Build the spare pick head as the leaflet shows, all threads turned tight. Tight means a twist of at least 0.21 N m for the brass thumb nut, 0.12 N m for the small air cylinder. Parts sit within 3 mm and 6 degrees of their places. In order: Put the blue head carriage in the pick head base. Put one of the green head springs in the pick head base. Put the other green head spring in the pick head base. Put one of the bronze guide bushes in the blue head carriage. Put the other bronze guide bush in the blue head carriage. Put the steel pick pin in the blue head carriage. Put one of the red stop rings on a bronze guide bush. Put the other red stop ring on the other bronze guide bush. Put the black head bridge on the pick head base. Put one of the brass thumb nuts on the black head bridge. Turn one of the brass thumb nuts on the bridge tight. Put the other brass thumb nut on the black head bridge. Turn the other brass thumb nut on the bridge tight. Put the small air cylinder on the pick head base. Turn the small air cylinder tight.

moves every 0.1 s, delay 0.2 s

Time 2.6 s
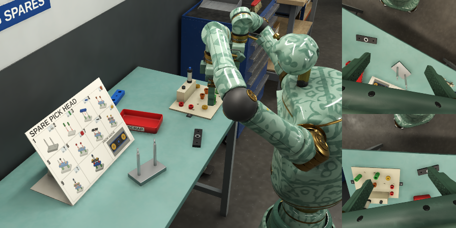C534 R566698625500600500484500401110e596674683 L534683551500600500483500401110e545649482

hold
B501500498
B503499492
R500500500 L500500500 B506498484
R500500501 B508497475
B511495467
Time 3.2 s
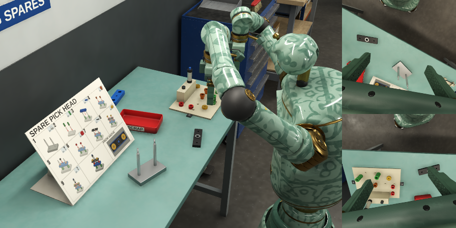C534 R567698627500600500482500402110e598674685 L533683554500600501481500402110e542649485

B514494461
B517494454
B519493447
B520492441
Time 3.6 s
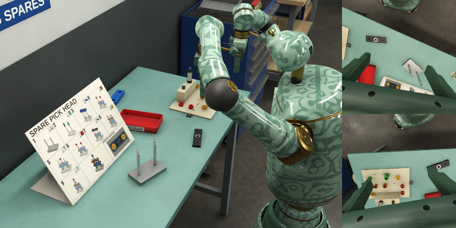C534 R571698638500600500471500404110e608674692 L529683569500600500470500405110e530649500

L501499501 B521491438
B523490433
B524490430
B526489427
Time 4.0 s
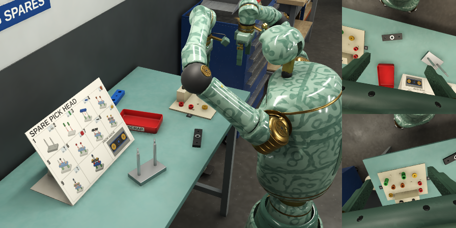C534 R580698655500600500453500412110e626674700 L526683595500600500452500412110e514649526

B526489426
B526489426
B526489425
B525489427
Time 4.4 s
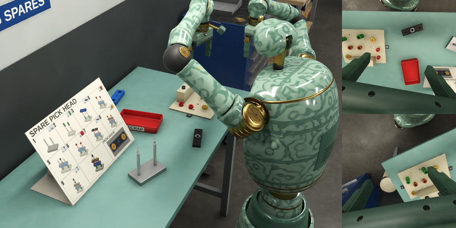C534 R594698672500600500435500424110e650674706 L528683626500600500434500425110e502649561

B524489429
B523490433
B522491437
B521492441
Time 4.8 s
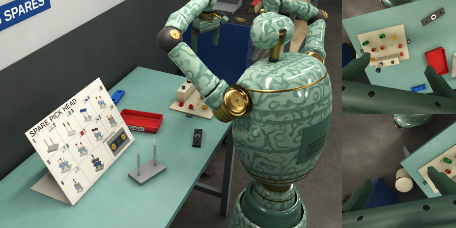C534 R610698684500600500422500438110e668674707 L536683651500600500421500439110e498649588

B518493447
B516493453
B514494459
B512496467
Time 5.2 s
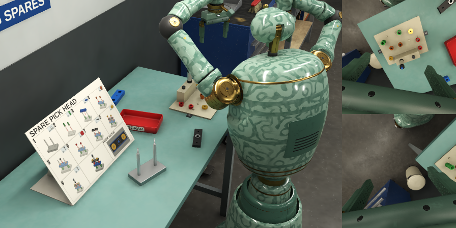C534 R625698692500600500412500452110e687674704 L547683672500600500412500453110e499649618

B509497475
B506498483
B503499491
hold
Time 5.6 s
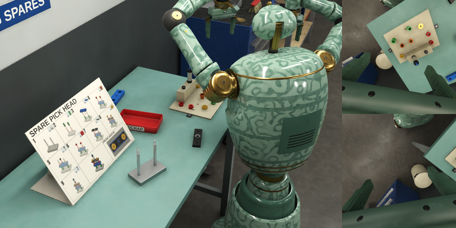C534 R634698695500600500408500461110e698674701 L554683682500600500408500462110e502649635

hold
hold
hold
hold
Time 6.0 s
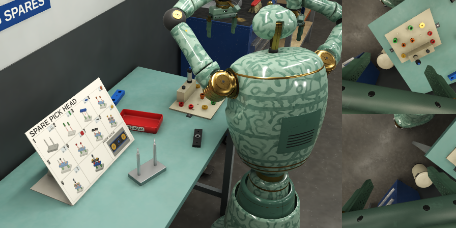C534 R635698695500600500408500462110e700674700 L555683683500600500407500463110e502649638

L491505499500497500460
L481511498500493500460
L471516498500488500460
L467519498500484500481
L466520498500482500500
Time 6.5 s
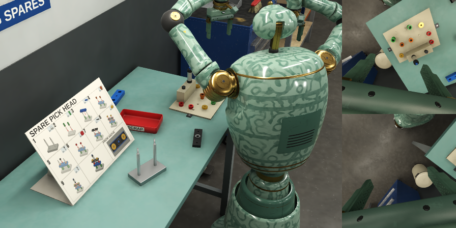C534 R635698695500600500408500462110e700674700 L549686683500600500410500456068e496652635

L466519498500481500500
L467518498500481500500
L468517498500481501500
L469517498500481501500
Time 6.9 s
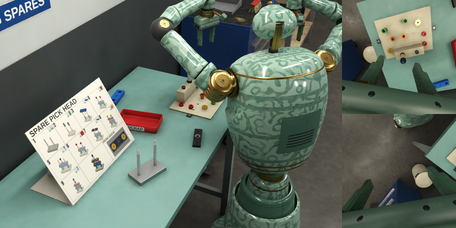C534 R635698695500600500408500462110e700674700 L535695682501600501425501433058e486659629

L470517498500482500500
L471517498500482500500
L471517498500481500500
L472516498500482501500
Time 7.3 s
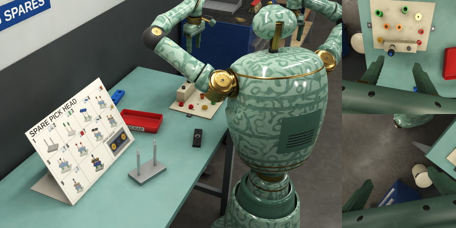C534 R635698695500600500408500462110e700674700 L521702682501600501447501415058e480665623

L472515498500482501500
L473516499500481500500
L473516499500481500500
L472515499500482500500
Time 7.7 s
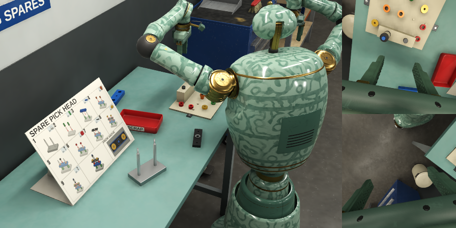C534 R635698695500600500408500462110e700674700 L510709681500600501469501405058e476670619

L473515498500482500500
L473515498500482501500
L473516498500481501500
L473516498500482500500
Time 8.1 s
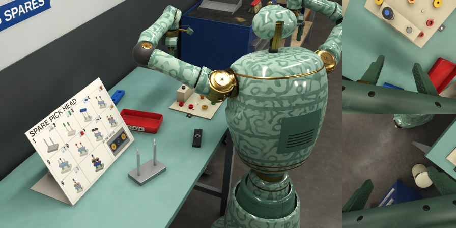C534 R635698695500600500408500462110e700674700 L497717681501600500501500400058e472676613

L472515499500481500500
L473515499500481501500
L473515498500482501500
L472516498500482500500
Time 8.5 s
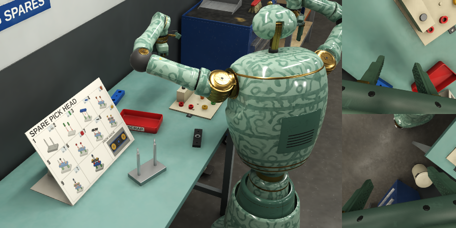C534 R635698695500600500408500462110e700674700 L486723680501600500525500403058e470680610

L472516499500482500500
L472516499500482501500
L471516498500482501500
L470517498500481501500
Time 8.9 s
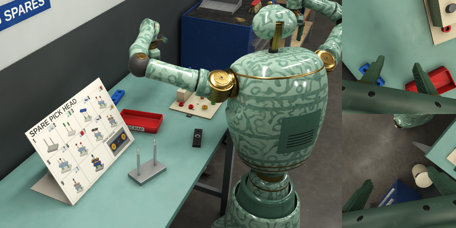C534 R635698695500600500408500462110e700674700 L472731680501600500554500416058e468685608

L470517498500481501500
L470517499501482500500
L469518499501482500500
L468518498500482501500
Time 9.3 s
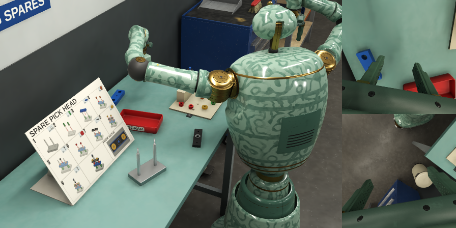C534 R635698695500600500408500462110e700674700 L461737679500600500573500432058e468688607

L466518498500481501500
L465519499500482501500
L466519499500484501500
L472516499500488501500
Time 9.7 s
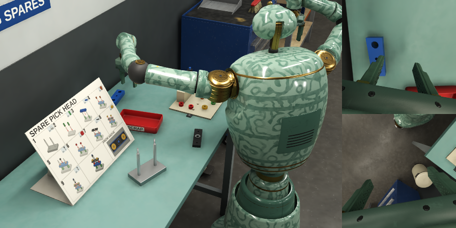C534 R635698695500600500408500462110e700674700 L445747678501600500591499458058e468693610

L479512499500493501500
L489506499
hold
L500499500501500500500
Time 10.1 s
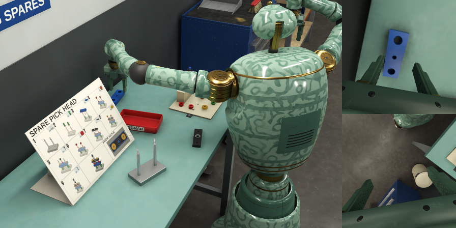C534 R635698695500600500408500462110e700674700 L434753678500600499596500472058e469695615

hold
hold
L500507500
L499514500
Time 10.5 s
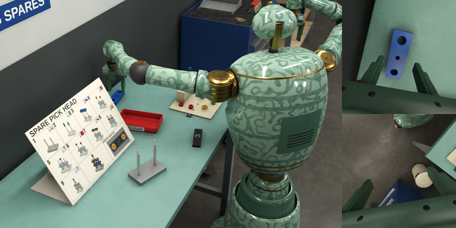C534 R635698695500600500408500462110e700674700 L433753678500600500596500472058e469695615

L498517501501500500500
L498516501
L500512500
L501509499
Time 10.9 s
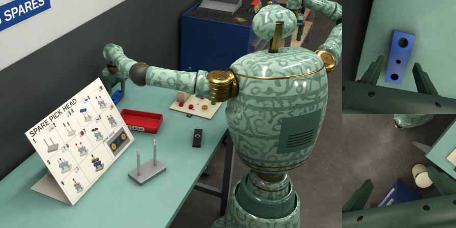C534 R635698695500600500408500462110e700674700 L433758678500600501596500472058e469698615

hold
L500501500
hold
L500499500500499500460
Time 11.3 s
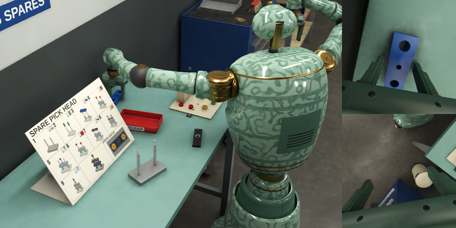C534 R635698695500600500408500462110e700674700 L432763678500600501596500472058e469700615

L500499499500499500460
L500499499500500500460
L501499499500500500490
L502494499500500500490
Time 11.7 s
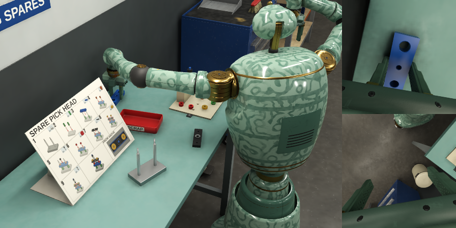C534 R635698695500600500408500462110e700674700 L432763678500600501596500473039e469700616

L503485498500500500490
L509476493
L519469486
L528468481
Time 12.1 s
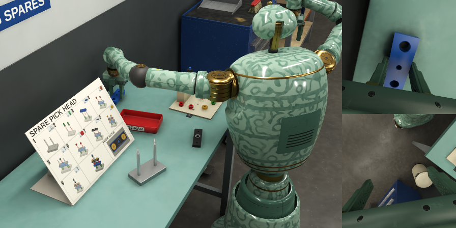C534 R634698695500600500408500462110e700674700 L433760678500600501596500473040e469699614

L532469478
L533470478
L534470478
L534470477
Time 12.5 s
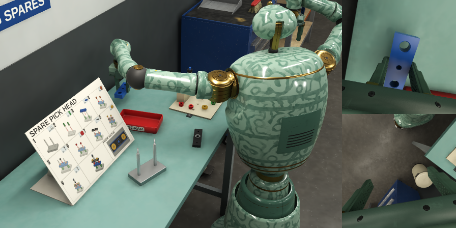C534 R635698695500600500408500462110e700674700 L445746670499600501596501473040e466693598

L534471476
L533471477
L534470478
L533471478
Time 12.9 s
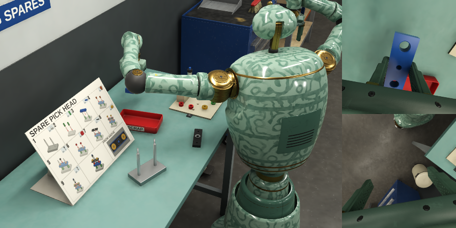C534 R635698695500600500408500462110e700674700 L459734660499600501596501473040e467692587

L531472479
L526476482
L520482486
L513489491
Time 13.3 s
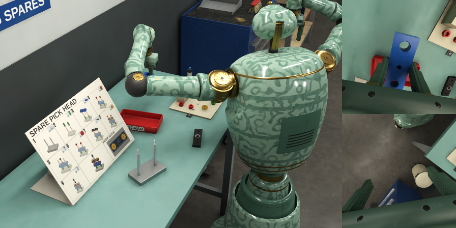C534 R635698695500600500408500462110e700674700 L473722651499600502596501473040e468691582

L506494496
hold
L500499500
hold
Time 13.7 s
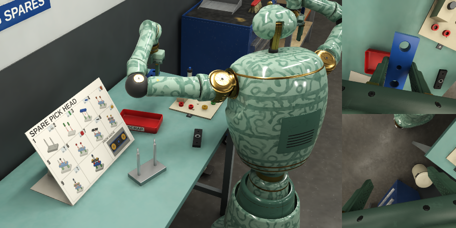C534 R635698695500600500408500462110e700674700 L477718648500600501596500473040e468691581

B499501502
B497505508
B494510517
B490515527
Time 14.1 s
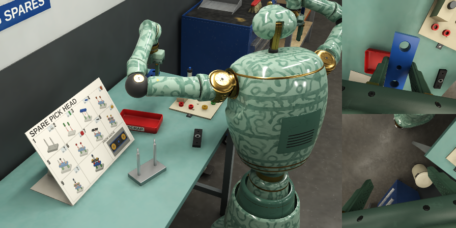C534 R634698695500600500408500461110e699674700 L477718647500600501596500473040e468691580

B486520535
B483525543
B480528550
B478532557
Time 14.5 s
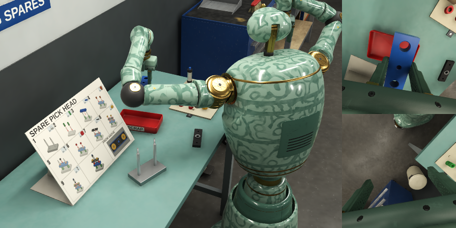C534 R620698689500600500412500453110e687674701 L468718628500600501598500482040e465691564

B475535562
B473537567
B471539571
B471541573
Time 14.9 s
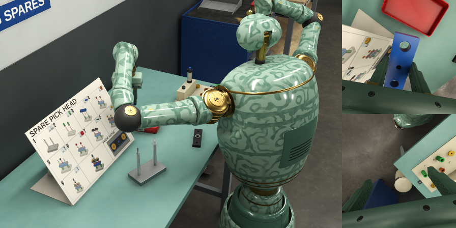C534 R595698675501600500421500438110e660674698 L456718588500600501600500499040e464691526

B470542574
B470541574
B470540574
B472539571
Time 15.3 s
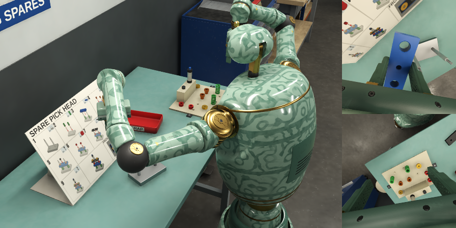C534 R564698647501600500439500421110e618674684 L450718528500600501597500524040e476691465

B474537566
B476534560
B477532556
B480528549
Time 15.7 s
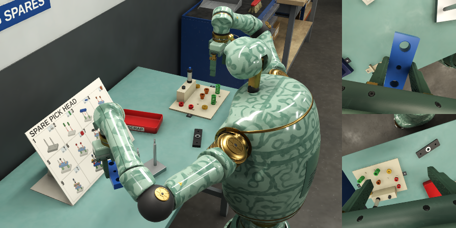C534 R544698620501600500456500410110e590674667 L457718480500600501590500543040e495691424

B484524543
B488519534
B491514525
B494509516
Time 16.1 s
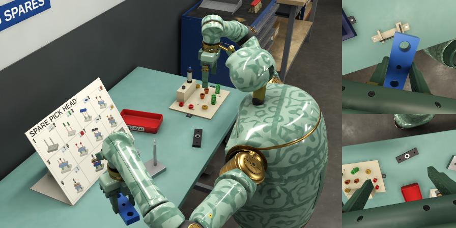C534 R535698600500600500468501405110e574674653 L467718450499600501584500555040e512691399

hold
hold
hold
hold
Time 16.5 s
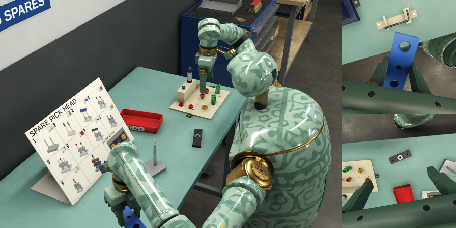C534 R534698595500600500471500404110e571674649 L470718444499600501582500557040e516691394

hold
R503505508499503500460
R505512519498507500460e523510508
R507518526497512500460e534515511
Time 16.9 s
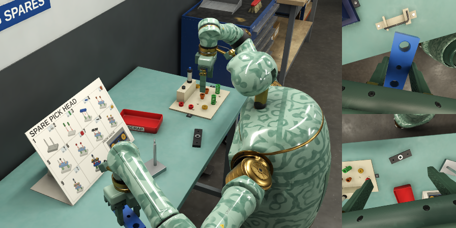C534 R534699597500600500469500405095e572675650 L470718444499600501582500557040e516691394

R508520529496516501471e537522511
R508521530495518501500
R508520529495518500500
R508519528495518499500
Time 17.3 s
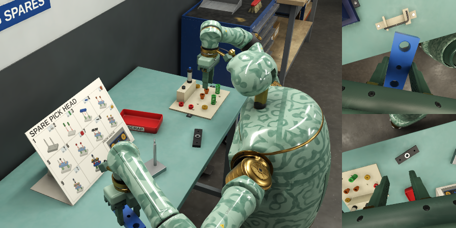C534 R536706607499600494453495412041e583681654 L470718444499600501582500557040e516691395

R508518527495518499500
R507518526495518499500
R506517525495517498500
R507517525495517498500
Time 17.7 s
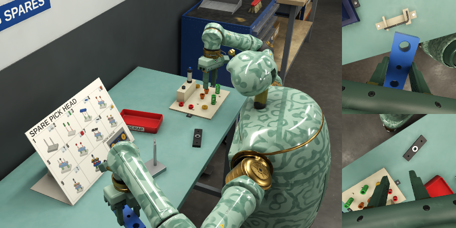C534 R539714619498599486430489429041e598691655 L470718444499600501582500557040e516691395

R507517525495518498500
R507517525495518497500
R507517525495518497500
R507517525495517497500
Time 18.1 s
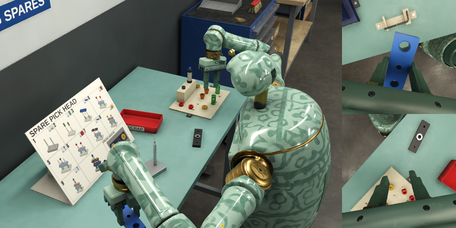C534 R542723632496597478412486454041e610698654 L470718444499600501582500557040e516691395

R507518525495517496500
R507518526494517496500
R507518527494517496500
R507519528495517495500
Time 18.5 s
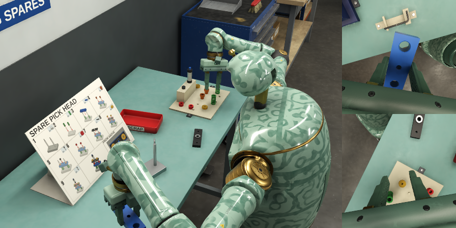C534 R545731643495595470403489480041e616700652 L470718444499600501582500557040e516691395

R508520529495517495500
R509521531494516495500
R509521531495515495500
R507518526497510496500
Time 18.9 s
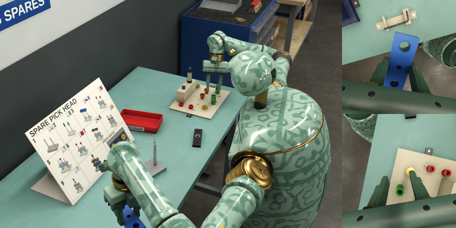C534 R547738654494593464400495503041e618701651 L470718444499600501582500557040e516691395

R505513520498506498500
R503507511
hold
hold
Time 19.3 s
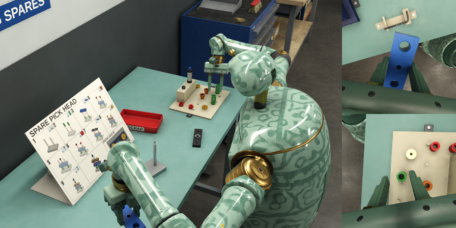C534 R550746664493591459401500517041e617701651 L470718445499600501582500557040e516691395

hold
hold
R499506499
R498513498
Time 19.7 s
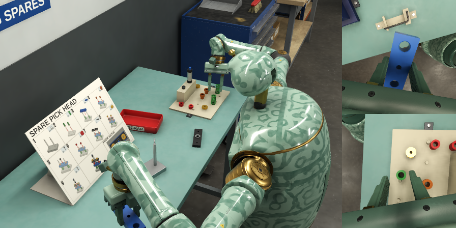C534 R550746664493591460401500516041e617701651 L470718444499600501582500557040e516691395

R498516498
R499515499
R500511500
R501508500
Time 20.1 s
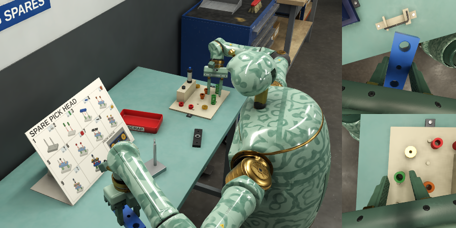C534 R549752664493591460401500516041e616701652 L470718445499600501582500557040e516691395

R501504500
hold
R500500500
R500500500500500501460
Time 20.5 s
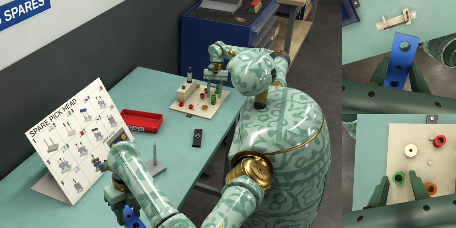C534 R549754664493591460401500516041e616701652 L470718444499600501582500557040e516691395

hold
hold
hold
R500493498
R498483495500499500500
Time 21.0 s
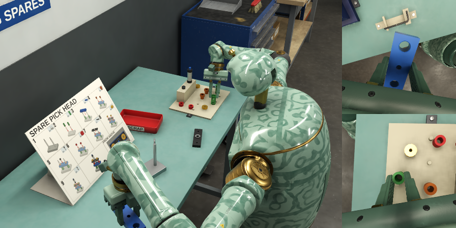C534 R549754664492591460401499516021e616701651 L470718445499600501582500557040e516691395

R491477485500498500500
R481478470500496500500
R474481460501494500500
R472483456501493500500
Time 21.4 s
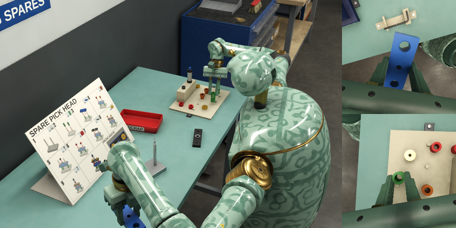C534 R547748661493591460401499515021e616700652 L470718445499600501582500557040e516691395

R472484455500493500500
R472485455500492500500
R472485455500492501500
R472485455500492501500e466489505 Le500500501
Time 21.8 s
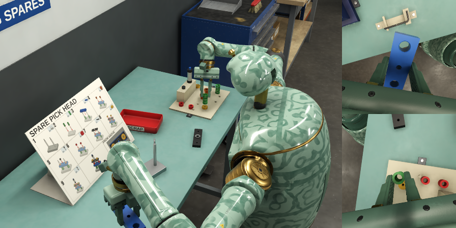C534 R534740640498592461400500504021e605698655 L470718445499600501582500557040e516691395

R472485456500492500500e462487504
R472484455500492500500e457485501
R472485455500492500500e455485498
R472484455500491501500
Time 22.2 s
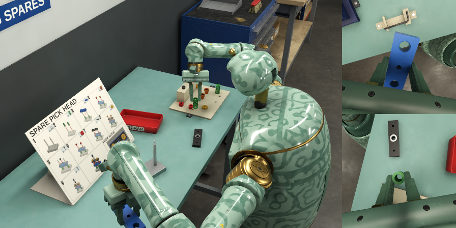C534 R523734621503593462400500491021e589693656 L470718444499600501582500557040e515691395

R473485456499491501500
R472485455499492500500
R471485455500492500500
R472485456500491501500
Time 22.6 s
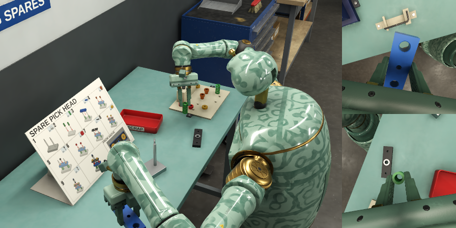C534 R512729604508593463402500480021e574689654 L470718444499600501582500557040e515691395

R472485456499491501500
R472485455499492500500
R472485455499492500500
R472485455499492500500
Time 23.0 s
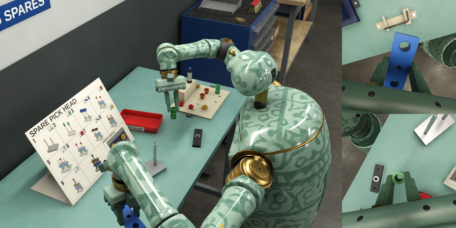C534 R500722585513593465406500467021e552684645 L470718444499600501582500557040e515691395

R472485456499492501500
R472484456499492501500
R472484456499493501500
R471485455499493500500
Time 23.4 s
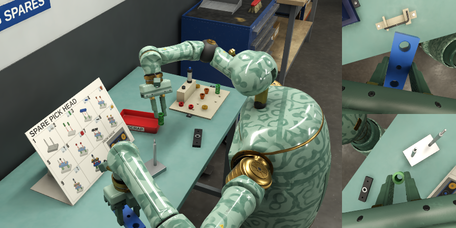C534 R489716565518592466410501456021e534678629 L470718444499600501582500557040e515691395

R471488455499493500500
R472493457499494501500
R477501465499496501500
R485510477499497501500
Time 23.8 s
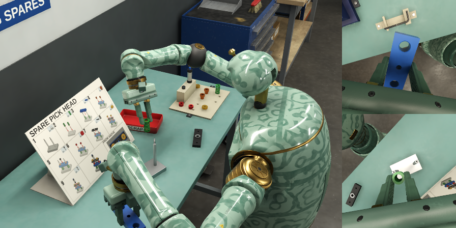C534 R477710546523592467416502446021e521673606 L470718444499600501582500557040e515691395

R492512489
R497506497
R500501500
hold
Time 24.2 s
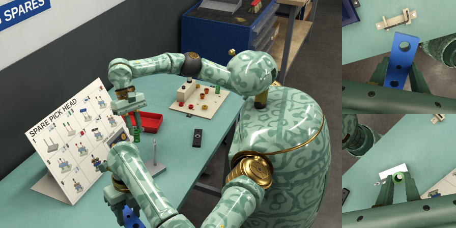C534 R470713535524591467419500442021e516675592 L470718444499600501582500557040e515691395

hold
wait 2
R501499501
hold
hold
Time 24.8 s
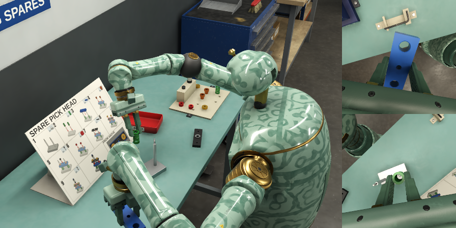C534 R470714535524591467419500442021e516675592 L470718444499600501582500557040e515691395

hold
R502508501499500500500
R503517501
R503519502499500500500
R502517501
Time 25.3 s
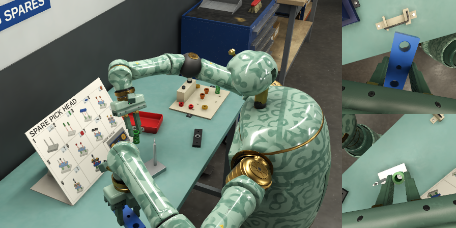C534 R470716535524591467419500442021e516678594 L470718444499600501582500557040e515691395

R501517500
R501518500
R501518500
R501518500
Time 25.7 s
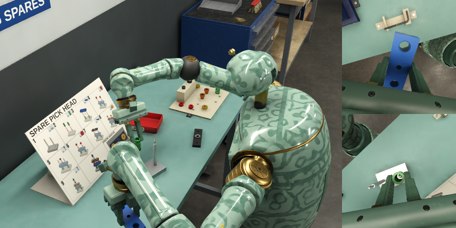C534 R470724535524591466419499442021e515682597 L470718444499600501582500557040e515691395

R500522500
R500528501
R501531501
R501531500
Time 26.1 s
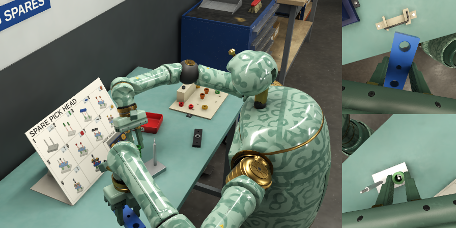C534 R470733535524591466419499442021e515688598 L470718444499600501582500557040e515691395

R501529500
R501527500
R501521500
R501513500
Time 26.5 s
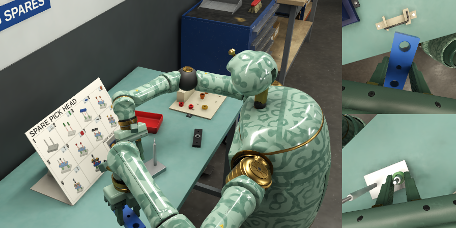C534 R470747535524591466419499442021e514696599 L470718444499600501582500557040e515691395

R501506500
hold
hold
hold
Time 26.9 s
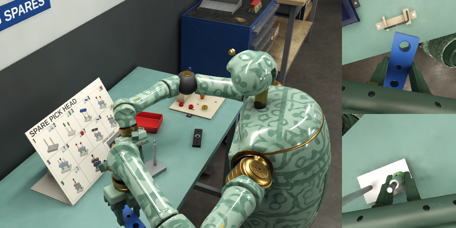C534 R470752535524591466419499442021e514698599 L470718444499600501582500557040e515691395

R501501500500500500511
hold
hold
hold
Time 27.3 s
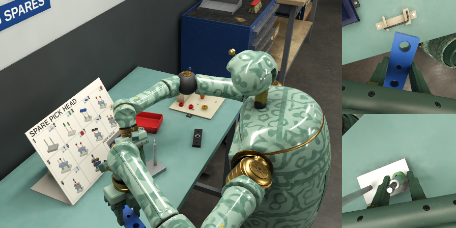C534 R471752535524591466419499442032e514698599 L470718444499600501582500557040e515691395

R500492500
R500482500
R500470500501502500500
R500458500501505500500
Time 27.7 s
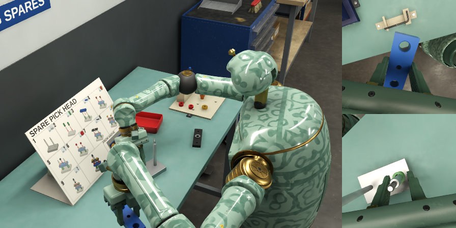C534 R470750535524591466419499442032e514698599 L470718444499600501582500557040e515691395

R502451502501507501509
R505452507502508501500
R511461519502508500500
R519478533502509500500
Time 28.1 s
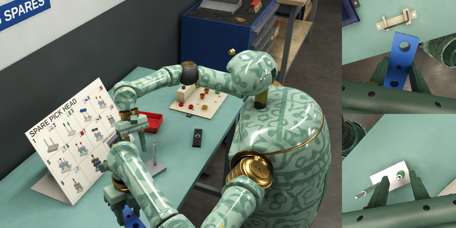C534 R471730537519592466413500450041e516685601 L470718444499600501582500557040e515691395

R524493542501509500500
R526502546501509500500
R527506546501510499500
R527507545502510499500
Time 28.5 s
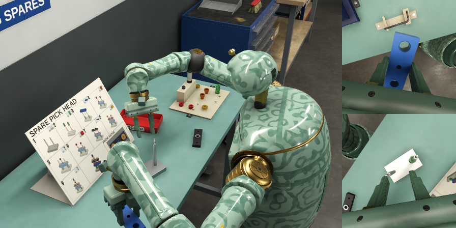C534 R480725553514593466407500462041e526682620 L470718445499600501582500557040e515691395

R527508545502510500500
R527508546501511500500
R527508546501511500500
R526507545501511500500
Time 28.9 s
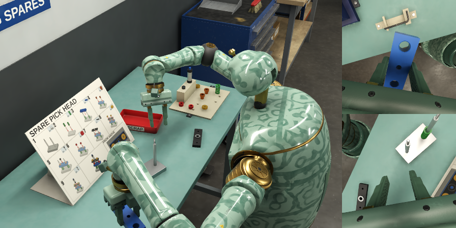C534 R491728573508594466403500478041e542685638 L470718444499600501582500557040e515691395

R527508546501511499500
R527508546501511499500
R527508547501511500500
R527508547501511500500
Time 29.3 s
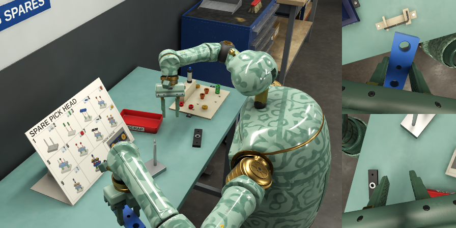C534 R502731592502594466400500494041e561689650 L470718444499600501582500557040e515691395

R527508545501511500500
R527508546500512500500
R526507546500511500500
R527507546500511500500
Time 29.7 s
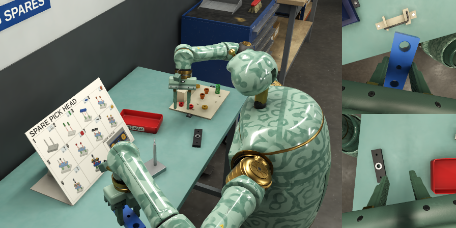C534 R513734612495594467401499512041e583693656 L470718444499600501582500557040e515691395

R527508546500511500500
R527508546500511500500
R526507546500511500500
R526507546499511500500
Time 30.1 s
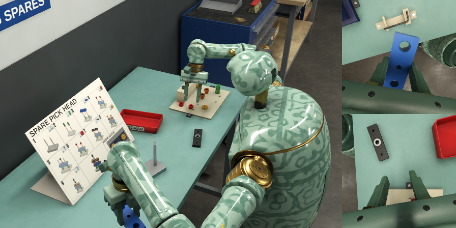C534 R523737629490594467403499526041e597696656 L470718444499600501582500557040e515691395

R527507546499511500500
R527507546499510500500e523507493
R527507545499510500500e519508494 Le501498500
R526507545499510500500
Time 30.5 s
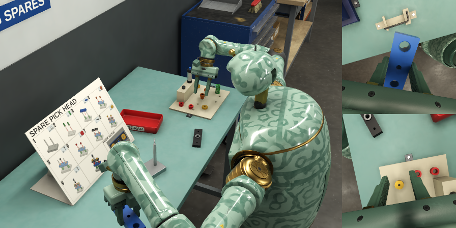C534 R535740651483593467410499543041e614700652 L470718444499600501582500557040e515691395

R526507545499509500500
R527508545499509500500
R526507545499508500500
R525506544499508500500
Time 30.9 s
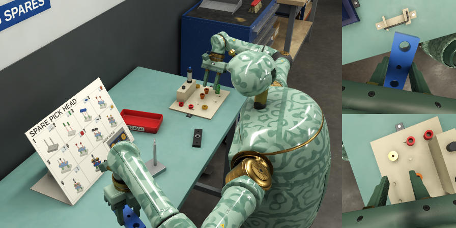C534 R546743671478592467417500556041e619701650 L470718444499600501582500557040e516691395

R522506537500506500500
R517504528500504500500
R510502517
R503501508
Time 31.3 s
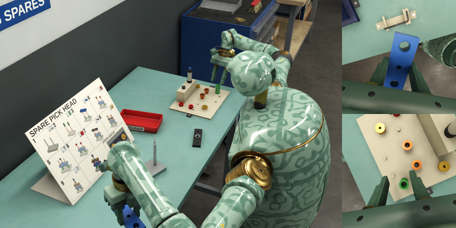C534 R555745686475591468422500562041e618700651 L470718445499600501582500557040e516691395

hold
R500500500
hold
hold
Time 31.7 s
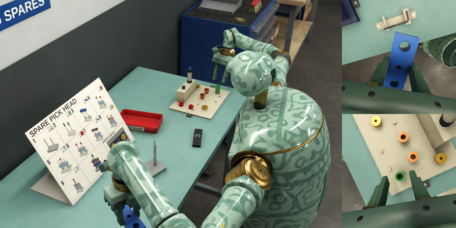C534 R556746689474591468422500563041e617700651 L470718444499600501582500557040e516691395

R500510500
R500520500500500501500
R500520500e501506500 Le500500499
R501514500
R501507500
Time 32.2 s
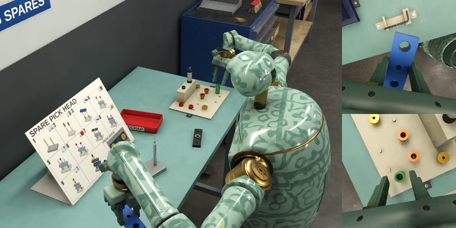C534 R556752689474591468422500563041e617701651 L470718444499600501582500557040e516691395

hold
hold
R500499500500500500460
hold
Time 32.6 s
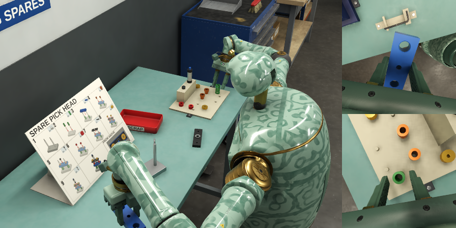C534 R556754689474591468422500563041e617702651 L470718444499600501582500557040e516691395

hold
hold
R500498499
R499489496
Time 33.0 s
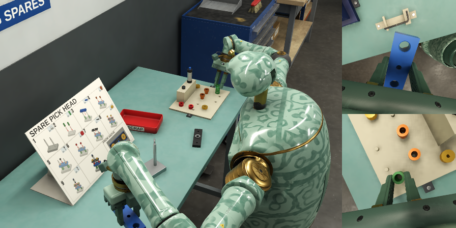C534 R556754689474591468422500563021e617702651 L470718444499600501582500557040e516691395

R496480490
R487478476
R480482462
R476485455499500500500
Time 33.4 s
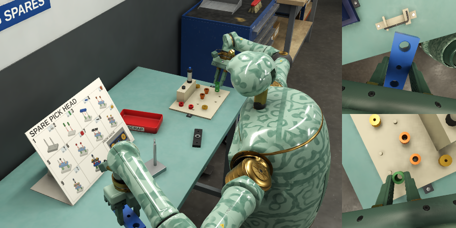C534 R553748684474591469423500563021e619701650 L470718445499600501582500557040e516691395

R475487453e504505498 Le500500499
R475488452
R475488452
R475488452
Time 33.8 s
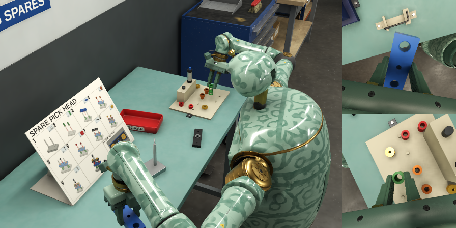C534 R544743667474591469423500563021e621702649 L470718444499600501582500557040e516691395

R475488451
R475488452
R475488452
R474488451
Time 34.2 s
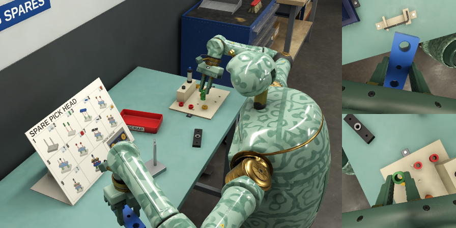C534 R533737643475592469423500563021e617701651 L470718444499600501582500557040e516691395

R475488451
R475488452
R475488452e465487508
R475488452e462483505 Le501497501
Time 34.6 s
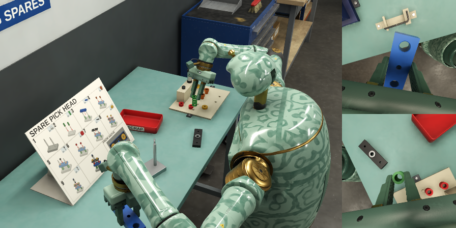C534 R523733625475592469423500563021e609699654 L470718444499600501582500557040e516691395

R475488451e457482503
R475488452e454483500
R475488452e452483496
R475488452e450482492
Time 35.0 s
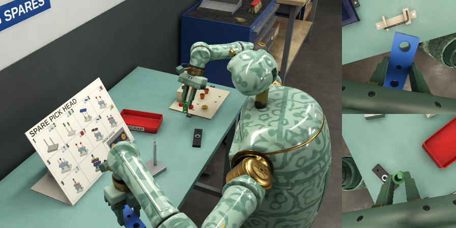C534 R512728602475592469423500563021e587690656 L470718444499600500582500557040e516690394

R475488451e449482487
R475488451e449483483
R475488451e450484479
R475488452499500500500e452485475
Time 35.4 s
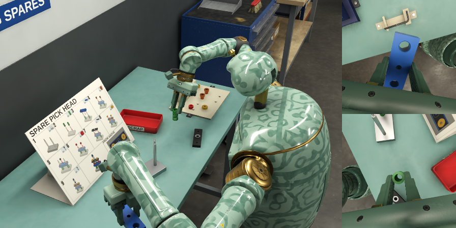C534 R501723581475592469422500563021e565683650 L470718445499600501582500557040e516690395

R475487451e453485471
R475488452e457485467
R477489456
R482491465
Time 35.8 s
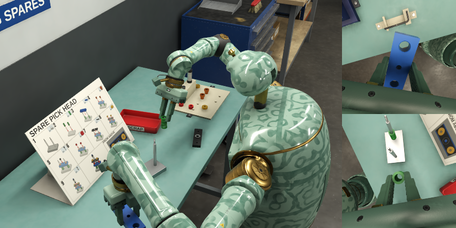C534 R491718561476592468422501563021e545676638 L470718444499600500582500557040e516690395

R487493474
R493496487
hold
R500499500
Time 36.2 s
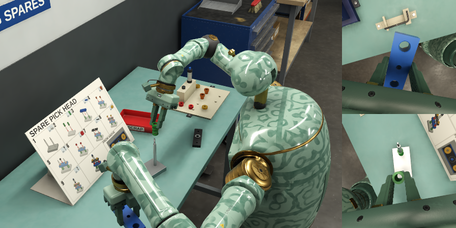C534 R485716550476592468422501563021e537673629 L470718444499600501582500557040e516690394

hold
R501501500
R501508500
R500516501
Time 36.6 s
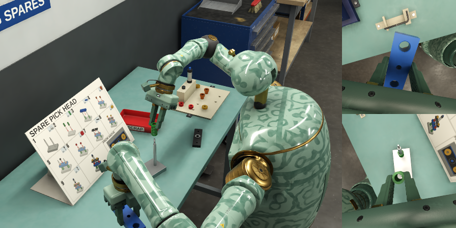C534 R485716549475591468422501563021e536673629 L470718444499600501582500557040e516690394

R500518501
R501518501
R501518500
R501519500
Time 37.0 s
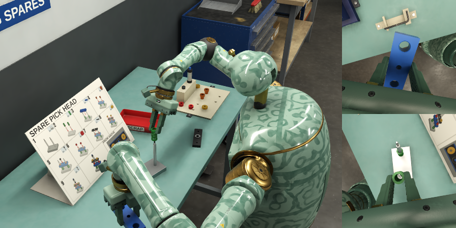C534 R485723550475591468422501563021e535677630 L470718444499600501582500557040e516690394

R501523500
R501528500
R501531500
R501533500
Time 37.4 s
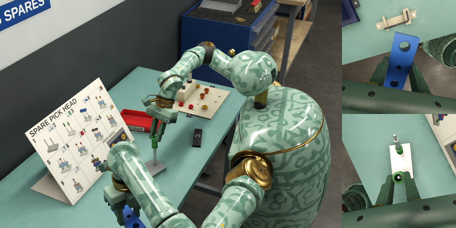C534 R485733549475591468422501563021e534683630 L470718444499600501582500557040e516690394

R501534500
R501531500
R501524500
R501516500
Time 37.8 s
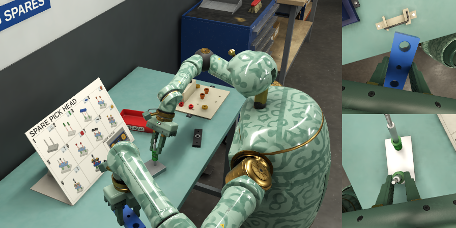C534 R485748549475591468423501563021e532691631 L470718444499600501582500557040e516690394

R501507500
hold
R501501501501501500500
hold
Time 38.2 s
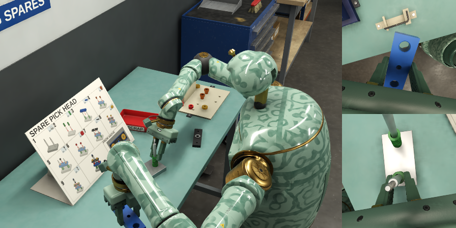C534 R485752549475591468423501563021e532693631 L470718444499600501582500557040e516690394

hold
R501501501500500499511 L502499511500503500500
R501499501 L504499523500507500500
R501489501 L505498533500511500500
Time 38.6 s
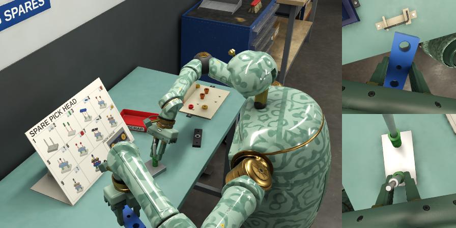C534 R485752549474591468423501564026e532693631 L470718445499600501582500557040e516690394

R502479504 L507499539500515500500
R508480519501500500500 L507499540500517500500
R515486535502500499500 L507499540500518500500
R520493545503500498500 L507498539501518500500
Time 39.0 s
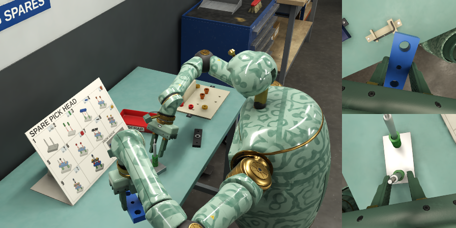C534 R486747551475591468423501564032e533691631 L472718460499600500592501540040e509687399

R522498548503500497500 L506498538501518500500
R522500549503500497500e540497525 L506499536500517500500
R521500549504500497500e541495522 L506499535500517500500
R521499549504500497500 L506499535501518500500
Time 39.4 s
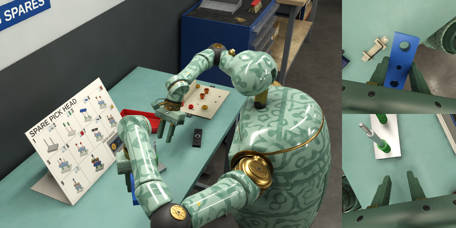C534 R494744570477593472423501564032e547688643 L474718476500600500599500515040e499683409

R522499549504500496500 L506498534501518500500
R522500550504500496500 L505499535500518500500
R521501550504500497500 L505499535500518500500
R522500551504500497500 L505499535500517500500
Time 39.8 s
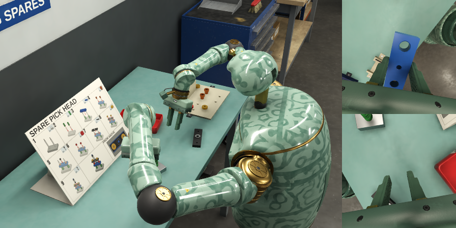C534 R502744591481596477423501564032e565688651 L477718491500600500599500488040e491679420

R522500550504500496500 L506499534501517500500
R522499550504500496500 L506499535501518499500
R522500549505500496511 L506499536500518500500
R522500550505500497500 L506499539500518500500
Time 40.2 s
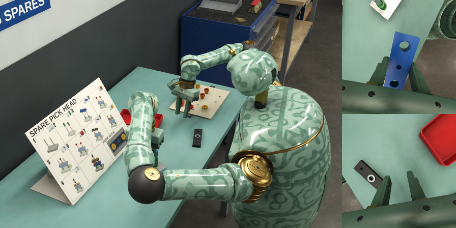C534 R511744613486597482423501564032e582690655 L479718507500600500593500462040e484677434

R522500550504500497500 L506499539500517500500
R522499550504500496500 L506499540501516500500
R522499550505500496500 L507499539501515500500
R521500550505500497500 L506499532501511500500
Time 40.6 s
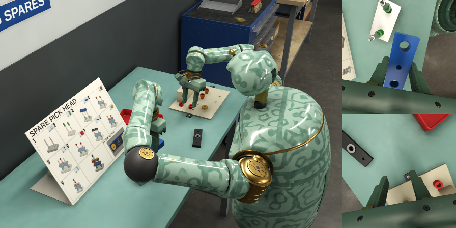C534 R520744634490599487423500564043e595694656 L481718524500600499579499439040e480674450

R521500550504500497500 L504499524500506500500
R522499549504500496500 L502498512
R522499549504500496500 L500498503
R522500549504500497500 L500499499501500501500
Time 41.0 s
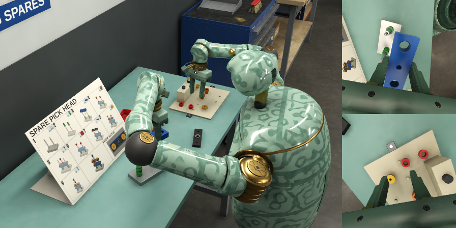C534 R530744658495600493423500564043e605698655 L483718537501600499570499429040e480673465

R522502550504500497500
R521506548504500497500 L501499499500500500500
R519511543504500497500
R513515530
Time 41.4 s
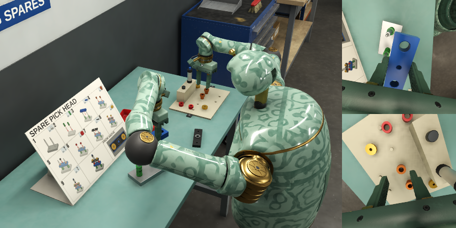C534 R539745679498600497423501564043e607698654 L483718537500600500570500429040e480673465

R507516517502500499500
R503510507
hold
R501500500
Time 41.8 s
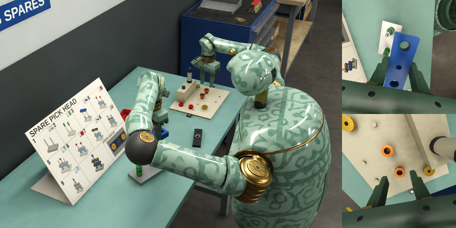C534 R542751688500600499423501564043e606699654 L483718537500600500570500429040e480673465

hold
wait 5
L493504508
L486509515
L485511516501501500500
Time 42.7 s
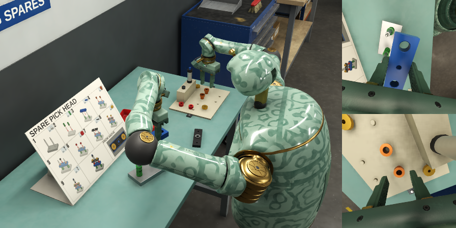C534 R542751688500600500423500564043e606699654 L483718537500600500570500429040e480673466

L488511513
L494513506
L499514502
L500517500
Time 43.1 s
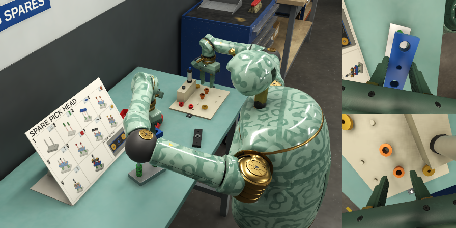C534 R542751688500600500423500564043e606699654 L477723543501600500569500428040e479675470

L500519499
L501520499
L501521500
L501526500
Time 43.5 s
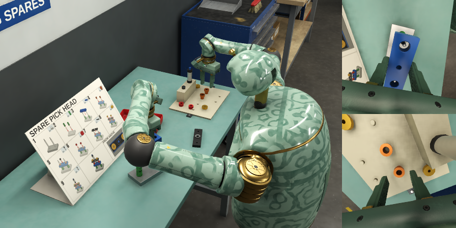C534 R542751688500600500423500564043e606699654 L477731543500600501569500428040e478680471

L501529500
L501525499
L501516499
R501499499 L501507499
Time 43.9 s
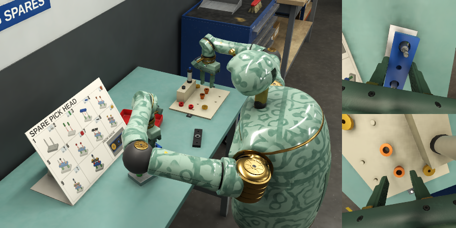C534 R542751688500600500423500564043e606699654 L477744544500600501569500428040e476688471

hold
hold
hold
hold
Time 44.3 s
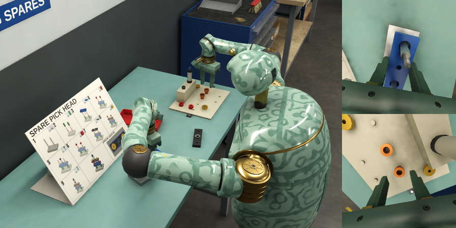C534 R542751688500600500423500564043e606699654 L477747543500600501569500428040e476689470

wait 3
R500509499 L501499500500500500510
R500518499 L501497500500500500509
R501519500 L501489500
R501513500500500501460 L500478499
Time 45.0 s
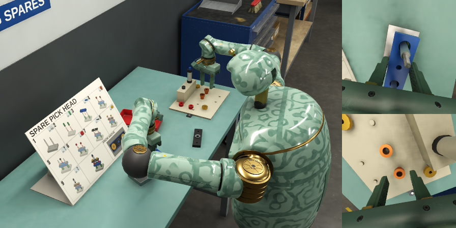C534 R542755687500600500423500564043e606699654 L477747543500600501569500428049e476689471

R501506499500500501460 L499467496
R501500499500500500477 L498459491
R500491500 L496458482
R499479498 L494461473e504481474
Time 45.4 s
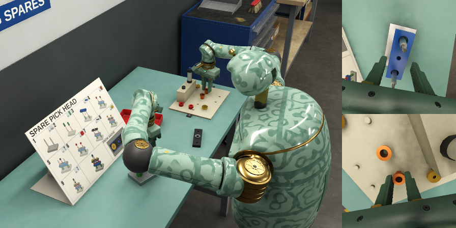C534 R542758687500600500423500564023e607700654 L476734542500600501569500428049e478681469

R495468488 L492468462
R490464478 L490478455
R484469467 L489488451
R480478459 L488495450499500500500
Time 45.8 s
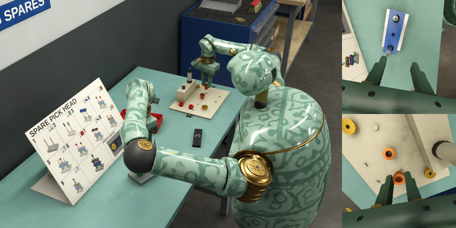C534 R541749684500600500423500564023e607699654 L474721529500600501569501428049e479675459

R478485454 L488500449
R477489453 L489503450
R477491452 L489505450
R477491452 L488505450
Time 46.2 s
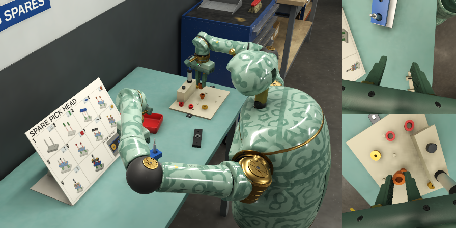C534 R531740664500600500423500564023e602697655 L468719505500600501569501428049e485675435

R477491453 L489504451
R477491452 L490504454
R477491452e471487500 L492503464e511504484
R477491453e467486498 L494502475
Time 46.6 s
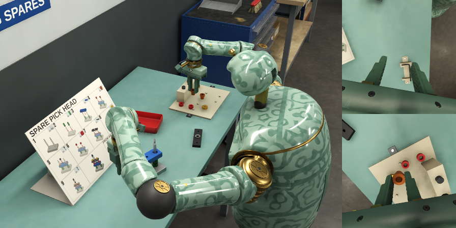C534 R521736643500600500423500564023e591694656 L463721484500600501569501428049e493678418

R478491454e465488496 L497501487
R478492453
R477491452
R477491453
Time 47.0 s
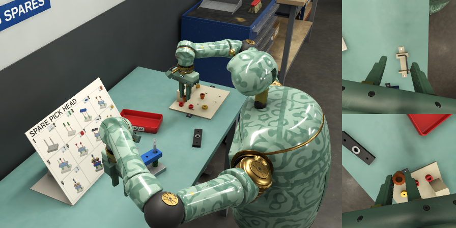C534 R513733626501600500423500564023e580689655 L461722477500600501569500428049e495679414

R477491452
R477491453
R477491453
R477491453
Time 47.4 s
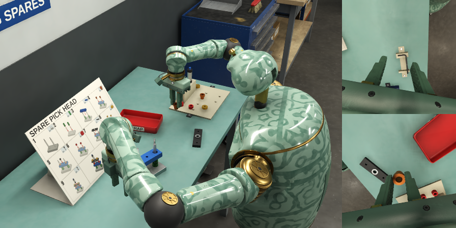C534 R503729605501600500423501564023e562686650 L461722477500600500569500428049e495679414

R477491452
R477491452
R478491453
R477491453
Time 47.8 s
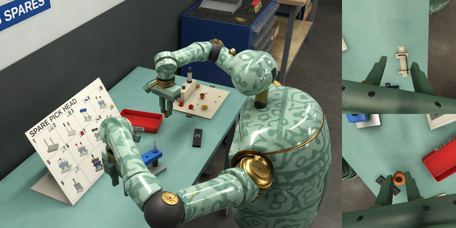C534 R492725582501600500423501564023e539681635 L461722477500600500569500428049e495679414

R477491453
R477491453500500501500
R477491454
R477491453
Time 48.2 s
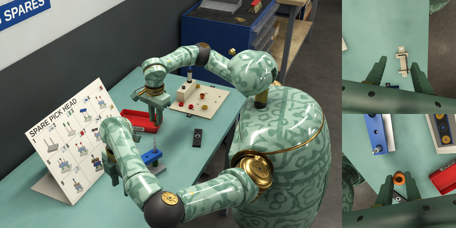C534 R484722564501600500423501564023e529679623 L461722477500600500569500428049e495679414

R477491455
R478491458
R483493467
R488495476500500502500
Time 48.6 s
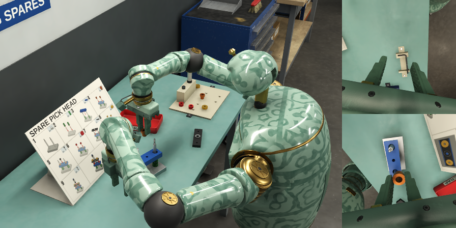C534 R474718542502600500423501564023e518675597 L461722477500600500569500428049e495679414

R494497488
R498498497
hold
hold
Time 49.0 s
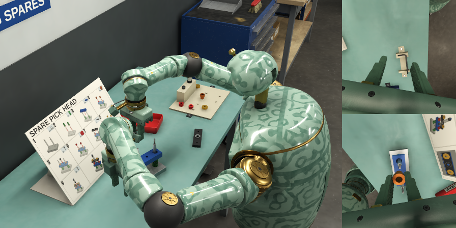C534 R471717535500600500423500564023e516674590 L461722477500600500569500428049e495679414

hold
hold
R500509500
R500519500499500500500
R500521500
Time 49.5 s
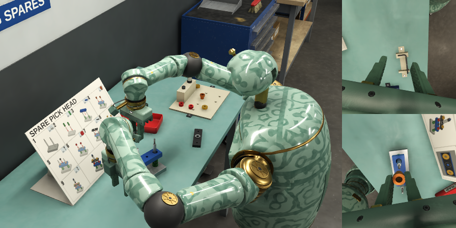C534 R470718535500600500423500564023e516675590 L461722477500600500569500428049e495679414

R500518500
R501517500 L501499499
R501518500
R501518500
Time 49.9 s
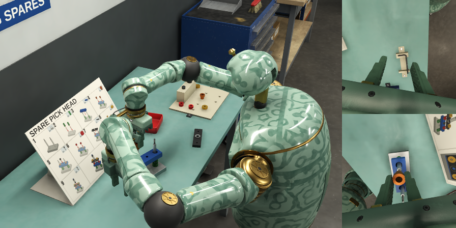C534 R470726535500600499423501564023e515679591 L461722477500600500569500428049e495679414

R501518500
R501520500e496517501
R501522499
R501519499
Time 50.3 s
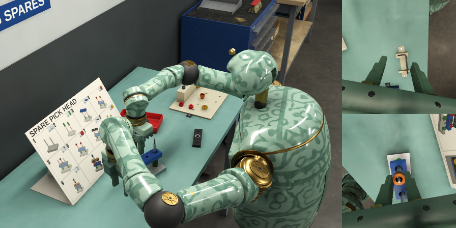C534 R470734535500600499423500564023e514684593 L461722477500600500569500428049e495679414

R501513499
R501506499
hold
hold
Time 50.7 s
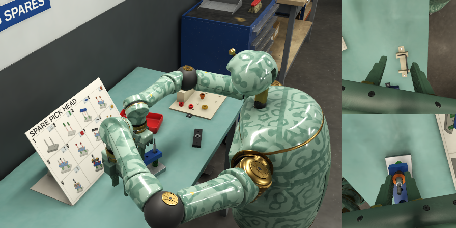C534 R470741535500600499423500564023e513690594 L462722477500600500569500428049e495679414

R501503499500500499510 L500500500
R501503499500500499507
R500500500
R501493501
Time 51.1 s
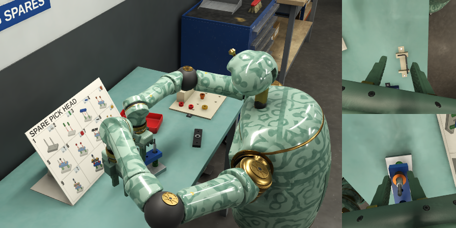C534 R470742535501600499423501564033e513690593 L461722477500600500569500428049e495679414

R501489501
R501491500
R500496500
hold
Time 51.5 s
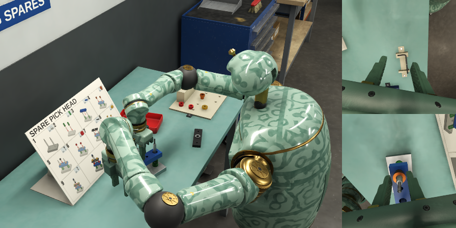C534 R470739535501600499423501564030e514689593 L461722477500600500569500428049e495679414

hold
R501499500500500501484
hold
R501500500500500500500
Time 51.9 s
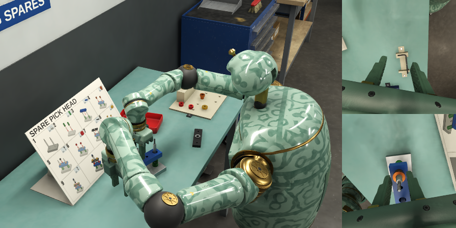C534 R470739535501600499423501564030e514688593 L461722477500600500569500428049e495679414

hold
hold
R500504500
R500510500
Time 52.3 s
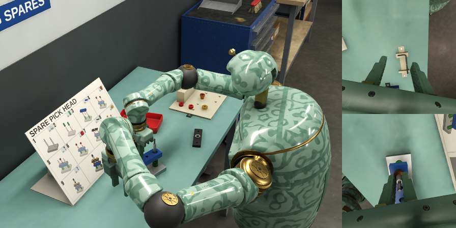C534 R470739535500600499423501564014e514688594 L461722477500600500569500428049e495679414

R500513500
R500513500
R500513500
R500513500
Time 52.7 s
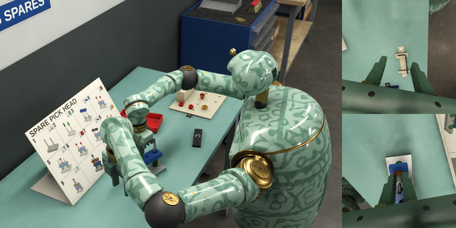C534 R470741535500600499423501564014e514690594 L462722477500600500569500428049e495679414

R500512500
R500512500
R500513500
R500514500
R500515500
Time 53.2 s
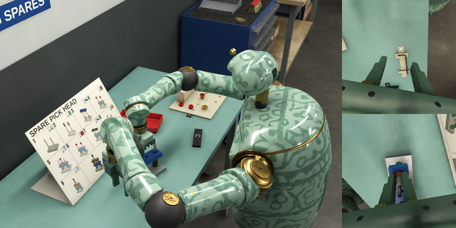C534 R470742535500600499423500564014e513691594 L462722477500600500569500428049e495679414

R500516500
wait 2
R500505500
R501493501
R502477504500501500500
R506462509500503501529
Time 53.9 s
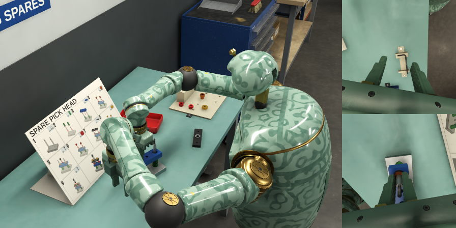C534 R470741535501600499423501564014e513690594 L461722477500600500569500428049e495679414

R512462521500504500500
R516470534500505500500
R520481543500505500500e517492542
R523490546500506499500e520499545
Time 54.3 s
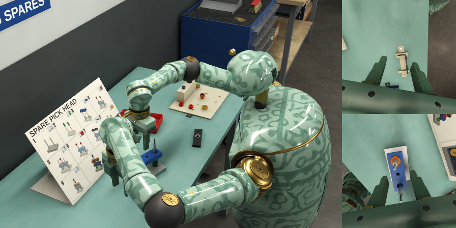C534 R474727544500600499427500568043e518681602 L461722477500600500569500428049e495679414

R524498547500506499500e523503545
R523502547500506499500
R523504548500506499500
R524505548500506499500
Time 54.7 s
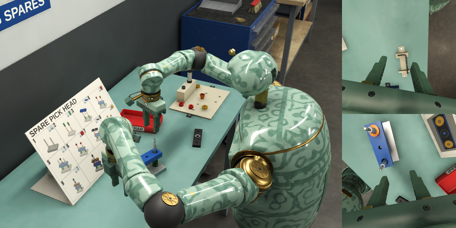C534 R484725564499600499433500574043e527681622 L461722477500600500569500428049e495679414

R524506548501506499500
R524506548501506499500
R524505547500507499500
R524505548500507499500
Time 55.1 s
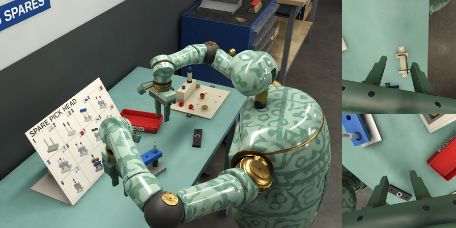C534 R493727585500600499440500580043e542683638 L461722477500600500569500428049e495679414

R523505547501506499500
R523505547501506500500
R524505547500507500500
R524505547500507499500
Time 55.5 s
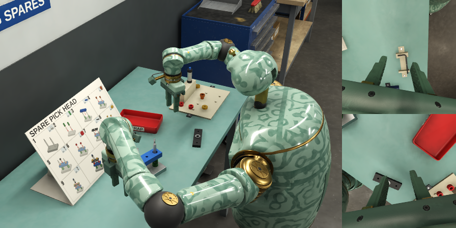C534 R503729605500600499448500585043e560686649 L461722477500600500569500428049e495679414

R523505547501507499500
R522505547501506500500
R523504548501506500500
R524505547501506499500
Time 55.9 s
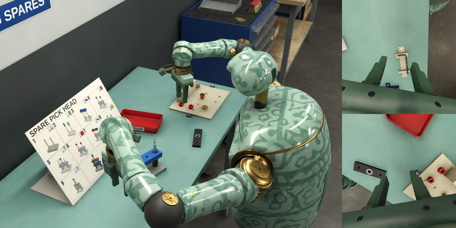C534 R513731626500600499457501590043e578689655 L461722477500600500569500428049e495679414

R524505547501506499500
R523505547501506500500
R522506547501506500500
R523508547500506499500
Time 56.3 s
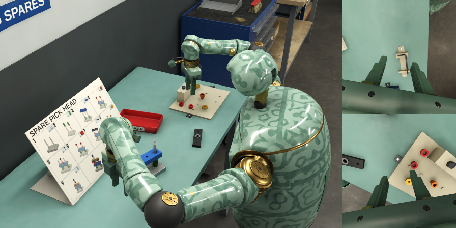C534 R523733646500600500465500594043e593693656 L461722477500600500569500428049e495679414

R523512546500506499500
R522516544501505500500
R519524539501505500500
R515530531501504500500
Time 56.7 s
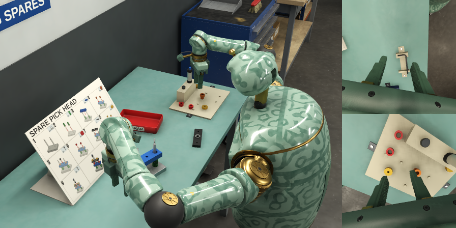C534 R532738666500600499473501596043e602697655 L461722477500600500569500428049e495679414

R509529519501503500500
R505523509
R501512502
R500504500
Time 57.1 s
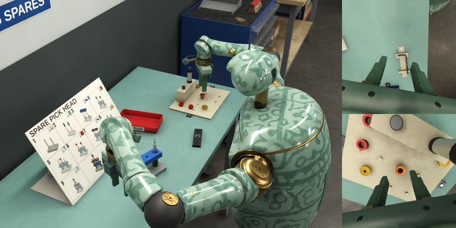C534 R536750675500600499478501597043e606699655 L461722477500600500569500428049e495679414

hold
hold
R500509500
R501518500
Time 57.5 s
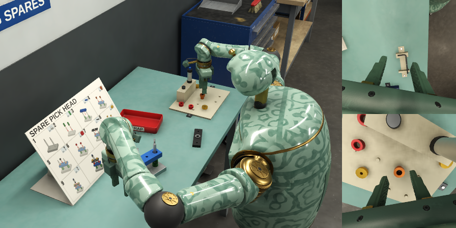C534 R536751675500600500478500597043e606699655 L461722477500600500569500428049e495679414

R501518500
R500512500
R500506499
hold
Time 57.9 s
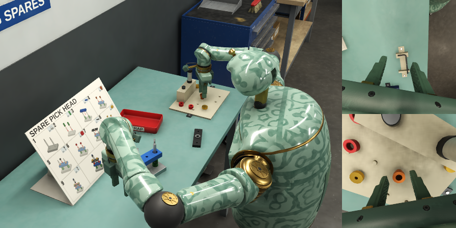C534 R536758675500600500478500597043e606699655 L461722477500600500569500428049e495679414

hold
R501499500500500500460
R501500500500500500460
R500500500500500500462
hold
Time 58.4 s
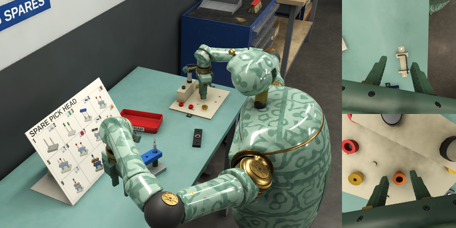C534 R536759675500600500478500597024e606699655 L461722477500600500569500428049e495679414

R500498500
R500489499
R499480495
R493476482
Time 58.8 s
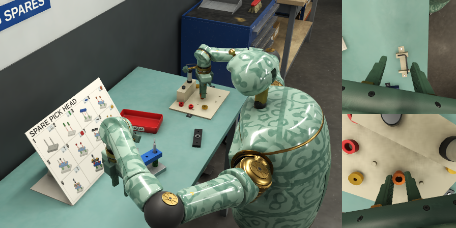C534 R536757675500600500477500597023e606699655 L461722477500600500569500428049e495679414

R486478468
R481481458
R480485453
R481487452
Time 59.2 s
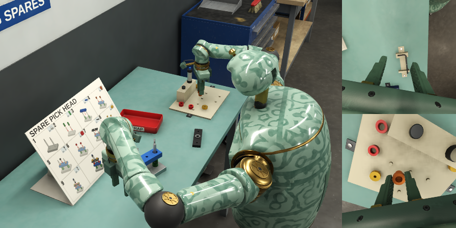C534 R531748663500600500477500597023e603698655 L461722477500600500569500428049e495679414

R481487452e478491503
R480486452e474490502
R480486452e470490501
R480487452e469490500
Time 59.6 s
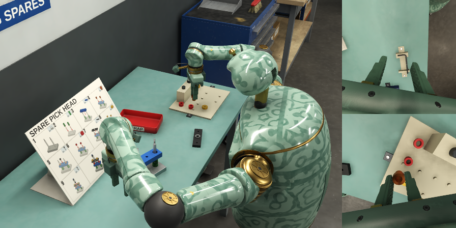C534 R524743645500600501477500597023e597696656 L461722477500600500569500428049e495679414

R480487452e466489498
R480486452e461489495
R480486452e460490493
R480487452e459489490
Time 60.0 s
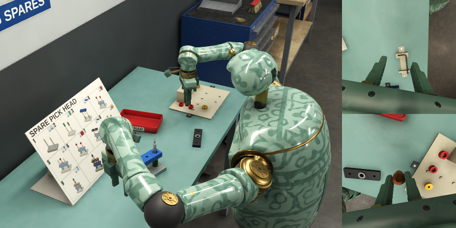C534 R516737624501600500477500597023e583691656 L461722477500600500569500428049e495679414

R480487453
R480486452499501501500
R480486452
R480487452499500500500
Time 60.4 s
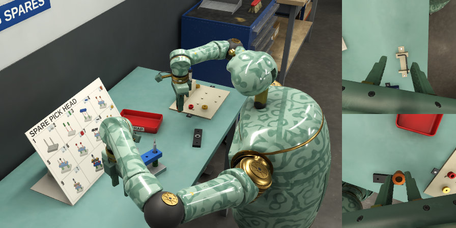C534 R507732604501600500478500597023e564686651 L461722477500600500569500428049e495679414

R480487452
R480487453
R480486452
R481486453
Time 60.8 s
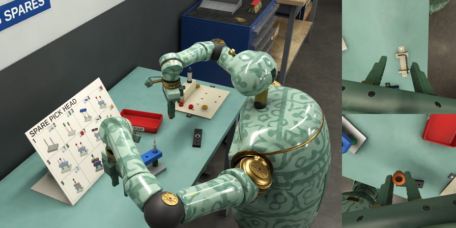C534 R498725580501600500478500598023e541681637 L461722477500600500569500428049e495679414

R481487453
R481487455
R481487458
R485490466
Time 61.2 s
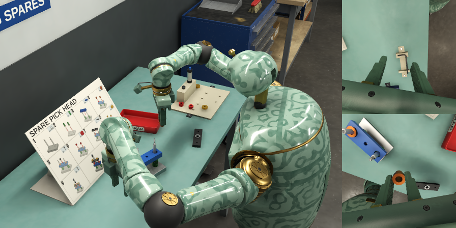C534 R489720560501600500478500598023e528677620 L461722477500600500569500428049e495679414

R490493476
R495496488
hold
hold
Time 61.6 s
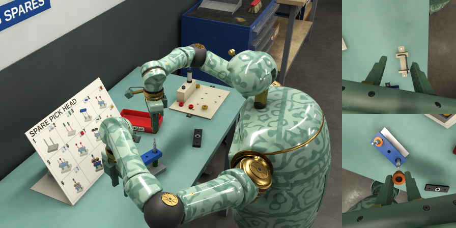C534 R485717549501600500478501598023e523674610 L461722477500600500569500428049e495679414

hold
hold
hold
R500509501
R501519501
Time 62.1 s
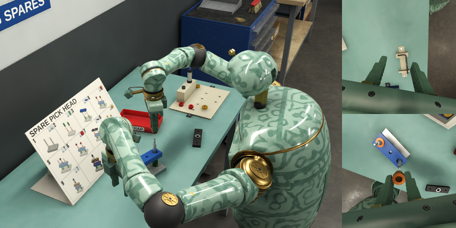C534 R485717549501600499478501598023e523674610 L461722477500600500569500428049e495679414

R501520501
R501518501
R501517500
R501519500
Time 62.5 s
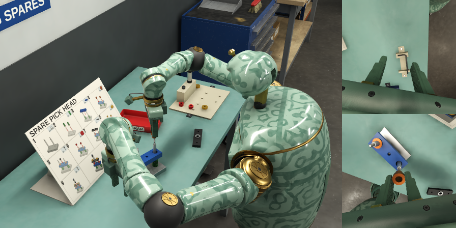C534 R485725549501600499478501598023e522679611 L461722477500600500569500428049e495679414

R500518500
R500518500
R501520500
R501523500
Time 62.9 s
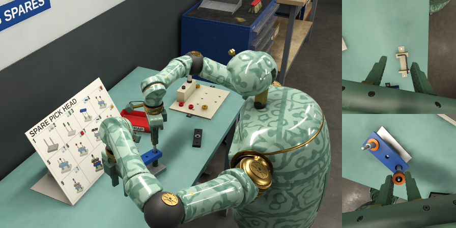C534 R485733549501600499478501598023e521684612 L461722477500600500569500428049e495679414

R501519500
R501513500
R501506500
hold
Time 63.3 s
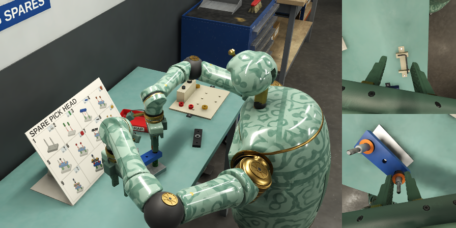C534 R485741549501600499478501598023e520689613 L461722477500600500569500428049e495679414

hold
R501501500500500500510
R501501500500500500507
hold
hold
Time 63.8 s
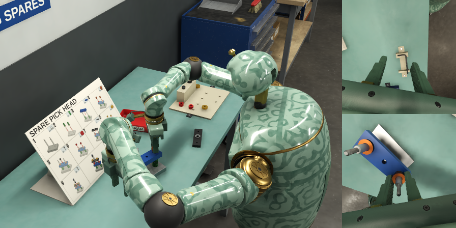C534 R485741549500600499478501598023e520689613 L461722477500600500569500428049e495679414

R500498500
R500493500
R500489499
R500491499
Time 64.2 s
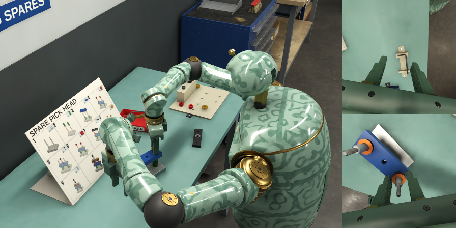C534 R485741549501600499478501598030e520689613 L461722477500600500569500428049e495679414

hold
R501499500
R501499500501500500484
hold
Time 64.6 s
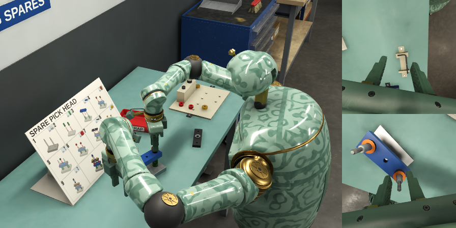C534 R485739549501600499478501598030e520688612 L461722477500600500569500428049e495679414

R500500500
hold
hold
R501505500
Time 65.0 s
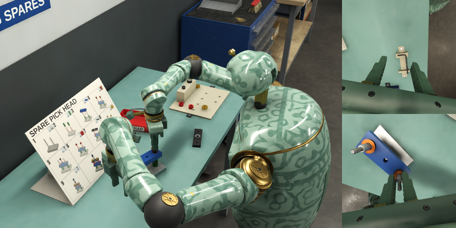C534 R485739549501600500478500598014e520687612 L461722477500600500569500428049e495679414

R501510500
R501511500
R501513500e499513501
R501514500e499513501
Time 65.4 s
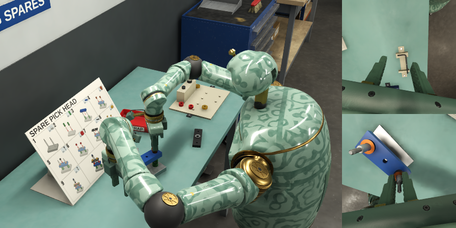C534 R485740549500600500478500598014e520688612 L462722477500600500569500428049e495679414

R500515500
R500515500
R501514500
R501513500
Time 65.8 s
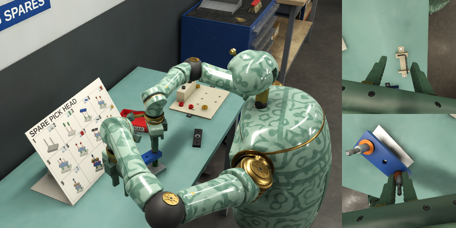C534 R485742549500600500478500598014e520691612 L462722477500600500569500428049e495679414

R501514500
R501515500
R501516500
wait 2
R501506500
R501494501
R501476502500500500500
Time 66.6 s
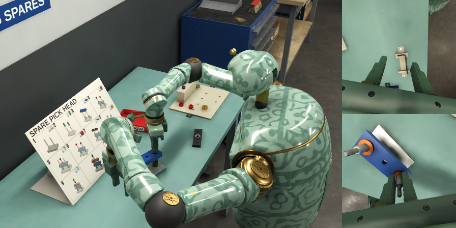C534 R485742549500600500478500598014e520691612 L462722477500600500569500428049e495679414

R502460504500501501522
R504453510
R505452518500501500500
R507458528
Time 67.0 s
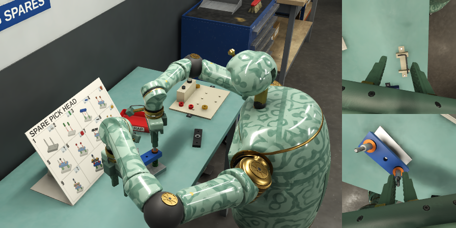C534 R485733550500600500478500598014e521685613 L461722477500600500569500428049e495679414

R509466536500501499500
R511477543500502499500
R512486548
R513495550500501500500
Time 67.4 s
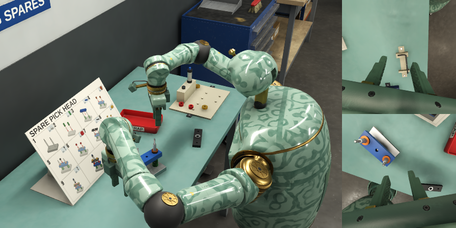C534 R488714564500600500480500598036e532672623 L461722477500600500569500428049e495679414

R513501552500502500500
R513506551
R513510550501501499500
R512512550501502499500
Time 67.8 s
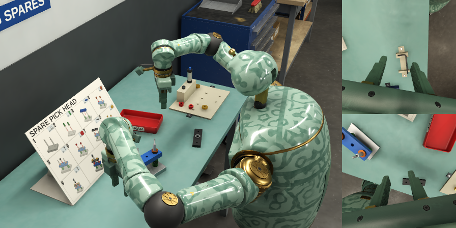C534 R492712583500600499482501598036e542672634 L461722477500600500569500428049e495679414

R512514549
R512515548501501500500
R513515549501502500500
R513515549
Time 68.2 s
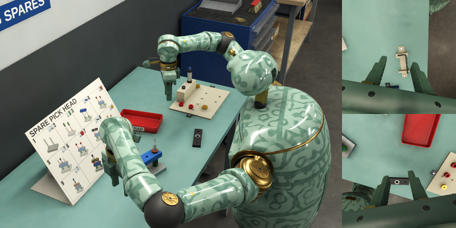C534 R497717604500600499484501599036e556676645 L461722477500600500569500428049e495679414

R512515548500501500500
R512516549501501500500
R512516549501502500500
R512515548
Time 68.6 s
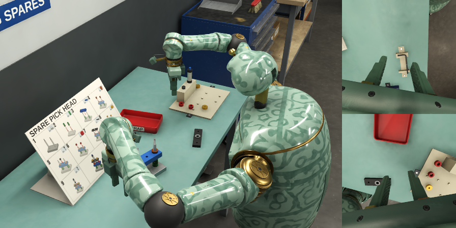C534 R502724625500600499486501599036e569682651 L461722477500600500569500428049e495679414

R512515548501501500500
R513515548501502500500
R513515548
R512515547
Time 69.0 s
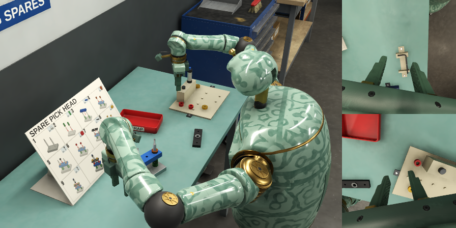C534 R508731649500600500489500599036e580687655 L461722477500600500569500428049e495679414

R511514544501501500500
R509511535
R506507524
R503503512
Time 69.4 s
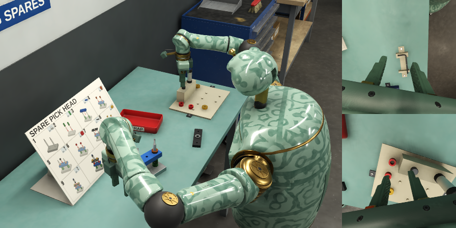C534 R512738669500600500491500600036e583690655 L461722477500600500569500428049e495679414

hold
hold
hold
hold
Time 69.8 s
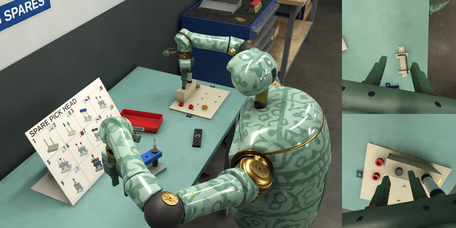C534 R513739674500600500491500600036e584690655 L461722477500600500569500428049e495679414

R500509500
R500518500499500500500
R501519500
R501514500
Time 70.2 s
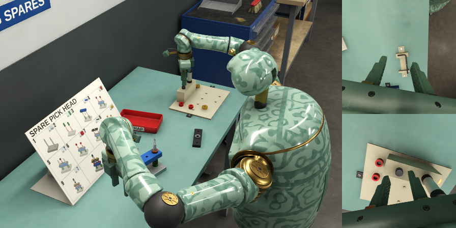C534 R513741673500600500491500600036e584691656 L461722477500600500569500428049e495679414

hold
R500501500
hold
R500500499500500500464
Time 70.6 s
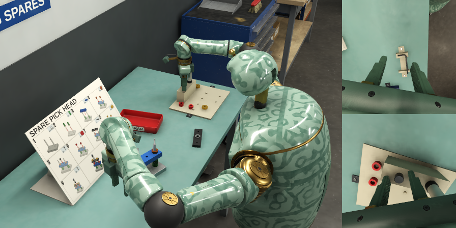C534 R513747674500600499491501600036e584693656 L461722477500600500569500428049e495679414

hold
hold
R501499500
R501494500
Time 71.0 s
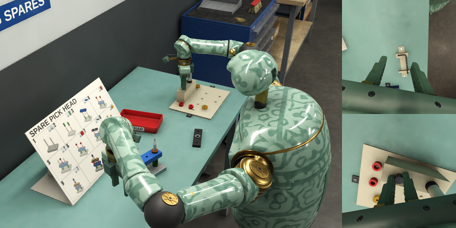C534 R513747673500600499491501600016e584693656 L461722477500600500569500428049e495679414

R501484500
R500476500
R500473500
R499472496
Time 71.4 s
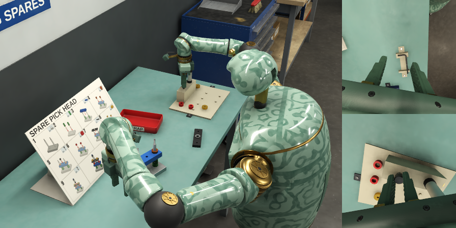C534 R513741674500600499491501600016e583691656 L461722477500600500569500428049e495679414

R498473491
R494476478
R490483463
R487488452
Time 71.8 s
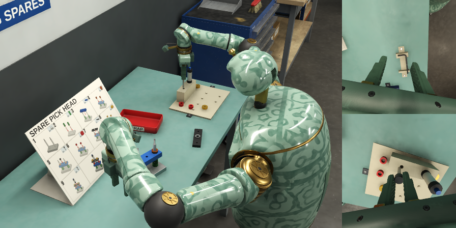C534 R512730669500600500491500600016e582688655 L461722477500600500569500428049e495679414

R485492448
R485493447
R485493447
R485493447e478491493
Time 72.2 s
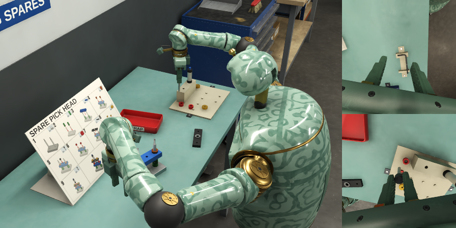C534 R507726651500600500491500600016e579686654 L461722477500600500569500428049e495679414

R485493447
R485493447
R486493448
R486493448
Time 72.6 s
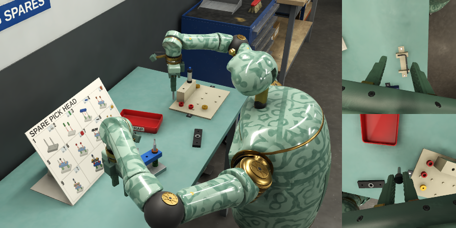C534 R501723628500600500491500600016e569682652 L461722477500600500569500428049e495679414

R485493448
R485493447
R486493447
R486493447
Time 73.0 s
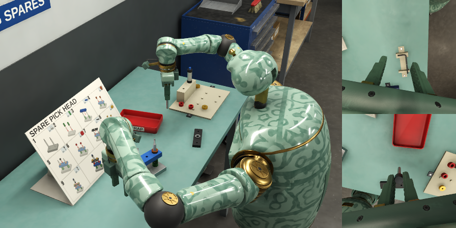C534 R495721606501600500491500600016e556680646 L461722477500600500569500428049e495679414

R485492447
R485492448
R485493449
R485493448
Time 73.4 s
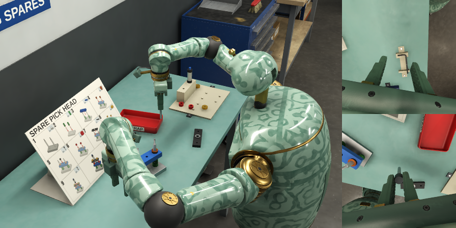C534 R488718583501600500490500600016e540677634 L461722477500600500569500428049e495679414

R486493447
R486493448
R486493450
R488494458
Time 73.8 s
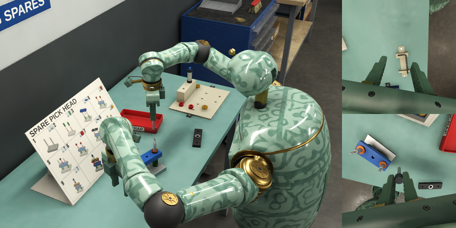C534 R482714557501600500490500600016e525673613 L461722477500600500569500428049e495679414

R491495468
R494496480
hold
hold
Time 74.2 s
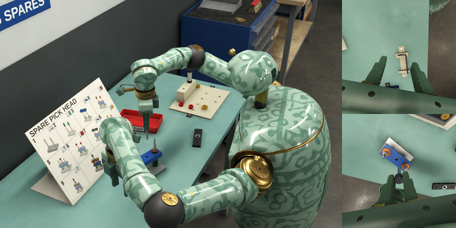C534 R478713543501600500490500600016e520672602 L461722477500600500569500428049e495679414

hold
hold
R500510500500500501500
R500522500
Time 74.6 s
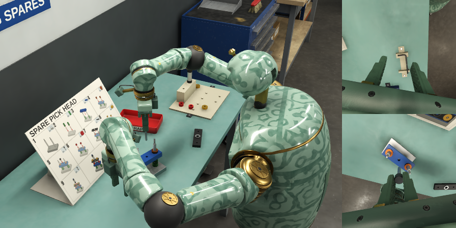C534 R477712542501600500491500600016e520671600 L461722477500600500569500428049e495679414

R500529500
R500530500499500500500
R501528500
R501525501
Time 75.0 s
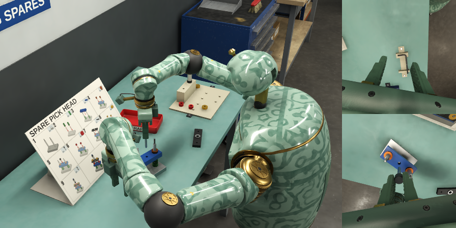C534 R477722542500600499491501600016e518677601 L461722477500600500569500428049e495679414

R500521501500500501500
R500519500e497517502
R501522500
R501525500
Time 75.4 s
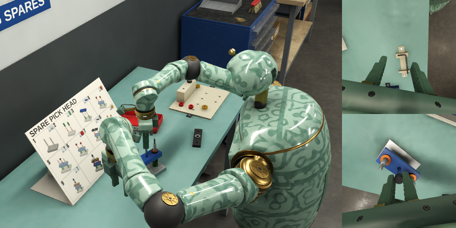C534 R477734542499600499491501600016e517686604 L461722477500600500569500428049e495679414

R501522500
R500514500
R501506500
R501502500
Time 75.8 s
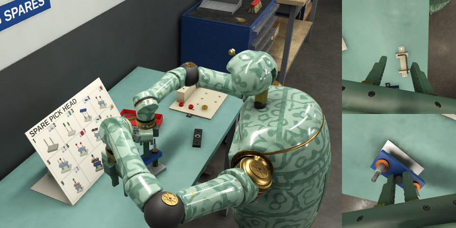C534 R477742542499600499491501600016e516691604 L461722477500600500569500428049e495679414

hold
hold
R500500500500500500511
hold
hold
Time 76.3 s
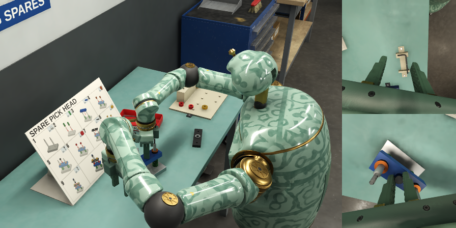C534 R477743542499600499491501600016e516692604 L461722477500600500569500428049e495679414

hold
R501493500
R501482500
R502469504500502500514
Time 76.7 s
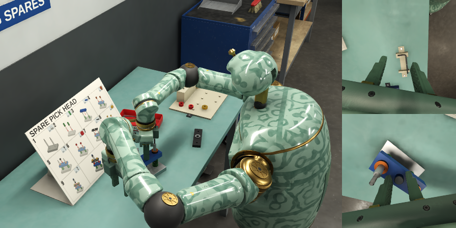C534 R477743542499600499491501600027e516692604 L461722477500600500569500428049e495679414

R505458510500505500500
R509458522500506500500
R515469534500507499500
R519482543500507499500
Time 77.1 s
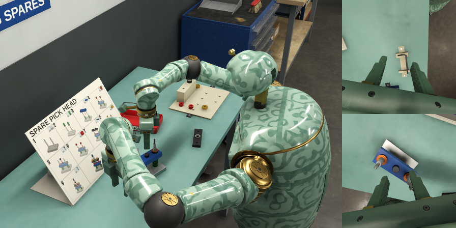C534 R479727547499600499496501600041e519682608 L461722477500600500569500428049e495679414

R520494548500507499500
R521504550500508499500
R521511550500508499500
R521515549501508499500
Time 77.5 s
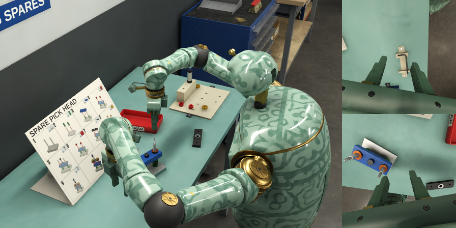C534 R487723567499600498508502600041e530681625 L461722477500600500569500428049e495679414

R521517548501509499500
R521517548500509500500
R520518548500509500500
R521518548501508499500
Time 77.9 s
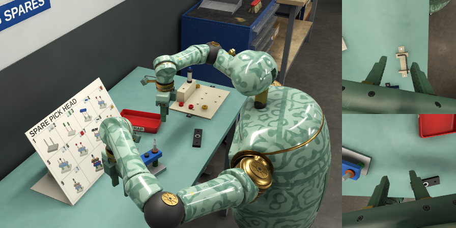C534 R494729585499600499519501598041e541684637 L461722477500600500569500428049e495679414

R521517548501508499500
R520517548501509499500
R520517548501509499500
R520517547501508500500
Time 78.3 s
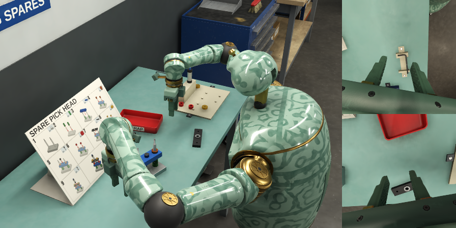C534 R503737606499600499531501595041e558690649 L461722477500600500569500428049e495679414

R521517547501508500500
R521517548500508500500
R520516548500507500500
R520516547501507500500
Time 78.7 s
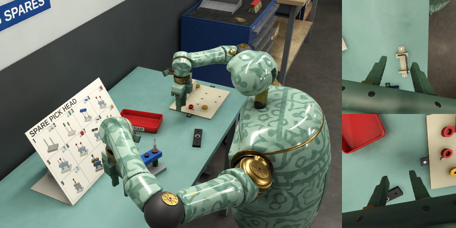C534 R512745630500600499544501590041e580695656 L461722477500600500569500428049e495679414

R520516545501506499500
R517514539501505500500
R513510530501503500500
R508506518
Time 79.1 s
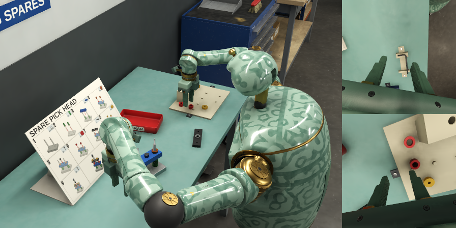C534 R520752649500600499552501585041e592698656 L461722477500600500569500428049e495679414

R503502507
hold
R500499500
hold
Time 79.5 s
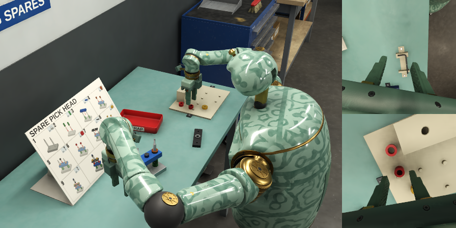C534 R522754654500600500553500585041e594699656 L461722477500600500569500428049e495679414

R500505500500501500500
R501514500
R501519500499500500500
R501516500
R501510500
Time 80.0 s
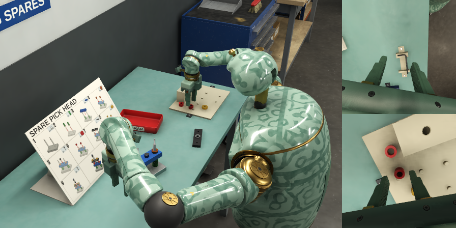C534 R522757654500600500554500584041e594699656 L461722477500600500569500428049e495679414

hold
hold
R500499499500500500460
hold
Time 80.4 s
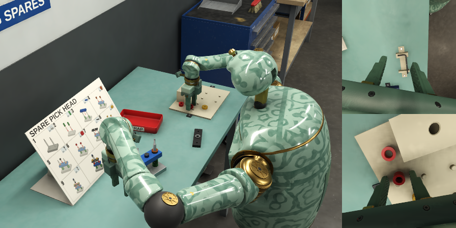C534 R522762654500600499553501585041e594700656 L461722477500600500569500428049e495679414

hold
hold
R500498500
R499489497
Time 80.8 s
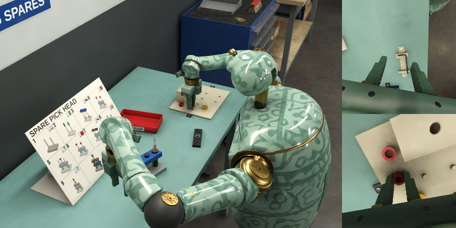C534 R522762654500600499553501585022e594700656 L461722477500600500569500428049e495679414

R496479491
R490477477
R483479462
R480483455
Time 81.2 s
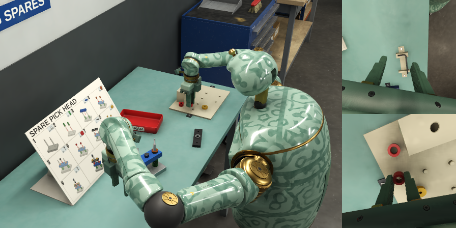C534 R521756651500600499554501584022e594699656 L461722477500600500569500428049e495679414

R479484453
R479485452e467492497
R479485452
R479485453
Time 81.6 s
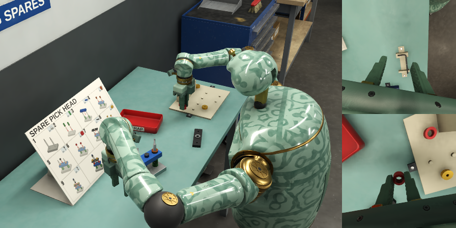C534 R511748629500600500553500585022e578697655 L461722477500600500569500428049e495679414

R479485452
R479485453
R479485452
R479485452
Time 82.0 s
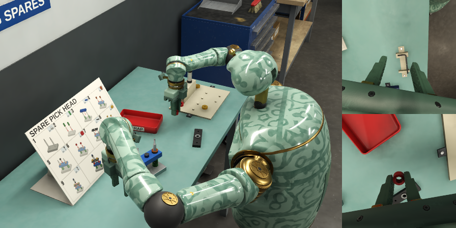C534 R503742611501600500553500585022e565694652 L461722477500600500569500428049e495679414

R479485452
R479485453
R479485453
R479485452500500501500
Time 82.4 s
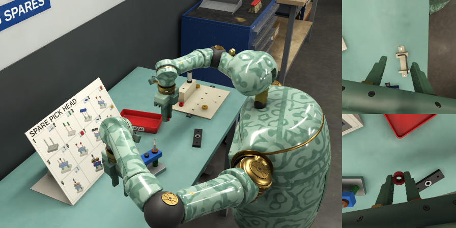C534 R493735588501600500553500585022e542690640 L461722477500600500569500428049e495679414

R480486453
R480486453
R479485453
R479485453
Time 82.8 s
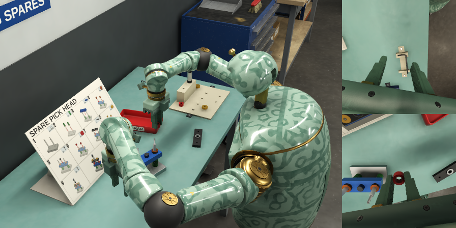C534 R484729567501600500553500585022e528686624 L461722477500600500569500428049e495679414

R479485453
R479485455
R480486458
R484489466
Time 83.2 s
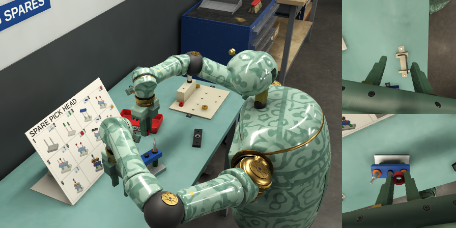C534 R476723549501600500553499585022e520682609 L461722477500600500569500428049e495679414

R489492476
R494495489
hold
hold
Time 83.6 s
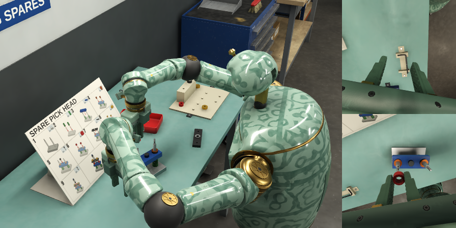C534 R470719535501600500553500585022e515677590 L461722477500600500569500428049e495679414

R501500500
R501502500
R501511500
R500520500
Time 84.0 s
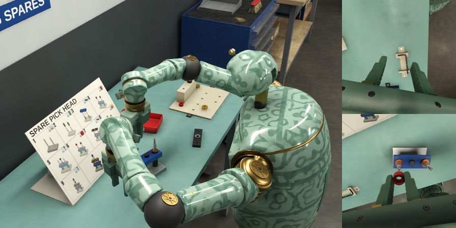C534 R470719535501600499553500585022e515678591 L461722477500600500569500428049e495679414

R500521500
R501519500
R501519500
R501520500
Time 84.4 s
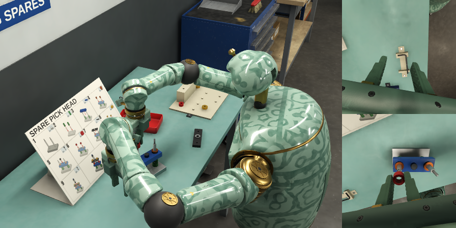C534 R470728535501600499553500585022e514683592 L461722477500600500569500428049e495679414

R500520500
R501520500
R500518500
R500514500
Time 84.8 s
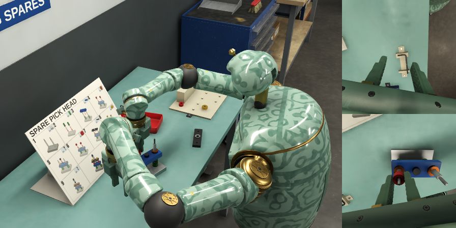C534 R470737535500600499553500585022e514689593 L461722477500600500569500428049e495679414

R500507500
R500502500
hold
hold
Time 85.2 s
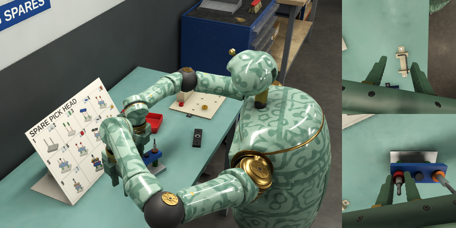C534 R470741535501600499553500585022e513691593 L461722477500600500569500428049e495679414

R501500500500500500510
hold
hold
hold
R500493500
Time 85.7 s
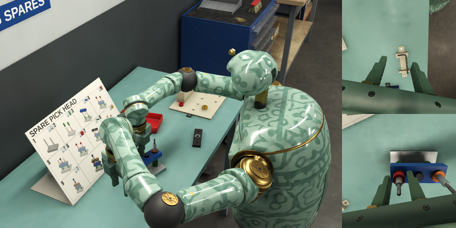C534 R470741535501600499553500585032e513691594 L461722477500600500569500428049e495679414

R500483500
R502471504500496500509
R504461509500491500500e505479506
R507459519500487500500e509475515
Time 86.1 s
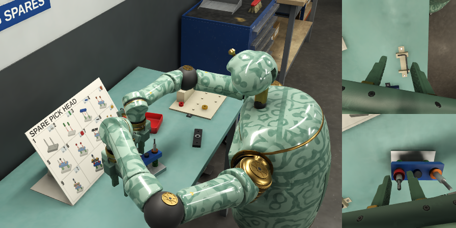C534 R470734536501600499551500586041e514687594 L461722477500600500569500428049e495679414

R511467532500485500500e513479528
R515479541500484500500
R516491547500483500500
R517501548500482499500
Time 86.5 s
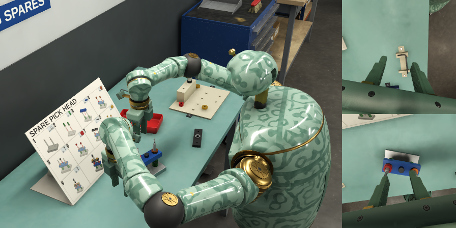C534 R474720548500600499532501595041e519678605 L461722477500600500569500428049e495679414

R517508547500482499500
R516512546501482499500
R516514545501482499500
R515514544500482500500
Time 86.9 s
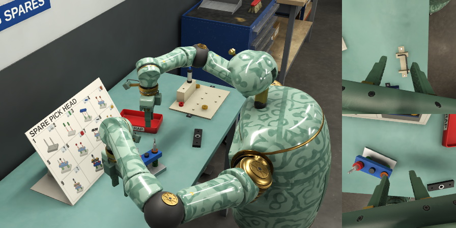C534 R481723569500600499505501600041e529679623 L461722477500600500569500428049e495679414

R515515543500482500500
R515515543500482500500
R515514542501482500500
R515514542501482500500
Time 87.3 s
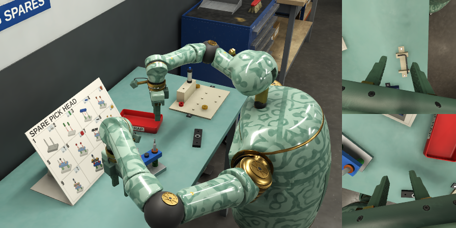C534 R487729588500600499478501598041e541682637 L461722477500600500569500428049e495679414

R515513542501483499500
R515514543500482499500
R515514543500482500500
R515515544501482500500
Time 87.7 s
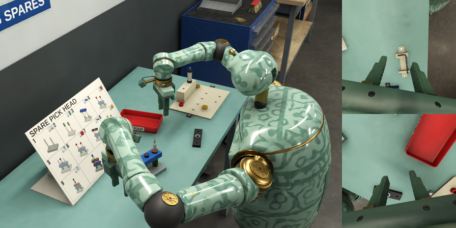C534 R493736606500600499453501588041e554685646 L461722477500600500569500428049e495679414

R516515545501482500500
R516515545500482500500
R516515546500482500500
R516515546501483500500
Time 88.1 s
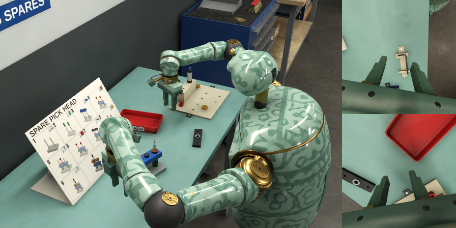C534 R500742626500600499431501572041e567688652 L461722477500600500569500428049e495679414

R517515547501483500500
R516515546501484500500
R516515545501485500500
R514513539501488500500
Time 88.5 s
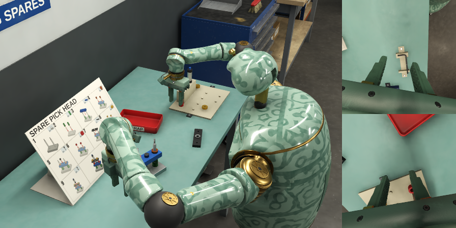C534 R506749646500600500415500553041e578692655 L461722477500600500569500428049e495679414

R510509529500493500500
R506505517500497500500
R503502507
hold
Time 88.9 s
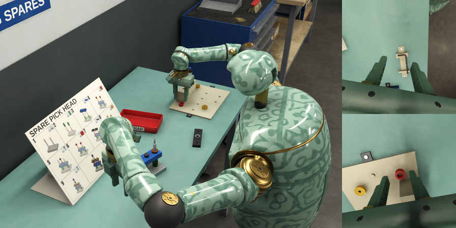C534 R510754659500600499409500542041e583694656 L461722477500600500569500428049e495679414

hold
hold
R500509500
R501519500500500499500
R501519500
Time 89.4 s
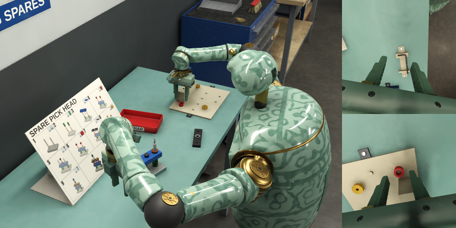C534 R510755659500600500409500542041e583694656 L461722477500600500569500428049e495679414

R501513500
R500506499
hold
hold
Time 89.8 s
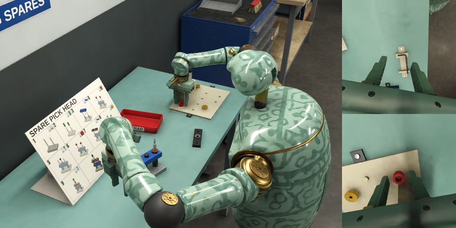C534 R511762660501600500409501542041e582696656 L461722477500600500569500428049e495679414

R501499500500500500460
hold
hold
R500500500
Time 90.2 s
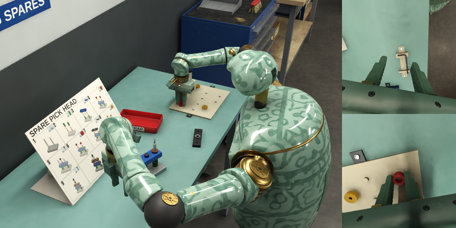C534 R511762659501600500409501542022e582696656 L461722477500600500569500428049e495679414

R500498499
R499489497
R498480492500499501500
R495476477500498500500
R491478462500497500500
R488481454500495500500
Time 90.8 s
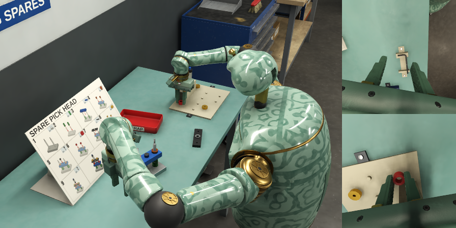C534 R510757658500600500409500541021e582695656 L461722477500600500569500428049e495679414

R488483451500495500500
R488483451499495500500e478488495
R488483451499495500500
R488484451499495500500
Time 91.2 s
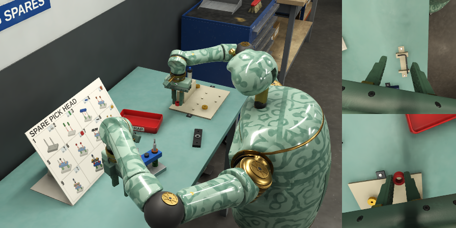C534 R505748637500600501406500535021e574690654 L461722477500600500569500428049e495679414

R489484451499495500500
R489484451499494500500
R488484452500494500500
R488484451500494500500
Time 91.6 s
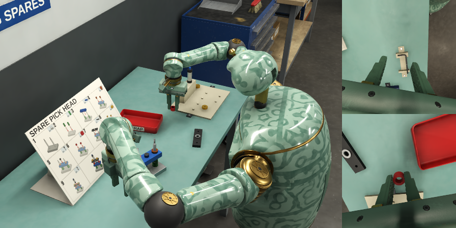C534 R500741616500600500404500527021e562686650 L461722477500600500569500428049e495679414

R488484451499494500500
R488483451499495500500
R488483452499495500500
R488484452500495501500
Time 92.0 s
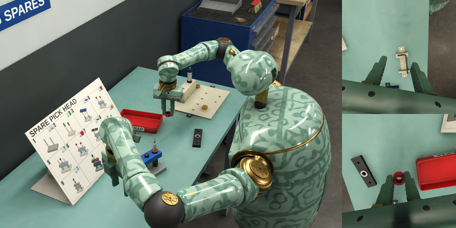C534 R495734595501600500402501519021e547681641 L461722477500600500569500428049e495679414

R489484451500494501500
R489484452499495500500
R488484452499495500500
R488484453500496501500
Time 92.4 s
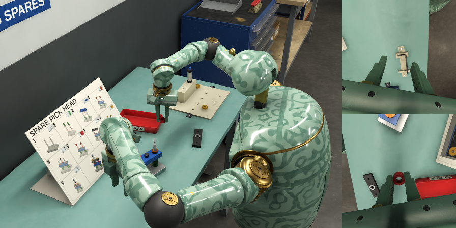C534 R491728576500600501401500512021e537677632 L461722477500600500569500428049e495679414

R490485456500496501500
R493488465
R495492476499499500500
R497495488
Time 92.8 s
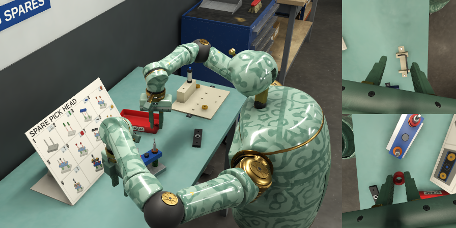C534 R486721554501600500400501505021e525671612 L461722477500600500569500428049e495679414

hold
hold
hold
hold
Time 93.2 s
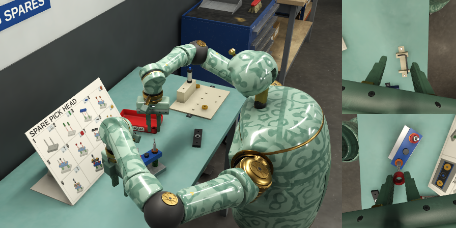C534 R484719549501600500400501504021e524671610 L461722477500600500569500428049e495679414

hold
R500511500
R500521500
R501523500501500500500
R501519500
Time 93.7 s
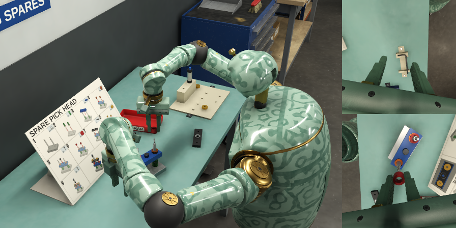C534 R484723549501600500400501504021e523674610 L461722477500600500569500428049e495679414

R501519499
R501520500
R501521500
R500520500
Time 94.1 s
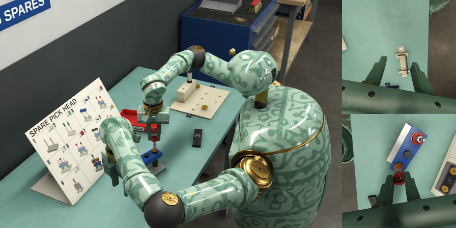C534 R484732549501600500400501504021e522678611 L461722477500600500569500428049e495679414

R500518500
R500514500
R501508500
hold
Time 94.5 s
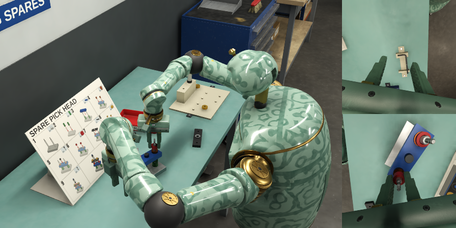C534 R484740549501600500400501504021e521683611 L461722477500600500569500428049e495679414

hold
R501500500500499500510
hold
R500500500
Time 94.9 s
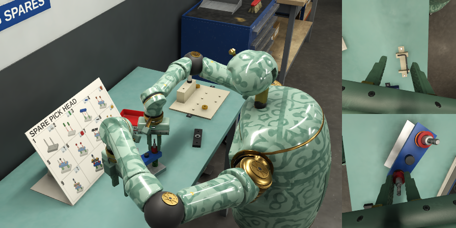C534 R485741549501600500400501504031e521683612 L461722477500600500569500428049e495679414

hold
R501494501
R501484503
R504484514500501500500
R507494531
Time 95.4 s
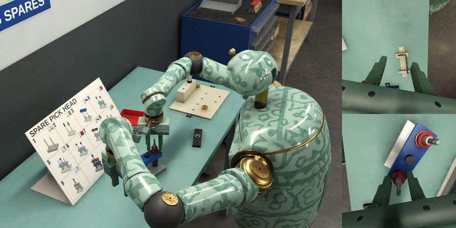C534 R484740550501600500400501504031e521683612 L461722477500600500569500428049e495679414

R511505544500501500500
R514510548500502500500
R518513546
R522515543500502500500
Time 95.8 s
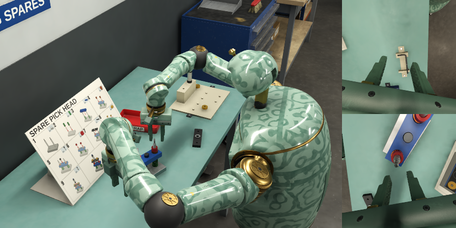C534 R488738564500600500400500505031e530682626 L461722477500600500569500428049e495679414

R527515540500502500520
R533515536500502499500
R539515531500502499500
R543515525501502500500
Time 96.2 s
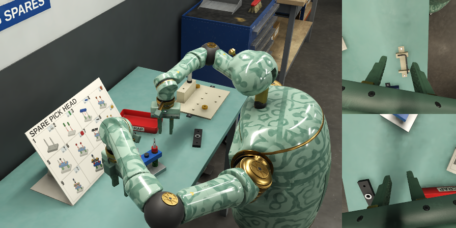C534 R497745582500600500400500508051e545686641 L461722477500600500569500428049e495679414

R544514520501502500500
R544513517500502499500
R539511513
R530508508
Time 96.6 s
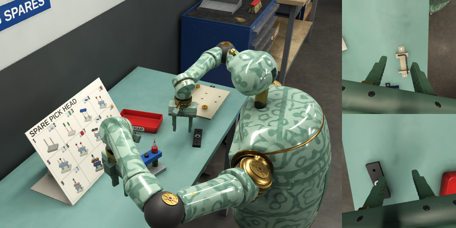C534 R513750592499600500401499511051e558689649 L461722477500600500569500428049e495679414

R519505504
hold
R502500500
hold
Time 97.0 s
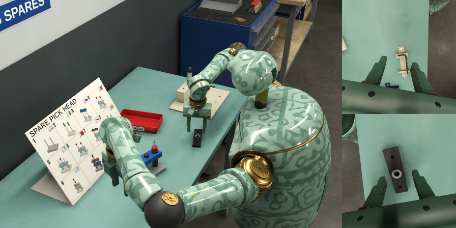C534 R527754596500600500401500512051e571692654 L461722477500600500569500428049e495679414

R500499500
R501503501
R502511501
R502517501
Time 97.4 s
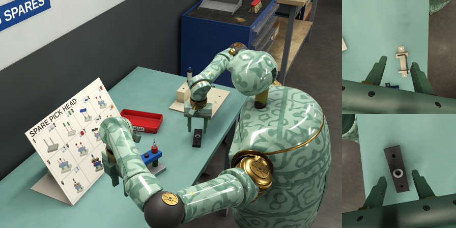C534 R527754596500600500401500512051e571692654 L461722477500600500569500428049e495679414

R502518501
R501516501
R501511500
R501506500
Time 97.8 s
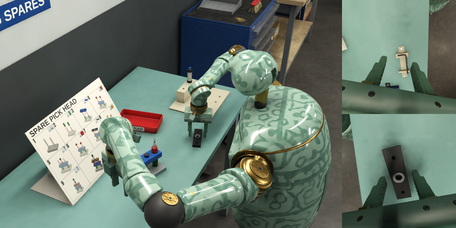C534 R527762597501600500401501512051e571695654 L461722477500600500569500428049e495679414

R501503500
hold
hold
R500499500500500501460
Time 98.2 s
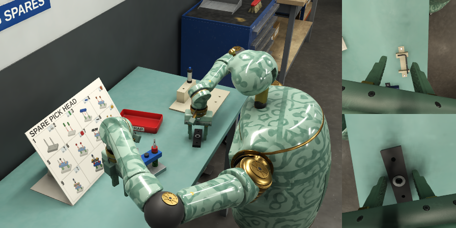C534 R527764597500600500401500512051e571697654 L461722477500600500569500428049e495679414

R500499500500500501460
R501499500500500500460
hold
R500493499500501500500
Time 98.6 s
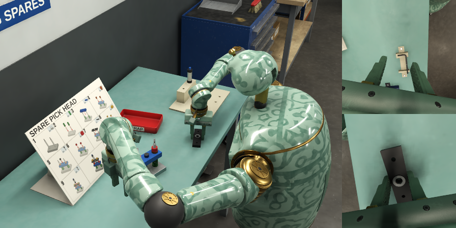C534 R527764597500600500401500512033e571697654 L461722477500600500569500428049e495679414

R499483499
R497471496500503500500
R493461490500507500500
R488458483500509500500
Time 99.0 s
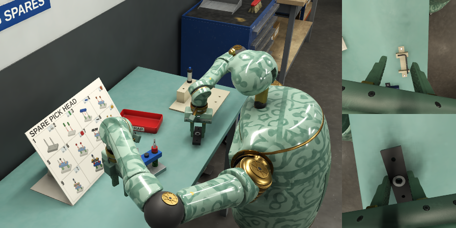C534 R527757596500600500401500514034e571694654 L461722477500600500569500428049e495679414

R483460476500510500500
R478465471500510500500
R475469467500511500500
R474474465500512500500
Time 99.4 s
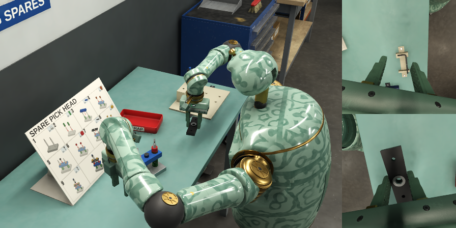C534 R521742589500600500404500527034e563688650 L461722477500600500569500428049e495679414

R473478464499512500500
R472480463499512500500
R472481463500512501500
R472480462500512501500
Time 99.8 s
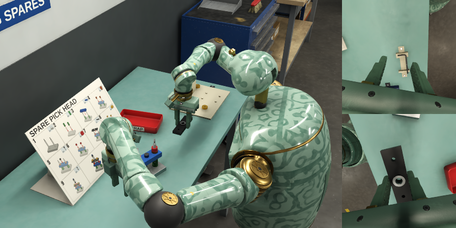C534 R508731571501600500411501545034e541680636 L461722477500600500569500428049e495679414

R472480462500511501500
R471481463500511501500
R471481464500511501500
R471484464499510501500
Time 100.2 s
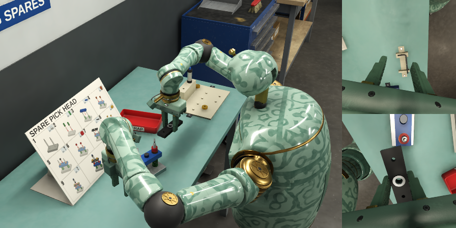C534 R496722555501600500420501560034e528674619 L461722477500600500569500428049e495679414

R472490464499509501500
R477498470500507501500
R485508481500504501500
R493511492
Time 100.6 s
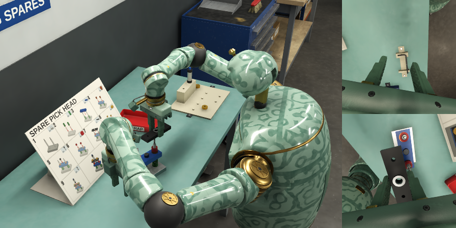C534 R485718539501600500429501571034e520671601 L461722477500600500569500428049e495679414

R497506499
hold
hold
hold
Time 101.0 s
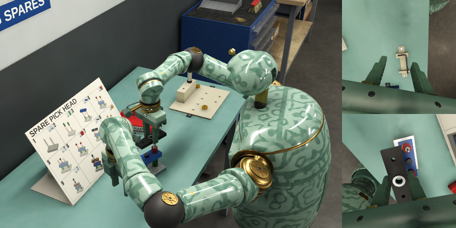C534 R483721537501600500430501571034e519673599 L461722477500600500569500428049e495679414

R495504507
R489508513
R488509514
R491509510500500501500
R495511505
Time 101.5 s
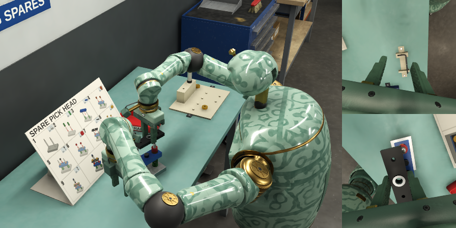C534 R479723540501600499430501571034e519675601 L461722477500600500569500428049e495679414

R499513502
R500514501
R501515500
R501514500
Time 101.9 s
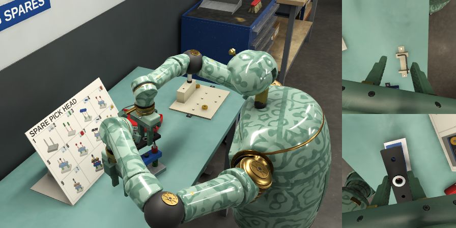C534 R477729542500600499430501571034e518678603 L461722477500600500569500428049e495679414

R500511500
R500506500
hold
hold
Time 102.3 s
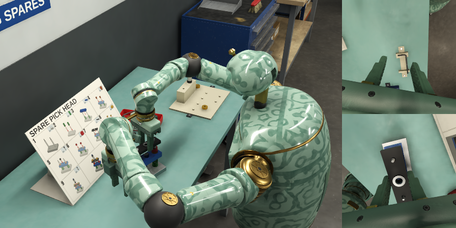C534 R477734542500600499430501571034e518681603 L461722477500600500569500428049e495679414

R501500500500500500510
hold
hold
hold
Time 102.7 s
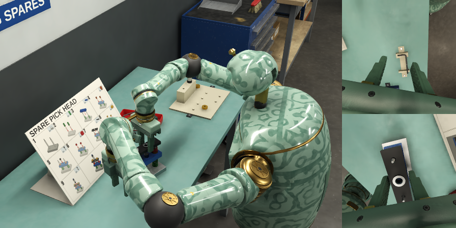C534 R477734542500600499430501571044e518681603 L461722477500600500569500428049e495679414

R500498500
R500488500
R502477502 L500500501500500500540
R509472513500498500503 L501505508502500498540
R516474527500496500500 L501511517504500495540
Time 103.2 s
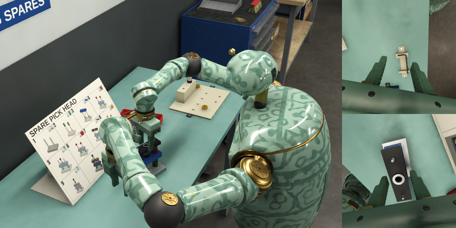C534 R477730543500600499430501571044e518678603 L461722477500600500569500428054e495679414

R522487539500495500500 L501516525508500492515
R525501544500494500500 L501519529511500489500
R526510546500494499500 L501519530512500488500
R526513546501494499500 L501518529512500488500
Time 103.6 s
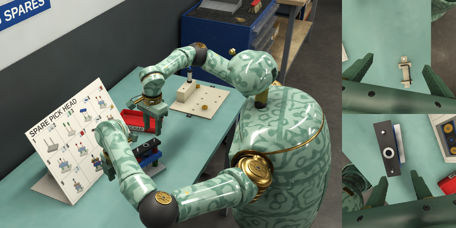C534 R486724558499600499425500566047e527674618 L461728487512599511569500428100e491684418

R527515546501494499500 L502517528513500487500
R527515546500493499500 L502517527513500487500
R527515546500493499500 L501516527513499488500
R527515547501493500500 L501515527513499488500
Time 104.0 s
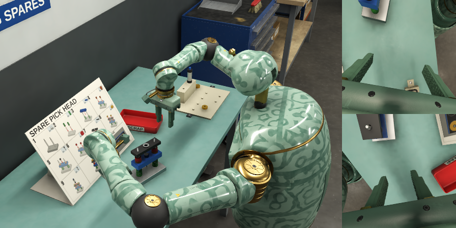C534 R495729575500600500420500560047e537677631 L462735498528592526569500428100e487690423

R527514545501493500500 L501515526512500488500
R527514546500493499500 L501516527513500487500
R526515546500493499500 L501516528513500487500
R526515546501493499500 L501516528512500488500
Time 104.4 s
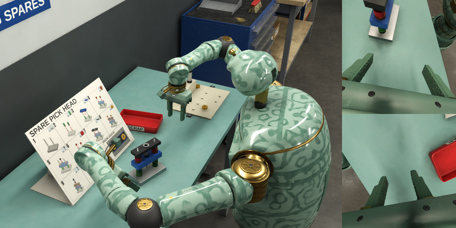C534 R507736597499600499413500550047e560683648 L462743511546577544569500428100e482701431

R527514545501493500500 L500516528512499489500
R527514546501493500500 L500517528511499489500
R527515546501493499500 L500515524508500492500
R526515547500494499500 L500512518504500496500
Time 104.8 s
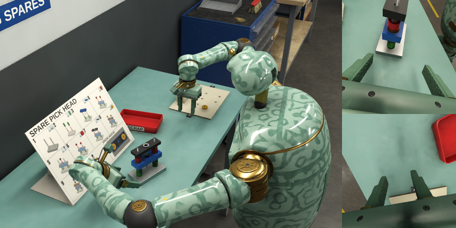C534 R517742614499600500409499542047e575687654 L461750522557561555569501428100e480709437

R527515546500494500500 L500506510
R527514545501494500500 L500501503501499500500
R526514545501495499500
R524514543501495499500 L500500499500500500500
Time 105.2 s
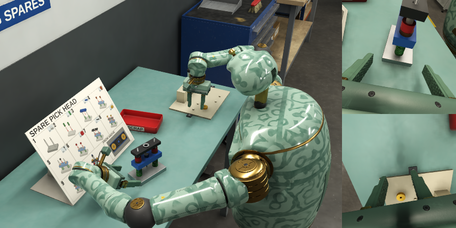C534 R528748634499600499406500533047e595694656 L461754529560554559569500428100e479715445

R520511534
R514507524501498500500
R508504513
hold
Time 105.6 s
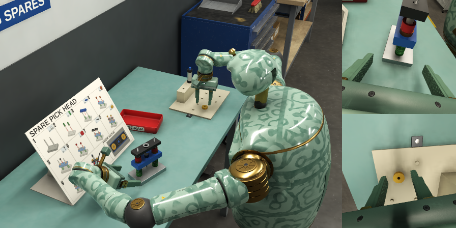C534 R537754652499600499404500527047e610700653 L461754529560554559570501428100e479715445

hold
hold
R500508500 L505504504
R501517500 L509510508
R502518501 L511513511500500501500
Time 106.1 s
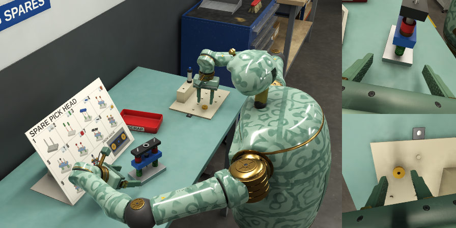C534 R538754653500600500404500527047e611700653 L461754529560554559570501428100e479716445

R501512500500500500460 L511512511
R501506499500500500460 L509509508
R500500499500500500473 L507507505500500500460
R499491497 L503504503500500500460
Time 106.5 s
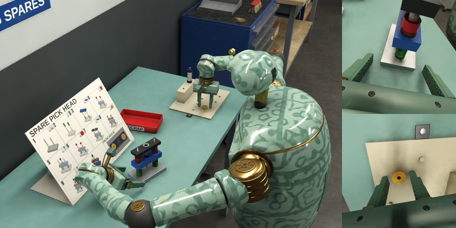C534 R538761653500600500404500527026e611701653 L466759533560554559570501428100e480719446

R496481492500498500500 L501501501500500500460
R488478479500494500500 L501500500500500500490
R480480466500490500500 L501500500500500500490
R475483459500488500500 L501500500500500500490
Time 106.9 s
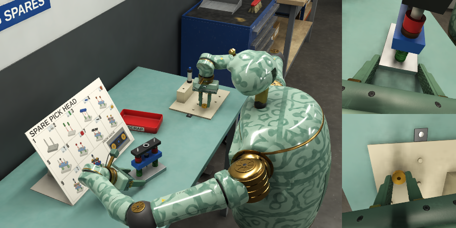C534 R537757651500600500403500525026e610700654 L467761534560554559570501428075e480720447

R475485457499487500500
R475486457499487500500e460483503
R474486456499486500500e458479501
R474485456500485501500e455482496
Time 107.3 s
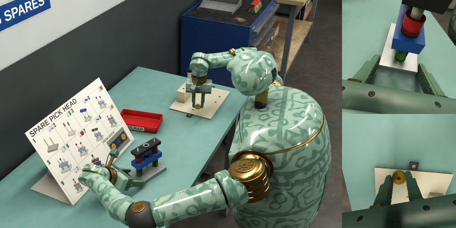C534 R526749633500600500400500506026e593694656 L467761534560554559570501428075e480720447

R475486457500485501500e456485494
R475486457499485500500
R474486456499485500500
R474487456499485500500
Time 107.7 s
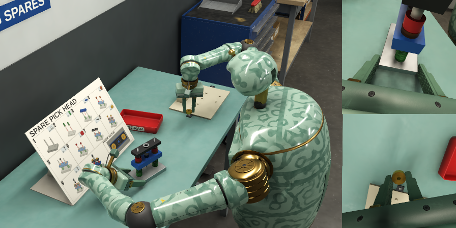C534 R517744616500600501401500487026e578688655 L467761534560554559570501428075e480720447

R474486457499484501500
R474486457499484501500
R474486456499484500500
R474486456500484500500
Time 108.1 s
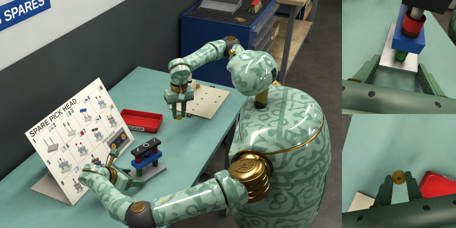C534 R505737595500600500408500462026e553681645 L467761534560554559570501428075e480720447

R474486457500485501500
R474486457499485501500
R474486457499485501500
R474486457500485501500
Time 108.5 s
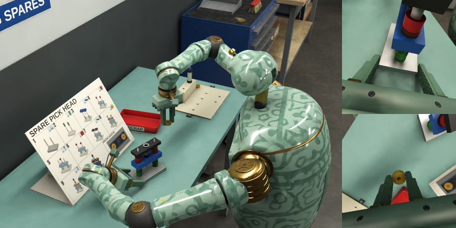C534 R494732576501600500419501441026e537675631 L467761534560554559570501428075e480720447

R475486458500486501500
R475486458499487501500
R474485457499487501500
R474486458500488501500
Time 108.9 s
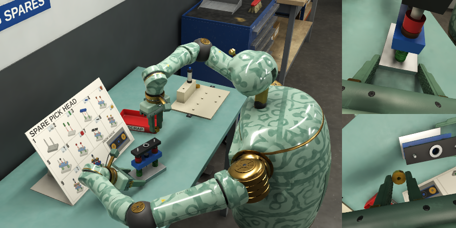C534 R483726557501600500434501425026e525671613 L467761534560554559570501428075e480720447

R476487461500489501500
R481489470500493501500
R486492479500496501500
R493496490
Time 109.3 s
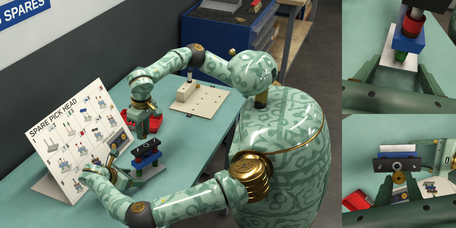C534 R474721541501600500446501416026e520669597 L467761534560554559570501428075e480720447

R498498497
hold
hold
hold
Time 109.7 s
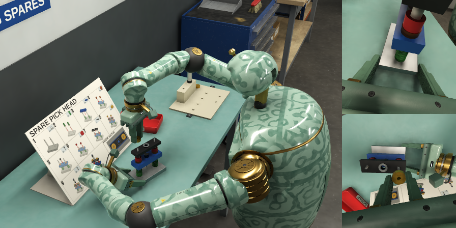C534 R470719535501600500449500414026e518668589 L467761534560554559570501428075e480720447

hold
hold
R500500501
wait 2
R501499500
hold
R501504500
R501513500
R501518500
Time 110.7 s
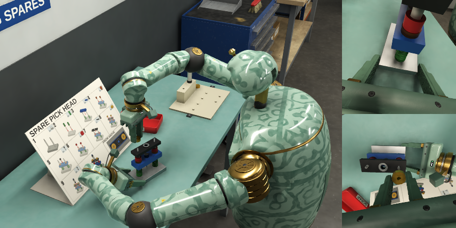C534 R470719536500600500449500414026e518669589 L467761534560554559570501428075e480720447

R501517500
R500514500
R500512500
R501508500
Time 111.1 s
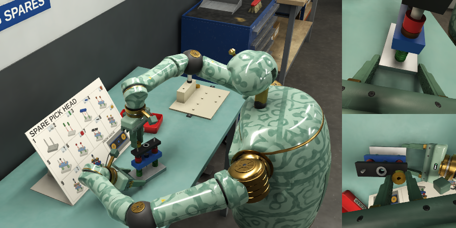C534 R470727536501600500449500414026e517673591 L467761534560554559570501428075e480720447

hold
R500501500
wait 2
R500501501500523500500
R500501501500546500500
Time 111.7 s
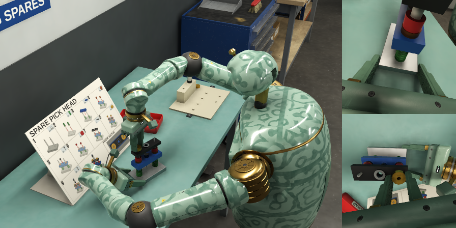C534 R470729535501600500449500414026e517674591 L467761534560554559570501428075e480720447

R500501501500554500500
R500501501500555500500
R500501501500556500500
R500502501500555500500e497508501
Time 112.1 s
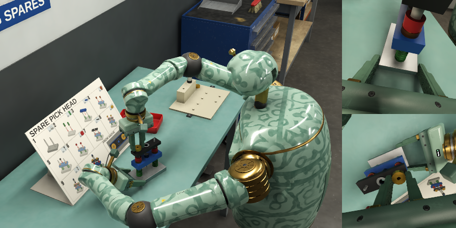C534 R470729535501600500408501460026e516675591 L467761534560554559570501428075e480720447

R500502500501555500500
R500502500500555500500
R500502500500556500500
R500502500500556500500
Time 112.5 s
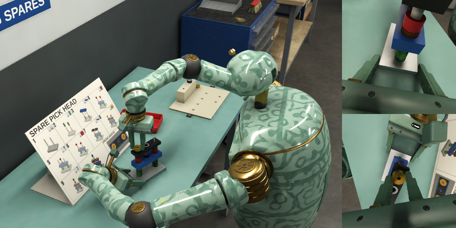C534 R470729535501600500408501540026e516677591 L467761534560554559570501428075e480720447

R500502500500555500500e497510501
R500502500500555500500
R500502500500556500500
R500502500500556500500
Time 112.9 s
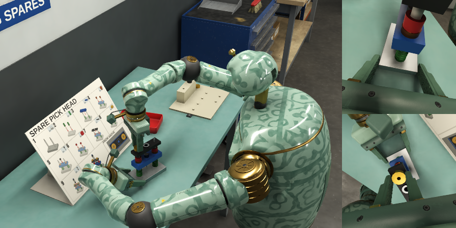C534 R470729535501600499467501594026e515680592 L467761534560554559570501428075e480720447

R500502500500555500500
R500502501500555500500
R500502501500556500500e497512500
R500502501500556500500
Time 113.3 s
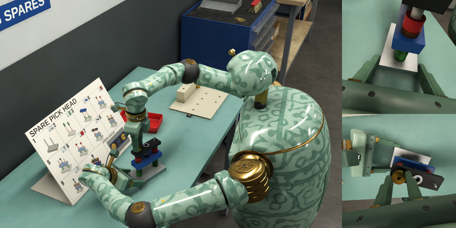C534 R470729535501600499546500589026e514683592 L467761534560554559570501428075e480720447

R500502500500556500500
R500502500500555500500
R500502500500555500500
R500502501500556500500
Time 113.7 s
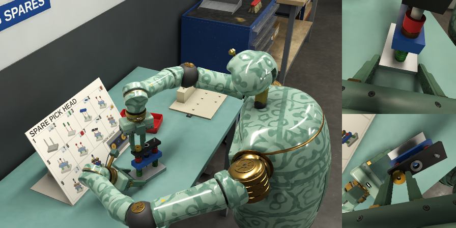C534 R470729535501600499593500536026e514686592 L467761534560554559570501428075e480720447

R500502501500555500500e497514497
R500502501500556500500
R501502501500556500500
R501502500500549500510
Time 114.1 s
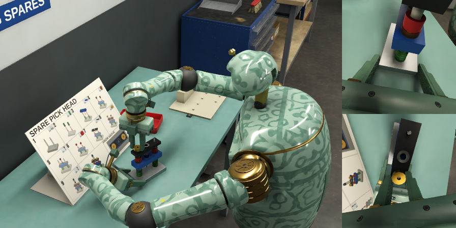C534 R470729535500600499590500456026e513690592 L467761534560554559570501428075e480720447

R501502500500511500508
R501501500500469500500
R500499500500450500500
R500499500500447500500
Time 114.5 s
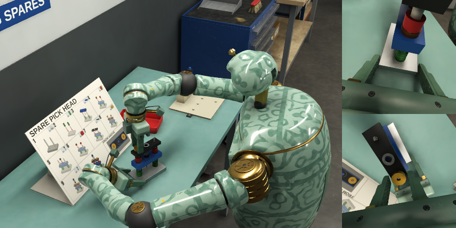C534 R470730535500600499560500420034e513693591 L467761534560554559570501428075e480720447

R501499500500447500500
R501499500500446500500
R501499500500447499500
R500499501500446499500e501494500
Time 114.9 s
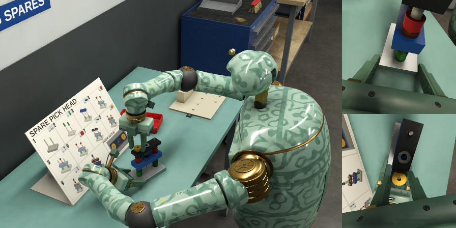C534 R470730535500600499598500478034e513689592 L467761534560554559570501428075e480720447

R500499500500447500500
R501499500500447500500
R501499500499446500500
R501499500499446500500
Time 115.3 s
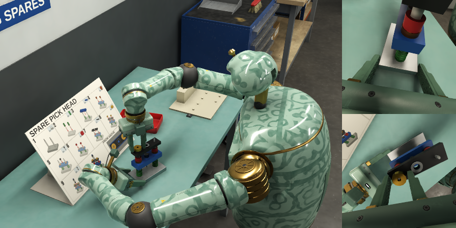C534 R470730535501600499584499555034e514686592 L467761534560554559570501428075e480720446

R500499501500447500500
R500499500500447500500
R500499500500447500500
R501500500500446500500
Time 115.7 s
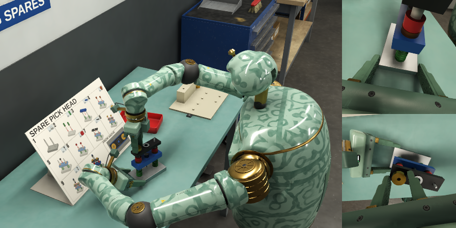C534 R470729536502600499518500598034e515682592 L467761534560554559570501428075e480720446

R501499500499446500500
R501499500499446500500
R500499501500446500500e501496499
R500499501500446500500
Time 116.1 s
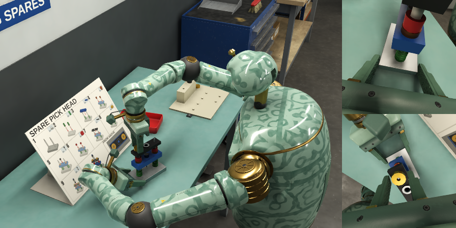C534 R470729535502600500434501575034e516678592 L467761534560554559570501428075e480720446

R500500500500447500500
R500500500500447500500
R501499500500447500500
R501499499500446500500
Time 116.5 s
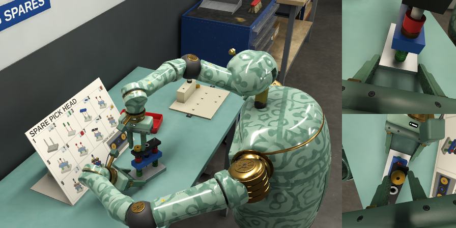C534 R470730536501600501400501505034e516676591 L467761534560554559570501428075e480720447

R501499500500446500500
R500499500500449500500
R500499500500469500500
R500500500500489500500
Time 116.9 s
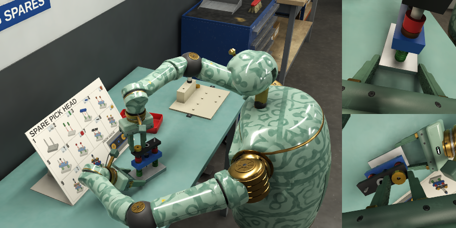C534 R470729536501600501421501439034e517674591 L467761534560554559570501428075e480720447

hold
R501499500500500500466
R501499500
hold
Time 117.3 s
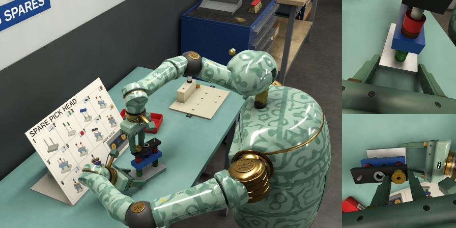C534 R470729536500600500441500419034e517673591 L467761534560554559570501428075e480720447

hold
R501499500500504500500
R501499500500522500500e499504501
R501499500500543500500
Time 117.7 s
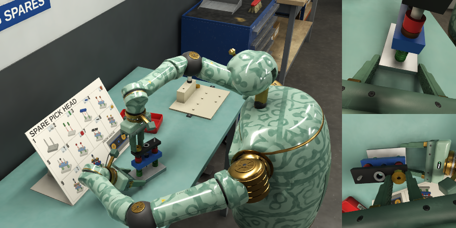C534 R470729536500600500439500420026e517673591 L467761534560554559570501428075e480720447

R501499500500552500500
R501499499500554500500
R500499499500553500500
R500499499500554500500
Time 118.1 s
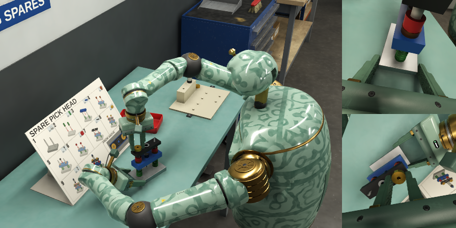C534 R470729536501600501402501479026e516675591 L467761534560554559570501428075e480720447

R500499499500554501500e498508502
R500500499500554501500
R499500499499554501500
R499500499500554501500
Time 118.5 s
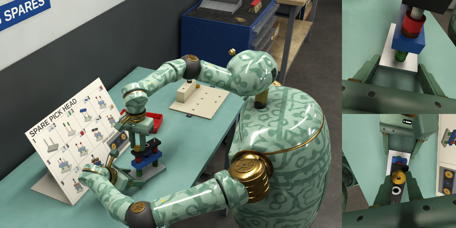C534 R471729536502600501417501556026e515678591 L467761534560554559570501428075e480720446

R499500500500554501500
R498500500500554501500
R498500500500554501500
R498500500500554501500
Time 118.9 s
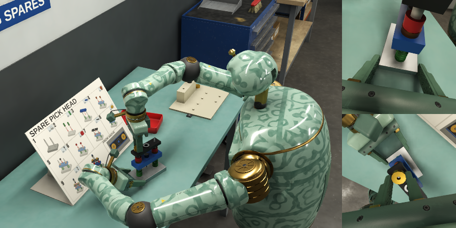C534 R471729535502600500482501598026e515680592 L467761534560554559570501428075e480720447

R498500501501553501500e499510502
R498500501501555501500
R498500501501554501500
R499500501501554500500
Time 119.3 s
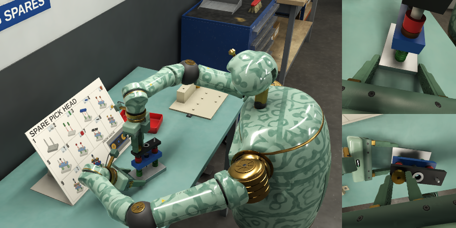C534 R471729535502600499559500581026e514684592 L467761534560554559570501428075e480720447

R499500502500554500500
R499500502500553500500
R499500502501553500500
R500500502501554500500
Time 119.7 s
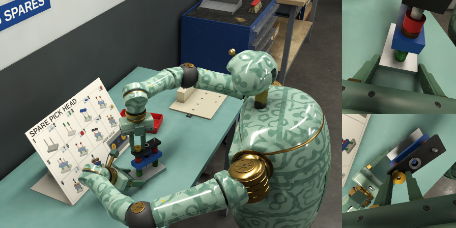C534 R470729535501600498599499513026e514687592 L467761534560554559570501428075e480720447

R500500502501554500500e498513498
R501500502501554500500
R501500502500554500500
R501500501500550500500
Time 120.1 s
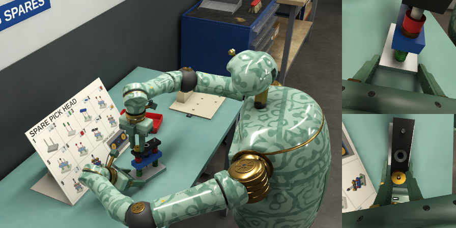C534 R470729535500600499578499438026e513692591 L467761534560554559570501428075e480720446

R502500501501531500500
R502500501500511500500
hold
hold
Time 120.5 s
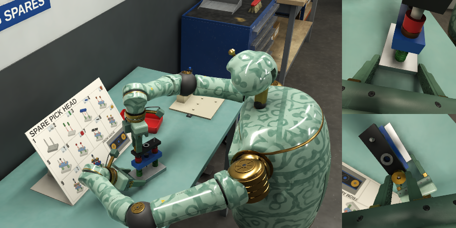C534 R470729535500600499540499409026e513694591 L467761534560554559570501428075e480720446

R502500501501478499510
R502500501501455499508
R502500501500446500500
R501499500500446500500
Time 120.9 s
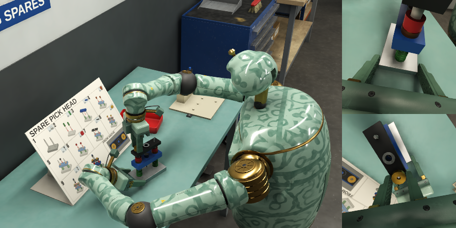C534 R470730535500600499559499419037e513693591 L467761534560554559570501428075e480720446

R500499500500447500500
R500499500500447500500
R501500500500447500500
R501499500500446500500
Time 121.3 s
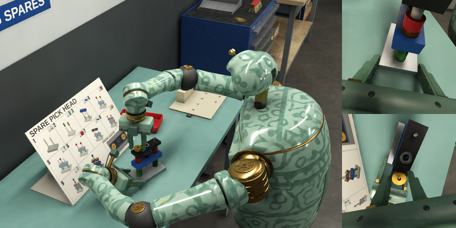C534 R470730535500600499600500497034e513688592 L467761534560554559570501428075e480720447

R501499500500446500500e501494500
R500499501500447500500
R501500501500446500500
R500499500500446500500
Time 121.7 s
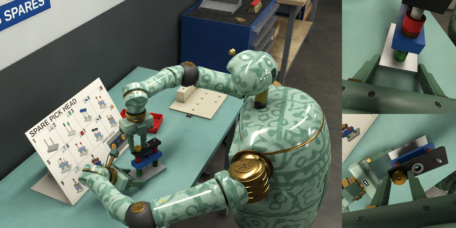C534 R470730535501600499571500570034e514684592 L467761534560554559570501428075e480720447

R500499500500446500500
R500499500500447500500
R501499500500446500500
R501500500500446500500
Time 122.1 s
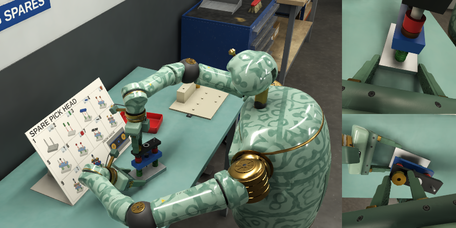C534 R470730535501600500509500600034e515681592 L467761534560554559570501428075e480720447

R500499500500446500500
R500499500500446500500e501498500
R501499500500447500500
R501500500500447500500
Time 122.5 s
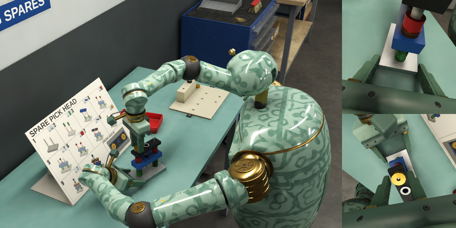C534 R470729535501600500434501575034e515678591 L467761534560554559570501428075e480720447

R500500500500446500500
R500499500500446500500
R500499501500447499500
R500499500500447499500
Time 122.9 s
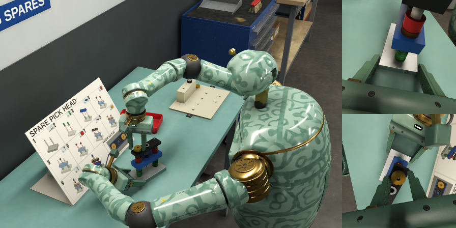C534 R470730536501600500400501494034e516676591 L467761534560554559570501428075e480720447

R500499500500447500500
R501500500500450500500
R501500500500468500500
R501499500500488500500
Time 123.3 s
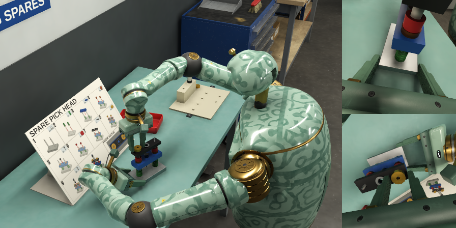C534 R470730536501600500433501426034e517674591 L467761534560554559570501428075e480720447

R500499500
R500499500500500500465
hold
hold
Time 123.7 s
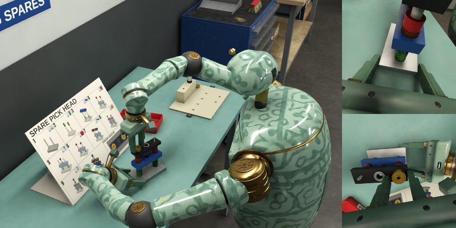C534 R470730536501600500441501419027e517673591 L467761534560554559570501428075e480720447

hold
R501500500500504500500
R501500500500523500500
R501500500500543500500e498506501
R501500500500552500500
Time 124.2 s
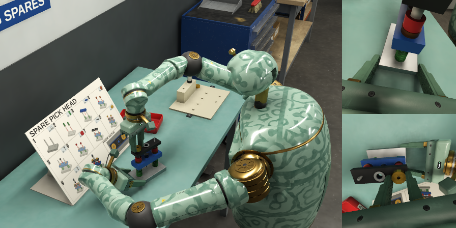C534 R470730536501600500436501423027e517673591 L467761534560554559570501428075e480720447

R501500499500554500500
R500500499500554500500
R500500499500553500500
R500500499500553501500
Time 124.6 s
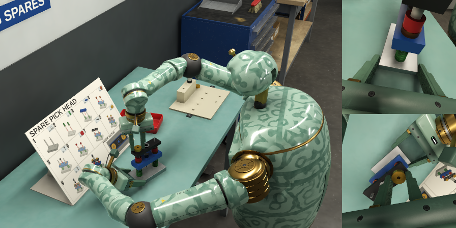C534 R470730536501600500401501489027e516676591 L467761534560554559570501428075e480720447

R499500499500554501500
R499500499500554500500e498509501
R499500499500554501500
R499500499500554501500
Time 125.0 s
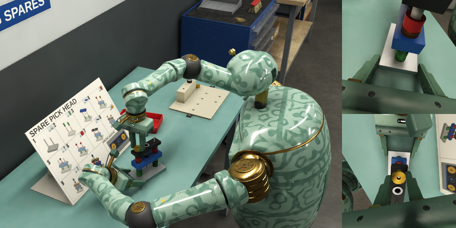C534 R471730536502600500423501563027e515678591 L467761534560554559570501428075e480720447

R498500500500554501500
R498500500500555501500
R498500500500554501500
R498500500501554501500
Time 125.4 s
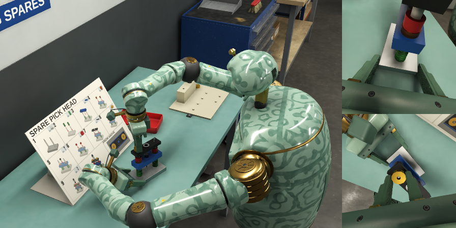C534 R471729535502600499492501600027e515681592 L467761534560554559570501428075e480720447

R498500501501553501500
R498500501501554501500e497511499
R499500501501554500500
R499500501500554500500
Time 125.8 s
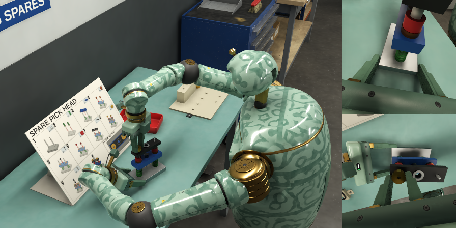C534 R471729535502600499559500581027e514683592 L467761534560554559570501428075e480720447

R499500502500554500500
R499501502500554500500
R500501502501553500500
R500501502501554500500
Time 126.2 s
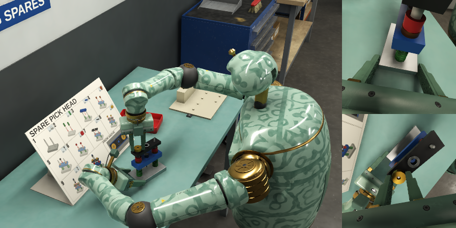C534 R470729535501600498600499503027e513688592 L467761534560554559570501428075e480720447

R501501502500554500500
R501501502500554500500
R501501501501547500510e498512496
R502501501501509500508
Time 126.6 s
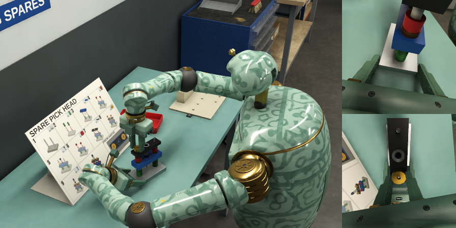C534 R470729535500600499572499430027e513692592 L467761534560554559570501428075e480720447

R501500501500469500500
R500499501500450500500
R501499500500446499500
R501499500500447499500
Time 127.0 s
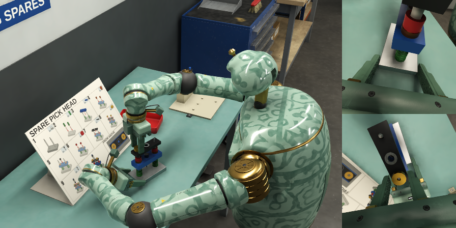C534 R470730536500600499575500433035e513691592 L467761534560554559570501428075e480720447

R500499500500446500500
R500500500500447500500
R501499500499446500500
R501499500499446500500
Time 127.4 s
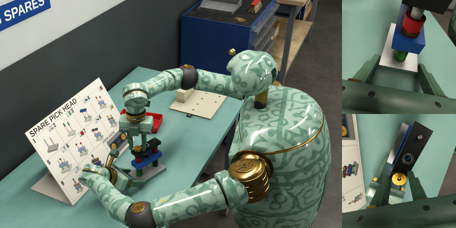C534 R470730535501600499600499508035e514686592 L467761534560554559570501428075e480720447

R501499500500446500500
R500499500500446500500e501495499
R500499500500447500500
R501500500500447500500
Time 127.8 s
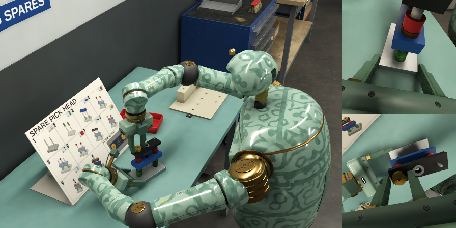C534 R470730535501600499571500571035e514683592 L467761534560554559570501428075e480720447

R501499500500446500500
R500499500499447500500
R500500501500447500500
R500499501500446501500
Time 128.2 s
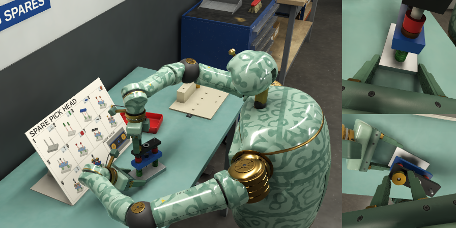C534 R470730535502600500489500599035e515680592 L467761534560554559570501428075e480720447

R501499500500445500500
R501499500500446500500
R500499500500447500500
R500500500500446500500
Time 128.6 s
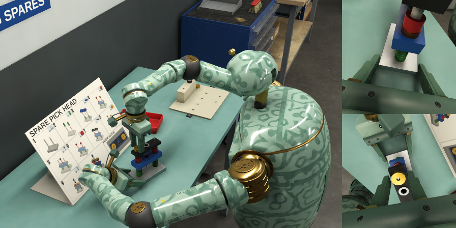C534 R470730536501600500427501568035e516677591 L467761534560554559570501428075e480720447

R500500500500446500500e500498499
R500499500500446500500
R501499500500447499500
R501499500500447499500
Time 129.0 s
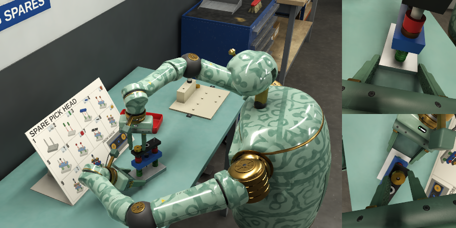C534 R470730536501600500401501484035e516675591 L467761534560554559570501428075e480720447

R500500500500450500500
R500500500500469500500
R500499500500488500500
hold
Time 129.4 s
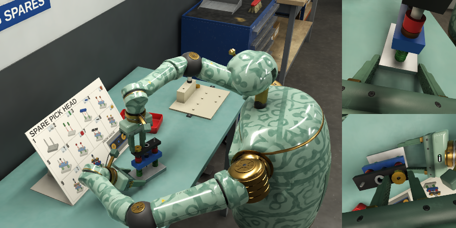C534 R470730536501600500438501422035e517673591 L467761534560554559570501428075e480720447

hold
R501500500500501500465
hold
hold
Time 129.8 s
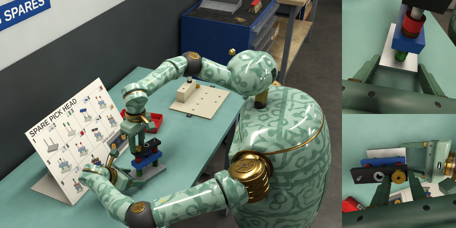C534 R470730536501600500441501419034e517673591 L467761534560554559570501428075e480720447

hold
R501500500500504500500
R501500500500522500500
R501500500500542500500
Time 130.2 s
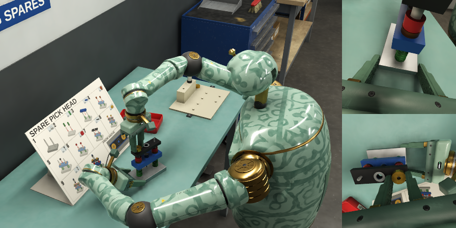C534 R470730536501600500439501421026e517673591 L467761534560554559570501428075e480720447

R501500500500552500500e497507500
R500500499500554500500
R500500499500554500500
R500500499500554500500
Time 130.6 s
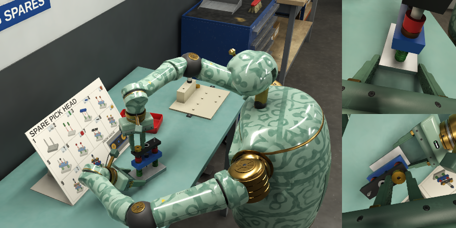C534 R470730536501600500402501478026e516675591 L467761534560554559570501428075e480720447

R500500499500554500500
R499500499500554501500
R499500499500554501500
R499500499500554501500
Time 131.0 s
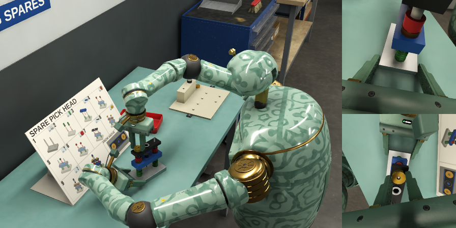C534 R471730536502600500417501556026e516677591 L467761534560554559570501428075e480720447

R499500500500554501500e498508502
R499500500500553501500
R499500500500553501500
R499500500500553501500
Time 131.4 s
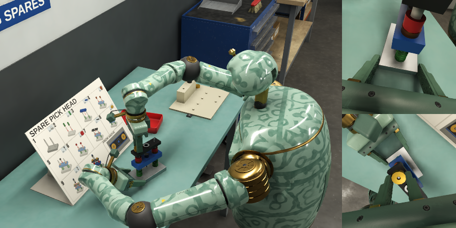C534 R471730535502600500483501599026e515680592 L467761534560554559570501428075e480720447

R499500500500554501500
R499500500500555500500
R499500501500554500500e498511501
R499500501500554500500
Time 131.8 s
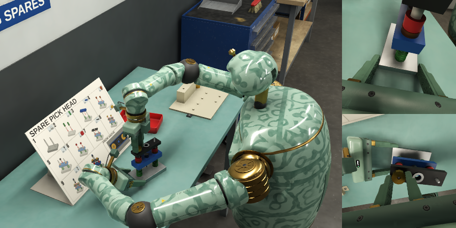C534 R471730535502600499559500581026e514682592 L467761534560554559570501428075e480720447

R499500501501554500500
R499500501501554500500
R500500501501555500500
R500501501500554500500
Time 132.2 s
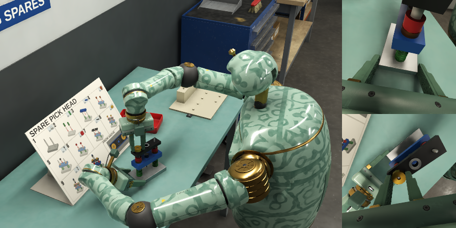C534 R470730535501600499597499523026e514686592 L467761534560554559570501428075e480720447

R500501501500554500500
R500501501500554500500e498513499
R501501501501554500500
R501501501501546500510
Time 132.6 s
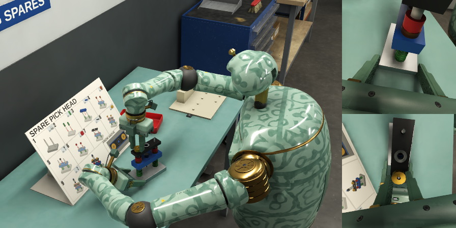C534 R470730535500600499578499438026e513691592 L467761534560554559570501428075e480720447

R501501501500509500508
R501500500500468500500
R500499500500449500500
R501499500500445500500
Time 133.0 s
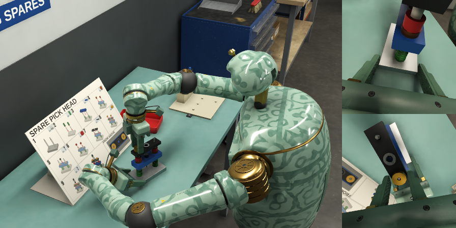C534 R470730535500600499568499426034e513691592 L467761534560554559570501428075e480720446

R501499500500445500500
R501499500500445500500
R500499500500445500500e501494500
R500499500500445500500
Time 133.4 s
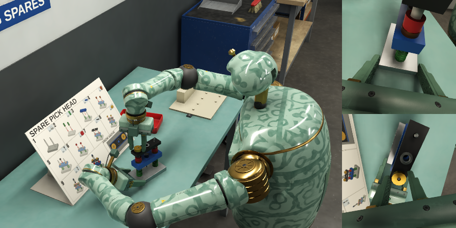C534 R470730535501600499599499489034e513688592 L467761534560554559570501428075e480720446

R500499500499445500500
R501499501500445500500
R501499501500446500500
R501499500500445500500
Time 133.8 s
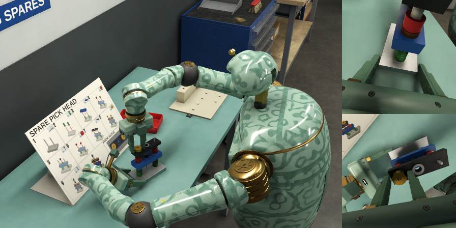C534 R470730535501600499568500573034e514683592 L467761534560554559570501428075e480720446

R500500500500445500500
R500499500500445500500
R500499500500445500500
R501499500500445500500
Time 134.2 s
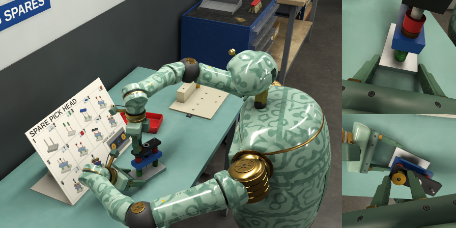C534 R470730535501600500493500600034e515680592 L467761534560554559570501428075e480720447

R501500500500446500500e501497500
R500500500500445500500
R500499500500445500500
R500499500500445500500
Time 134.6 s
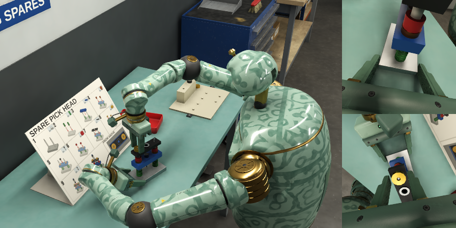C534 R470730535501600500422501563034e516677591 L467761534560554559570501428075e480720447

R501500500500446500500
R500499500500446500500
R500499501500445500500
R500499500500444499500
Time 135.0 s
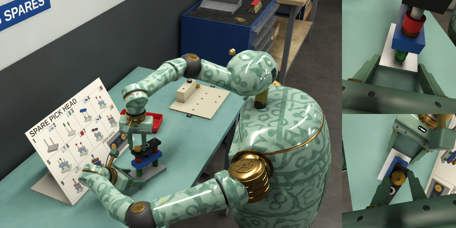C534 R470730535501600500400501496034e516676591 L467761534560554559570501428075e480720447

R500499500500445499500
R501499500500446500500
R501500500500446500500e501500502
R500500499500449500500
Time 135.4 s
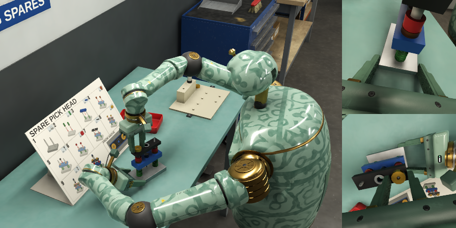C534 R470730536500600500444500417034e517673591 L467761534560554559570501428075e480720447

R500500499500468500500
R501499500500489500500
hold
R500499500500501500466
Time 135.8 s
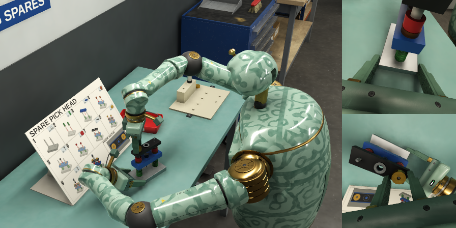C534 R470730535500600500490500401034e517673591 L467761534560554559570501428075e480720447

hold
R501500500500500500500
hold
hold
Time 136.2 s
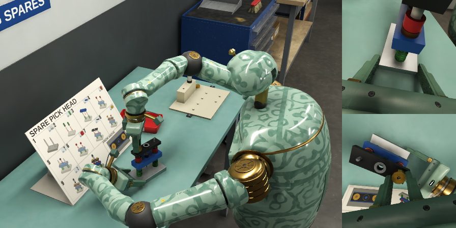C534 R470730535500600500489500401026e517673591 L467761534560554559570501428075e480720447

hold
R501500500500523500500
R501500500500546500500
R501500500500554500500
R501500500500554500500
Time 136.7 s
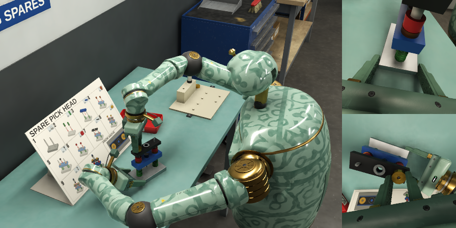C534 R470730536500600500457500410026e517673591 L467761534560554559570501428075e480720447

R501500500500554500500
R501500500500555500500
R500500499500556500500e499507502
R500500499500555500500
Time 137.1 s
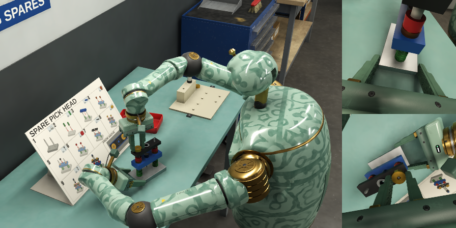C534 R470730536501600500405501469026e517674591 L467761534560554559570501428075e480720447

R500500499500554500500
R500500499500555500500
R499500499500556500500
R499500499500554501500
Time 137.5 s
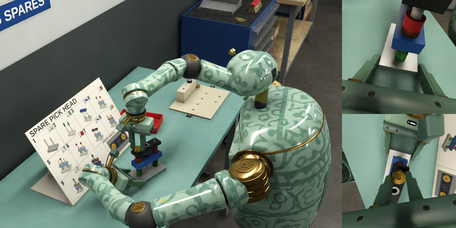C534 R471730536502600501413501549026e516677591 L467761534560554559570501428075e480720447

R499500499500554501500
R498500499500555501500e498510502
R498500500500555501500
R498500500500555501500
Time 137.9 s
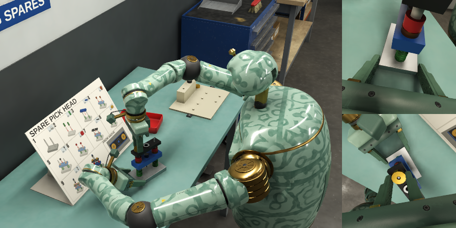C534 R471730535502600500476501597026e515679592 L467761534560554559570501428075e480720447

R498500500500554501500
R498501501501554501500
R498501501501555501500
R498501501501555501500
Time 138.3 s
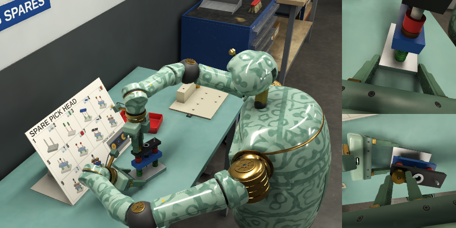C534 R471730535502600499546500589026e515682592 L467761534560554559570501428075e480720447

R499501501501556500500
R499501501500555500500e497512499
R499501501500555500500
R500501502500555500500
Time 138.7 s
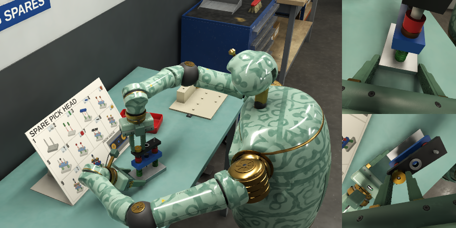C534 R470730535501600499598499517026e514686592 L467761534560554559570501428075e480720447

R500501502501555500500
R500501502501552500500
R501501501500533500500
R501501500500513500500
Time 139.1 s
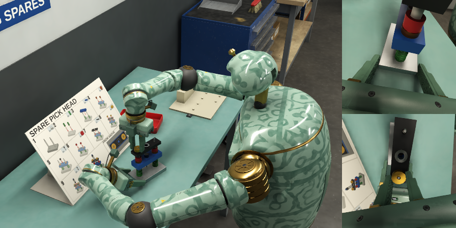C534 R470730535501600499581499442027e513690592 L467761534560554559570501428075e480720447

hold
hold
R500501500500515500500
R500501500500527500500
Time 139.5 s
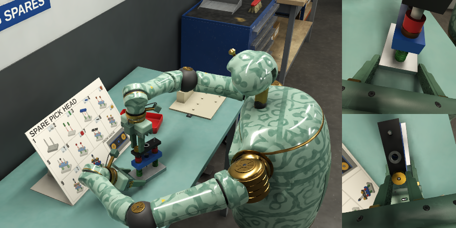C534 R470730535500600499574499433027e513690592 L467761534560554559570501428075e480720447

R500501500500520500500
hold
hold
R501500500500501500511
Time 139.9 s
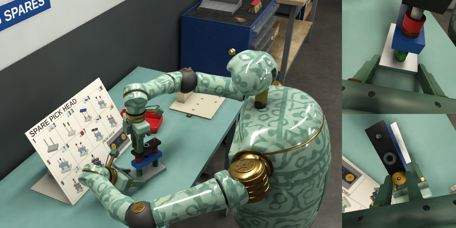C534 R470730535500600499555499417026e513691592 L467761534560554559570501428075e480720447

hold
hold
hold
R500498501500500500509
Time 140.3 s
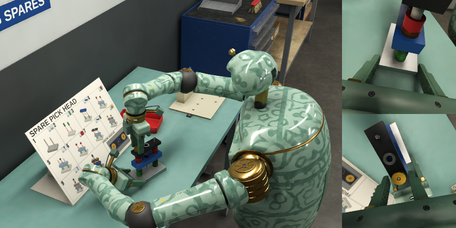C534 R470730535500600499555499416037e513692592 L467761534560554559570501428075e480720447

R502489504500499500500
R504480509500497500500
R510480524500491500500
R515486539500485500500e512494539
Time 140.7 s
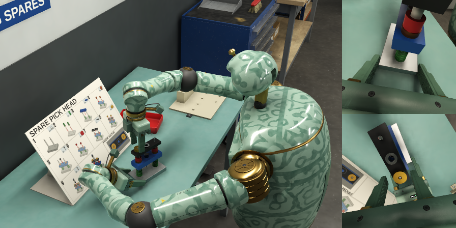C534 R471727536500600499556499417046e513690592 L467761534560554559570501428075e480720447

R518491547500482500500
R518494546500481500500
R518495545501481499500
R518495544501481499500
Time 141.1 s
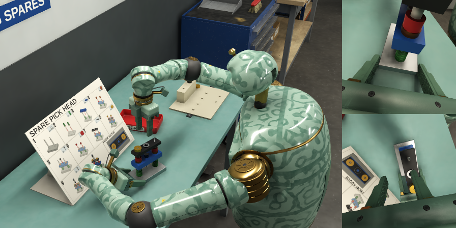C534 R477722553500600499572500431046e518687606 L467761534560554559570501428075e480720447

R517495543500480499500
R516496541500481500500
R516496541500481500500
R516495540501481499500
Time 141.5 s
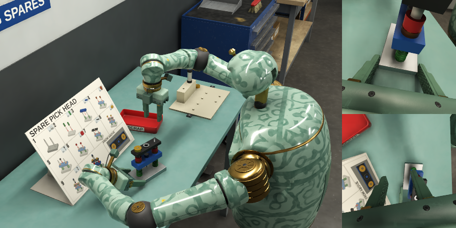C534 R483720572500600499589500454046e527684623 L467761534560554559570501428075e480720447

R515495539501481499500
R515495538500482500500
R515496537500482500500
R515496537501481500500
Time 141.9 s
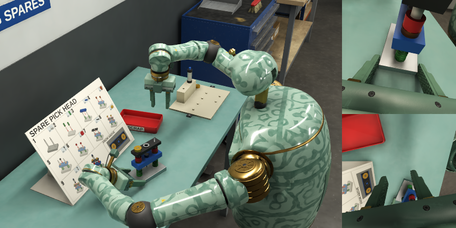C534 R490718589500600499598500481046e540682636 L467761534560554559570501428075e480720447

R515496537501481500500
R515495537500481500500
R515495536500482499500
R514496536501482499500
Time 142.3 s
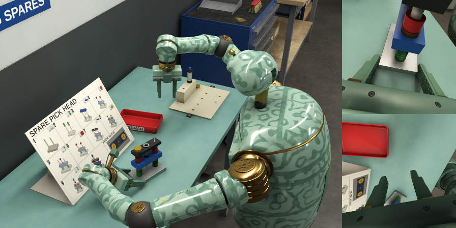C534 R497716607500600499599501513046e556680646 L467761534560554559570501428075e480720447

R514496536501481500500
R514496536501481500500
R514495536501481500500
R514495535500481500500
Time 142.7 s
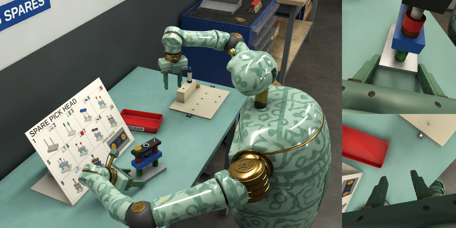C534 R503715623500600500592500540046e567679650 L467761534560554559570501428075e480720447

R515496535500481500500
R515497536501481500500
R514497536501482500500
R514497536500482500500
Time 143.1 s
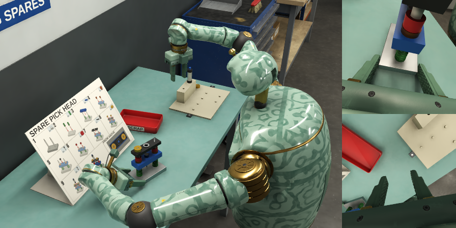C534 R508713637500600499579501561046e574679652 L467761534560554559570501428075e480720447

R515499537501481500500
R514500536501481500500
R514501536501481499500
R515502536501481499500
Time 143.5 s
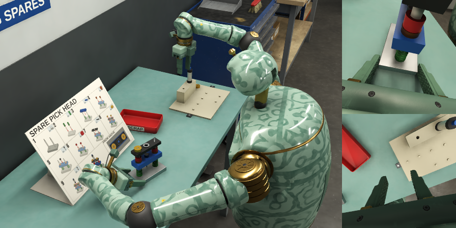C534 R514713655500600499556501583046e583680654 L467761534560554559570501428075e480720447

R516504538500481500500
R515506538500481500500
R515509538501481500500
R515511537501481500500
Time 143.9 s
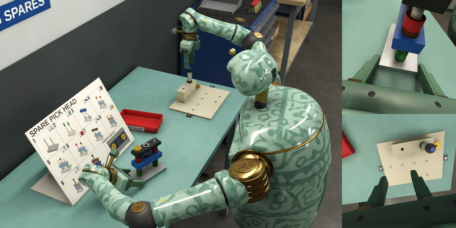C534 R520715671500600499531501595046e587681654 L467761534560554559570501428075e480720447

R515515536501481500500
R514520536501481500500
R513525534501481500500
R513529531501481500500
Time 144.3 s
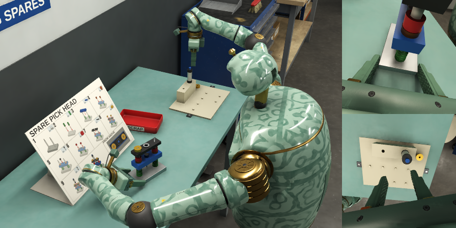C534 R526721687500600500503500600046e589683655 L467761534560554559570501428075e480720447

R511535527501481500500
R509541523500481500500
R507544516500482500500
R505545511501484500500
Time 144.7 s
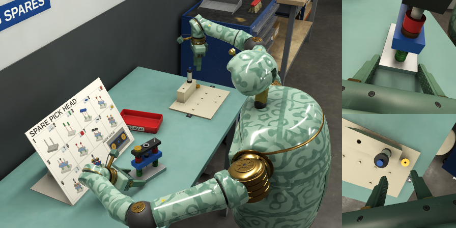C534 R530734698500600500478500598046e588687655 L467761534560554559570501428075e480720447

R503537506501488500500
R501526502500493500500
R500514500
hold
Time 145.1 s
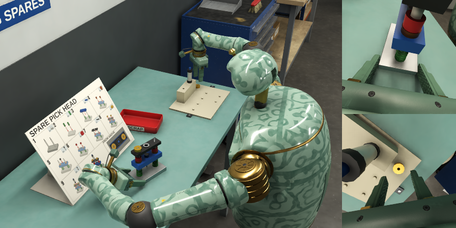C534 R532753702501600500457500590046e587693656 L467761534560554559570501428075e480720447

hold
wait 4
R501499499
hold
hold
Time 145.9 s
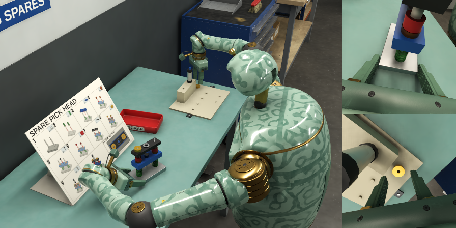C534 R532754702500600500457500590046e587693656 L467761534560554559570501428075e480720447

hold
R499509499
R499517499
R500518500
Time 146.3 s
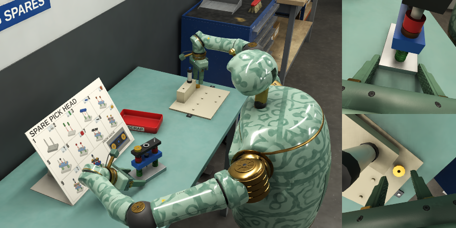C534 R532755702500600500457500590046e587694656 L467761534560554559570501428075e480720447

R500512500500500501500
R500506500
hold
hold
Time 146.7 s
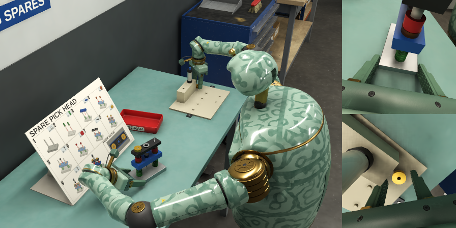C534 R531761702500600500457500590046e587696656 L467761534560554559570501428075e480720447

R501499499500500500460
R501499499500500500460
R500500500500500500460
R500500500500500500490
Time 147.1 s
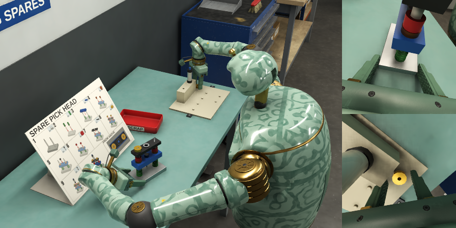C534 R531761702500600500457500590027e587696656 L467761534560554559570501428075e480720447

R501498500500500500490
R501488500500499500490
R500475499500497500500
R499461497500494500500
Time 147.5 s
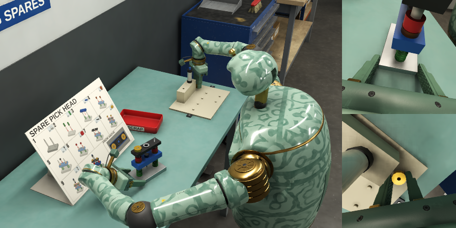C534 R531759702500600500457500590027e587695656 L467761534560554559570501428075e480720447

R499453495500491500500
R498449491500489499500e501481498 Le500501500
R496448486500488499500e500479497
R494449480500487499500
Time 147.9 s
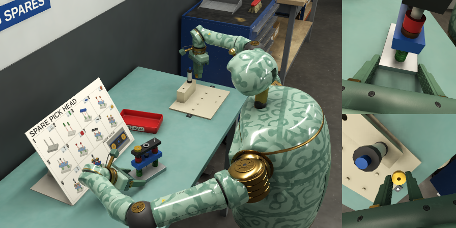C534 R531740700499600500446500584027e589689656 L467761534560554559570501428075e480720447

R493453476499487499500
R490458470499487500500
R488461464499486500500
R487467459499485500500
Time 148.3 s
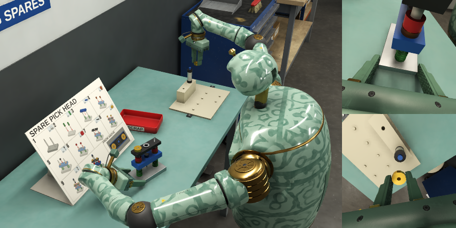C534 R528720690500600500431500572027e589682654 L467761534560554559570501428075e480720447

R486473456500485500500
R485479452500485500500
R484484450499485499500
R484489449499485499500
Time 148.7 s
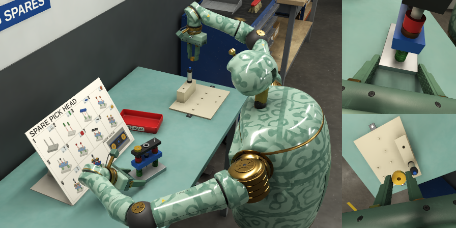C534 R522708671500600501417499555027e589676653 L467761534560554559570501428075e480720447

R484493448499485500500
R483497448499484500500
R483500448499484500500e482499498
R483502448499484500500e480499497 Le499496499
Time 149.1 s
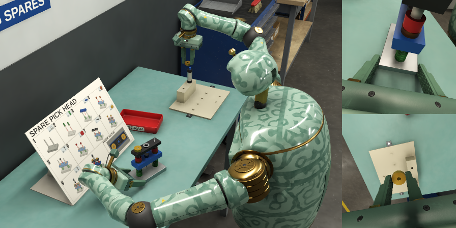C534 R515705649501600501406500535027e584673651 L467761534560554559570501428075e480720447

R484504448498485500500
R484506447498485500500
R483508447499484501500
R483508448499484501500
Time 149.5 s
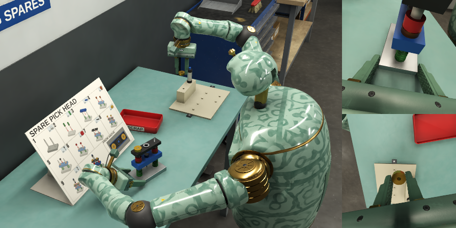C534 R509707627501600500401501513027e574671649 L467761534560554559570501428075e479719447

R484508448499485500500
R484508447499485500500
R484508447499485500500
R484508448499486500500
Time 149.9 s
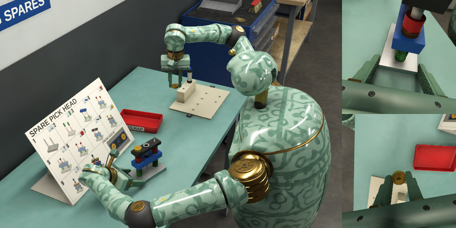C534 R502710605501600501401501490027e560670644 L467761534560554559570501428075e480719447

R484509448499486500500
R484509448499486500500
R484508447499486500500
R484508448499487501500
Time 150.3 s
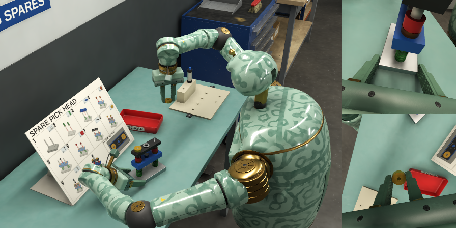C534 R495713583501600501405501469027e545668634 L467761534560554559570501428075e480719447

R484508448499488501500
R484508450499488500500
R485508452499489500500
R488507461499493500500
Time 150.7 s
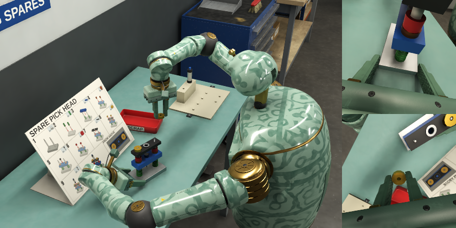C534 R488717562501600501412501452027e531668619 L467761534560554559570501428075e479719447

R492505472499496501500
R496502485
hold
hold
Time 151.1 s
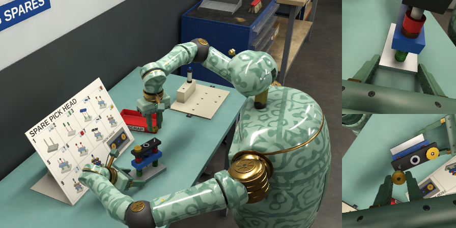C534 R485719549501600500416501446027e525669609 L467761534560554559570501428075e479719447

hold
R501509500
R501517500
R501519500500500501500
R501517500
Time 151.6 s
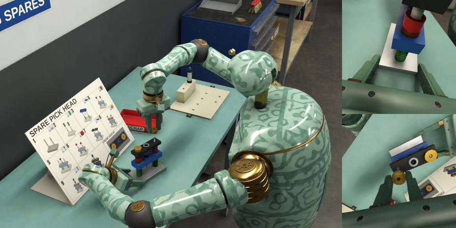C534 R485722549500600500416500446027e524671610 L467761534560554559570501428075e479719447

R501514500
R500510500
R501506500
hold
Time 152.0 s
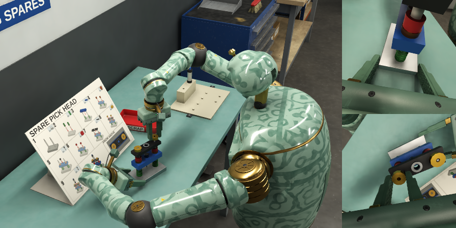C534 R485728549499600500416499446027e523674611 L467761534560554559570501428075e480719447

hold
R500501500500522500500
R500501500500544500500
R500501500500553500500
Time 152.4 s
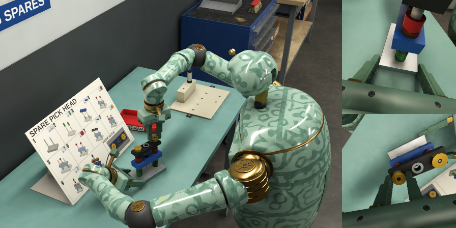C534 R485729549500600500414500449027e523675611 L467761534560554559570501428075e479719447

R500501499500554500500
R500501499500554500500e497512501
R500501499500554500500
R500501500500555500500
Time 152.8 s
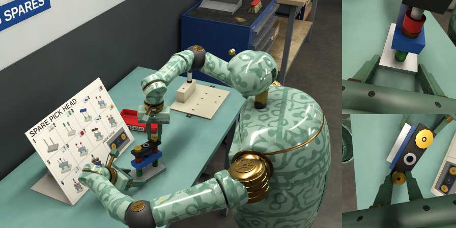C534 R485729549500600501403500523027e522678611 L467761534560554559570501428075e480719447

R500501500500555501500
R500501500500554501500
R500501500500554500500
R500501500500554500500
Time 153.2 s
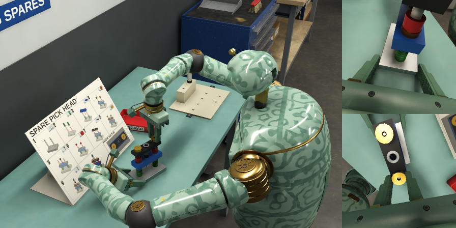C534 R485729549501600501441500581027e521681611 L467761534560554559570501428075e480719447

R500501500500555500500
R501501500500554500500e497515500
R501501500501554500500
R501501500500554500500
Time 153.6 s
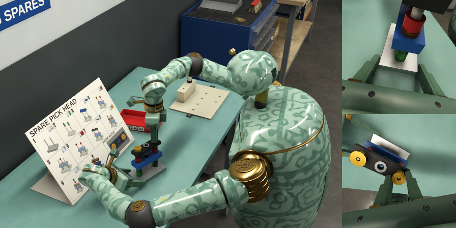C534 R485729549501600500527500596027e520687611 L467761534560554559570501428075e480719447

R501501500500555500500
R501501500500554499500
R501501500500554499500
R501501499500554500500
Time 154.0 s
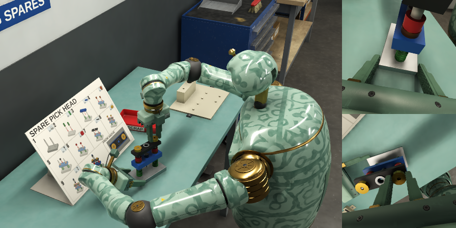C534 R485729549501600500588499547027e519692611 L467761534560554559570501428075e480719447

R501502500500554500500e498509498
R501501500500555499500e499504499
R501501499500554499500
R501502499500554500500
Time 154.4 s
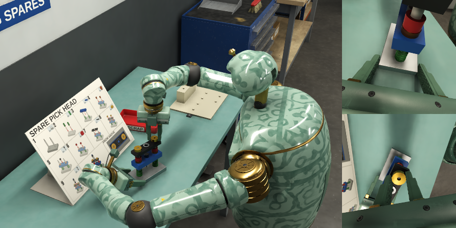C534 R485729549501600499595499470027e518695610 L467761534560554559570501428075e479719447

R501502499500547500510
R501502499500509500508
R501500500500469500500
R501499501500451499500
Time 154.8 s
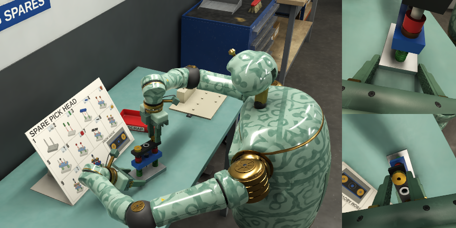C534 R485729549501600499557499418037e518698610 L467761534560554559570501428075e480719447

R501499500500447499500
R500499500499446500500
R500499500499447500500
R501499500500447500500
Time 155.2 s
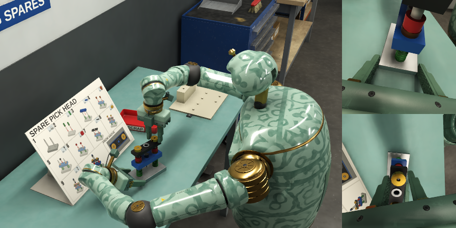C534 R485730549502600500593498465035e519693610 L467761534560554559570501428075e480719446

R500499500500447500500
R500499500500446500500e502491501
R500499500500446500500
R500499500500447500500
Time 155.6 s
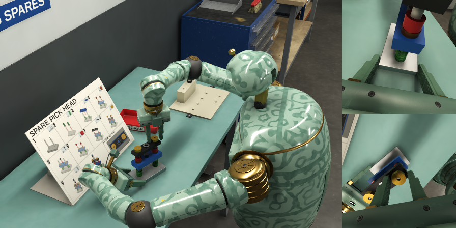C534 R485730549502600500586498551035e520687611 L467761534560554559570501428075e479719447

R501499500499446500500
R501499501499447500500
R500499501500446500500
R500499500500446500500
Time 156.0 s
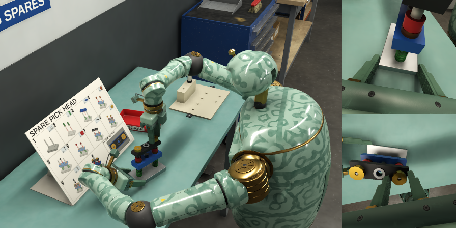C534 R485730549502600501532499595035e520683611 L467761534560554559570501428075e479719446

R500500499500447500500
R500499500500446500500
R501499500500447500500
R501499500499446500500e503496503
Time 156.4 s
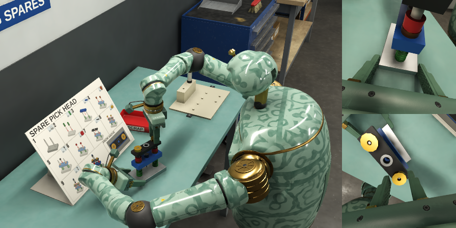C534 R485729549501600501454499589035e522678611 L467761534560554559570501428075e479719446

R500500500499447500500
R500500500500446500500
R501499500500445500500
R501499500500447500500
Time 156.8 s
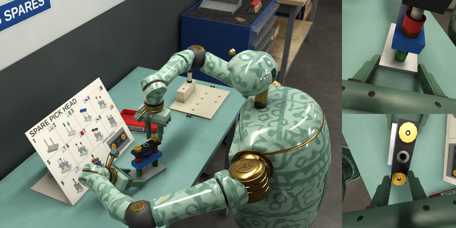C534 R485729549500600500402500519035e523675611 L467761534560554559570501428075e480719447

R500499500500446500500
R500499500500446500500
R500499500500449500500
R501500500500468500500
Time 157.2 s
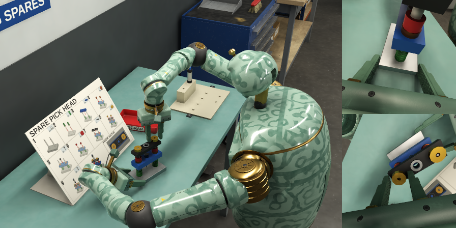C534 R485729549500600500418500442035e524672611 L467761534560554559570501428075e480719447

hold
hold
R500499500500500500465
hold
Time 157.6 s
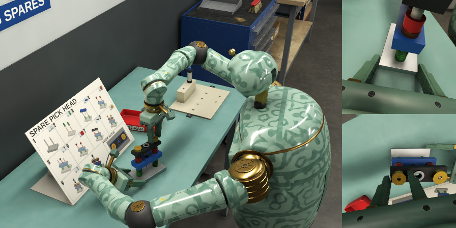C534 R485729549500600499446499416035e524672611 L467761534560554559570501428075e480719447

hold
hold
R500500500500504500500
R500500500500522500500
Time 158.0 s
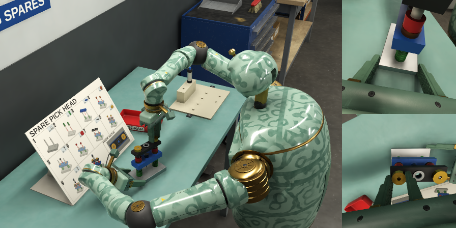C534 R485729549500600499446499416026e524672611 L467761534560554559570501428075e480719447

R500500500500542500500e498507501
R500500500500552500500
R500500500500554500500
R500500500500553500500
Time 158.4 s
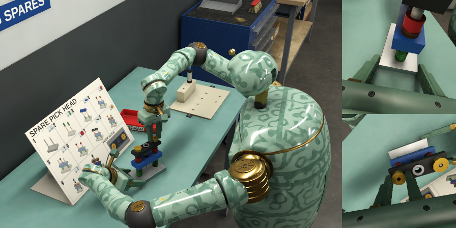C534 R485729549500600500411500455026e523674611 L467761534560554559570501428075e479719446

R500500500500553500500
R500500500500554500500
R500500500500554500500
R500500500500554500500
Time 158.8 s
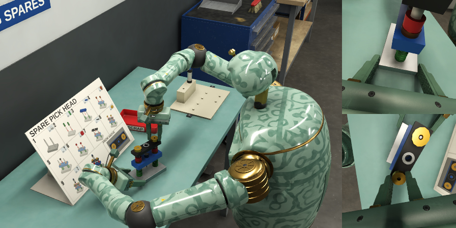C534 R485729549500600500403500522026e523675611 L467761534560554559570501428075e479719446

R500500500500554500500e497509500
R500500500500554500500
R500500500500553500500
R501500500500554500500
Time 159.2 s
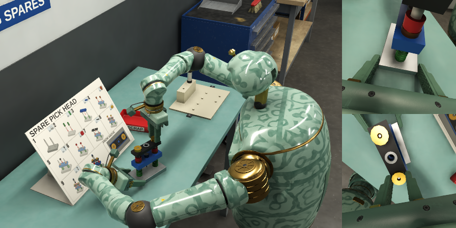C534 R485729549501600501458500591026e522679611 L467761534560554559570501428075e479719446

R501500500500554500500e497512500
R501500500500553500500
R501500500500553500500
R501500500500554500500
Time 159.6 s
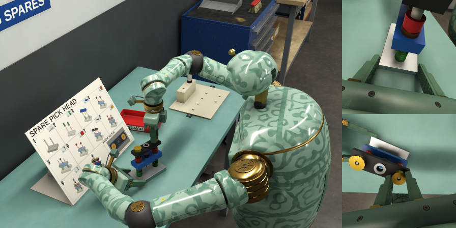C534 R485729549501600500536499593026e521683611 L467761534560554559570501428075e480719447

R501500500500555500500
R501500500500554499500
R501500500500554499500
R501500500500553500500e497515498
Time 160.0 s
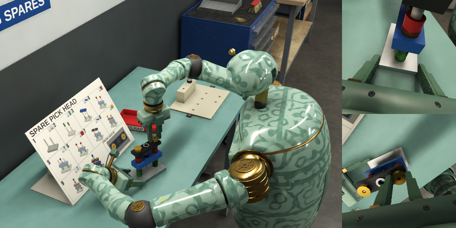C534 R485729549502600500592499538026e520688611 L467761534560554559570501428075e480719447

R501500500500553500500
R501500499500554500500
R501500499500554500500
R501500499500554500500
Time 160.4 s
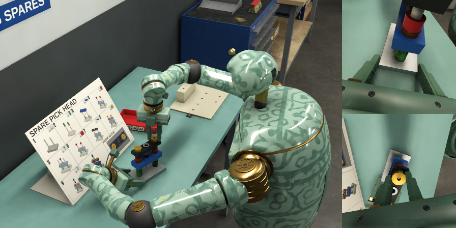C534 R485729549501600499592499460026e519693611 L467761534560554559570501428075e480719447

R501500499500550500500
R501500499500531500500
hold
hold
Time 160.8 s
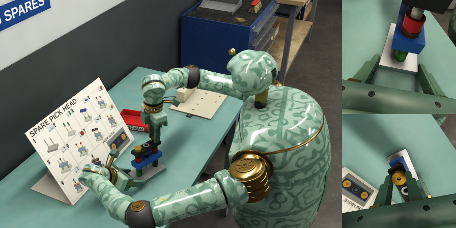C534 R484729550501600499547499412026e518698610 L467761534560554559570501428075e480719447

hold
R502500499500477500510
R501500499500455500508
R501500500500446500500
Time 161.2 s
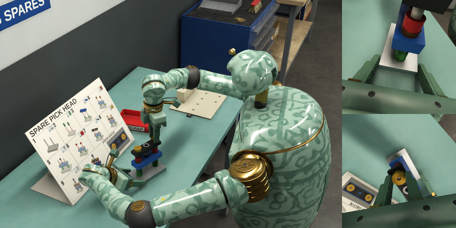C534 R484729549501600499549499413026e518698610 L467761534560554559570501428075e480719447

R500499500500446500500e502489503
R501499500500446500500
R501500500500446499500
R500499500500446500500
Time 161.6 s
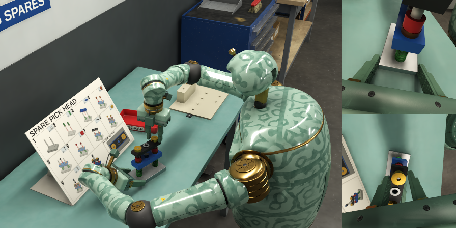C534 R485730549501600499599499483034e519692611 L467761534560554559570501428075e480719447

R500499500499446500500
R501499500500446500500
R500499501500446500500
R500499500500447500500
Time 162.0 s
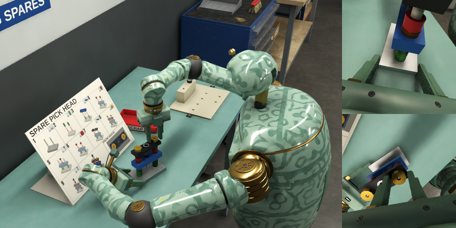C534 R485730549502600500580499560034e520686611 L467761534560554559570501428075e480719447

R500500500500446500500e502494501
R501499500500446500500
R501500501500446500500
R500499500499446500500
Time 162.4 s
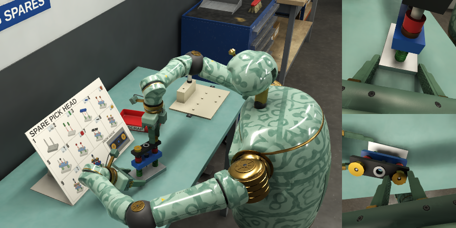C534 R485730549501600501512499599034e521682611 L467761534560554559570501428075e480719447

R500499500499447500500
R500499500500446500500
R501500500500446500500
R500499500500447500500
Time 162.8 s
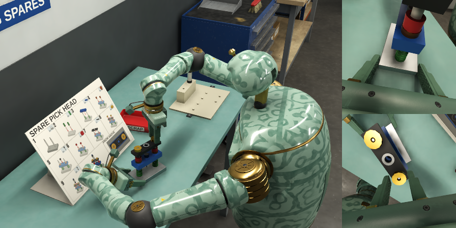C534 R485729550500600501445500584034e522679611 L467761534560554559570501428075e480719447

R500499500500447500500
R500499500500446500500
R501500500500446500500
R501500500500446500500
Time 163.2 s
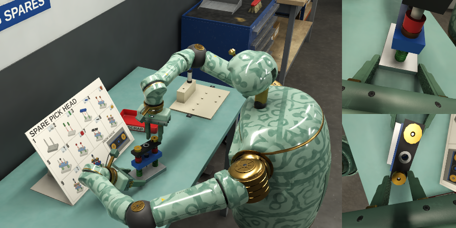C534 R485729549500600501400500508034e523674611 L467761534560554559570501428075e480719447

R500499500500446500500
R500499499500447500500e501500501
R501500500500450500500
R501500500500468500500
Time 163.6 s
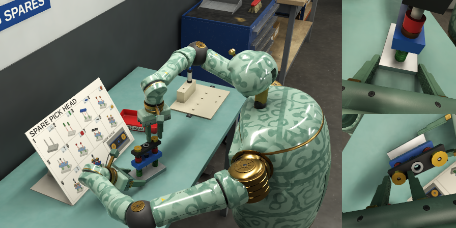C534 R485729549499600500419499442034e524672611 L467761534560554559570501428075e480719447

hold
hold
R500500500500500500466
hold
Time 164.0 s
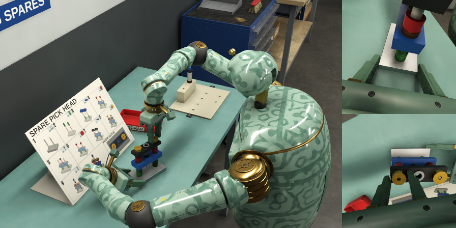C534 R485730549499600499446499416034e524672611 L467761534560554559570501428075e480719447

hold
hold
R500499500500504500500
R500500500500523500500
R500500500500543500500
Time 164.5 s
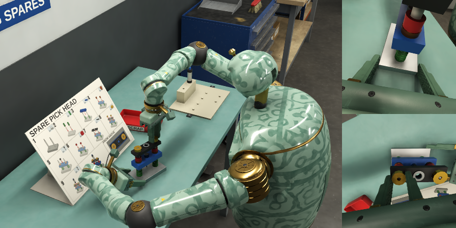C534 R485730549500600499446499416026e524672611 L467761534560554559570501428075e480719447

R500500500500552500500
R500500500500554500500
R500500500500553500500
R500500500500553500500
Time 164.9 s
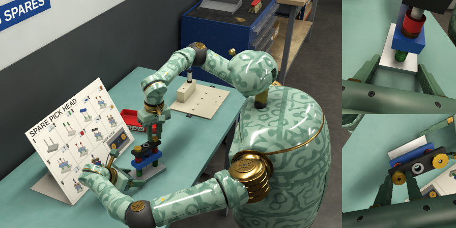C534 R485730549500600500407500464026e523674611 L467761534560554559570501428075e480719447

R500500500500554500500
R501500500500554500500
R501500500500553500500
R501500500500553500500
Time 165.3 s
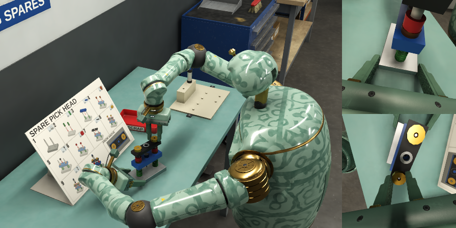C534 R485730549500600501409500542026e522676611 L467761534560554559570501428075e480719447

R501500500500553500500e497511501
R501500500500554500500
R501500500500554500500
R501500500500553500500
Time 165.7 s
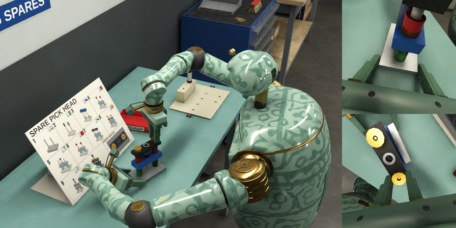C534 R485730549501600501467500594026e521680611 L467761534560554559570501428075e479719446

R501500500500553500500
R501500500500554500500
R501500500500554500500
R501500500500554500500
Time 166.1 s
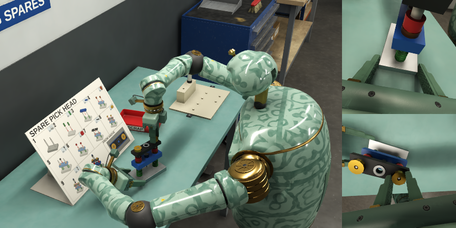C534 R485730549501600500545499589026e521683611 L467761534560554559570501428075e479719446

R501500500500554500500e497515499
R501500499500554500500
R501500499500554500500
R501500499500554500500
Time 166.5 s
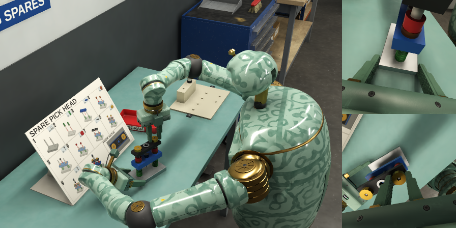C534 R485730549501600500596499529026e519689611 L467761534560554559570501428075e480719447

R501500499500553500500
R501500499500553500500
R501500499500554500500
R501500499500549500500
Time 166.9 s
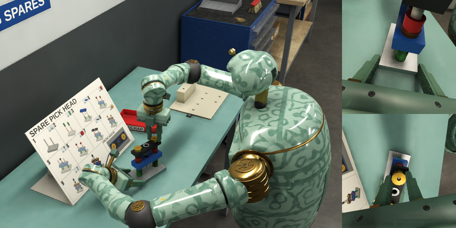C534 R485730549501600499587499451026e519694610 L467761534560554559570501428075e480719447

R501500499500531500500
R501500499500511500500
hold
hold
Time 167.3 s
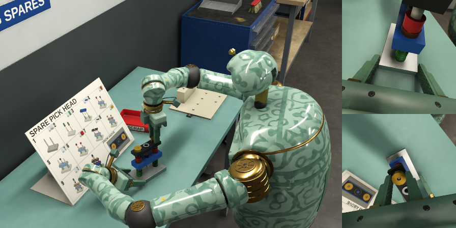C534 R485730550501600499546499411026e518697610 L467761534560554559570501428075e480719447

R501500499500476500510
R501500499500453500508e501493502
R501500500500444500500
R501500500500444500500
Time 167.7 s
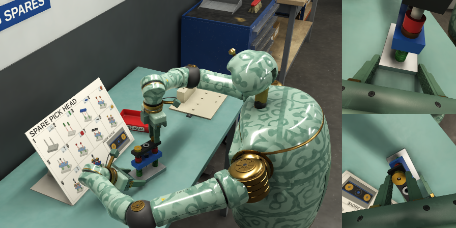C534 R485730549501600499564498423036e518695610 L467761534560554559570501428075e480719447

R500499500499445500500
R500499500499445500500
R500499500500446500500
R501499500500445500500
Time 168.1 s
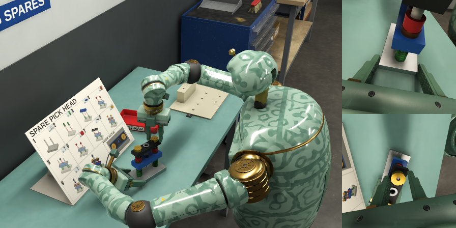C534 R485730549502600499600498496034e519690611 L467761534560554559570501428075e480719447

R501499500500446500500
R500499501500446500500
R500499501499446500500
R500500500499445500500
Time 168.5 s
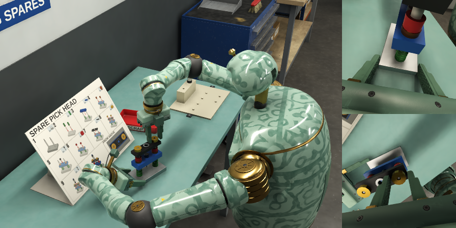C534 R485730549502600500578498563034e520685611 L467761534560554559570501428075e480719447

R500500500500445500500e501494499
R500499500500446501500
R501499500500446500500
R501499500500445500500
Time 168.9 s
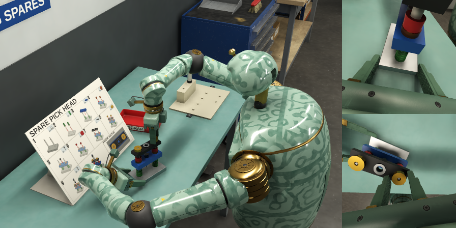C534 R485730549501600501497499600034e521680611 L467761534560554559570501428075e480719447

R500499500500446500500
R500499500499445500500
R500499500499445500500
R501500500500445500500
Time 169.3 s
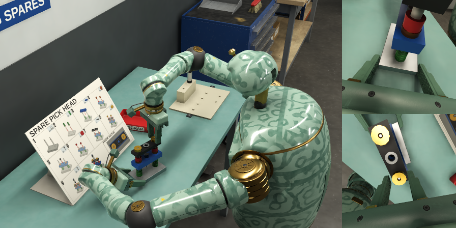C534 R485730549500600501425499566034e522676611 L467761534560554559570501428075e480719447

R501500500500445500500
R500499499500445500500
R500499500500446500500
R501499500500446500500
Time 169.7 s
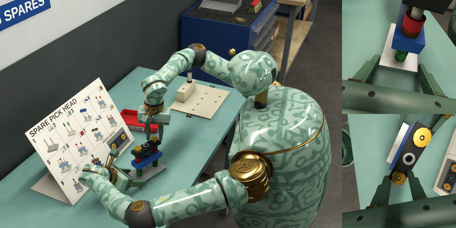C534 R485730549500600500401500489034e523673611 L467761534560554559570501428075e480719447

R501500500500445500500
R501500500500444500500
R500499500500445500500
R500499500500449500500
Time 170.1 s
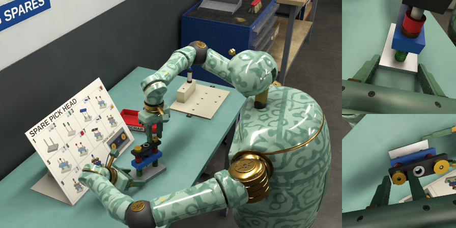C534 R485730549500600499440499420034e524671611 L467761534560554559570501428075e480719447

R501500500500468500500
R501500500500489500500
hold
R500499500500500500466
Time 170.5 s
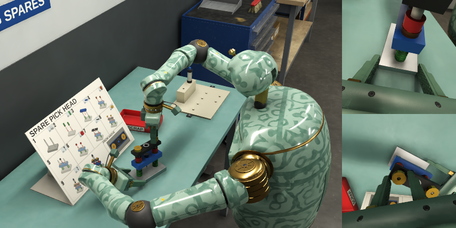C534 R485730549500600499494499400034e525670610 L467761534560554559570501428075e480719447

hold
hold
hold
R501499500500504500500
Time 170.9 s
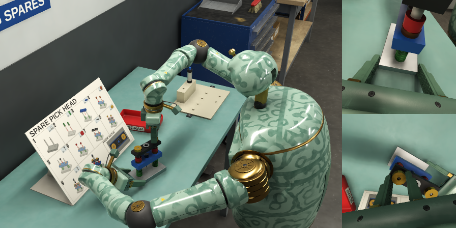C534 R485730549500600499496499400027e525670610 L467761534560554559570501428075e480719447

R501499500500523500500e498505501
R501499500500544500500
R501499500500553500500
R501499500500554500500
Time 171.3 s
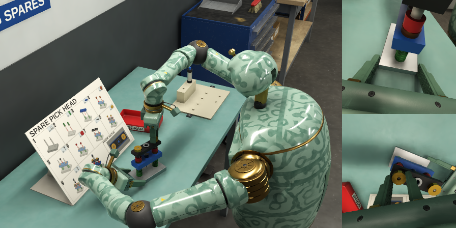C534 R485730549500600499463499407027e524672611 L467761534560554559570501428075e480719447

R501499500500555500500
R501500499500555500500
R501500499500555500500
R500500499500556500500
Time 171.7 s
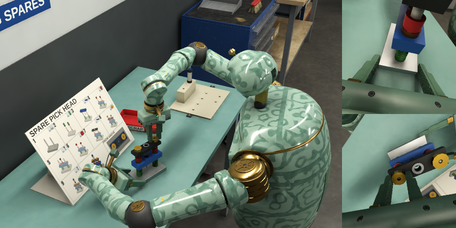C534 R485730550499600500407499463027e524673611 L467761534560554559570501428075e480719447

R500500499500555500500
R500500499500554500500
R500500499500555500500e497509500
R500500500500556500500
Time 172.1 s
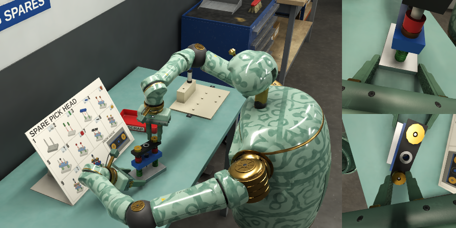C534 R485730550500600501410500543027e523675611 L467761534560554559570501428075e480719447

R500500500500554500500
R500500500500554500500
R500500500500555501500
R500500500500555501500
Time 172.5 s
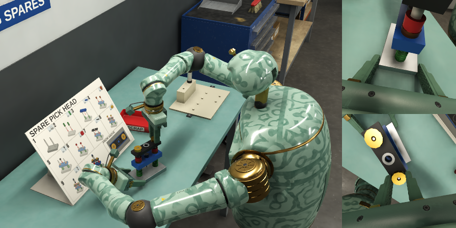C534 R485730549501600501461500592027e522678611 L467761534560554559570501428075e480719447

R500500500500555500500
R500500500500555500500e496513499
R500500500500555500500
R500500500500555500500
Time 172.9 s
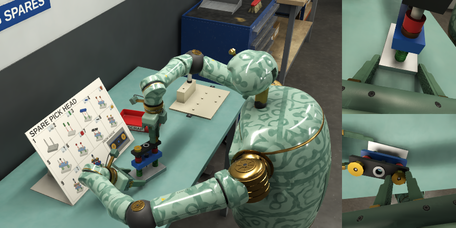C534 R485730549502600500550499587027e521683611 L467761534560554559570501428075e480719447

R501500500500554500500
R501500500500554500500
R501500500500555500500
R501500500500555500500
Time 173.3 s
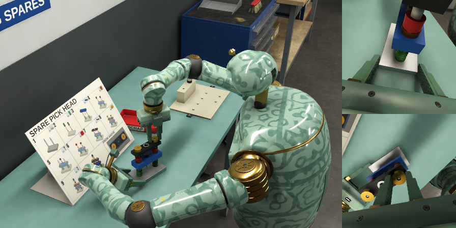C534 R485730549502600499598499522027e520688611 L467761534560554559570501428075e480719447

R501500500500556500500e497516498
R501500500500555500500
R501500500500555500500
R501500499500551500500
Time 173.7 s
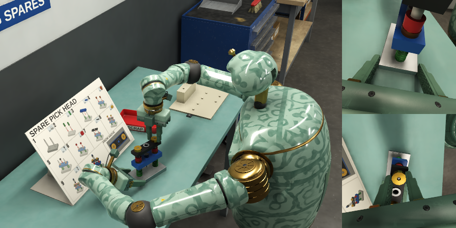C534 R485730549501600499582498443027e519694611 L467761534560554559570501428075e480719446

R501500499500532500500
R502500499500512500500
hold
hold
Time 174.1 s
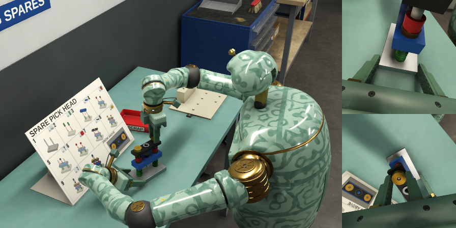C534 R484730549500600499546498411027e518697610 L467761534560554559570501428075e480719446

R502500499500476500510
R502500499500453500508
R501500500500444500500
R500500500500444500500
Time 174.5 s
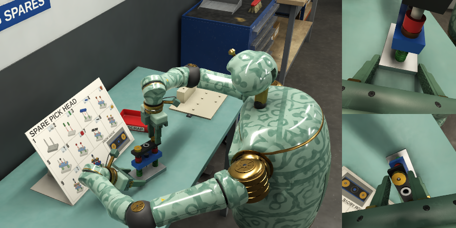C534 R485730549501600499572498430036e519695611 L467761534560554559570501428075e480719447

R500499500500445500500
R500499500500445500500
R500499501500445500500e502490501
R500499501500445500500
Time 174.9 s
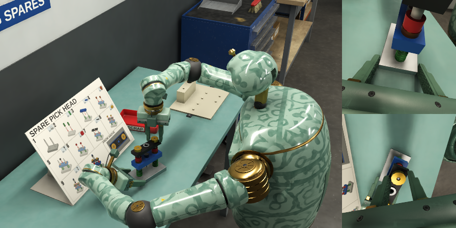C534 R485730549502600499600498506035e520688611 L467761534560554559570501428075e480719447

R501499500500446500500
R501499500500446500500
R500499500500445500500
R500499500500445500500
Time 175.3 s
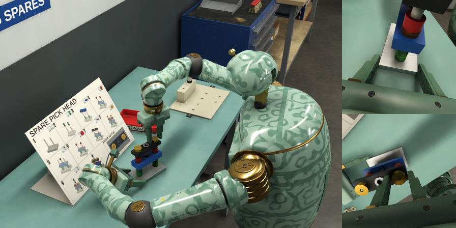C534 R485730549502600500563499577035e520684611 L467761534560554559570501428075e480719447

R500500500500444500500
R500500500499445500500
R500499500499446500500
R501499500500446500500
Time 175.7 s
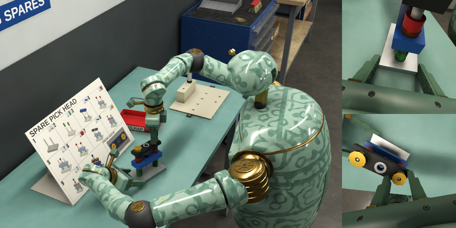C534 R485730549501600501486500599035e522679611 L467761534560554559570501428075e480719447

R501499500500445500500e501495499
R500499500500445500500
R500500500500446500500
R501500500500446500500
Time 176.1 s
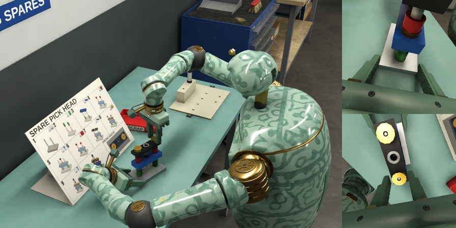C534 R485730549500600501418500557035e522676611 L467761534560554559570501428075e480719447

R501499500500444500500
R500499500500445500500
R500500500500445500500
R501499499499445500500
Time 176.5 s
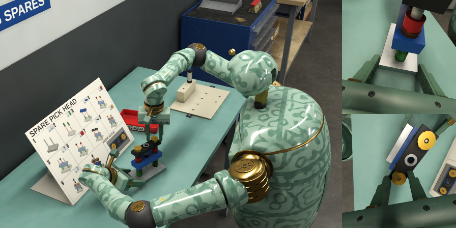C534 R485730550500600500402500479035e523673611 L467761534560554559570501428075e480719447

R501499500500446500500
R500500500500446500500
R500500500500445500500
R501499500500449500500
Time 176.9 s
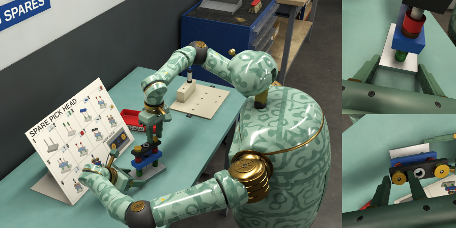C534 R485730549500600499449499414035e524671611 L467761534560554559570501428075e480719447

R501499500500467500500
hold
hold
R500500500500500500465
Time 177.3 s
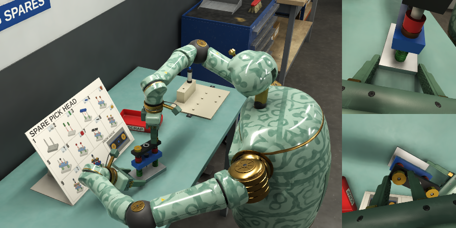C534 R485730549500600498496498400034e525670611 L467761534560554559570501428075e480719447

hold
hold
R501499500
R501499500500504500500
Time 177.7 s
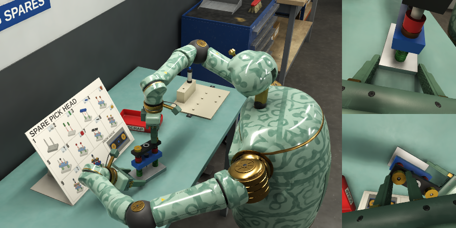C534 R485730549500600498496498400027e525670610 L467761534560554559570501428075e479719447

R501499500500523500500
R501499500500544500500e498506502
R501499500500553500500
R501499500500554500500
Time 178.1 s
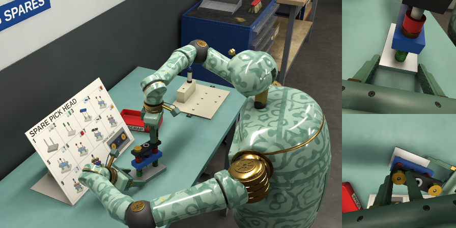C534 R485730549500600499463499407027e524671611 L467761534560554559570501428075e480719447

R501499499500555500500
R501500499500555500500
R500500499500555500500
R500500499500555500500
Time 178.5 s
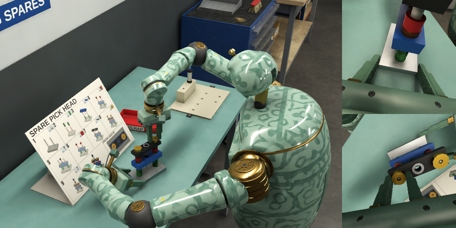C534 R485730550499600500407499463027e524673611 L467761534560554559570501428075e480719447

R500500499500555500500
R500500499500555500500
R500500499500555500500
R500500499500555500500
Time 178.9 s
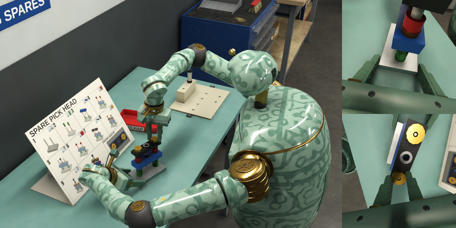C534 R485730550500600501406499534027e523675611 L467761534560554559570501428075e480719447

R500500499500555500500e497511501
R500500500500555500500
R500500500500555500500
R500500500500555501500
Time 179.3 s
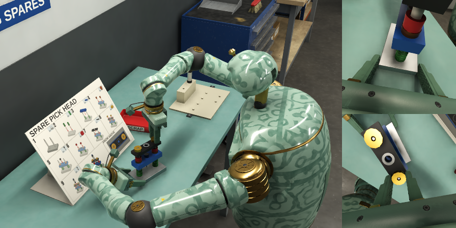C534 R485730549501600501470499595027e522679611 L467761534560554559570501428075e480719447

R500500500500554501500
R500500500500554500500
R500500500500555500500
R500500500500556500500
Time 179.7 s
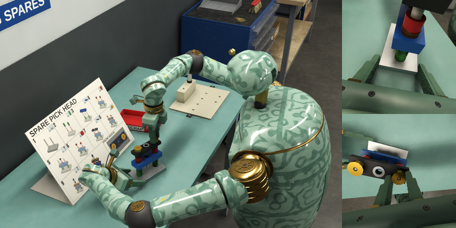C534 R485730549502600500549499587027e521682611 L467761534560554559570501428075e480719447

R500500500500555500500e497514500
R500500500500554500500
R501500500500554500500
R501500500500555500500
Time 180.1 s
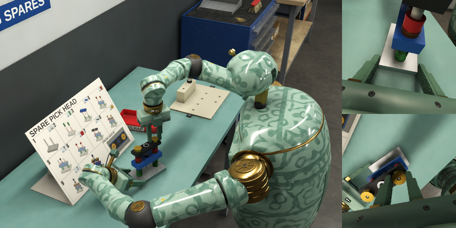C534 R485730549502600500594498533027e520686611 L467761534560554559570501428075e479719447

R501500500500555500500
R501500500500552500500
R501500499500532500500
R501500499500512499500
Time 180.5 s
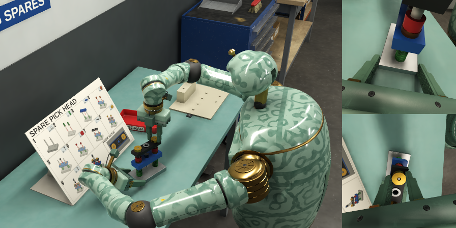C534 R485730549501600499584499446026e519693611 L467761534560554559570501428075e479719446

hold
R501500500500502500500
hold
hold
R501500500500516500500
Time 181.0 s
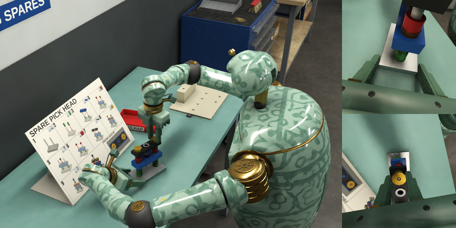C534 R485730549501600499579498439026e519693611 L467761534560554559569501428075e479719447

R501500500500528500500
R501500499500521499500
hold
R501500499500502500500
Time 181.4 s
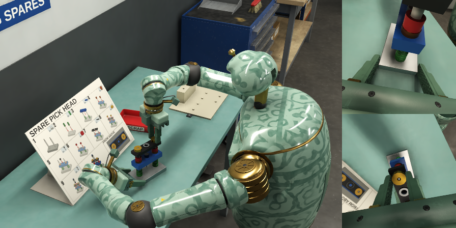C534 R485730550501600499562499422027e519694611 L467761534560554559569501428075e479719447

hold
hold
R501500499500500500510
hold
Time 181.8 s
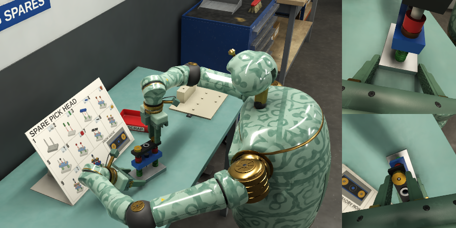C534 R485730549501600499559499420027e519695611 L467761534560554559569501428075e479719447

hold
hold
R501498501500500500506
R502489504500499500500
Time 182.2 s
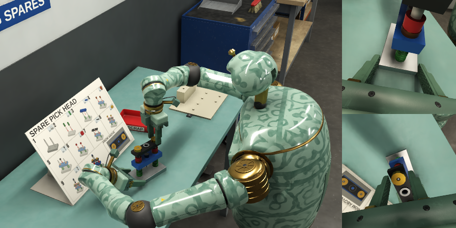C534 R485730549501600499559499420037e519695611 L467761534560554559569501428075e479719447

R503480510500497500500
R507483525500493500500e511491519
R511490541500489500500
R514496551500486500500
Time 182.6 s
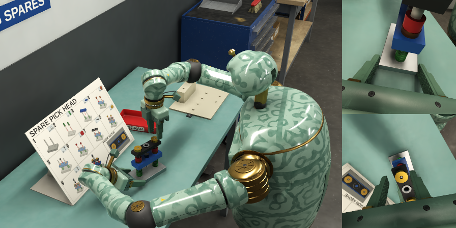C534 R486725552501600499562499422043e519692612 L467761534560554559569501428075e479719447

R514498552500484500500
R514499552500483500500
R515499552500483500500
R515499552501483500500
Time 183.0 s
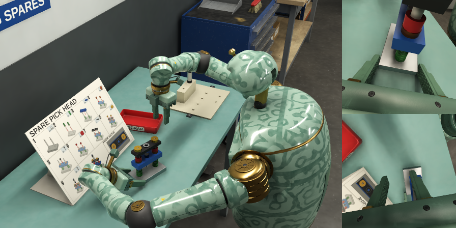C534 R492723577500600498579499439043e534690632 L467761534560554559569501428075e480719447

R515499552501482500500
R514499552501482500500
R514499551501482499500
R514498551501481500500
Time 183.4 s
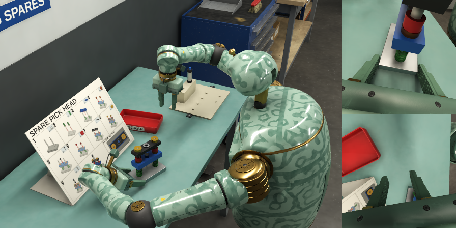C534 R498723599500600499593499462043e551688645 L467761534560554559569501428075e480719447

R514499551500481500500
R514499550501482500500
R514499550501482500500
R514499551501481500500
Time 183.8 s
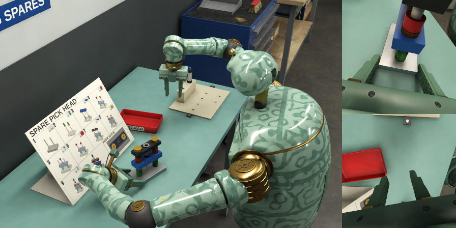C534 R503723619500600498599499486043e563687650 L467761534560554559569501428075e480719447

R514499551501481500500
R514499551501482500500
R515499551501482500500
R515499552501482500500
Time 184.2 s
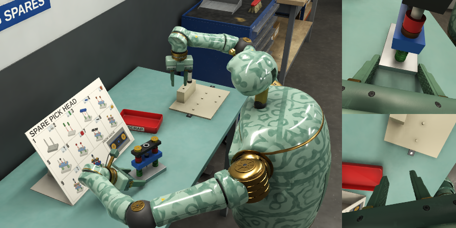C534 R508723641500600499599500514043e576687654 L467761534560554559569501428075e480719447

R514499552501483500500
R514499552501484500500
R514499551501484500500
R514498551502485500500
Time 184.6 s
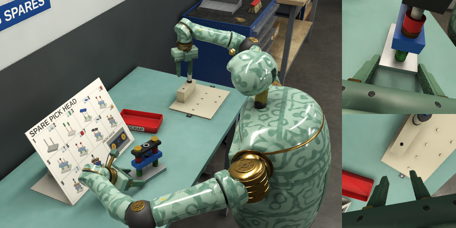C534 R514723663500600499592500539043e583687655 L467761534560554559569501428075e480719447

R513498547502487500500
R510498538501491500500
R507498526501495500500
R503498513
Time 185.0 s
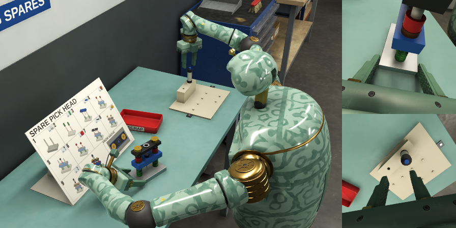C534 R520722686500600499582501558043e583685655 L467761534560554559569501428075e480719447

R501499504
hold
hold
R500511500
R499522500
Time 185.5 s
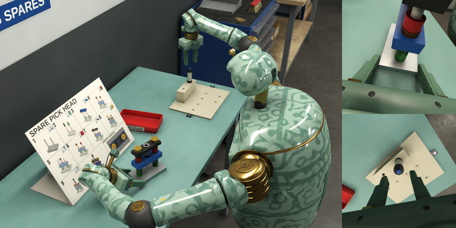C534 R521722689500600500580500559043e582685655 L467761534560554559569501428075e480719447

R500528500
R501529500
R501523500
R500515499
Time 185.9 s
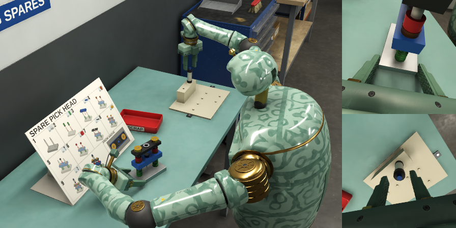C534 R521732689500600500581500559043e584690655 L467761534560554559569501428075e480719447

R500507499
hold
hold
R501500500500500500460
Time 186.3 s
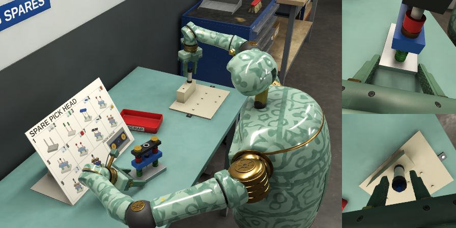C534 R521738689500600500581500559043e585691656 L467761534560554559569501428075e480719447

R501500500500500500460
R500499500500500500466
R500499500
R500497500
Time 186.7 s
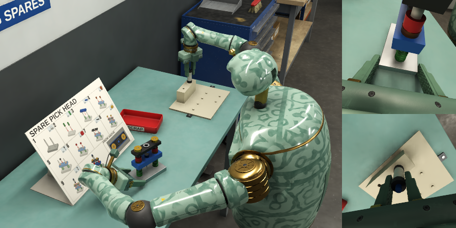C534 R521738689500600500581500559024e585692656 L467761534560554559569501428075e480719447

R501489500
R500480499
R500474498500499500500
R499472494500498500500
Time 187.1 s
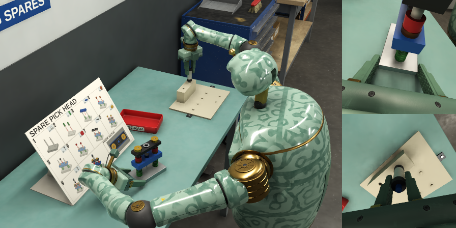C534 R521734689500600500581500559024e584690655 L467761534560554559569501428075e480719447

R494476480500494500500
R489481464500490500500
R486486454499487500500
R484489449499485500500
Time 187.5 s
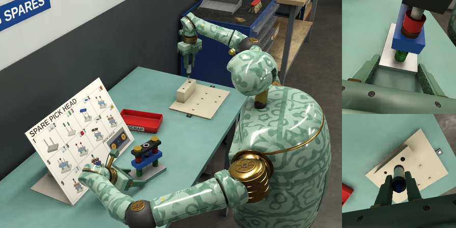C534 R519724683499600501577500564024e584687655 L467761534560554559569501428075e480719447

R484490447499484500500e493492498
R484490447499483500500e491489497
R484490447499482500500e487492497
R484491447499482500500e482492496
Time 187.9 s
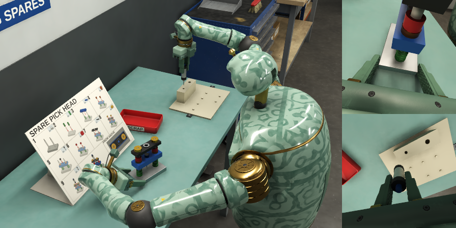C534 R512719659500600500558500582024e582683654 L467761534560554559569501428075e480719447

R484491448499482500500
R484490447499482500500
R484491446499481500500
R484491448500481500500
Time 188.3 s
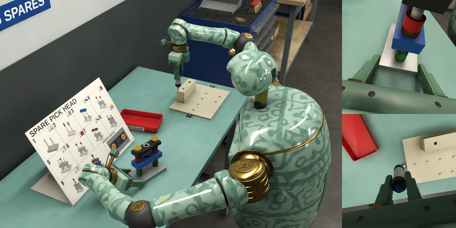C534 R505715636500600500534500594024e573680652 L467761534560554559569501428075e479719447

R484491448500481500500
R484491448499481500500
R485491448499481500500
R485490448499481500500
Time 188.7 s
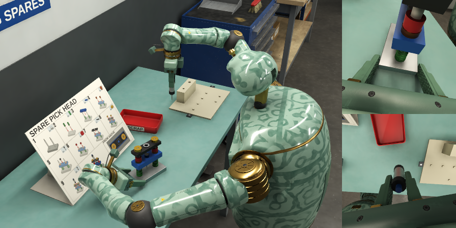C534 R499711614501600501506499600024e560675646 L467761534560554559569501428075e479719447

R484490448499481500500
R483490447499481500500
R484491448499481501500
R485491448499482501500
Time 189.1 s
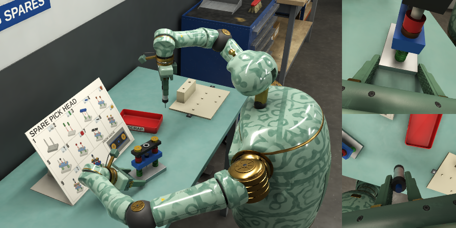C534 R493708594501600500481500598024e550671639 L467761534560554559569501428075e479719447

R485490448499483500500
R484490448500483500500
R484491448500483501500
R484492448499484501500
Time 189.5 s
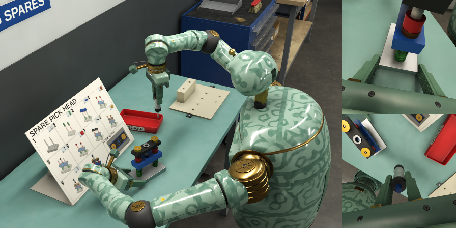C534 R486704569502600500452500588024e533665620 L467761534560554559569501428075e479719447

R484496449499485501500
R485502453499487501500
R490510466499491501500
R494515481500495500500
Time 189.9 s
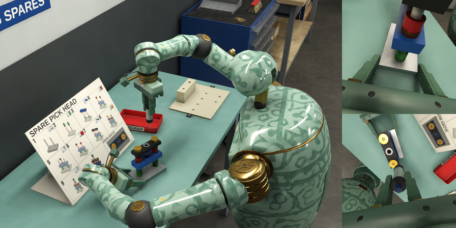C534 R479702547501600500434501575024e524663602 L467761534560554559569501428075e479719447

R497510493500498500500
R499503498
hold
hold
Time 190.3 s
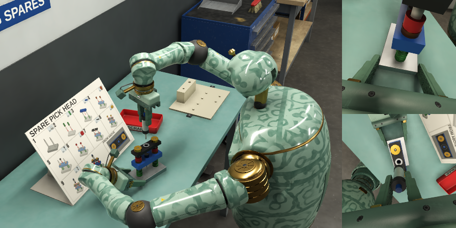C534 R477707542501600500430501572024e522665598 L467761534560554559569501428075e479719447

hold
R501508500499500500500
R502517500
R502518500
R501516500
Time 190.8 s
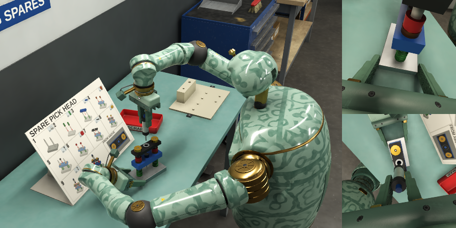C534 R478710542501600499431501572024e521667599 L467761534560554559569501428075e479719447

R501516500
R501517500
R500514500
R501511500
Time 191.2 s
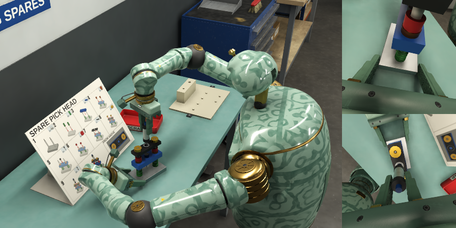C534 R478718542501600499431501572024e520672601 L467761534560554559569501428075e479719447

R501506500
hold
hold
R501503499500522500500e498509502
R501503499500544500500
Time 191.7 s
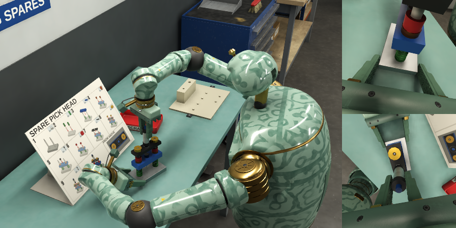C534 R478720542501600499431501572024e519673601 L467761534560554559569501428075e479719447

R501503499500553500500
R501503499500553500500
R501503499500554500500
R501503499500554500500
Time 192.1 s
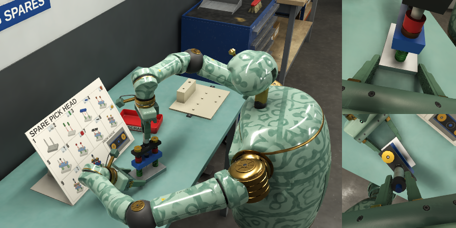C534 R478720542500600499474501597024e519676602 L467761534560554559569501428075e480719447

R502503499500554500500e496515500
R502503499500554500500
R502503499499554500500
R502503499499554500500
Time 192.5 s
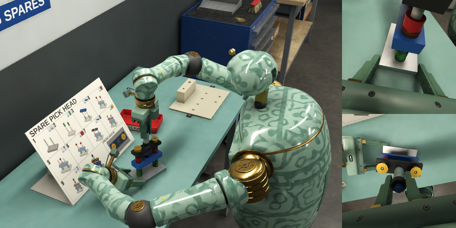C534 R478720542500600500559500580024e517681601 L467761534560554559569501428075e480719447

R502503499500554500500
R502503499500554500500
R502503499499554500500
R502503499499554500500
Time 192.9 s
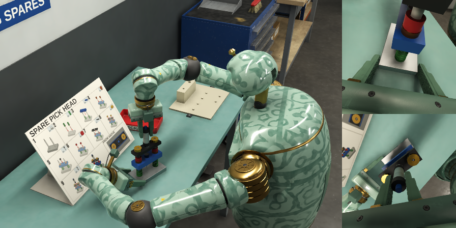C534 R477720542499600500597500523024e516684601 L467761534560554559569501428075e480719447

R502503499500554500500e498507498
R502503499500554500500
R502503499500554500500
R502503499500546500510
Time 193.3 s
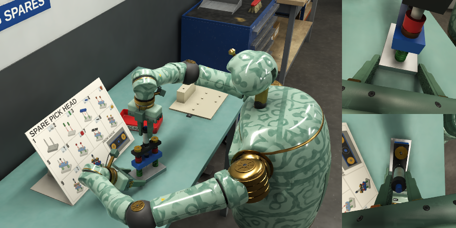C534 R477720542500600500578500438024e515687600 L467761534560554559569501428075e480719447

R502503499500509500508
R501502499500470500500
R501499500500451500500
R501499500499446500500
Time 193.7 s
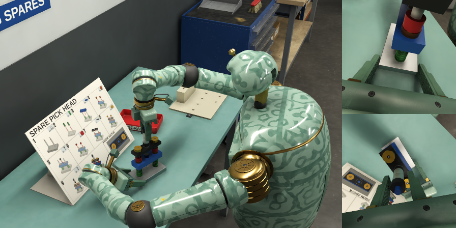C534 R478721542500600501553500415032e515688599 L467761534560554559569501428075e480719447

R501499500500446499500
R500499500500446500500e502493502
R500498500500446500500
R501499500500447500500
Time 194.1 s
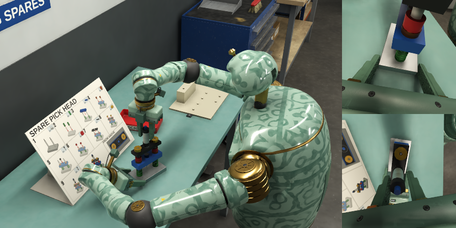C534 R478721542500600500595500468032e516685600 L467761534560554559569501428075e480719447

R501499500500447500500
R501499500500446500500
R501499501500446500500
R501499501500446500500
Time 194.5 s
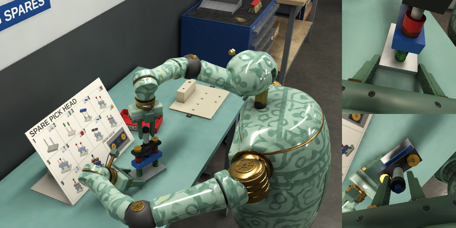C534 R478721542500600500584500555032e517680601 L467761534560554559569501428075e479719447

R500499500500447500500
R500500500500447500500
R500499500500446500500e502496501
R500499501499446500500
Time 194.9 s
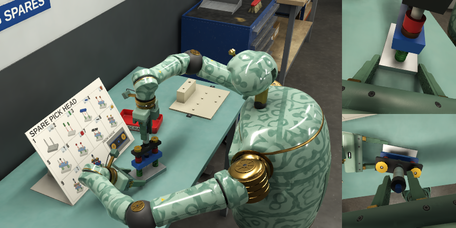C534 R478721542500600500519500598032e519676601 L467761534560554559569501428075e479719447

R500499500499446500500
R500499500500446500500
R501499500500447500500
R501500500500447500500
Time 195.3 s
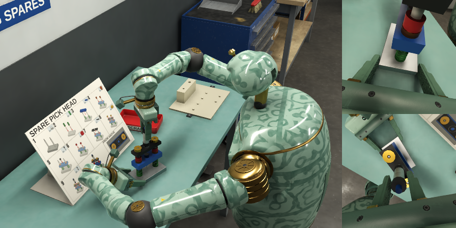C534 R478721542501600499450502587032e519674602 L467761534560554559569501428075e479719447

R500499500500447501500
R500499500500446500500
R500499500500446500500
R500499500500447500500
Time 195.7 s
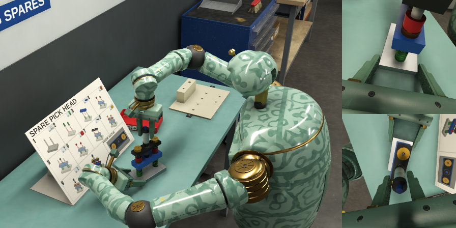C534 R478721542501600499403501525032e520671601 L467761534560554559569501428075e479719447

R500499500500446500500
R500499500500450500500
R501500500500469500500
R501500500500489500500
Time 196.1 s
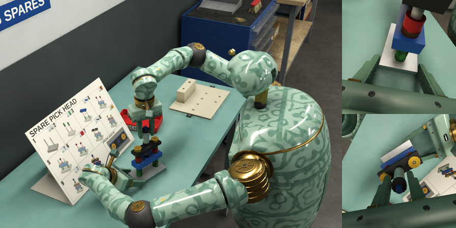C534 R478720542501600500421501439032e521668600 L467761534560554559569501428075e479719447

hold
R500499500500500500468
hold
hold
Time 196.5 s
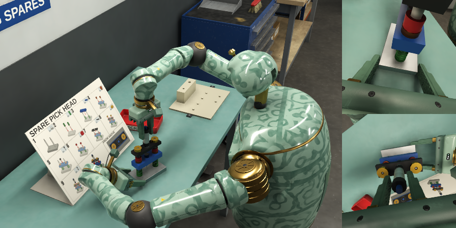C534 R478720542501600500434501425032e521668600 L467761534560554559569501428075e479719447

hold
R501500500500504500500
R501500500500523500500e499504502
R501500500500543500500
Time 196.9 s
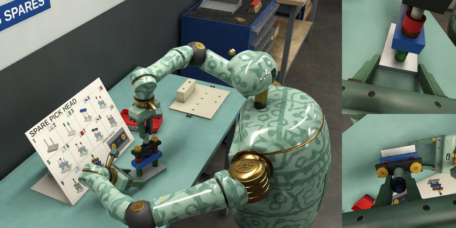C534 R478720542501600500432501426024e521668600 L467761534560554559569501428075e479719447

R501500500500552500500
R501500500500553500500
R501500500500554500500e498507503
R501500500500553500500
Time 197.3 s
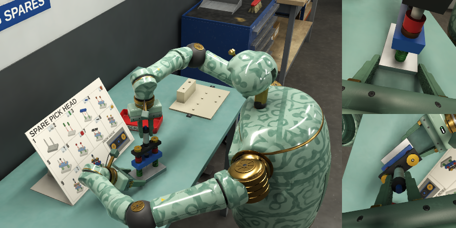C534 R478720542501600499401501489024e521670600 L467761534560554559569501428075e479719447

R502500500500554500500
R502500500500554500500
R502500500500554500500
R502500500500554500500
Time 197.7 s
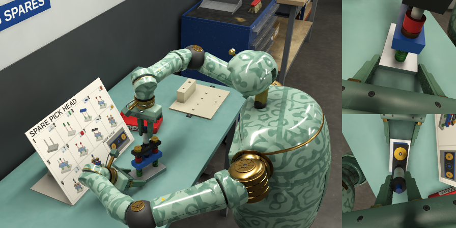C534 R478720542501600499417501555024e520672601 L467761534560554559569501428075e480719447

R502500500500554500500e497509501
R502500500500554500500
R502500499500554500500
R502500499500553500500
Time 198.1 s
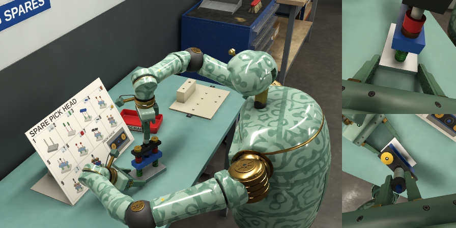C534 R478720542500600499493501600024e519675602 L467761534560554559569501428075e480719447

R502500499500554500500
R502500499500554500500
R502500499500554500500e496513499
R502500499500554500500
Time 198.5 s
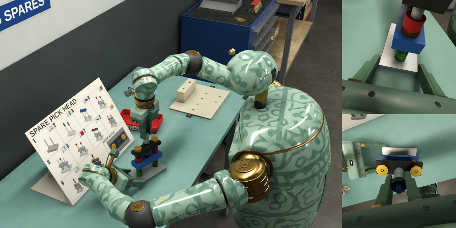C534 R478720542500600500559500581024e518677601 L467761534560554559569501428075e480719447

R502500499499553500500
R502500499499553500500
R502501499500553500500
R502501499500554500500
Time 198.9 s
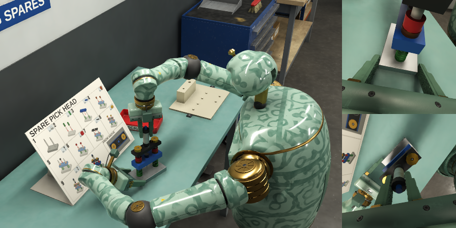C534 R477720542500600500599500514024e517682601 L467761534560554559569501428075e479719447

R502501499500554501500
R501501499500553501500
R501501499500553500500
R501501499500550500500
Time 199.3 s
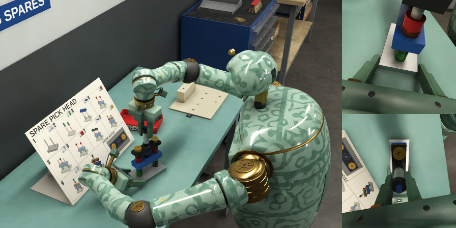C534 R478720542501600500572500430024e516686600 L467761534560554559569501428075e480719447

R501501499500531501500
R501501499500512501500
hold
hold
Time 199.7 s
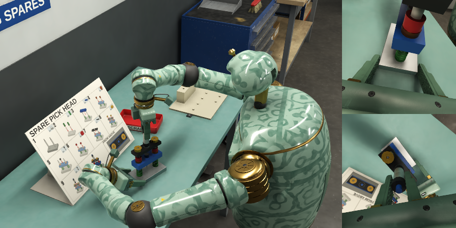C534 R477720542501600500531499405024e515689599 L467761534560554559569501428075e479719447

R502501499501477500510e500499499
R502501499501454500508
R501500499500445500500
R500499500500446500500
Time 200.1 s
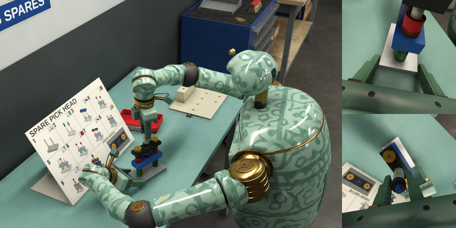C534 R478721542501600500559500420034e515688600 L467761534560554559569501428075e480719447

R500499500500446500500
R501499500500446500500
R501499500500447500500
R500499500500446500500
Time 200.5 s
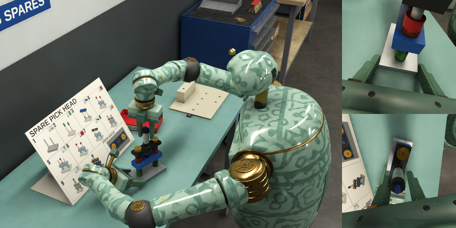C534 R478721542500600500598500478032e516684600 L467761534560554559569501428075e480719447

R500499500499447500500
R501499500499447500500e502494502
R501500500500447501500
R500500500500446501500
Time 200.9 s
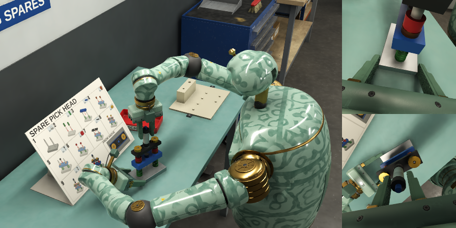C534 R478721542500600499578500563032e518679601 L467761534560554559569501428075e480719447

R501499501500446500500
R501499501500447500500
R500499500500447500500
R500499500500447500500
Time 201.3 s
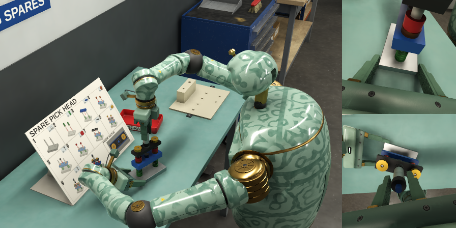C534 R478721542500600499508501600032e519675602 L467761534560554559569501428075e479719447

R500499500500446500500e501496499
R500500500500446500500
R501500500500445500500
R501499501500446500500
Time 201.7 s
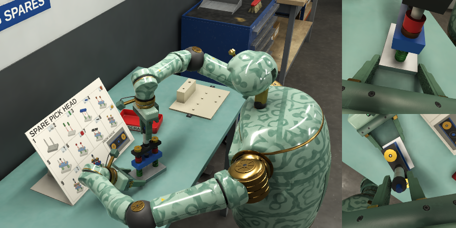C534 R478721542501600499434501575032e520673601 L467761534560554559569501428075e479719447

R500499501500447500500
R500500500500447500500
R500499499500446500500
R500499500500447500500
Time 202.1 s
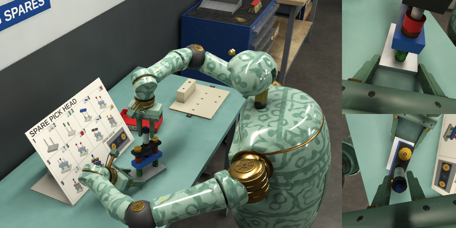C534 R478721542501600499400501504032e521670601 L467761534560554559569501428075e479719447

R500499500500446500500
R500500500500450500500
R501500500500469500500
R501499500500488500500
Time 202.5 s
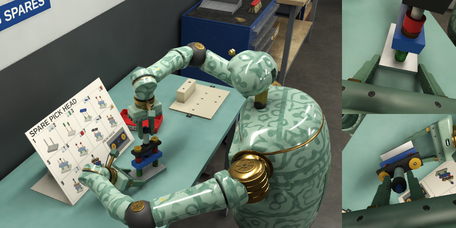C534 R478721542501600500426501433032e521668600 L467761534560554559569501428075e479719447

R500499500
R500500500500500500468
hold
hold
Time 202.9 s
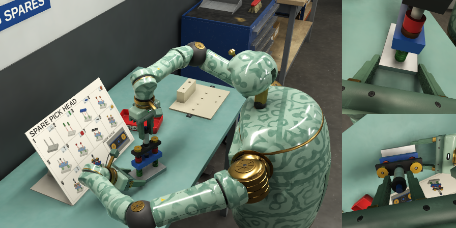C534 R478721542501600500434501425023e521668600 L467761534560554559569501428075e479719447

hold
R501500500500504500500
R501500500500523500500e499504502
R501500500500543500500
R501500500500552500500
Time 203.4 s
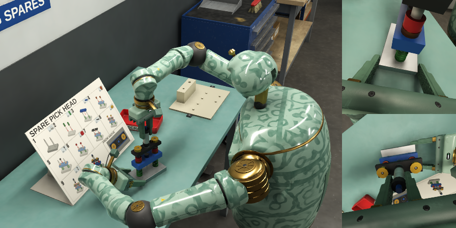C534 R478721542501600500429501430023e521668600 L467761534560554559569501428075e479719447

R501500500500554500500
R501500500500553500500
R501500500500553500500e498507503
R501500500500555500500
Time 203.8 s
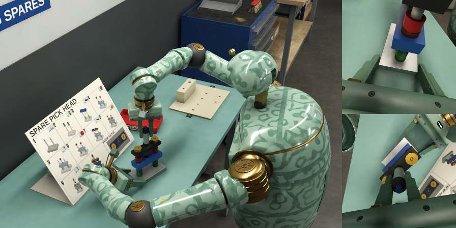C534 R478721542501600499400501498023e521670601 L467761534560554559569501428075e479719447

R502500500500554500500
R502500500500554500500
R502500500500554500500
R502500500500553500500e498508502
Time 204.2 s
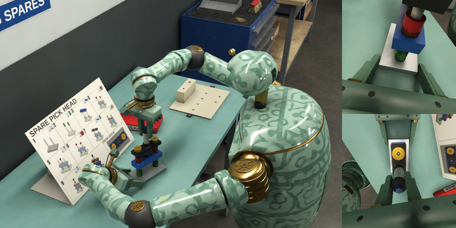C534 R478721542501600499430501571023e520673601 L467761534560554559569501428075e480719447

R502500500500553500500
R502500499500554500500
R502500499500554500500
R502500499500554500500
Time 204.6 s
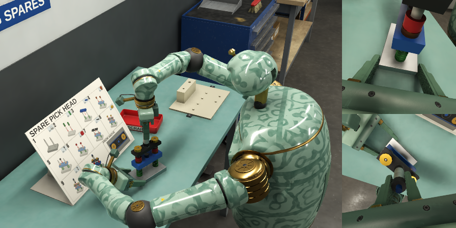C534 R478721542500600499502501600023e519676602 L467761534560554559569501428075e480719447

R502500499500553500500e497510500
R502500499500553500500
R502501499500554500500
R502501499500553500500
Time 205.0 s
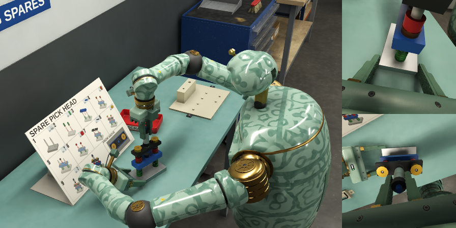C534 R478721542500600500574500567023e518679601 L467761534560554559569501428075e479719447

R502501499500553500500
R502501499500554500500e497513499
R502501499500554500500
R502501499500553500500
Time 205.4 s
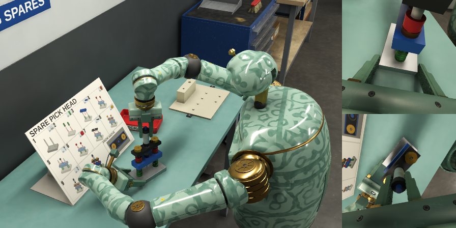C534 R477721542500600500600500493023e516683601 L467761534560554559569501428075e480719447

R502501499500554500500
R501501499500554500500
R501501499500550500500
R501501499500531501500
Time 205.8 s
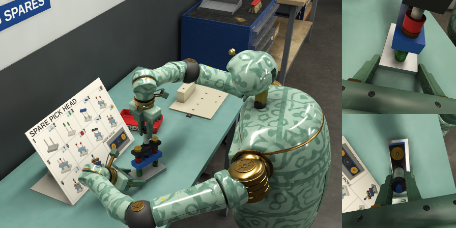C534 R477721542501600501564500423023e515687600 L467761534560554559569501428075e480719447

hold
hold
hold
R501501499500477500510e500500500
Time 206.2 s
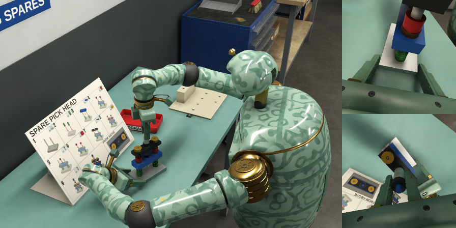C534 R477721542501600500531500405023e515689599 L467761534560554559569501428075e480719447

R501501499500454500508
R501500499500444500500
R501499500500445500500
R501499500499445500500
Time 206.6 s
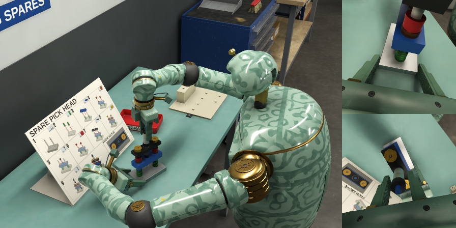C534 R478721542501600501568500427031e516686600 L467761534560554559569501428075e480719447

R500499500499445500500
R500499500500446500500
R501499500500445501500
R501499500500445500500
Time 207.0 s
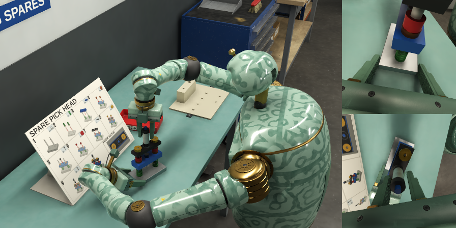C534 R478721542500600500600500501031e517681601 L467761534560554559569501428075e480719447

R501499500500445500500e502494501
R500500500500445500500
R501500500500446500500
R501499501500446500500
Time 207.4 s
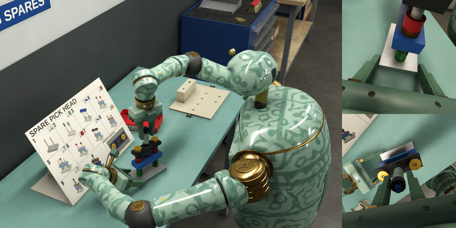C534 R478721542500600500575500567031e518679601 L467761534560554559569501428075e480719447

R500499501500445500500
R500499500500445500500
R500499500500445500500
R500499500499445500500
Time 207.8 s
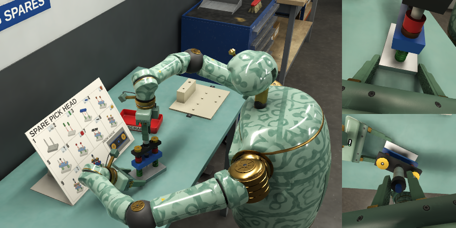C534 R478721542500600500492501600031e519674601 L467761534560554559569501428075e480719447

R500500500499445500500
R500499500500445500500e501497500
R501499500500445500500
R500500500500445500500
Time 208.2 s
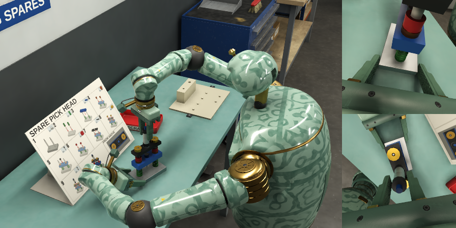C534 R478721542501600499421501562031e520672601 L467761534560554559569501428075e479719447

R500500500500445500500
R500499500500446500500
R500499500500446500500
R500499500500446500500
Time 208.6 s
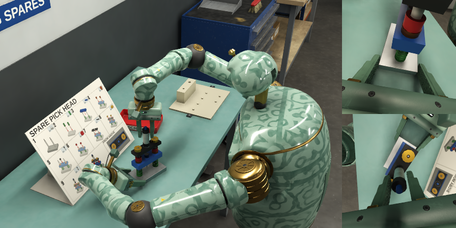C534 R478721542501600499401501484031e521669600 L467761534560554559569501428075e479719447

R500500500500445500500
R501500500500444500500
R501500500500448500500
R501499500500469500500
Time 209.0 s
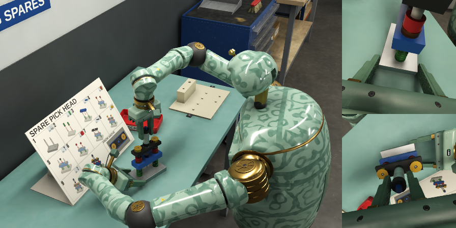C534 R478721542501600500444501417031e521667600 L467761534560554559569501428075e479719447

R500499499500489500500
hold
R501499500500500500468
hold
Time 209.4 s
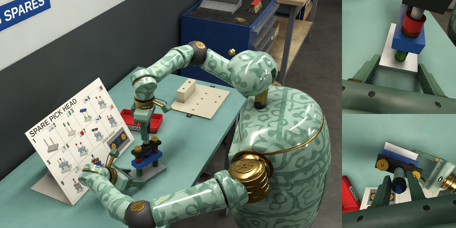C534 R478721542501600500480500402031e522667599 L467761534560554559569501428075e479719447

hold
hold
R501499500500504500500
R501499500500523500500
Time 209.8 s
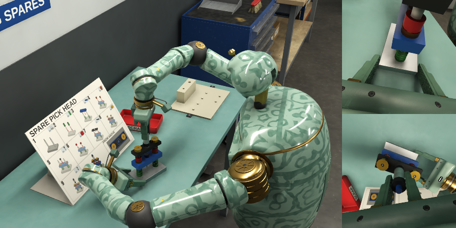C534 R478721542501600500480500402023e522667599 L467761534560554559569501428075e479719447

R501500500500543500500
R501500500500553500500e498507503
R501500500500555500500
R501500500500554500500
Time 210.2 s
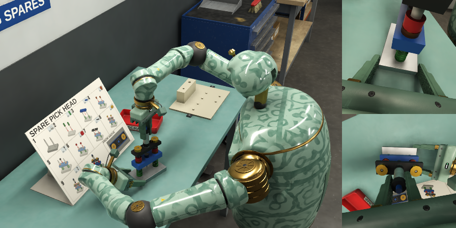C534 R478721542501600500440501420023e521667600 L467761534560554559569501428075e479719447

R501500500500555500500
R501500500500555500500
R501500500500555500500
R501500500500555500500
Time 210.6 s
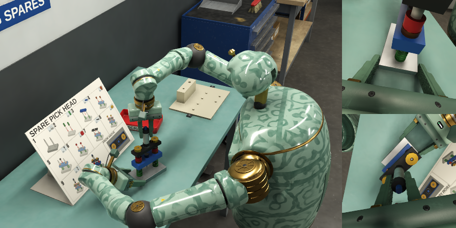C534 R478721542501600499401501489023e521670600 L467761534560554559569501428075e479719447

R502500500500554500500e498508503 Le501500500
R502500500500555500500
R502500500500555500500
R502500500500555500500
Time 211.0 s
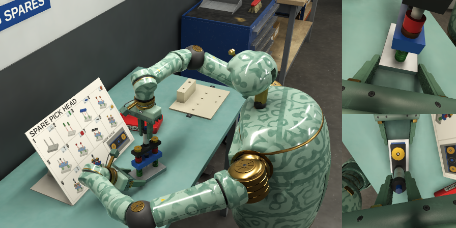C534 R478721542501600499424501565023e520672601 L467761534560554559569501428075e479719447

R502500500500555500500
R502500500500555500500
R502500499500555500500
R502500499500554500500e497511501
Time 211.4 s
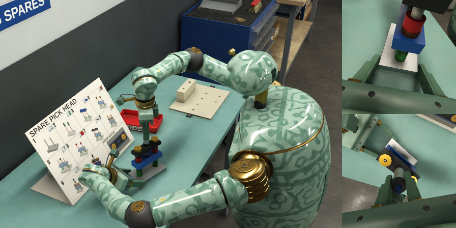C534 R478721542500600499496501600023e519674602 L467761534560554559569501428075e480719447

R502500499500554500500
R502500499500555500500
R502500499500555500500
R502500499500555500500
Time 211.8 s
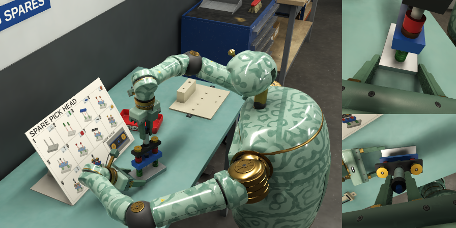C534 R478721542500600500570500571023e518678602 L467761534560554559569501428075e479719446

R502500499500554500500
R502500499500554500500
R502500499500555500500e496514497
R502500499500555500500
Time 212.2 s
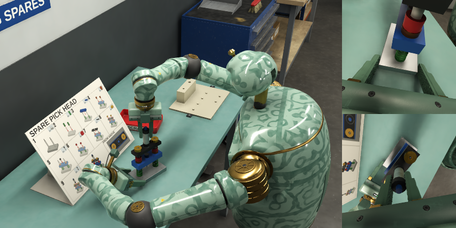C534 R478721542500600500600500497023e517681601 L467761534560554559569501428075e479719446

R501500499500551501500
R501500499499532500500
R501500499499513500500
hold
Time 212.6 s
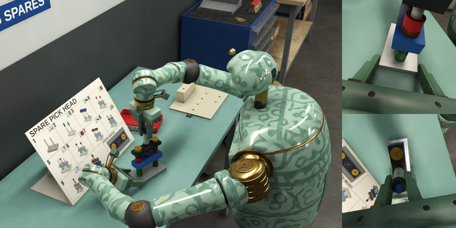C534 R478721542501600500570500428024e516687600 L467761534560554559569501428075e480719447

hold
R501500499500515500500
R501500499500527500500
R501500499500520500500
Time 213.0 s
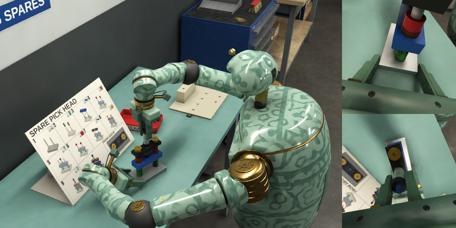C534 R477721542501600500566500425024e516687600 L467761534560554559569501428075e480719447

R501500499500507500500
hold
hold
R502500499500500500510 L500500500499499501515
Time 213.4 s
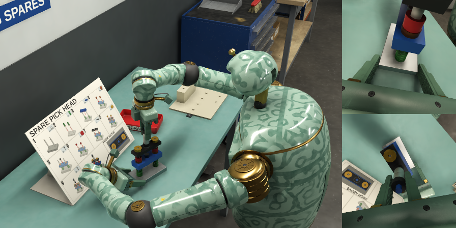C534 R477721542501600500547500412023e515688600 L467761534560554559569501428075e480719447

hold
L500499500500499500500
R500500500
R500494500 L498497497
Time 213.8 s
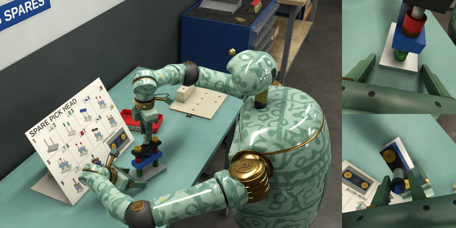C534 R478721542501600500547500412033e515688600 L467761534560555559570501428090e480719447

R500484500 L493492492
R501475500 L486486486
R502469501 L481482481
R504472511 L478479478
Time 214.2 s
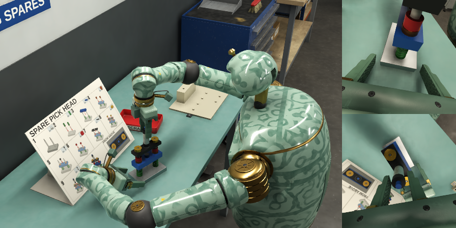C534 R478717542501600500547500412033e515686599 L464759532560555559570501428090e479718446

R509481528 L476477476
R514489541 L477478478
R516496546 L482483483
R516499545 L490489489
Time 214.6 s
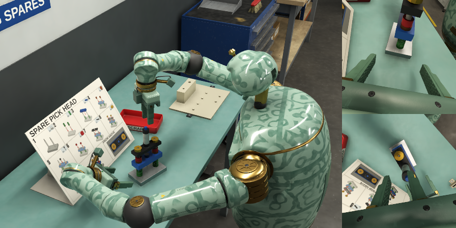C534 R480707550500600500547500412033e519678603 L454749522559554559570501429090e478712445

R515500543
R512500537 L500499499
R510500529
R506499517
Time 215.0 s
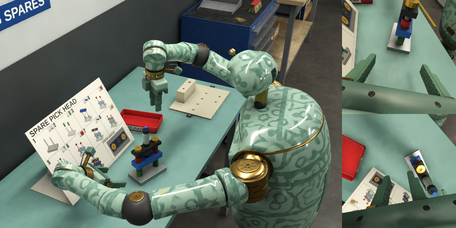C534 R486706569500600500547500412033e527678620 L451746518560554559570501429090e478709445

R503499507
hold
hold
hold
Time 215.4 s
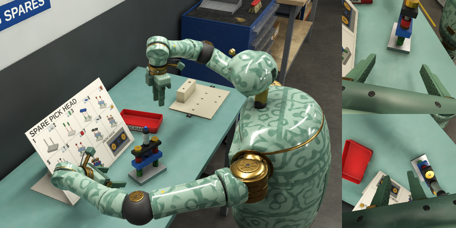C534 R488706576500600500547500412033e532678627 L451746518560554559570501428090e478709445

hold
hold
hold
hold
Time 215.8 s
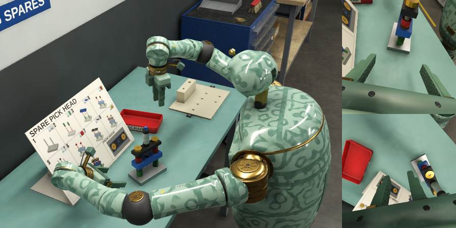C534 R488706576501600500547500412033e532678626 L451746518560554559570501428090e478709445

hold
hold
hold
hold
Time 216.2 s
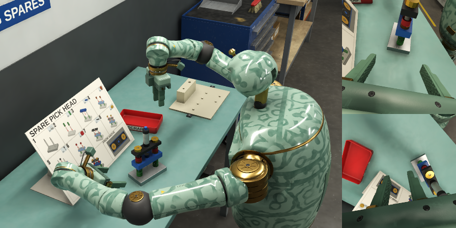C534 R488706576501600500547500412033e532678626 L451746518560554559570501428090e478709445

done
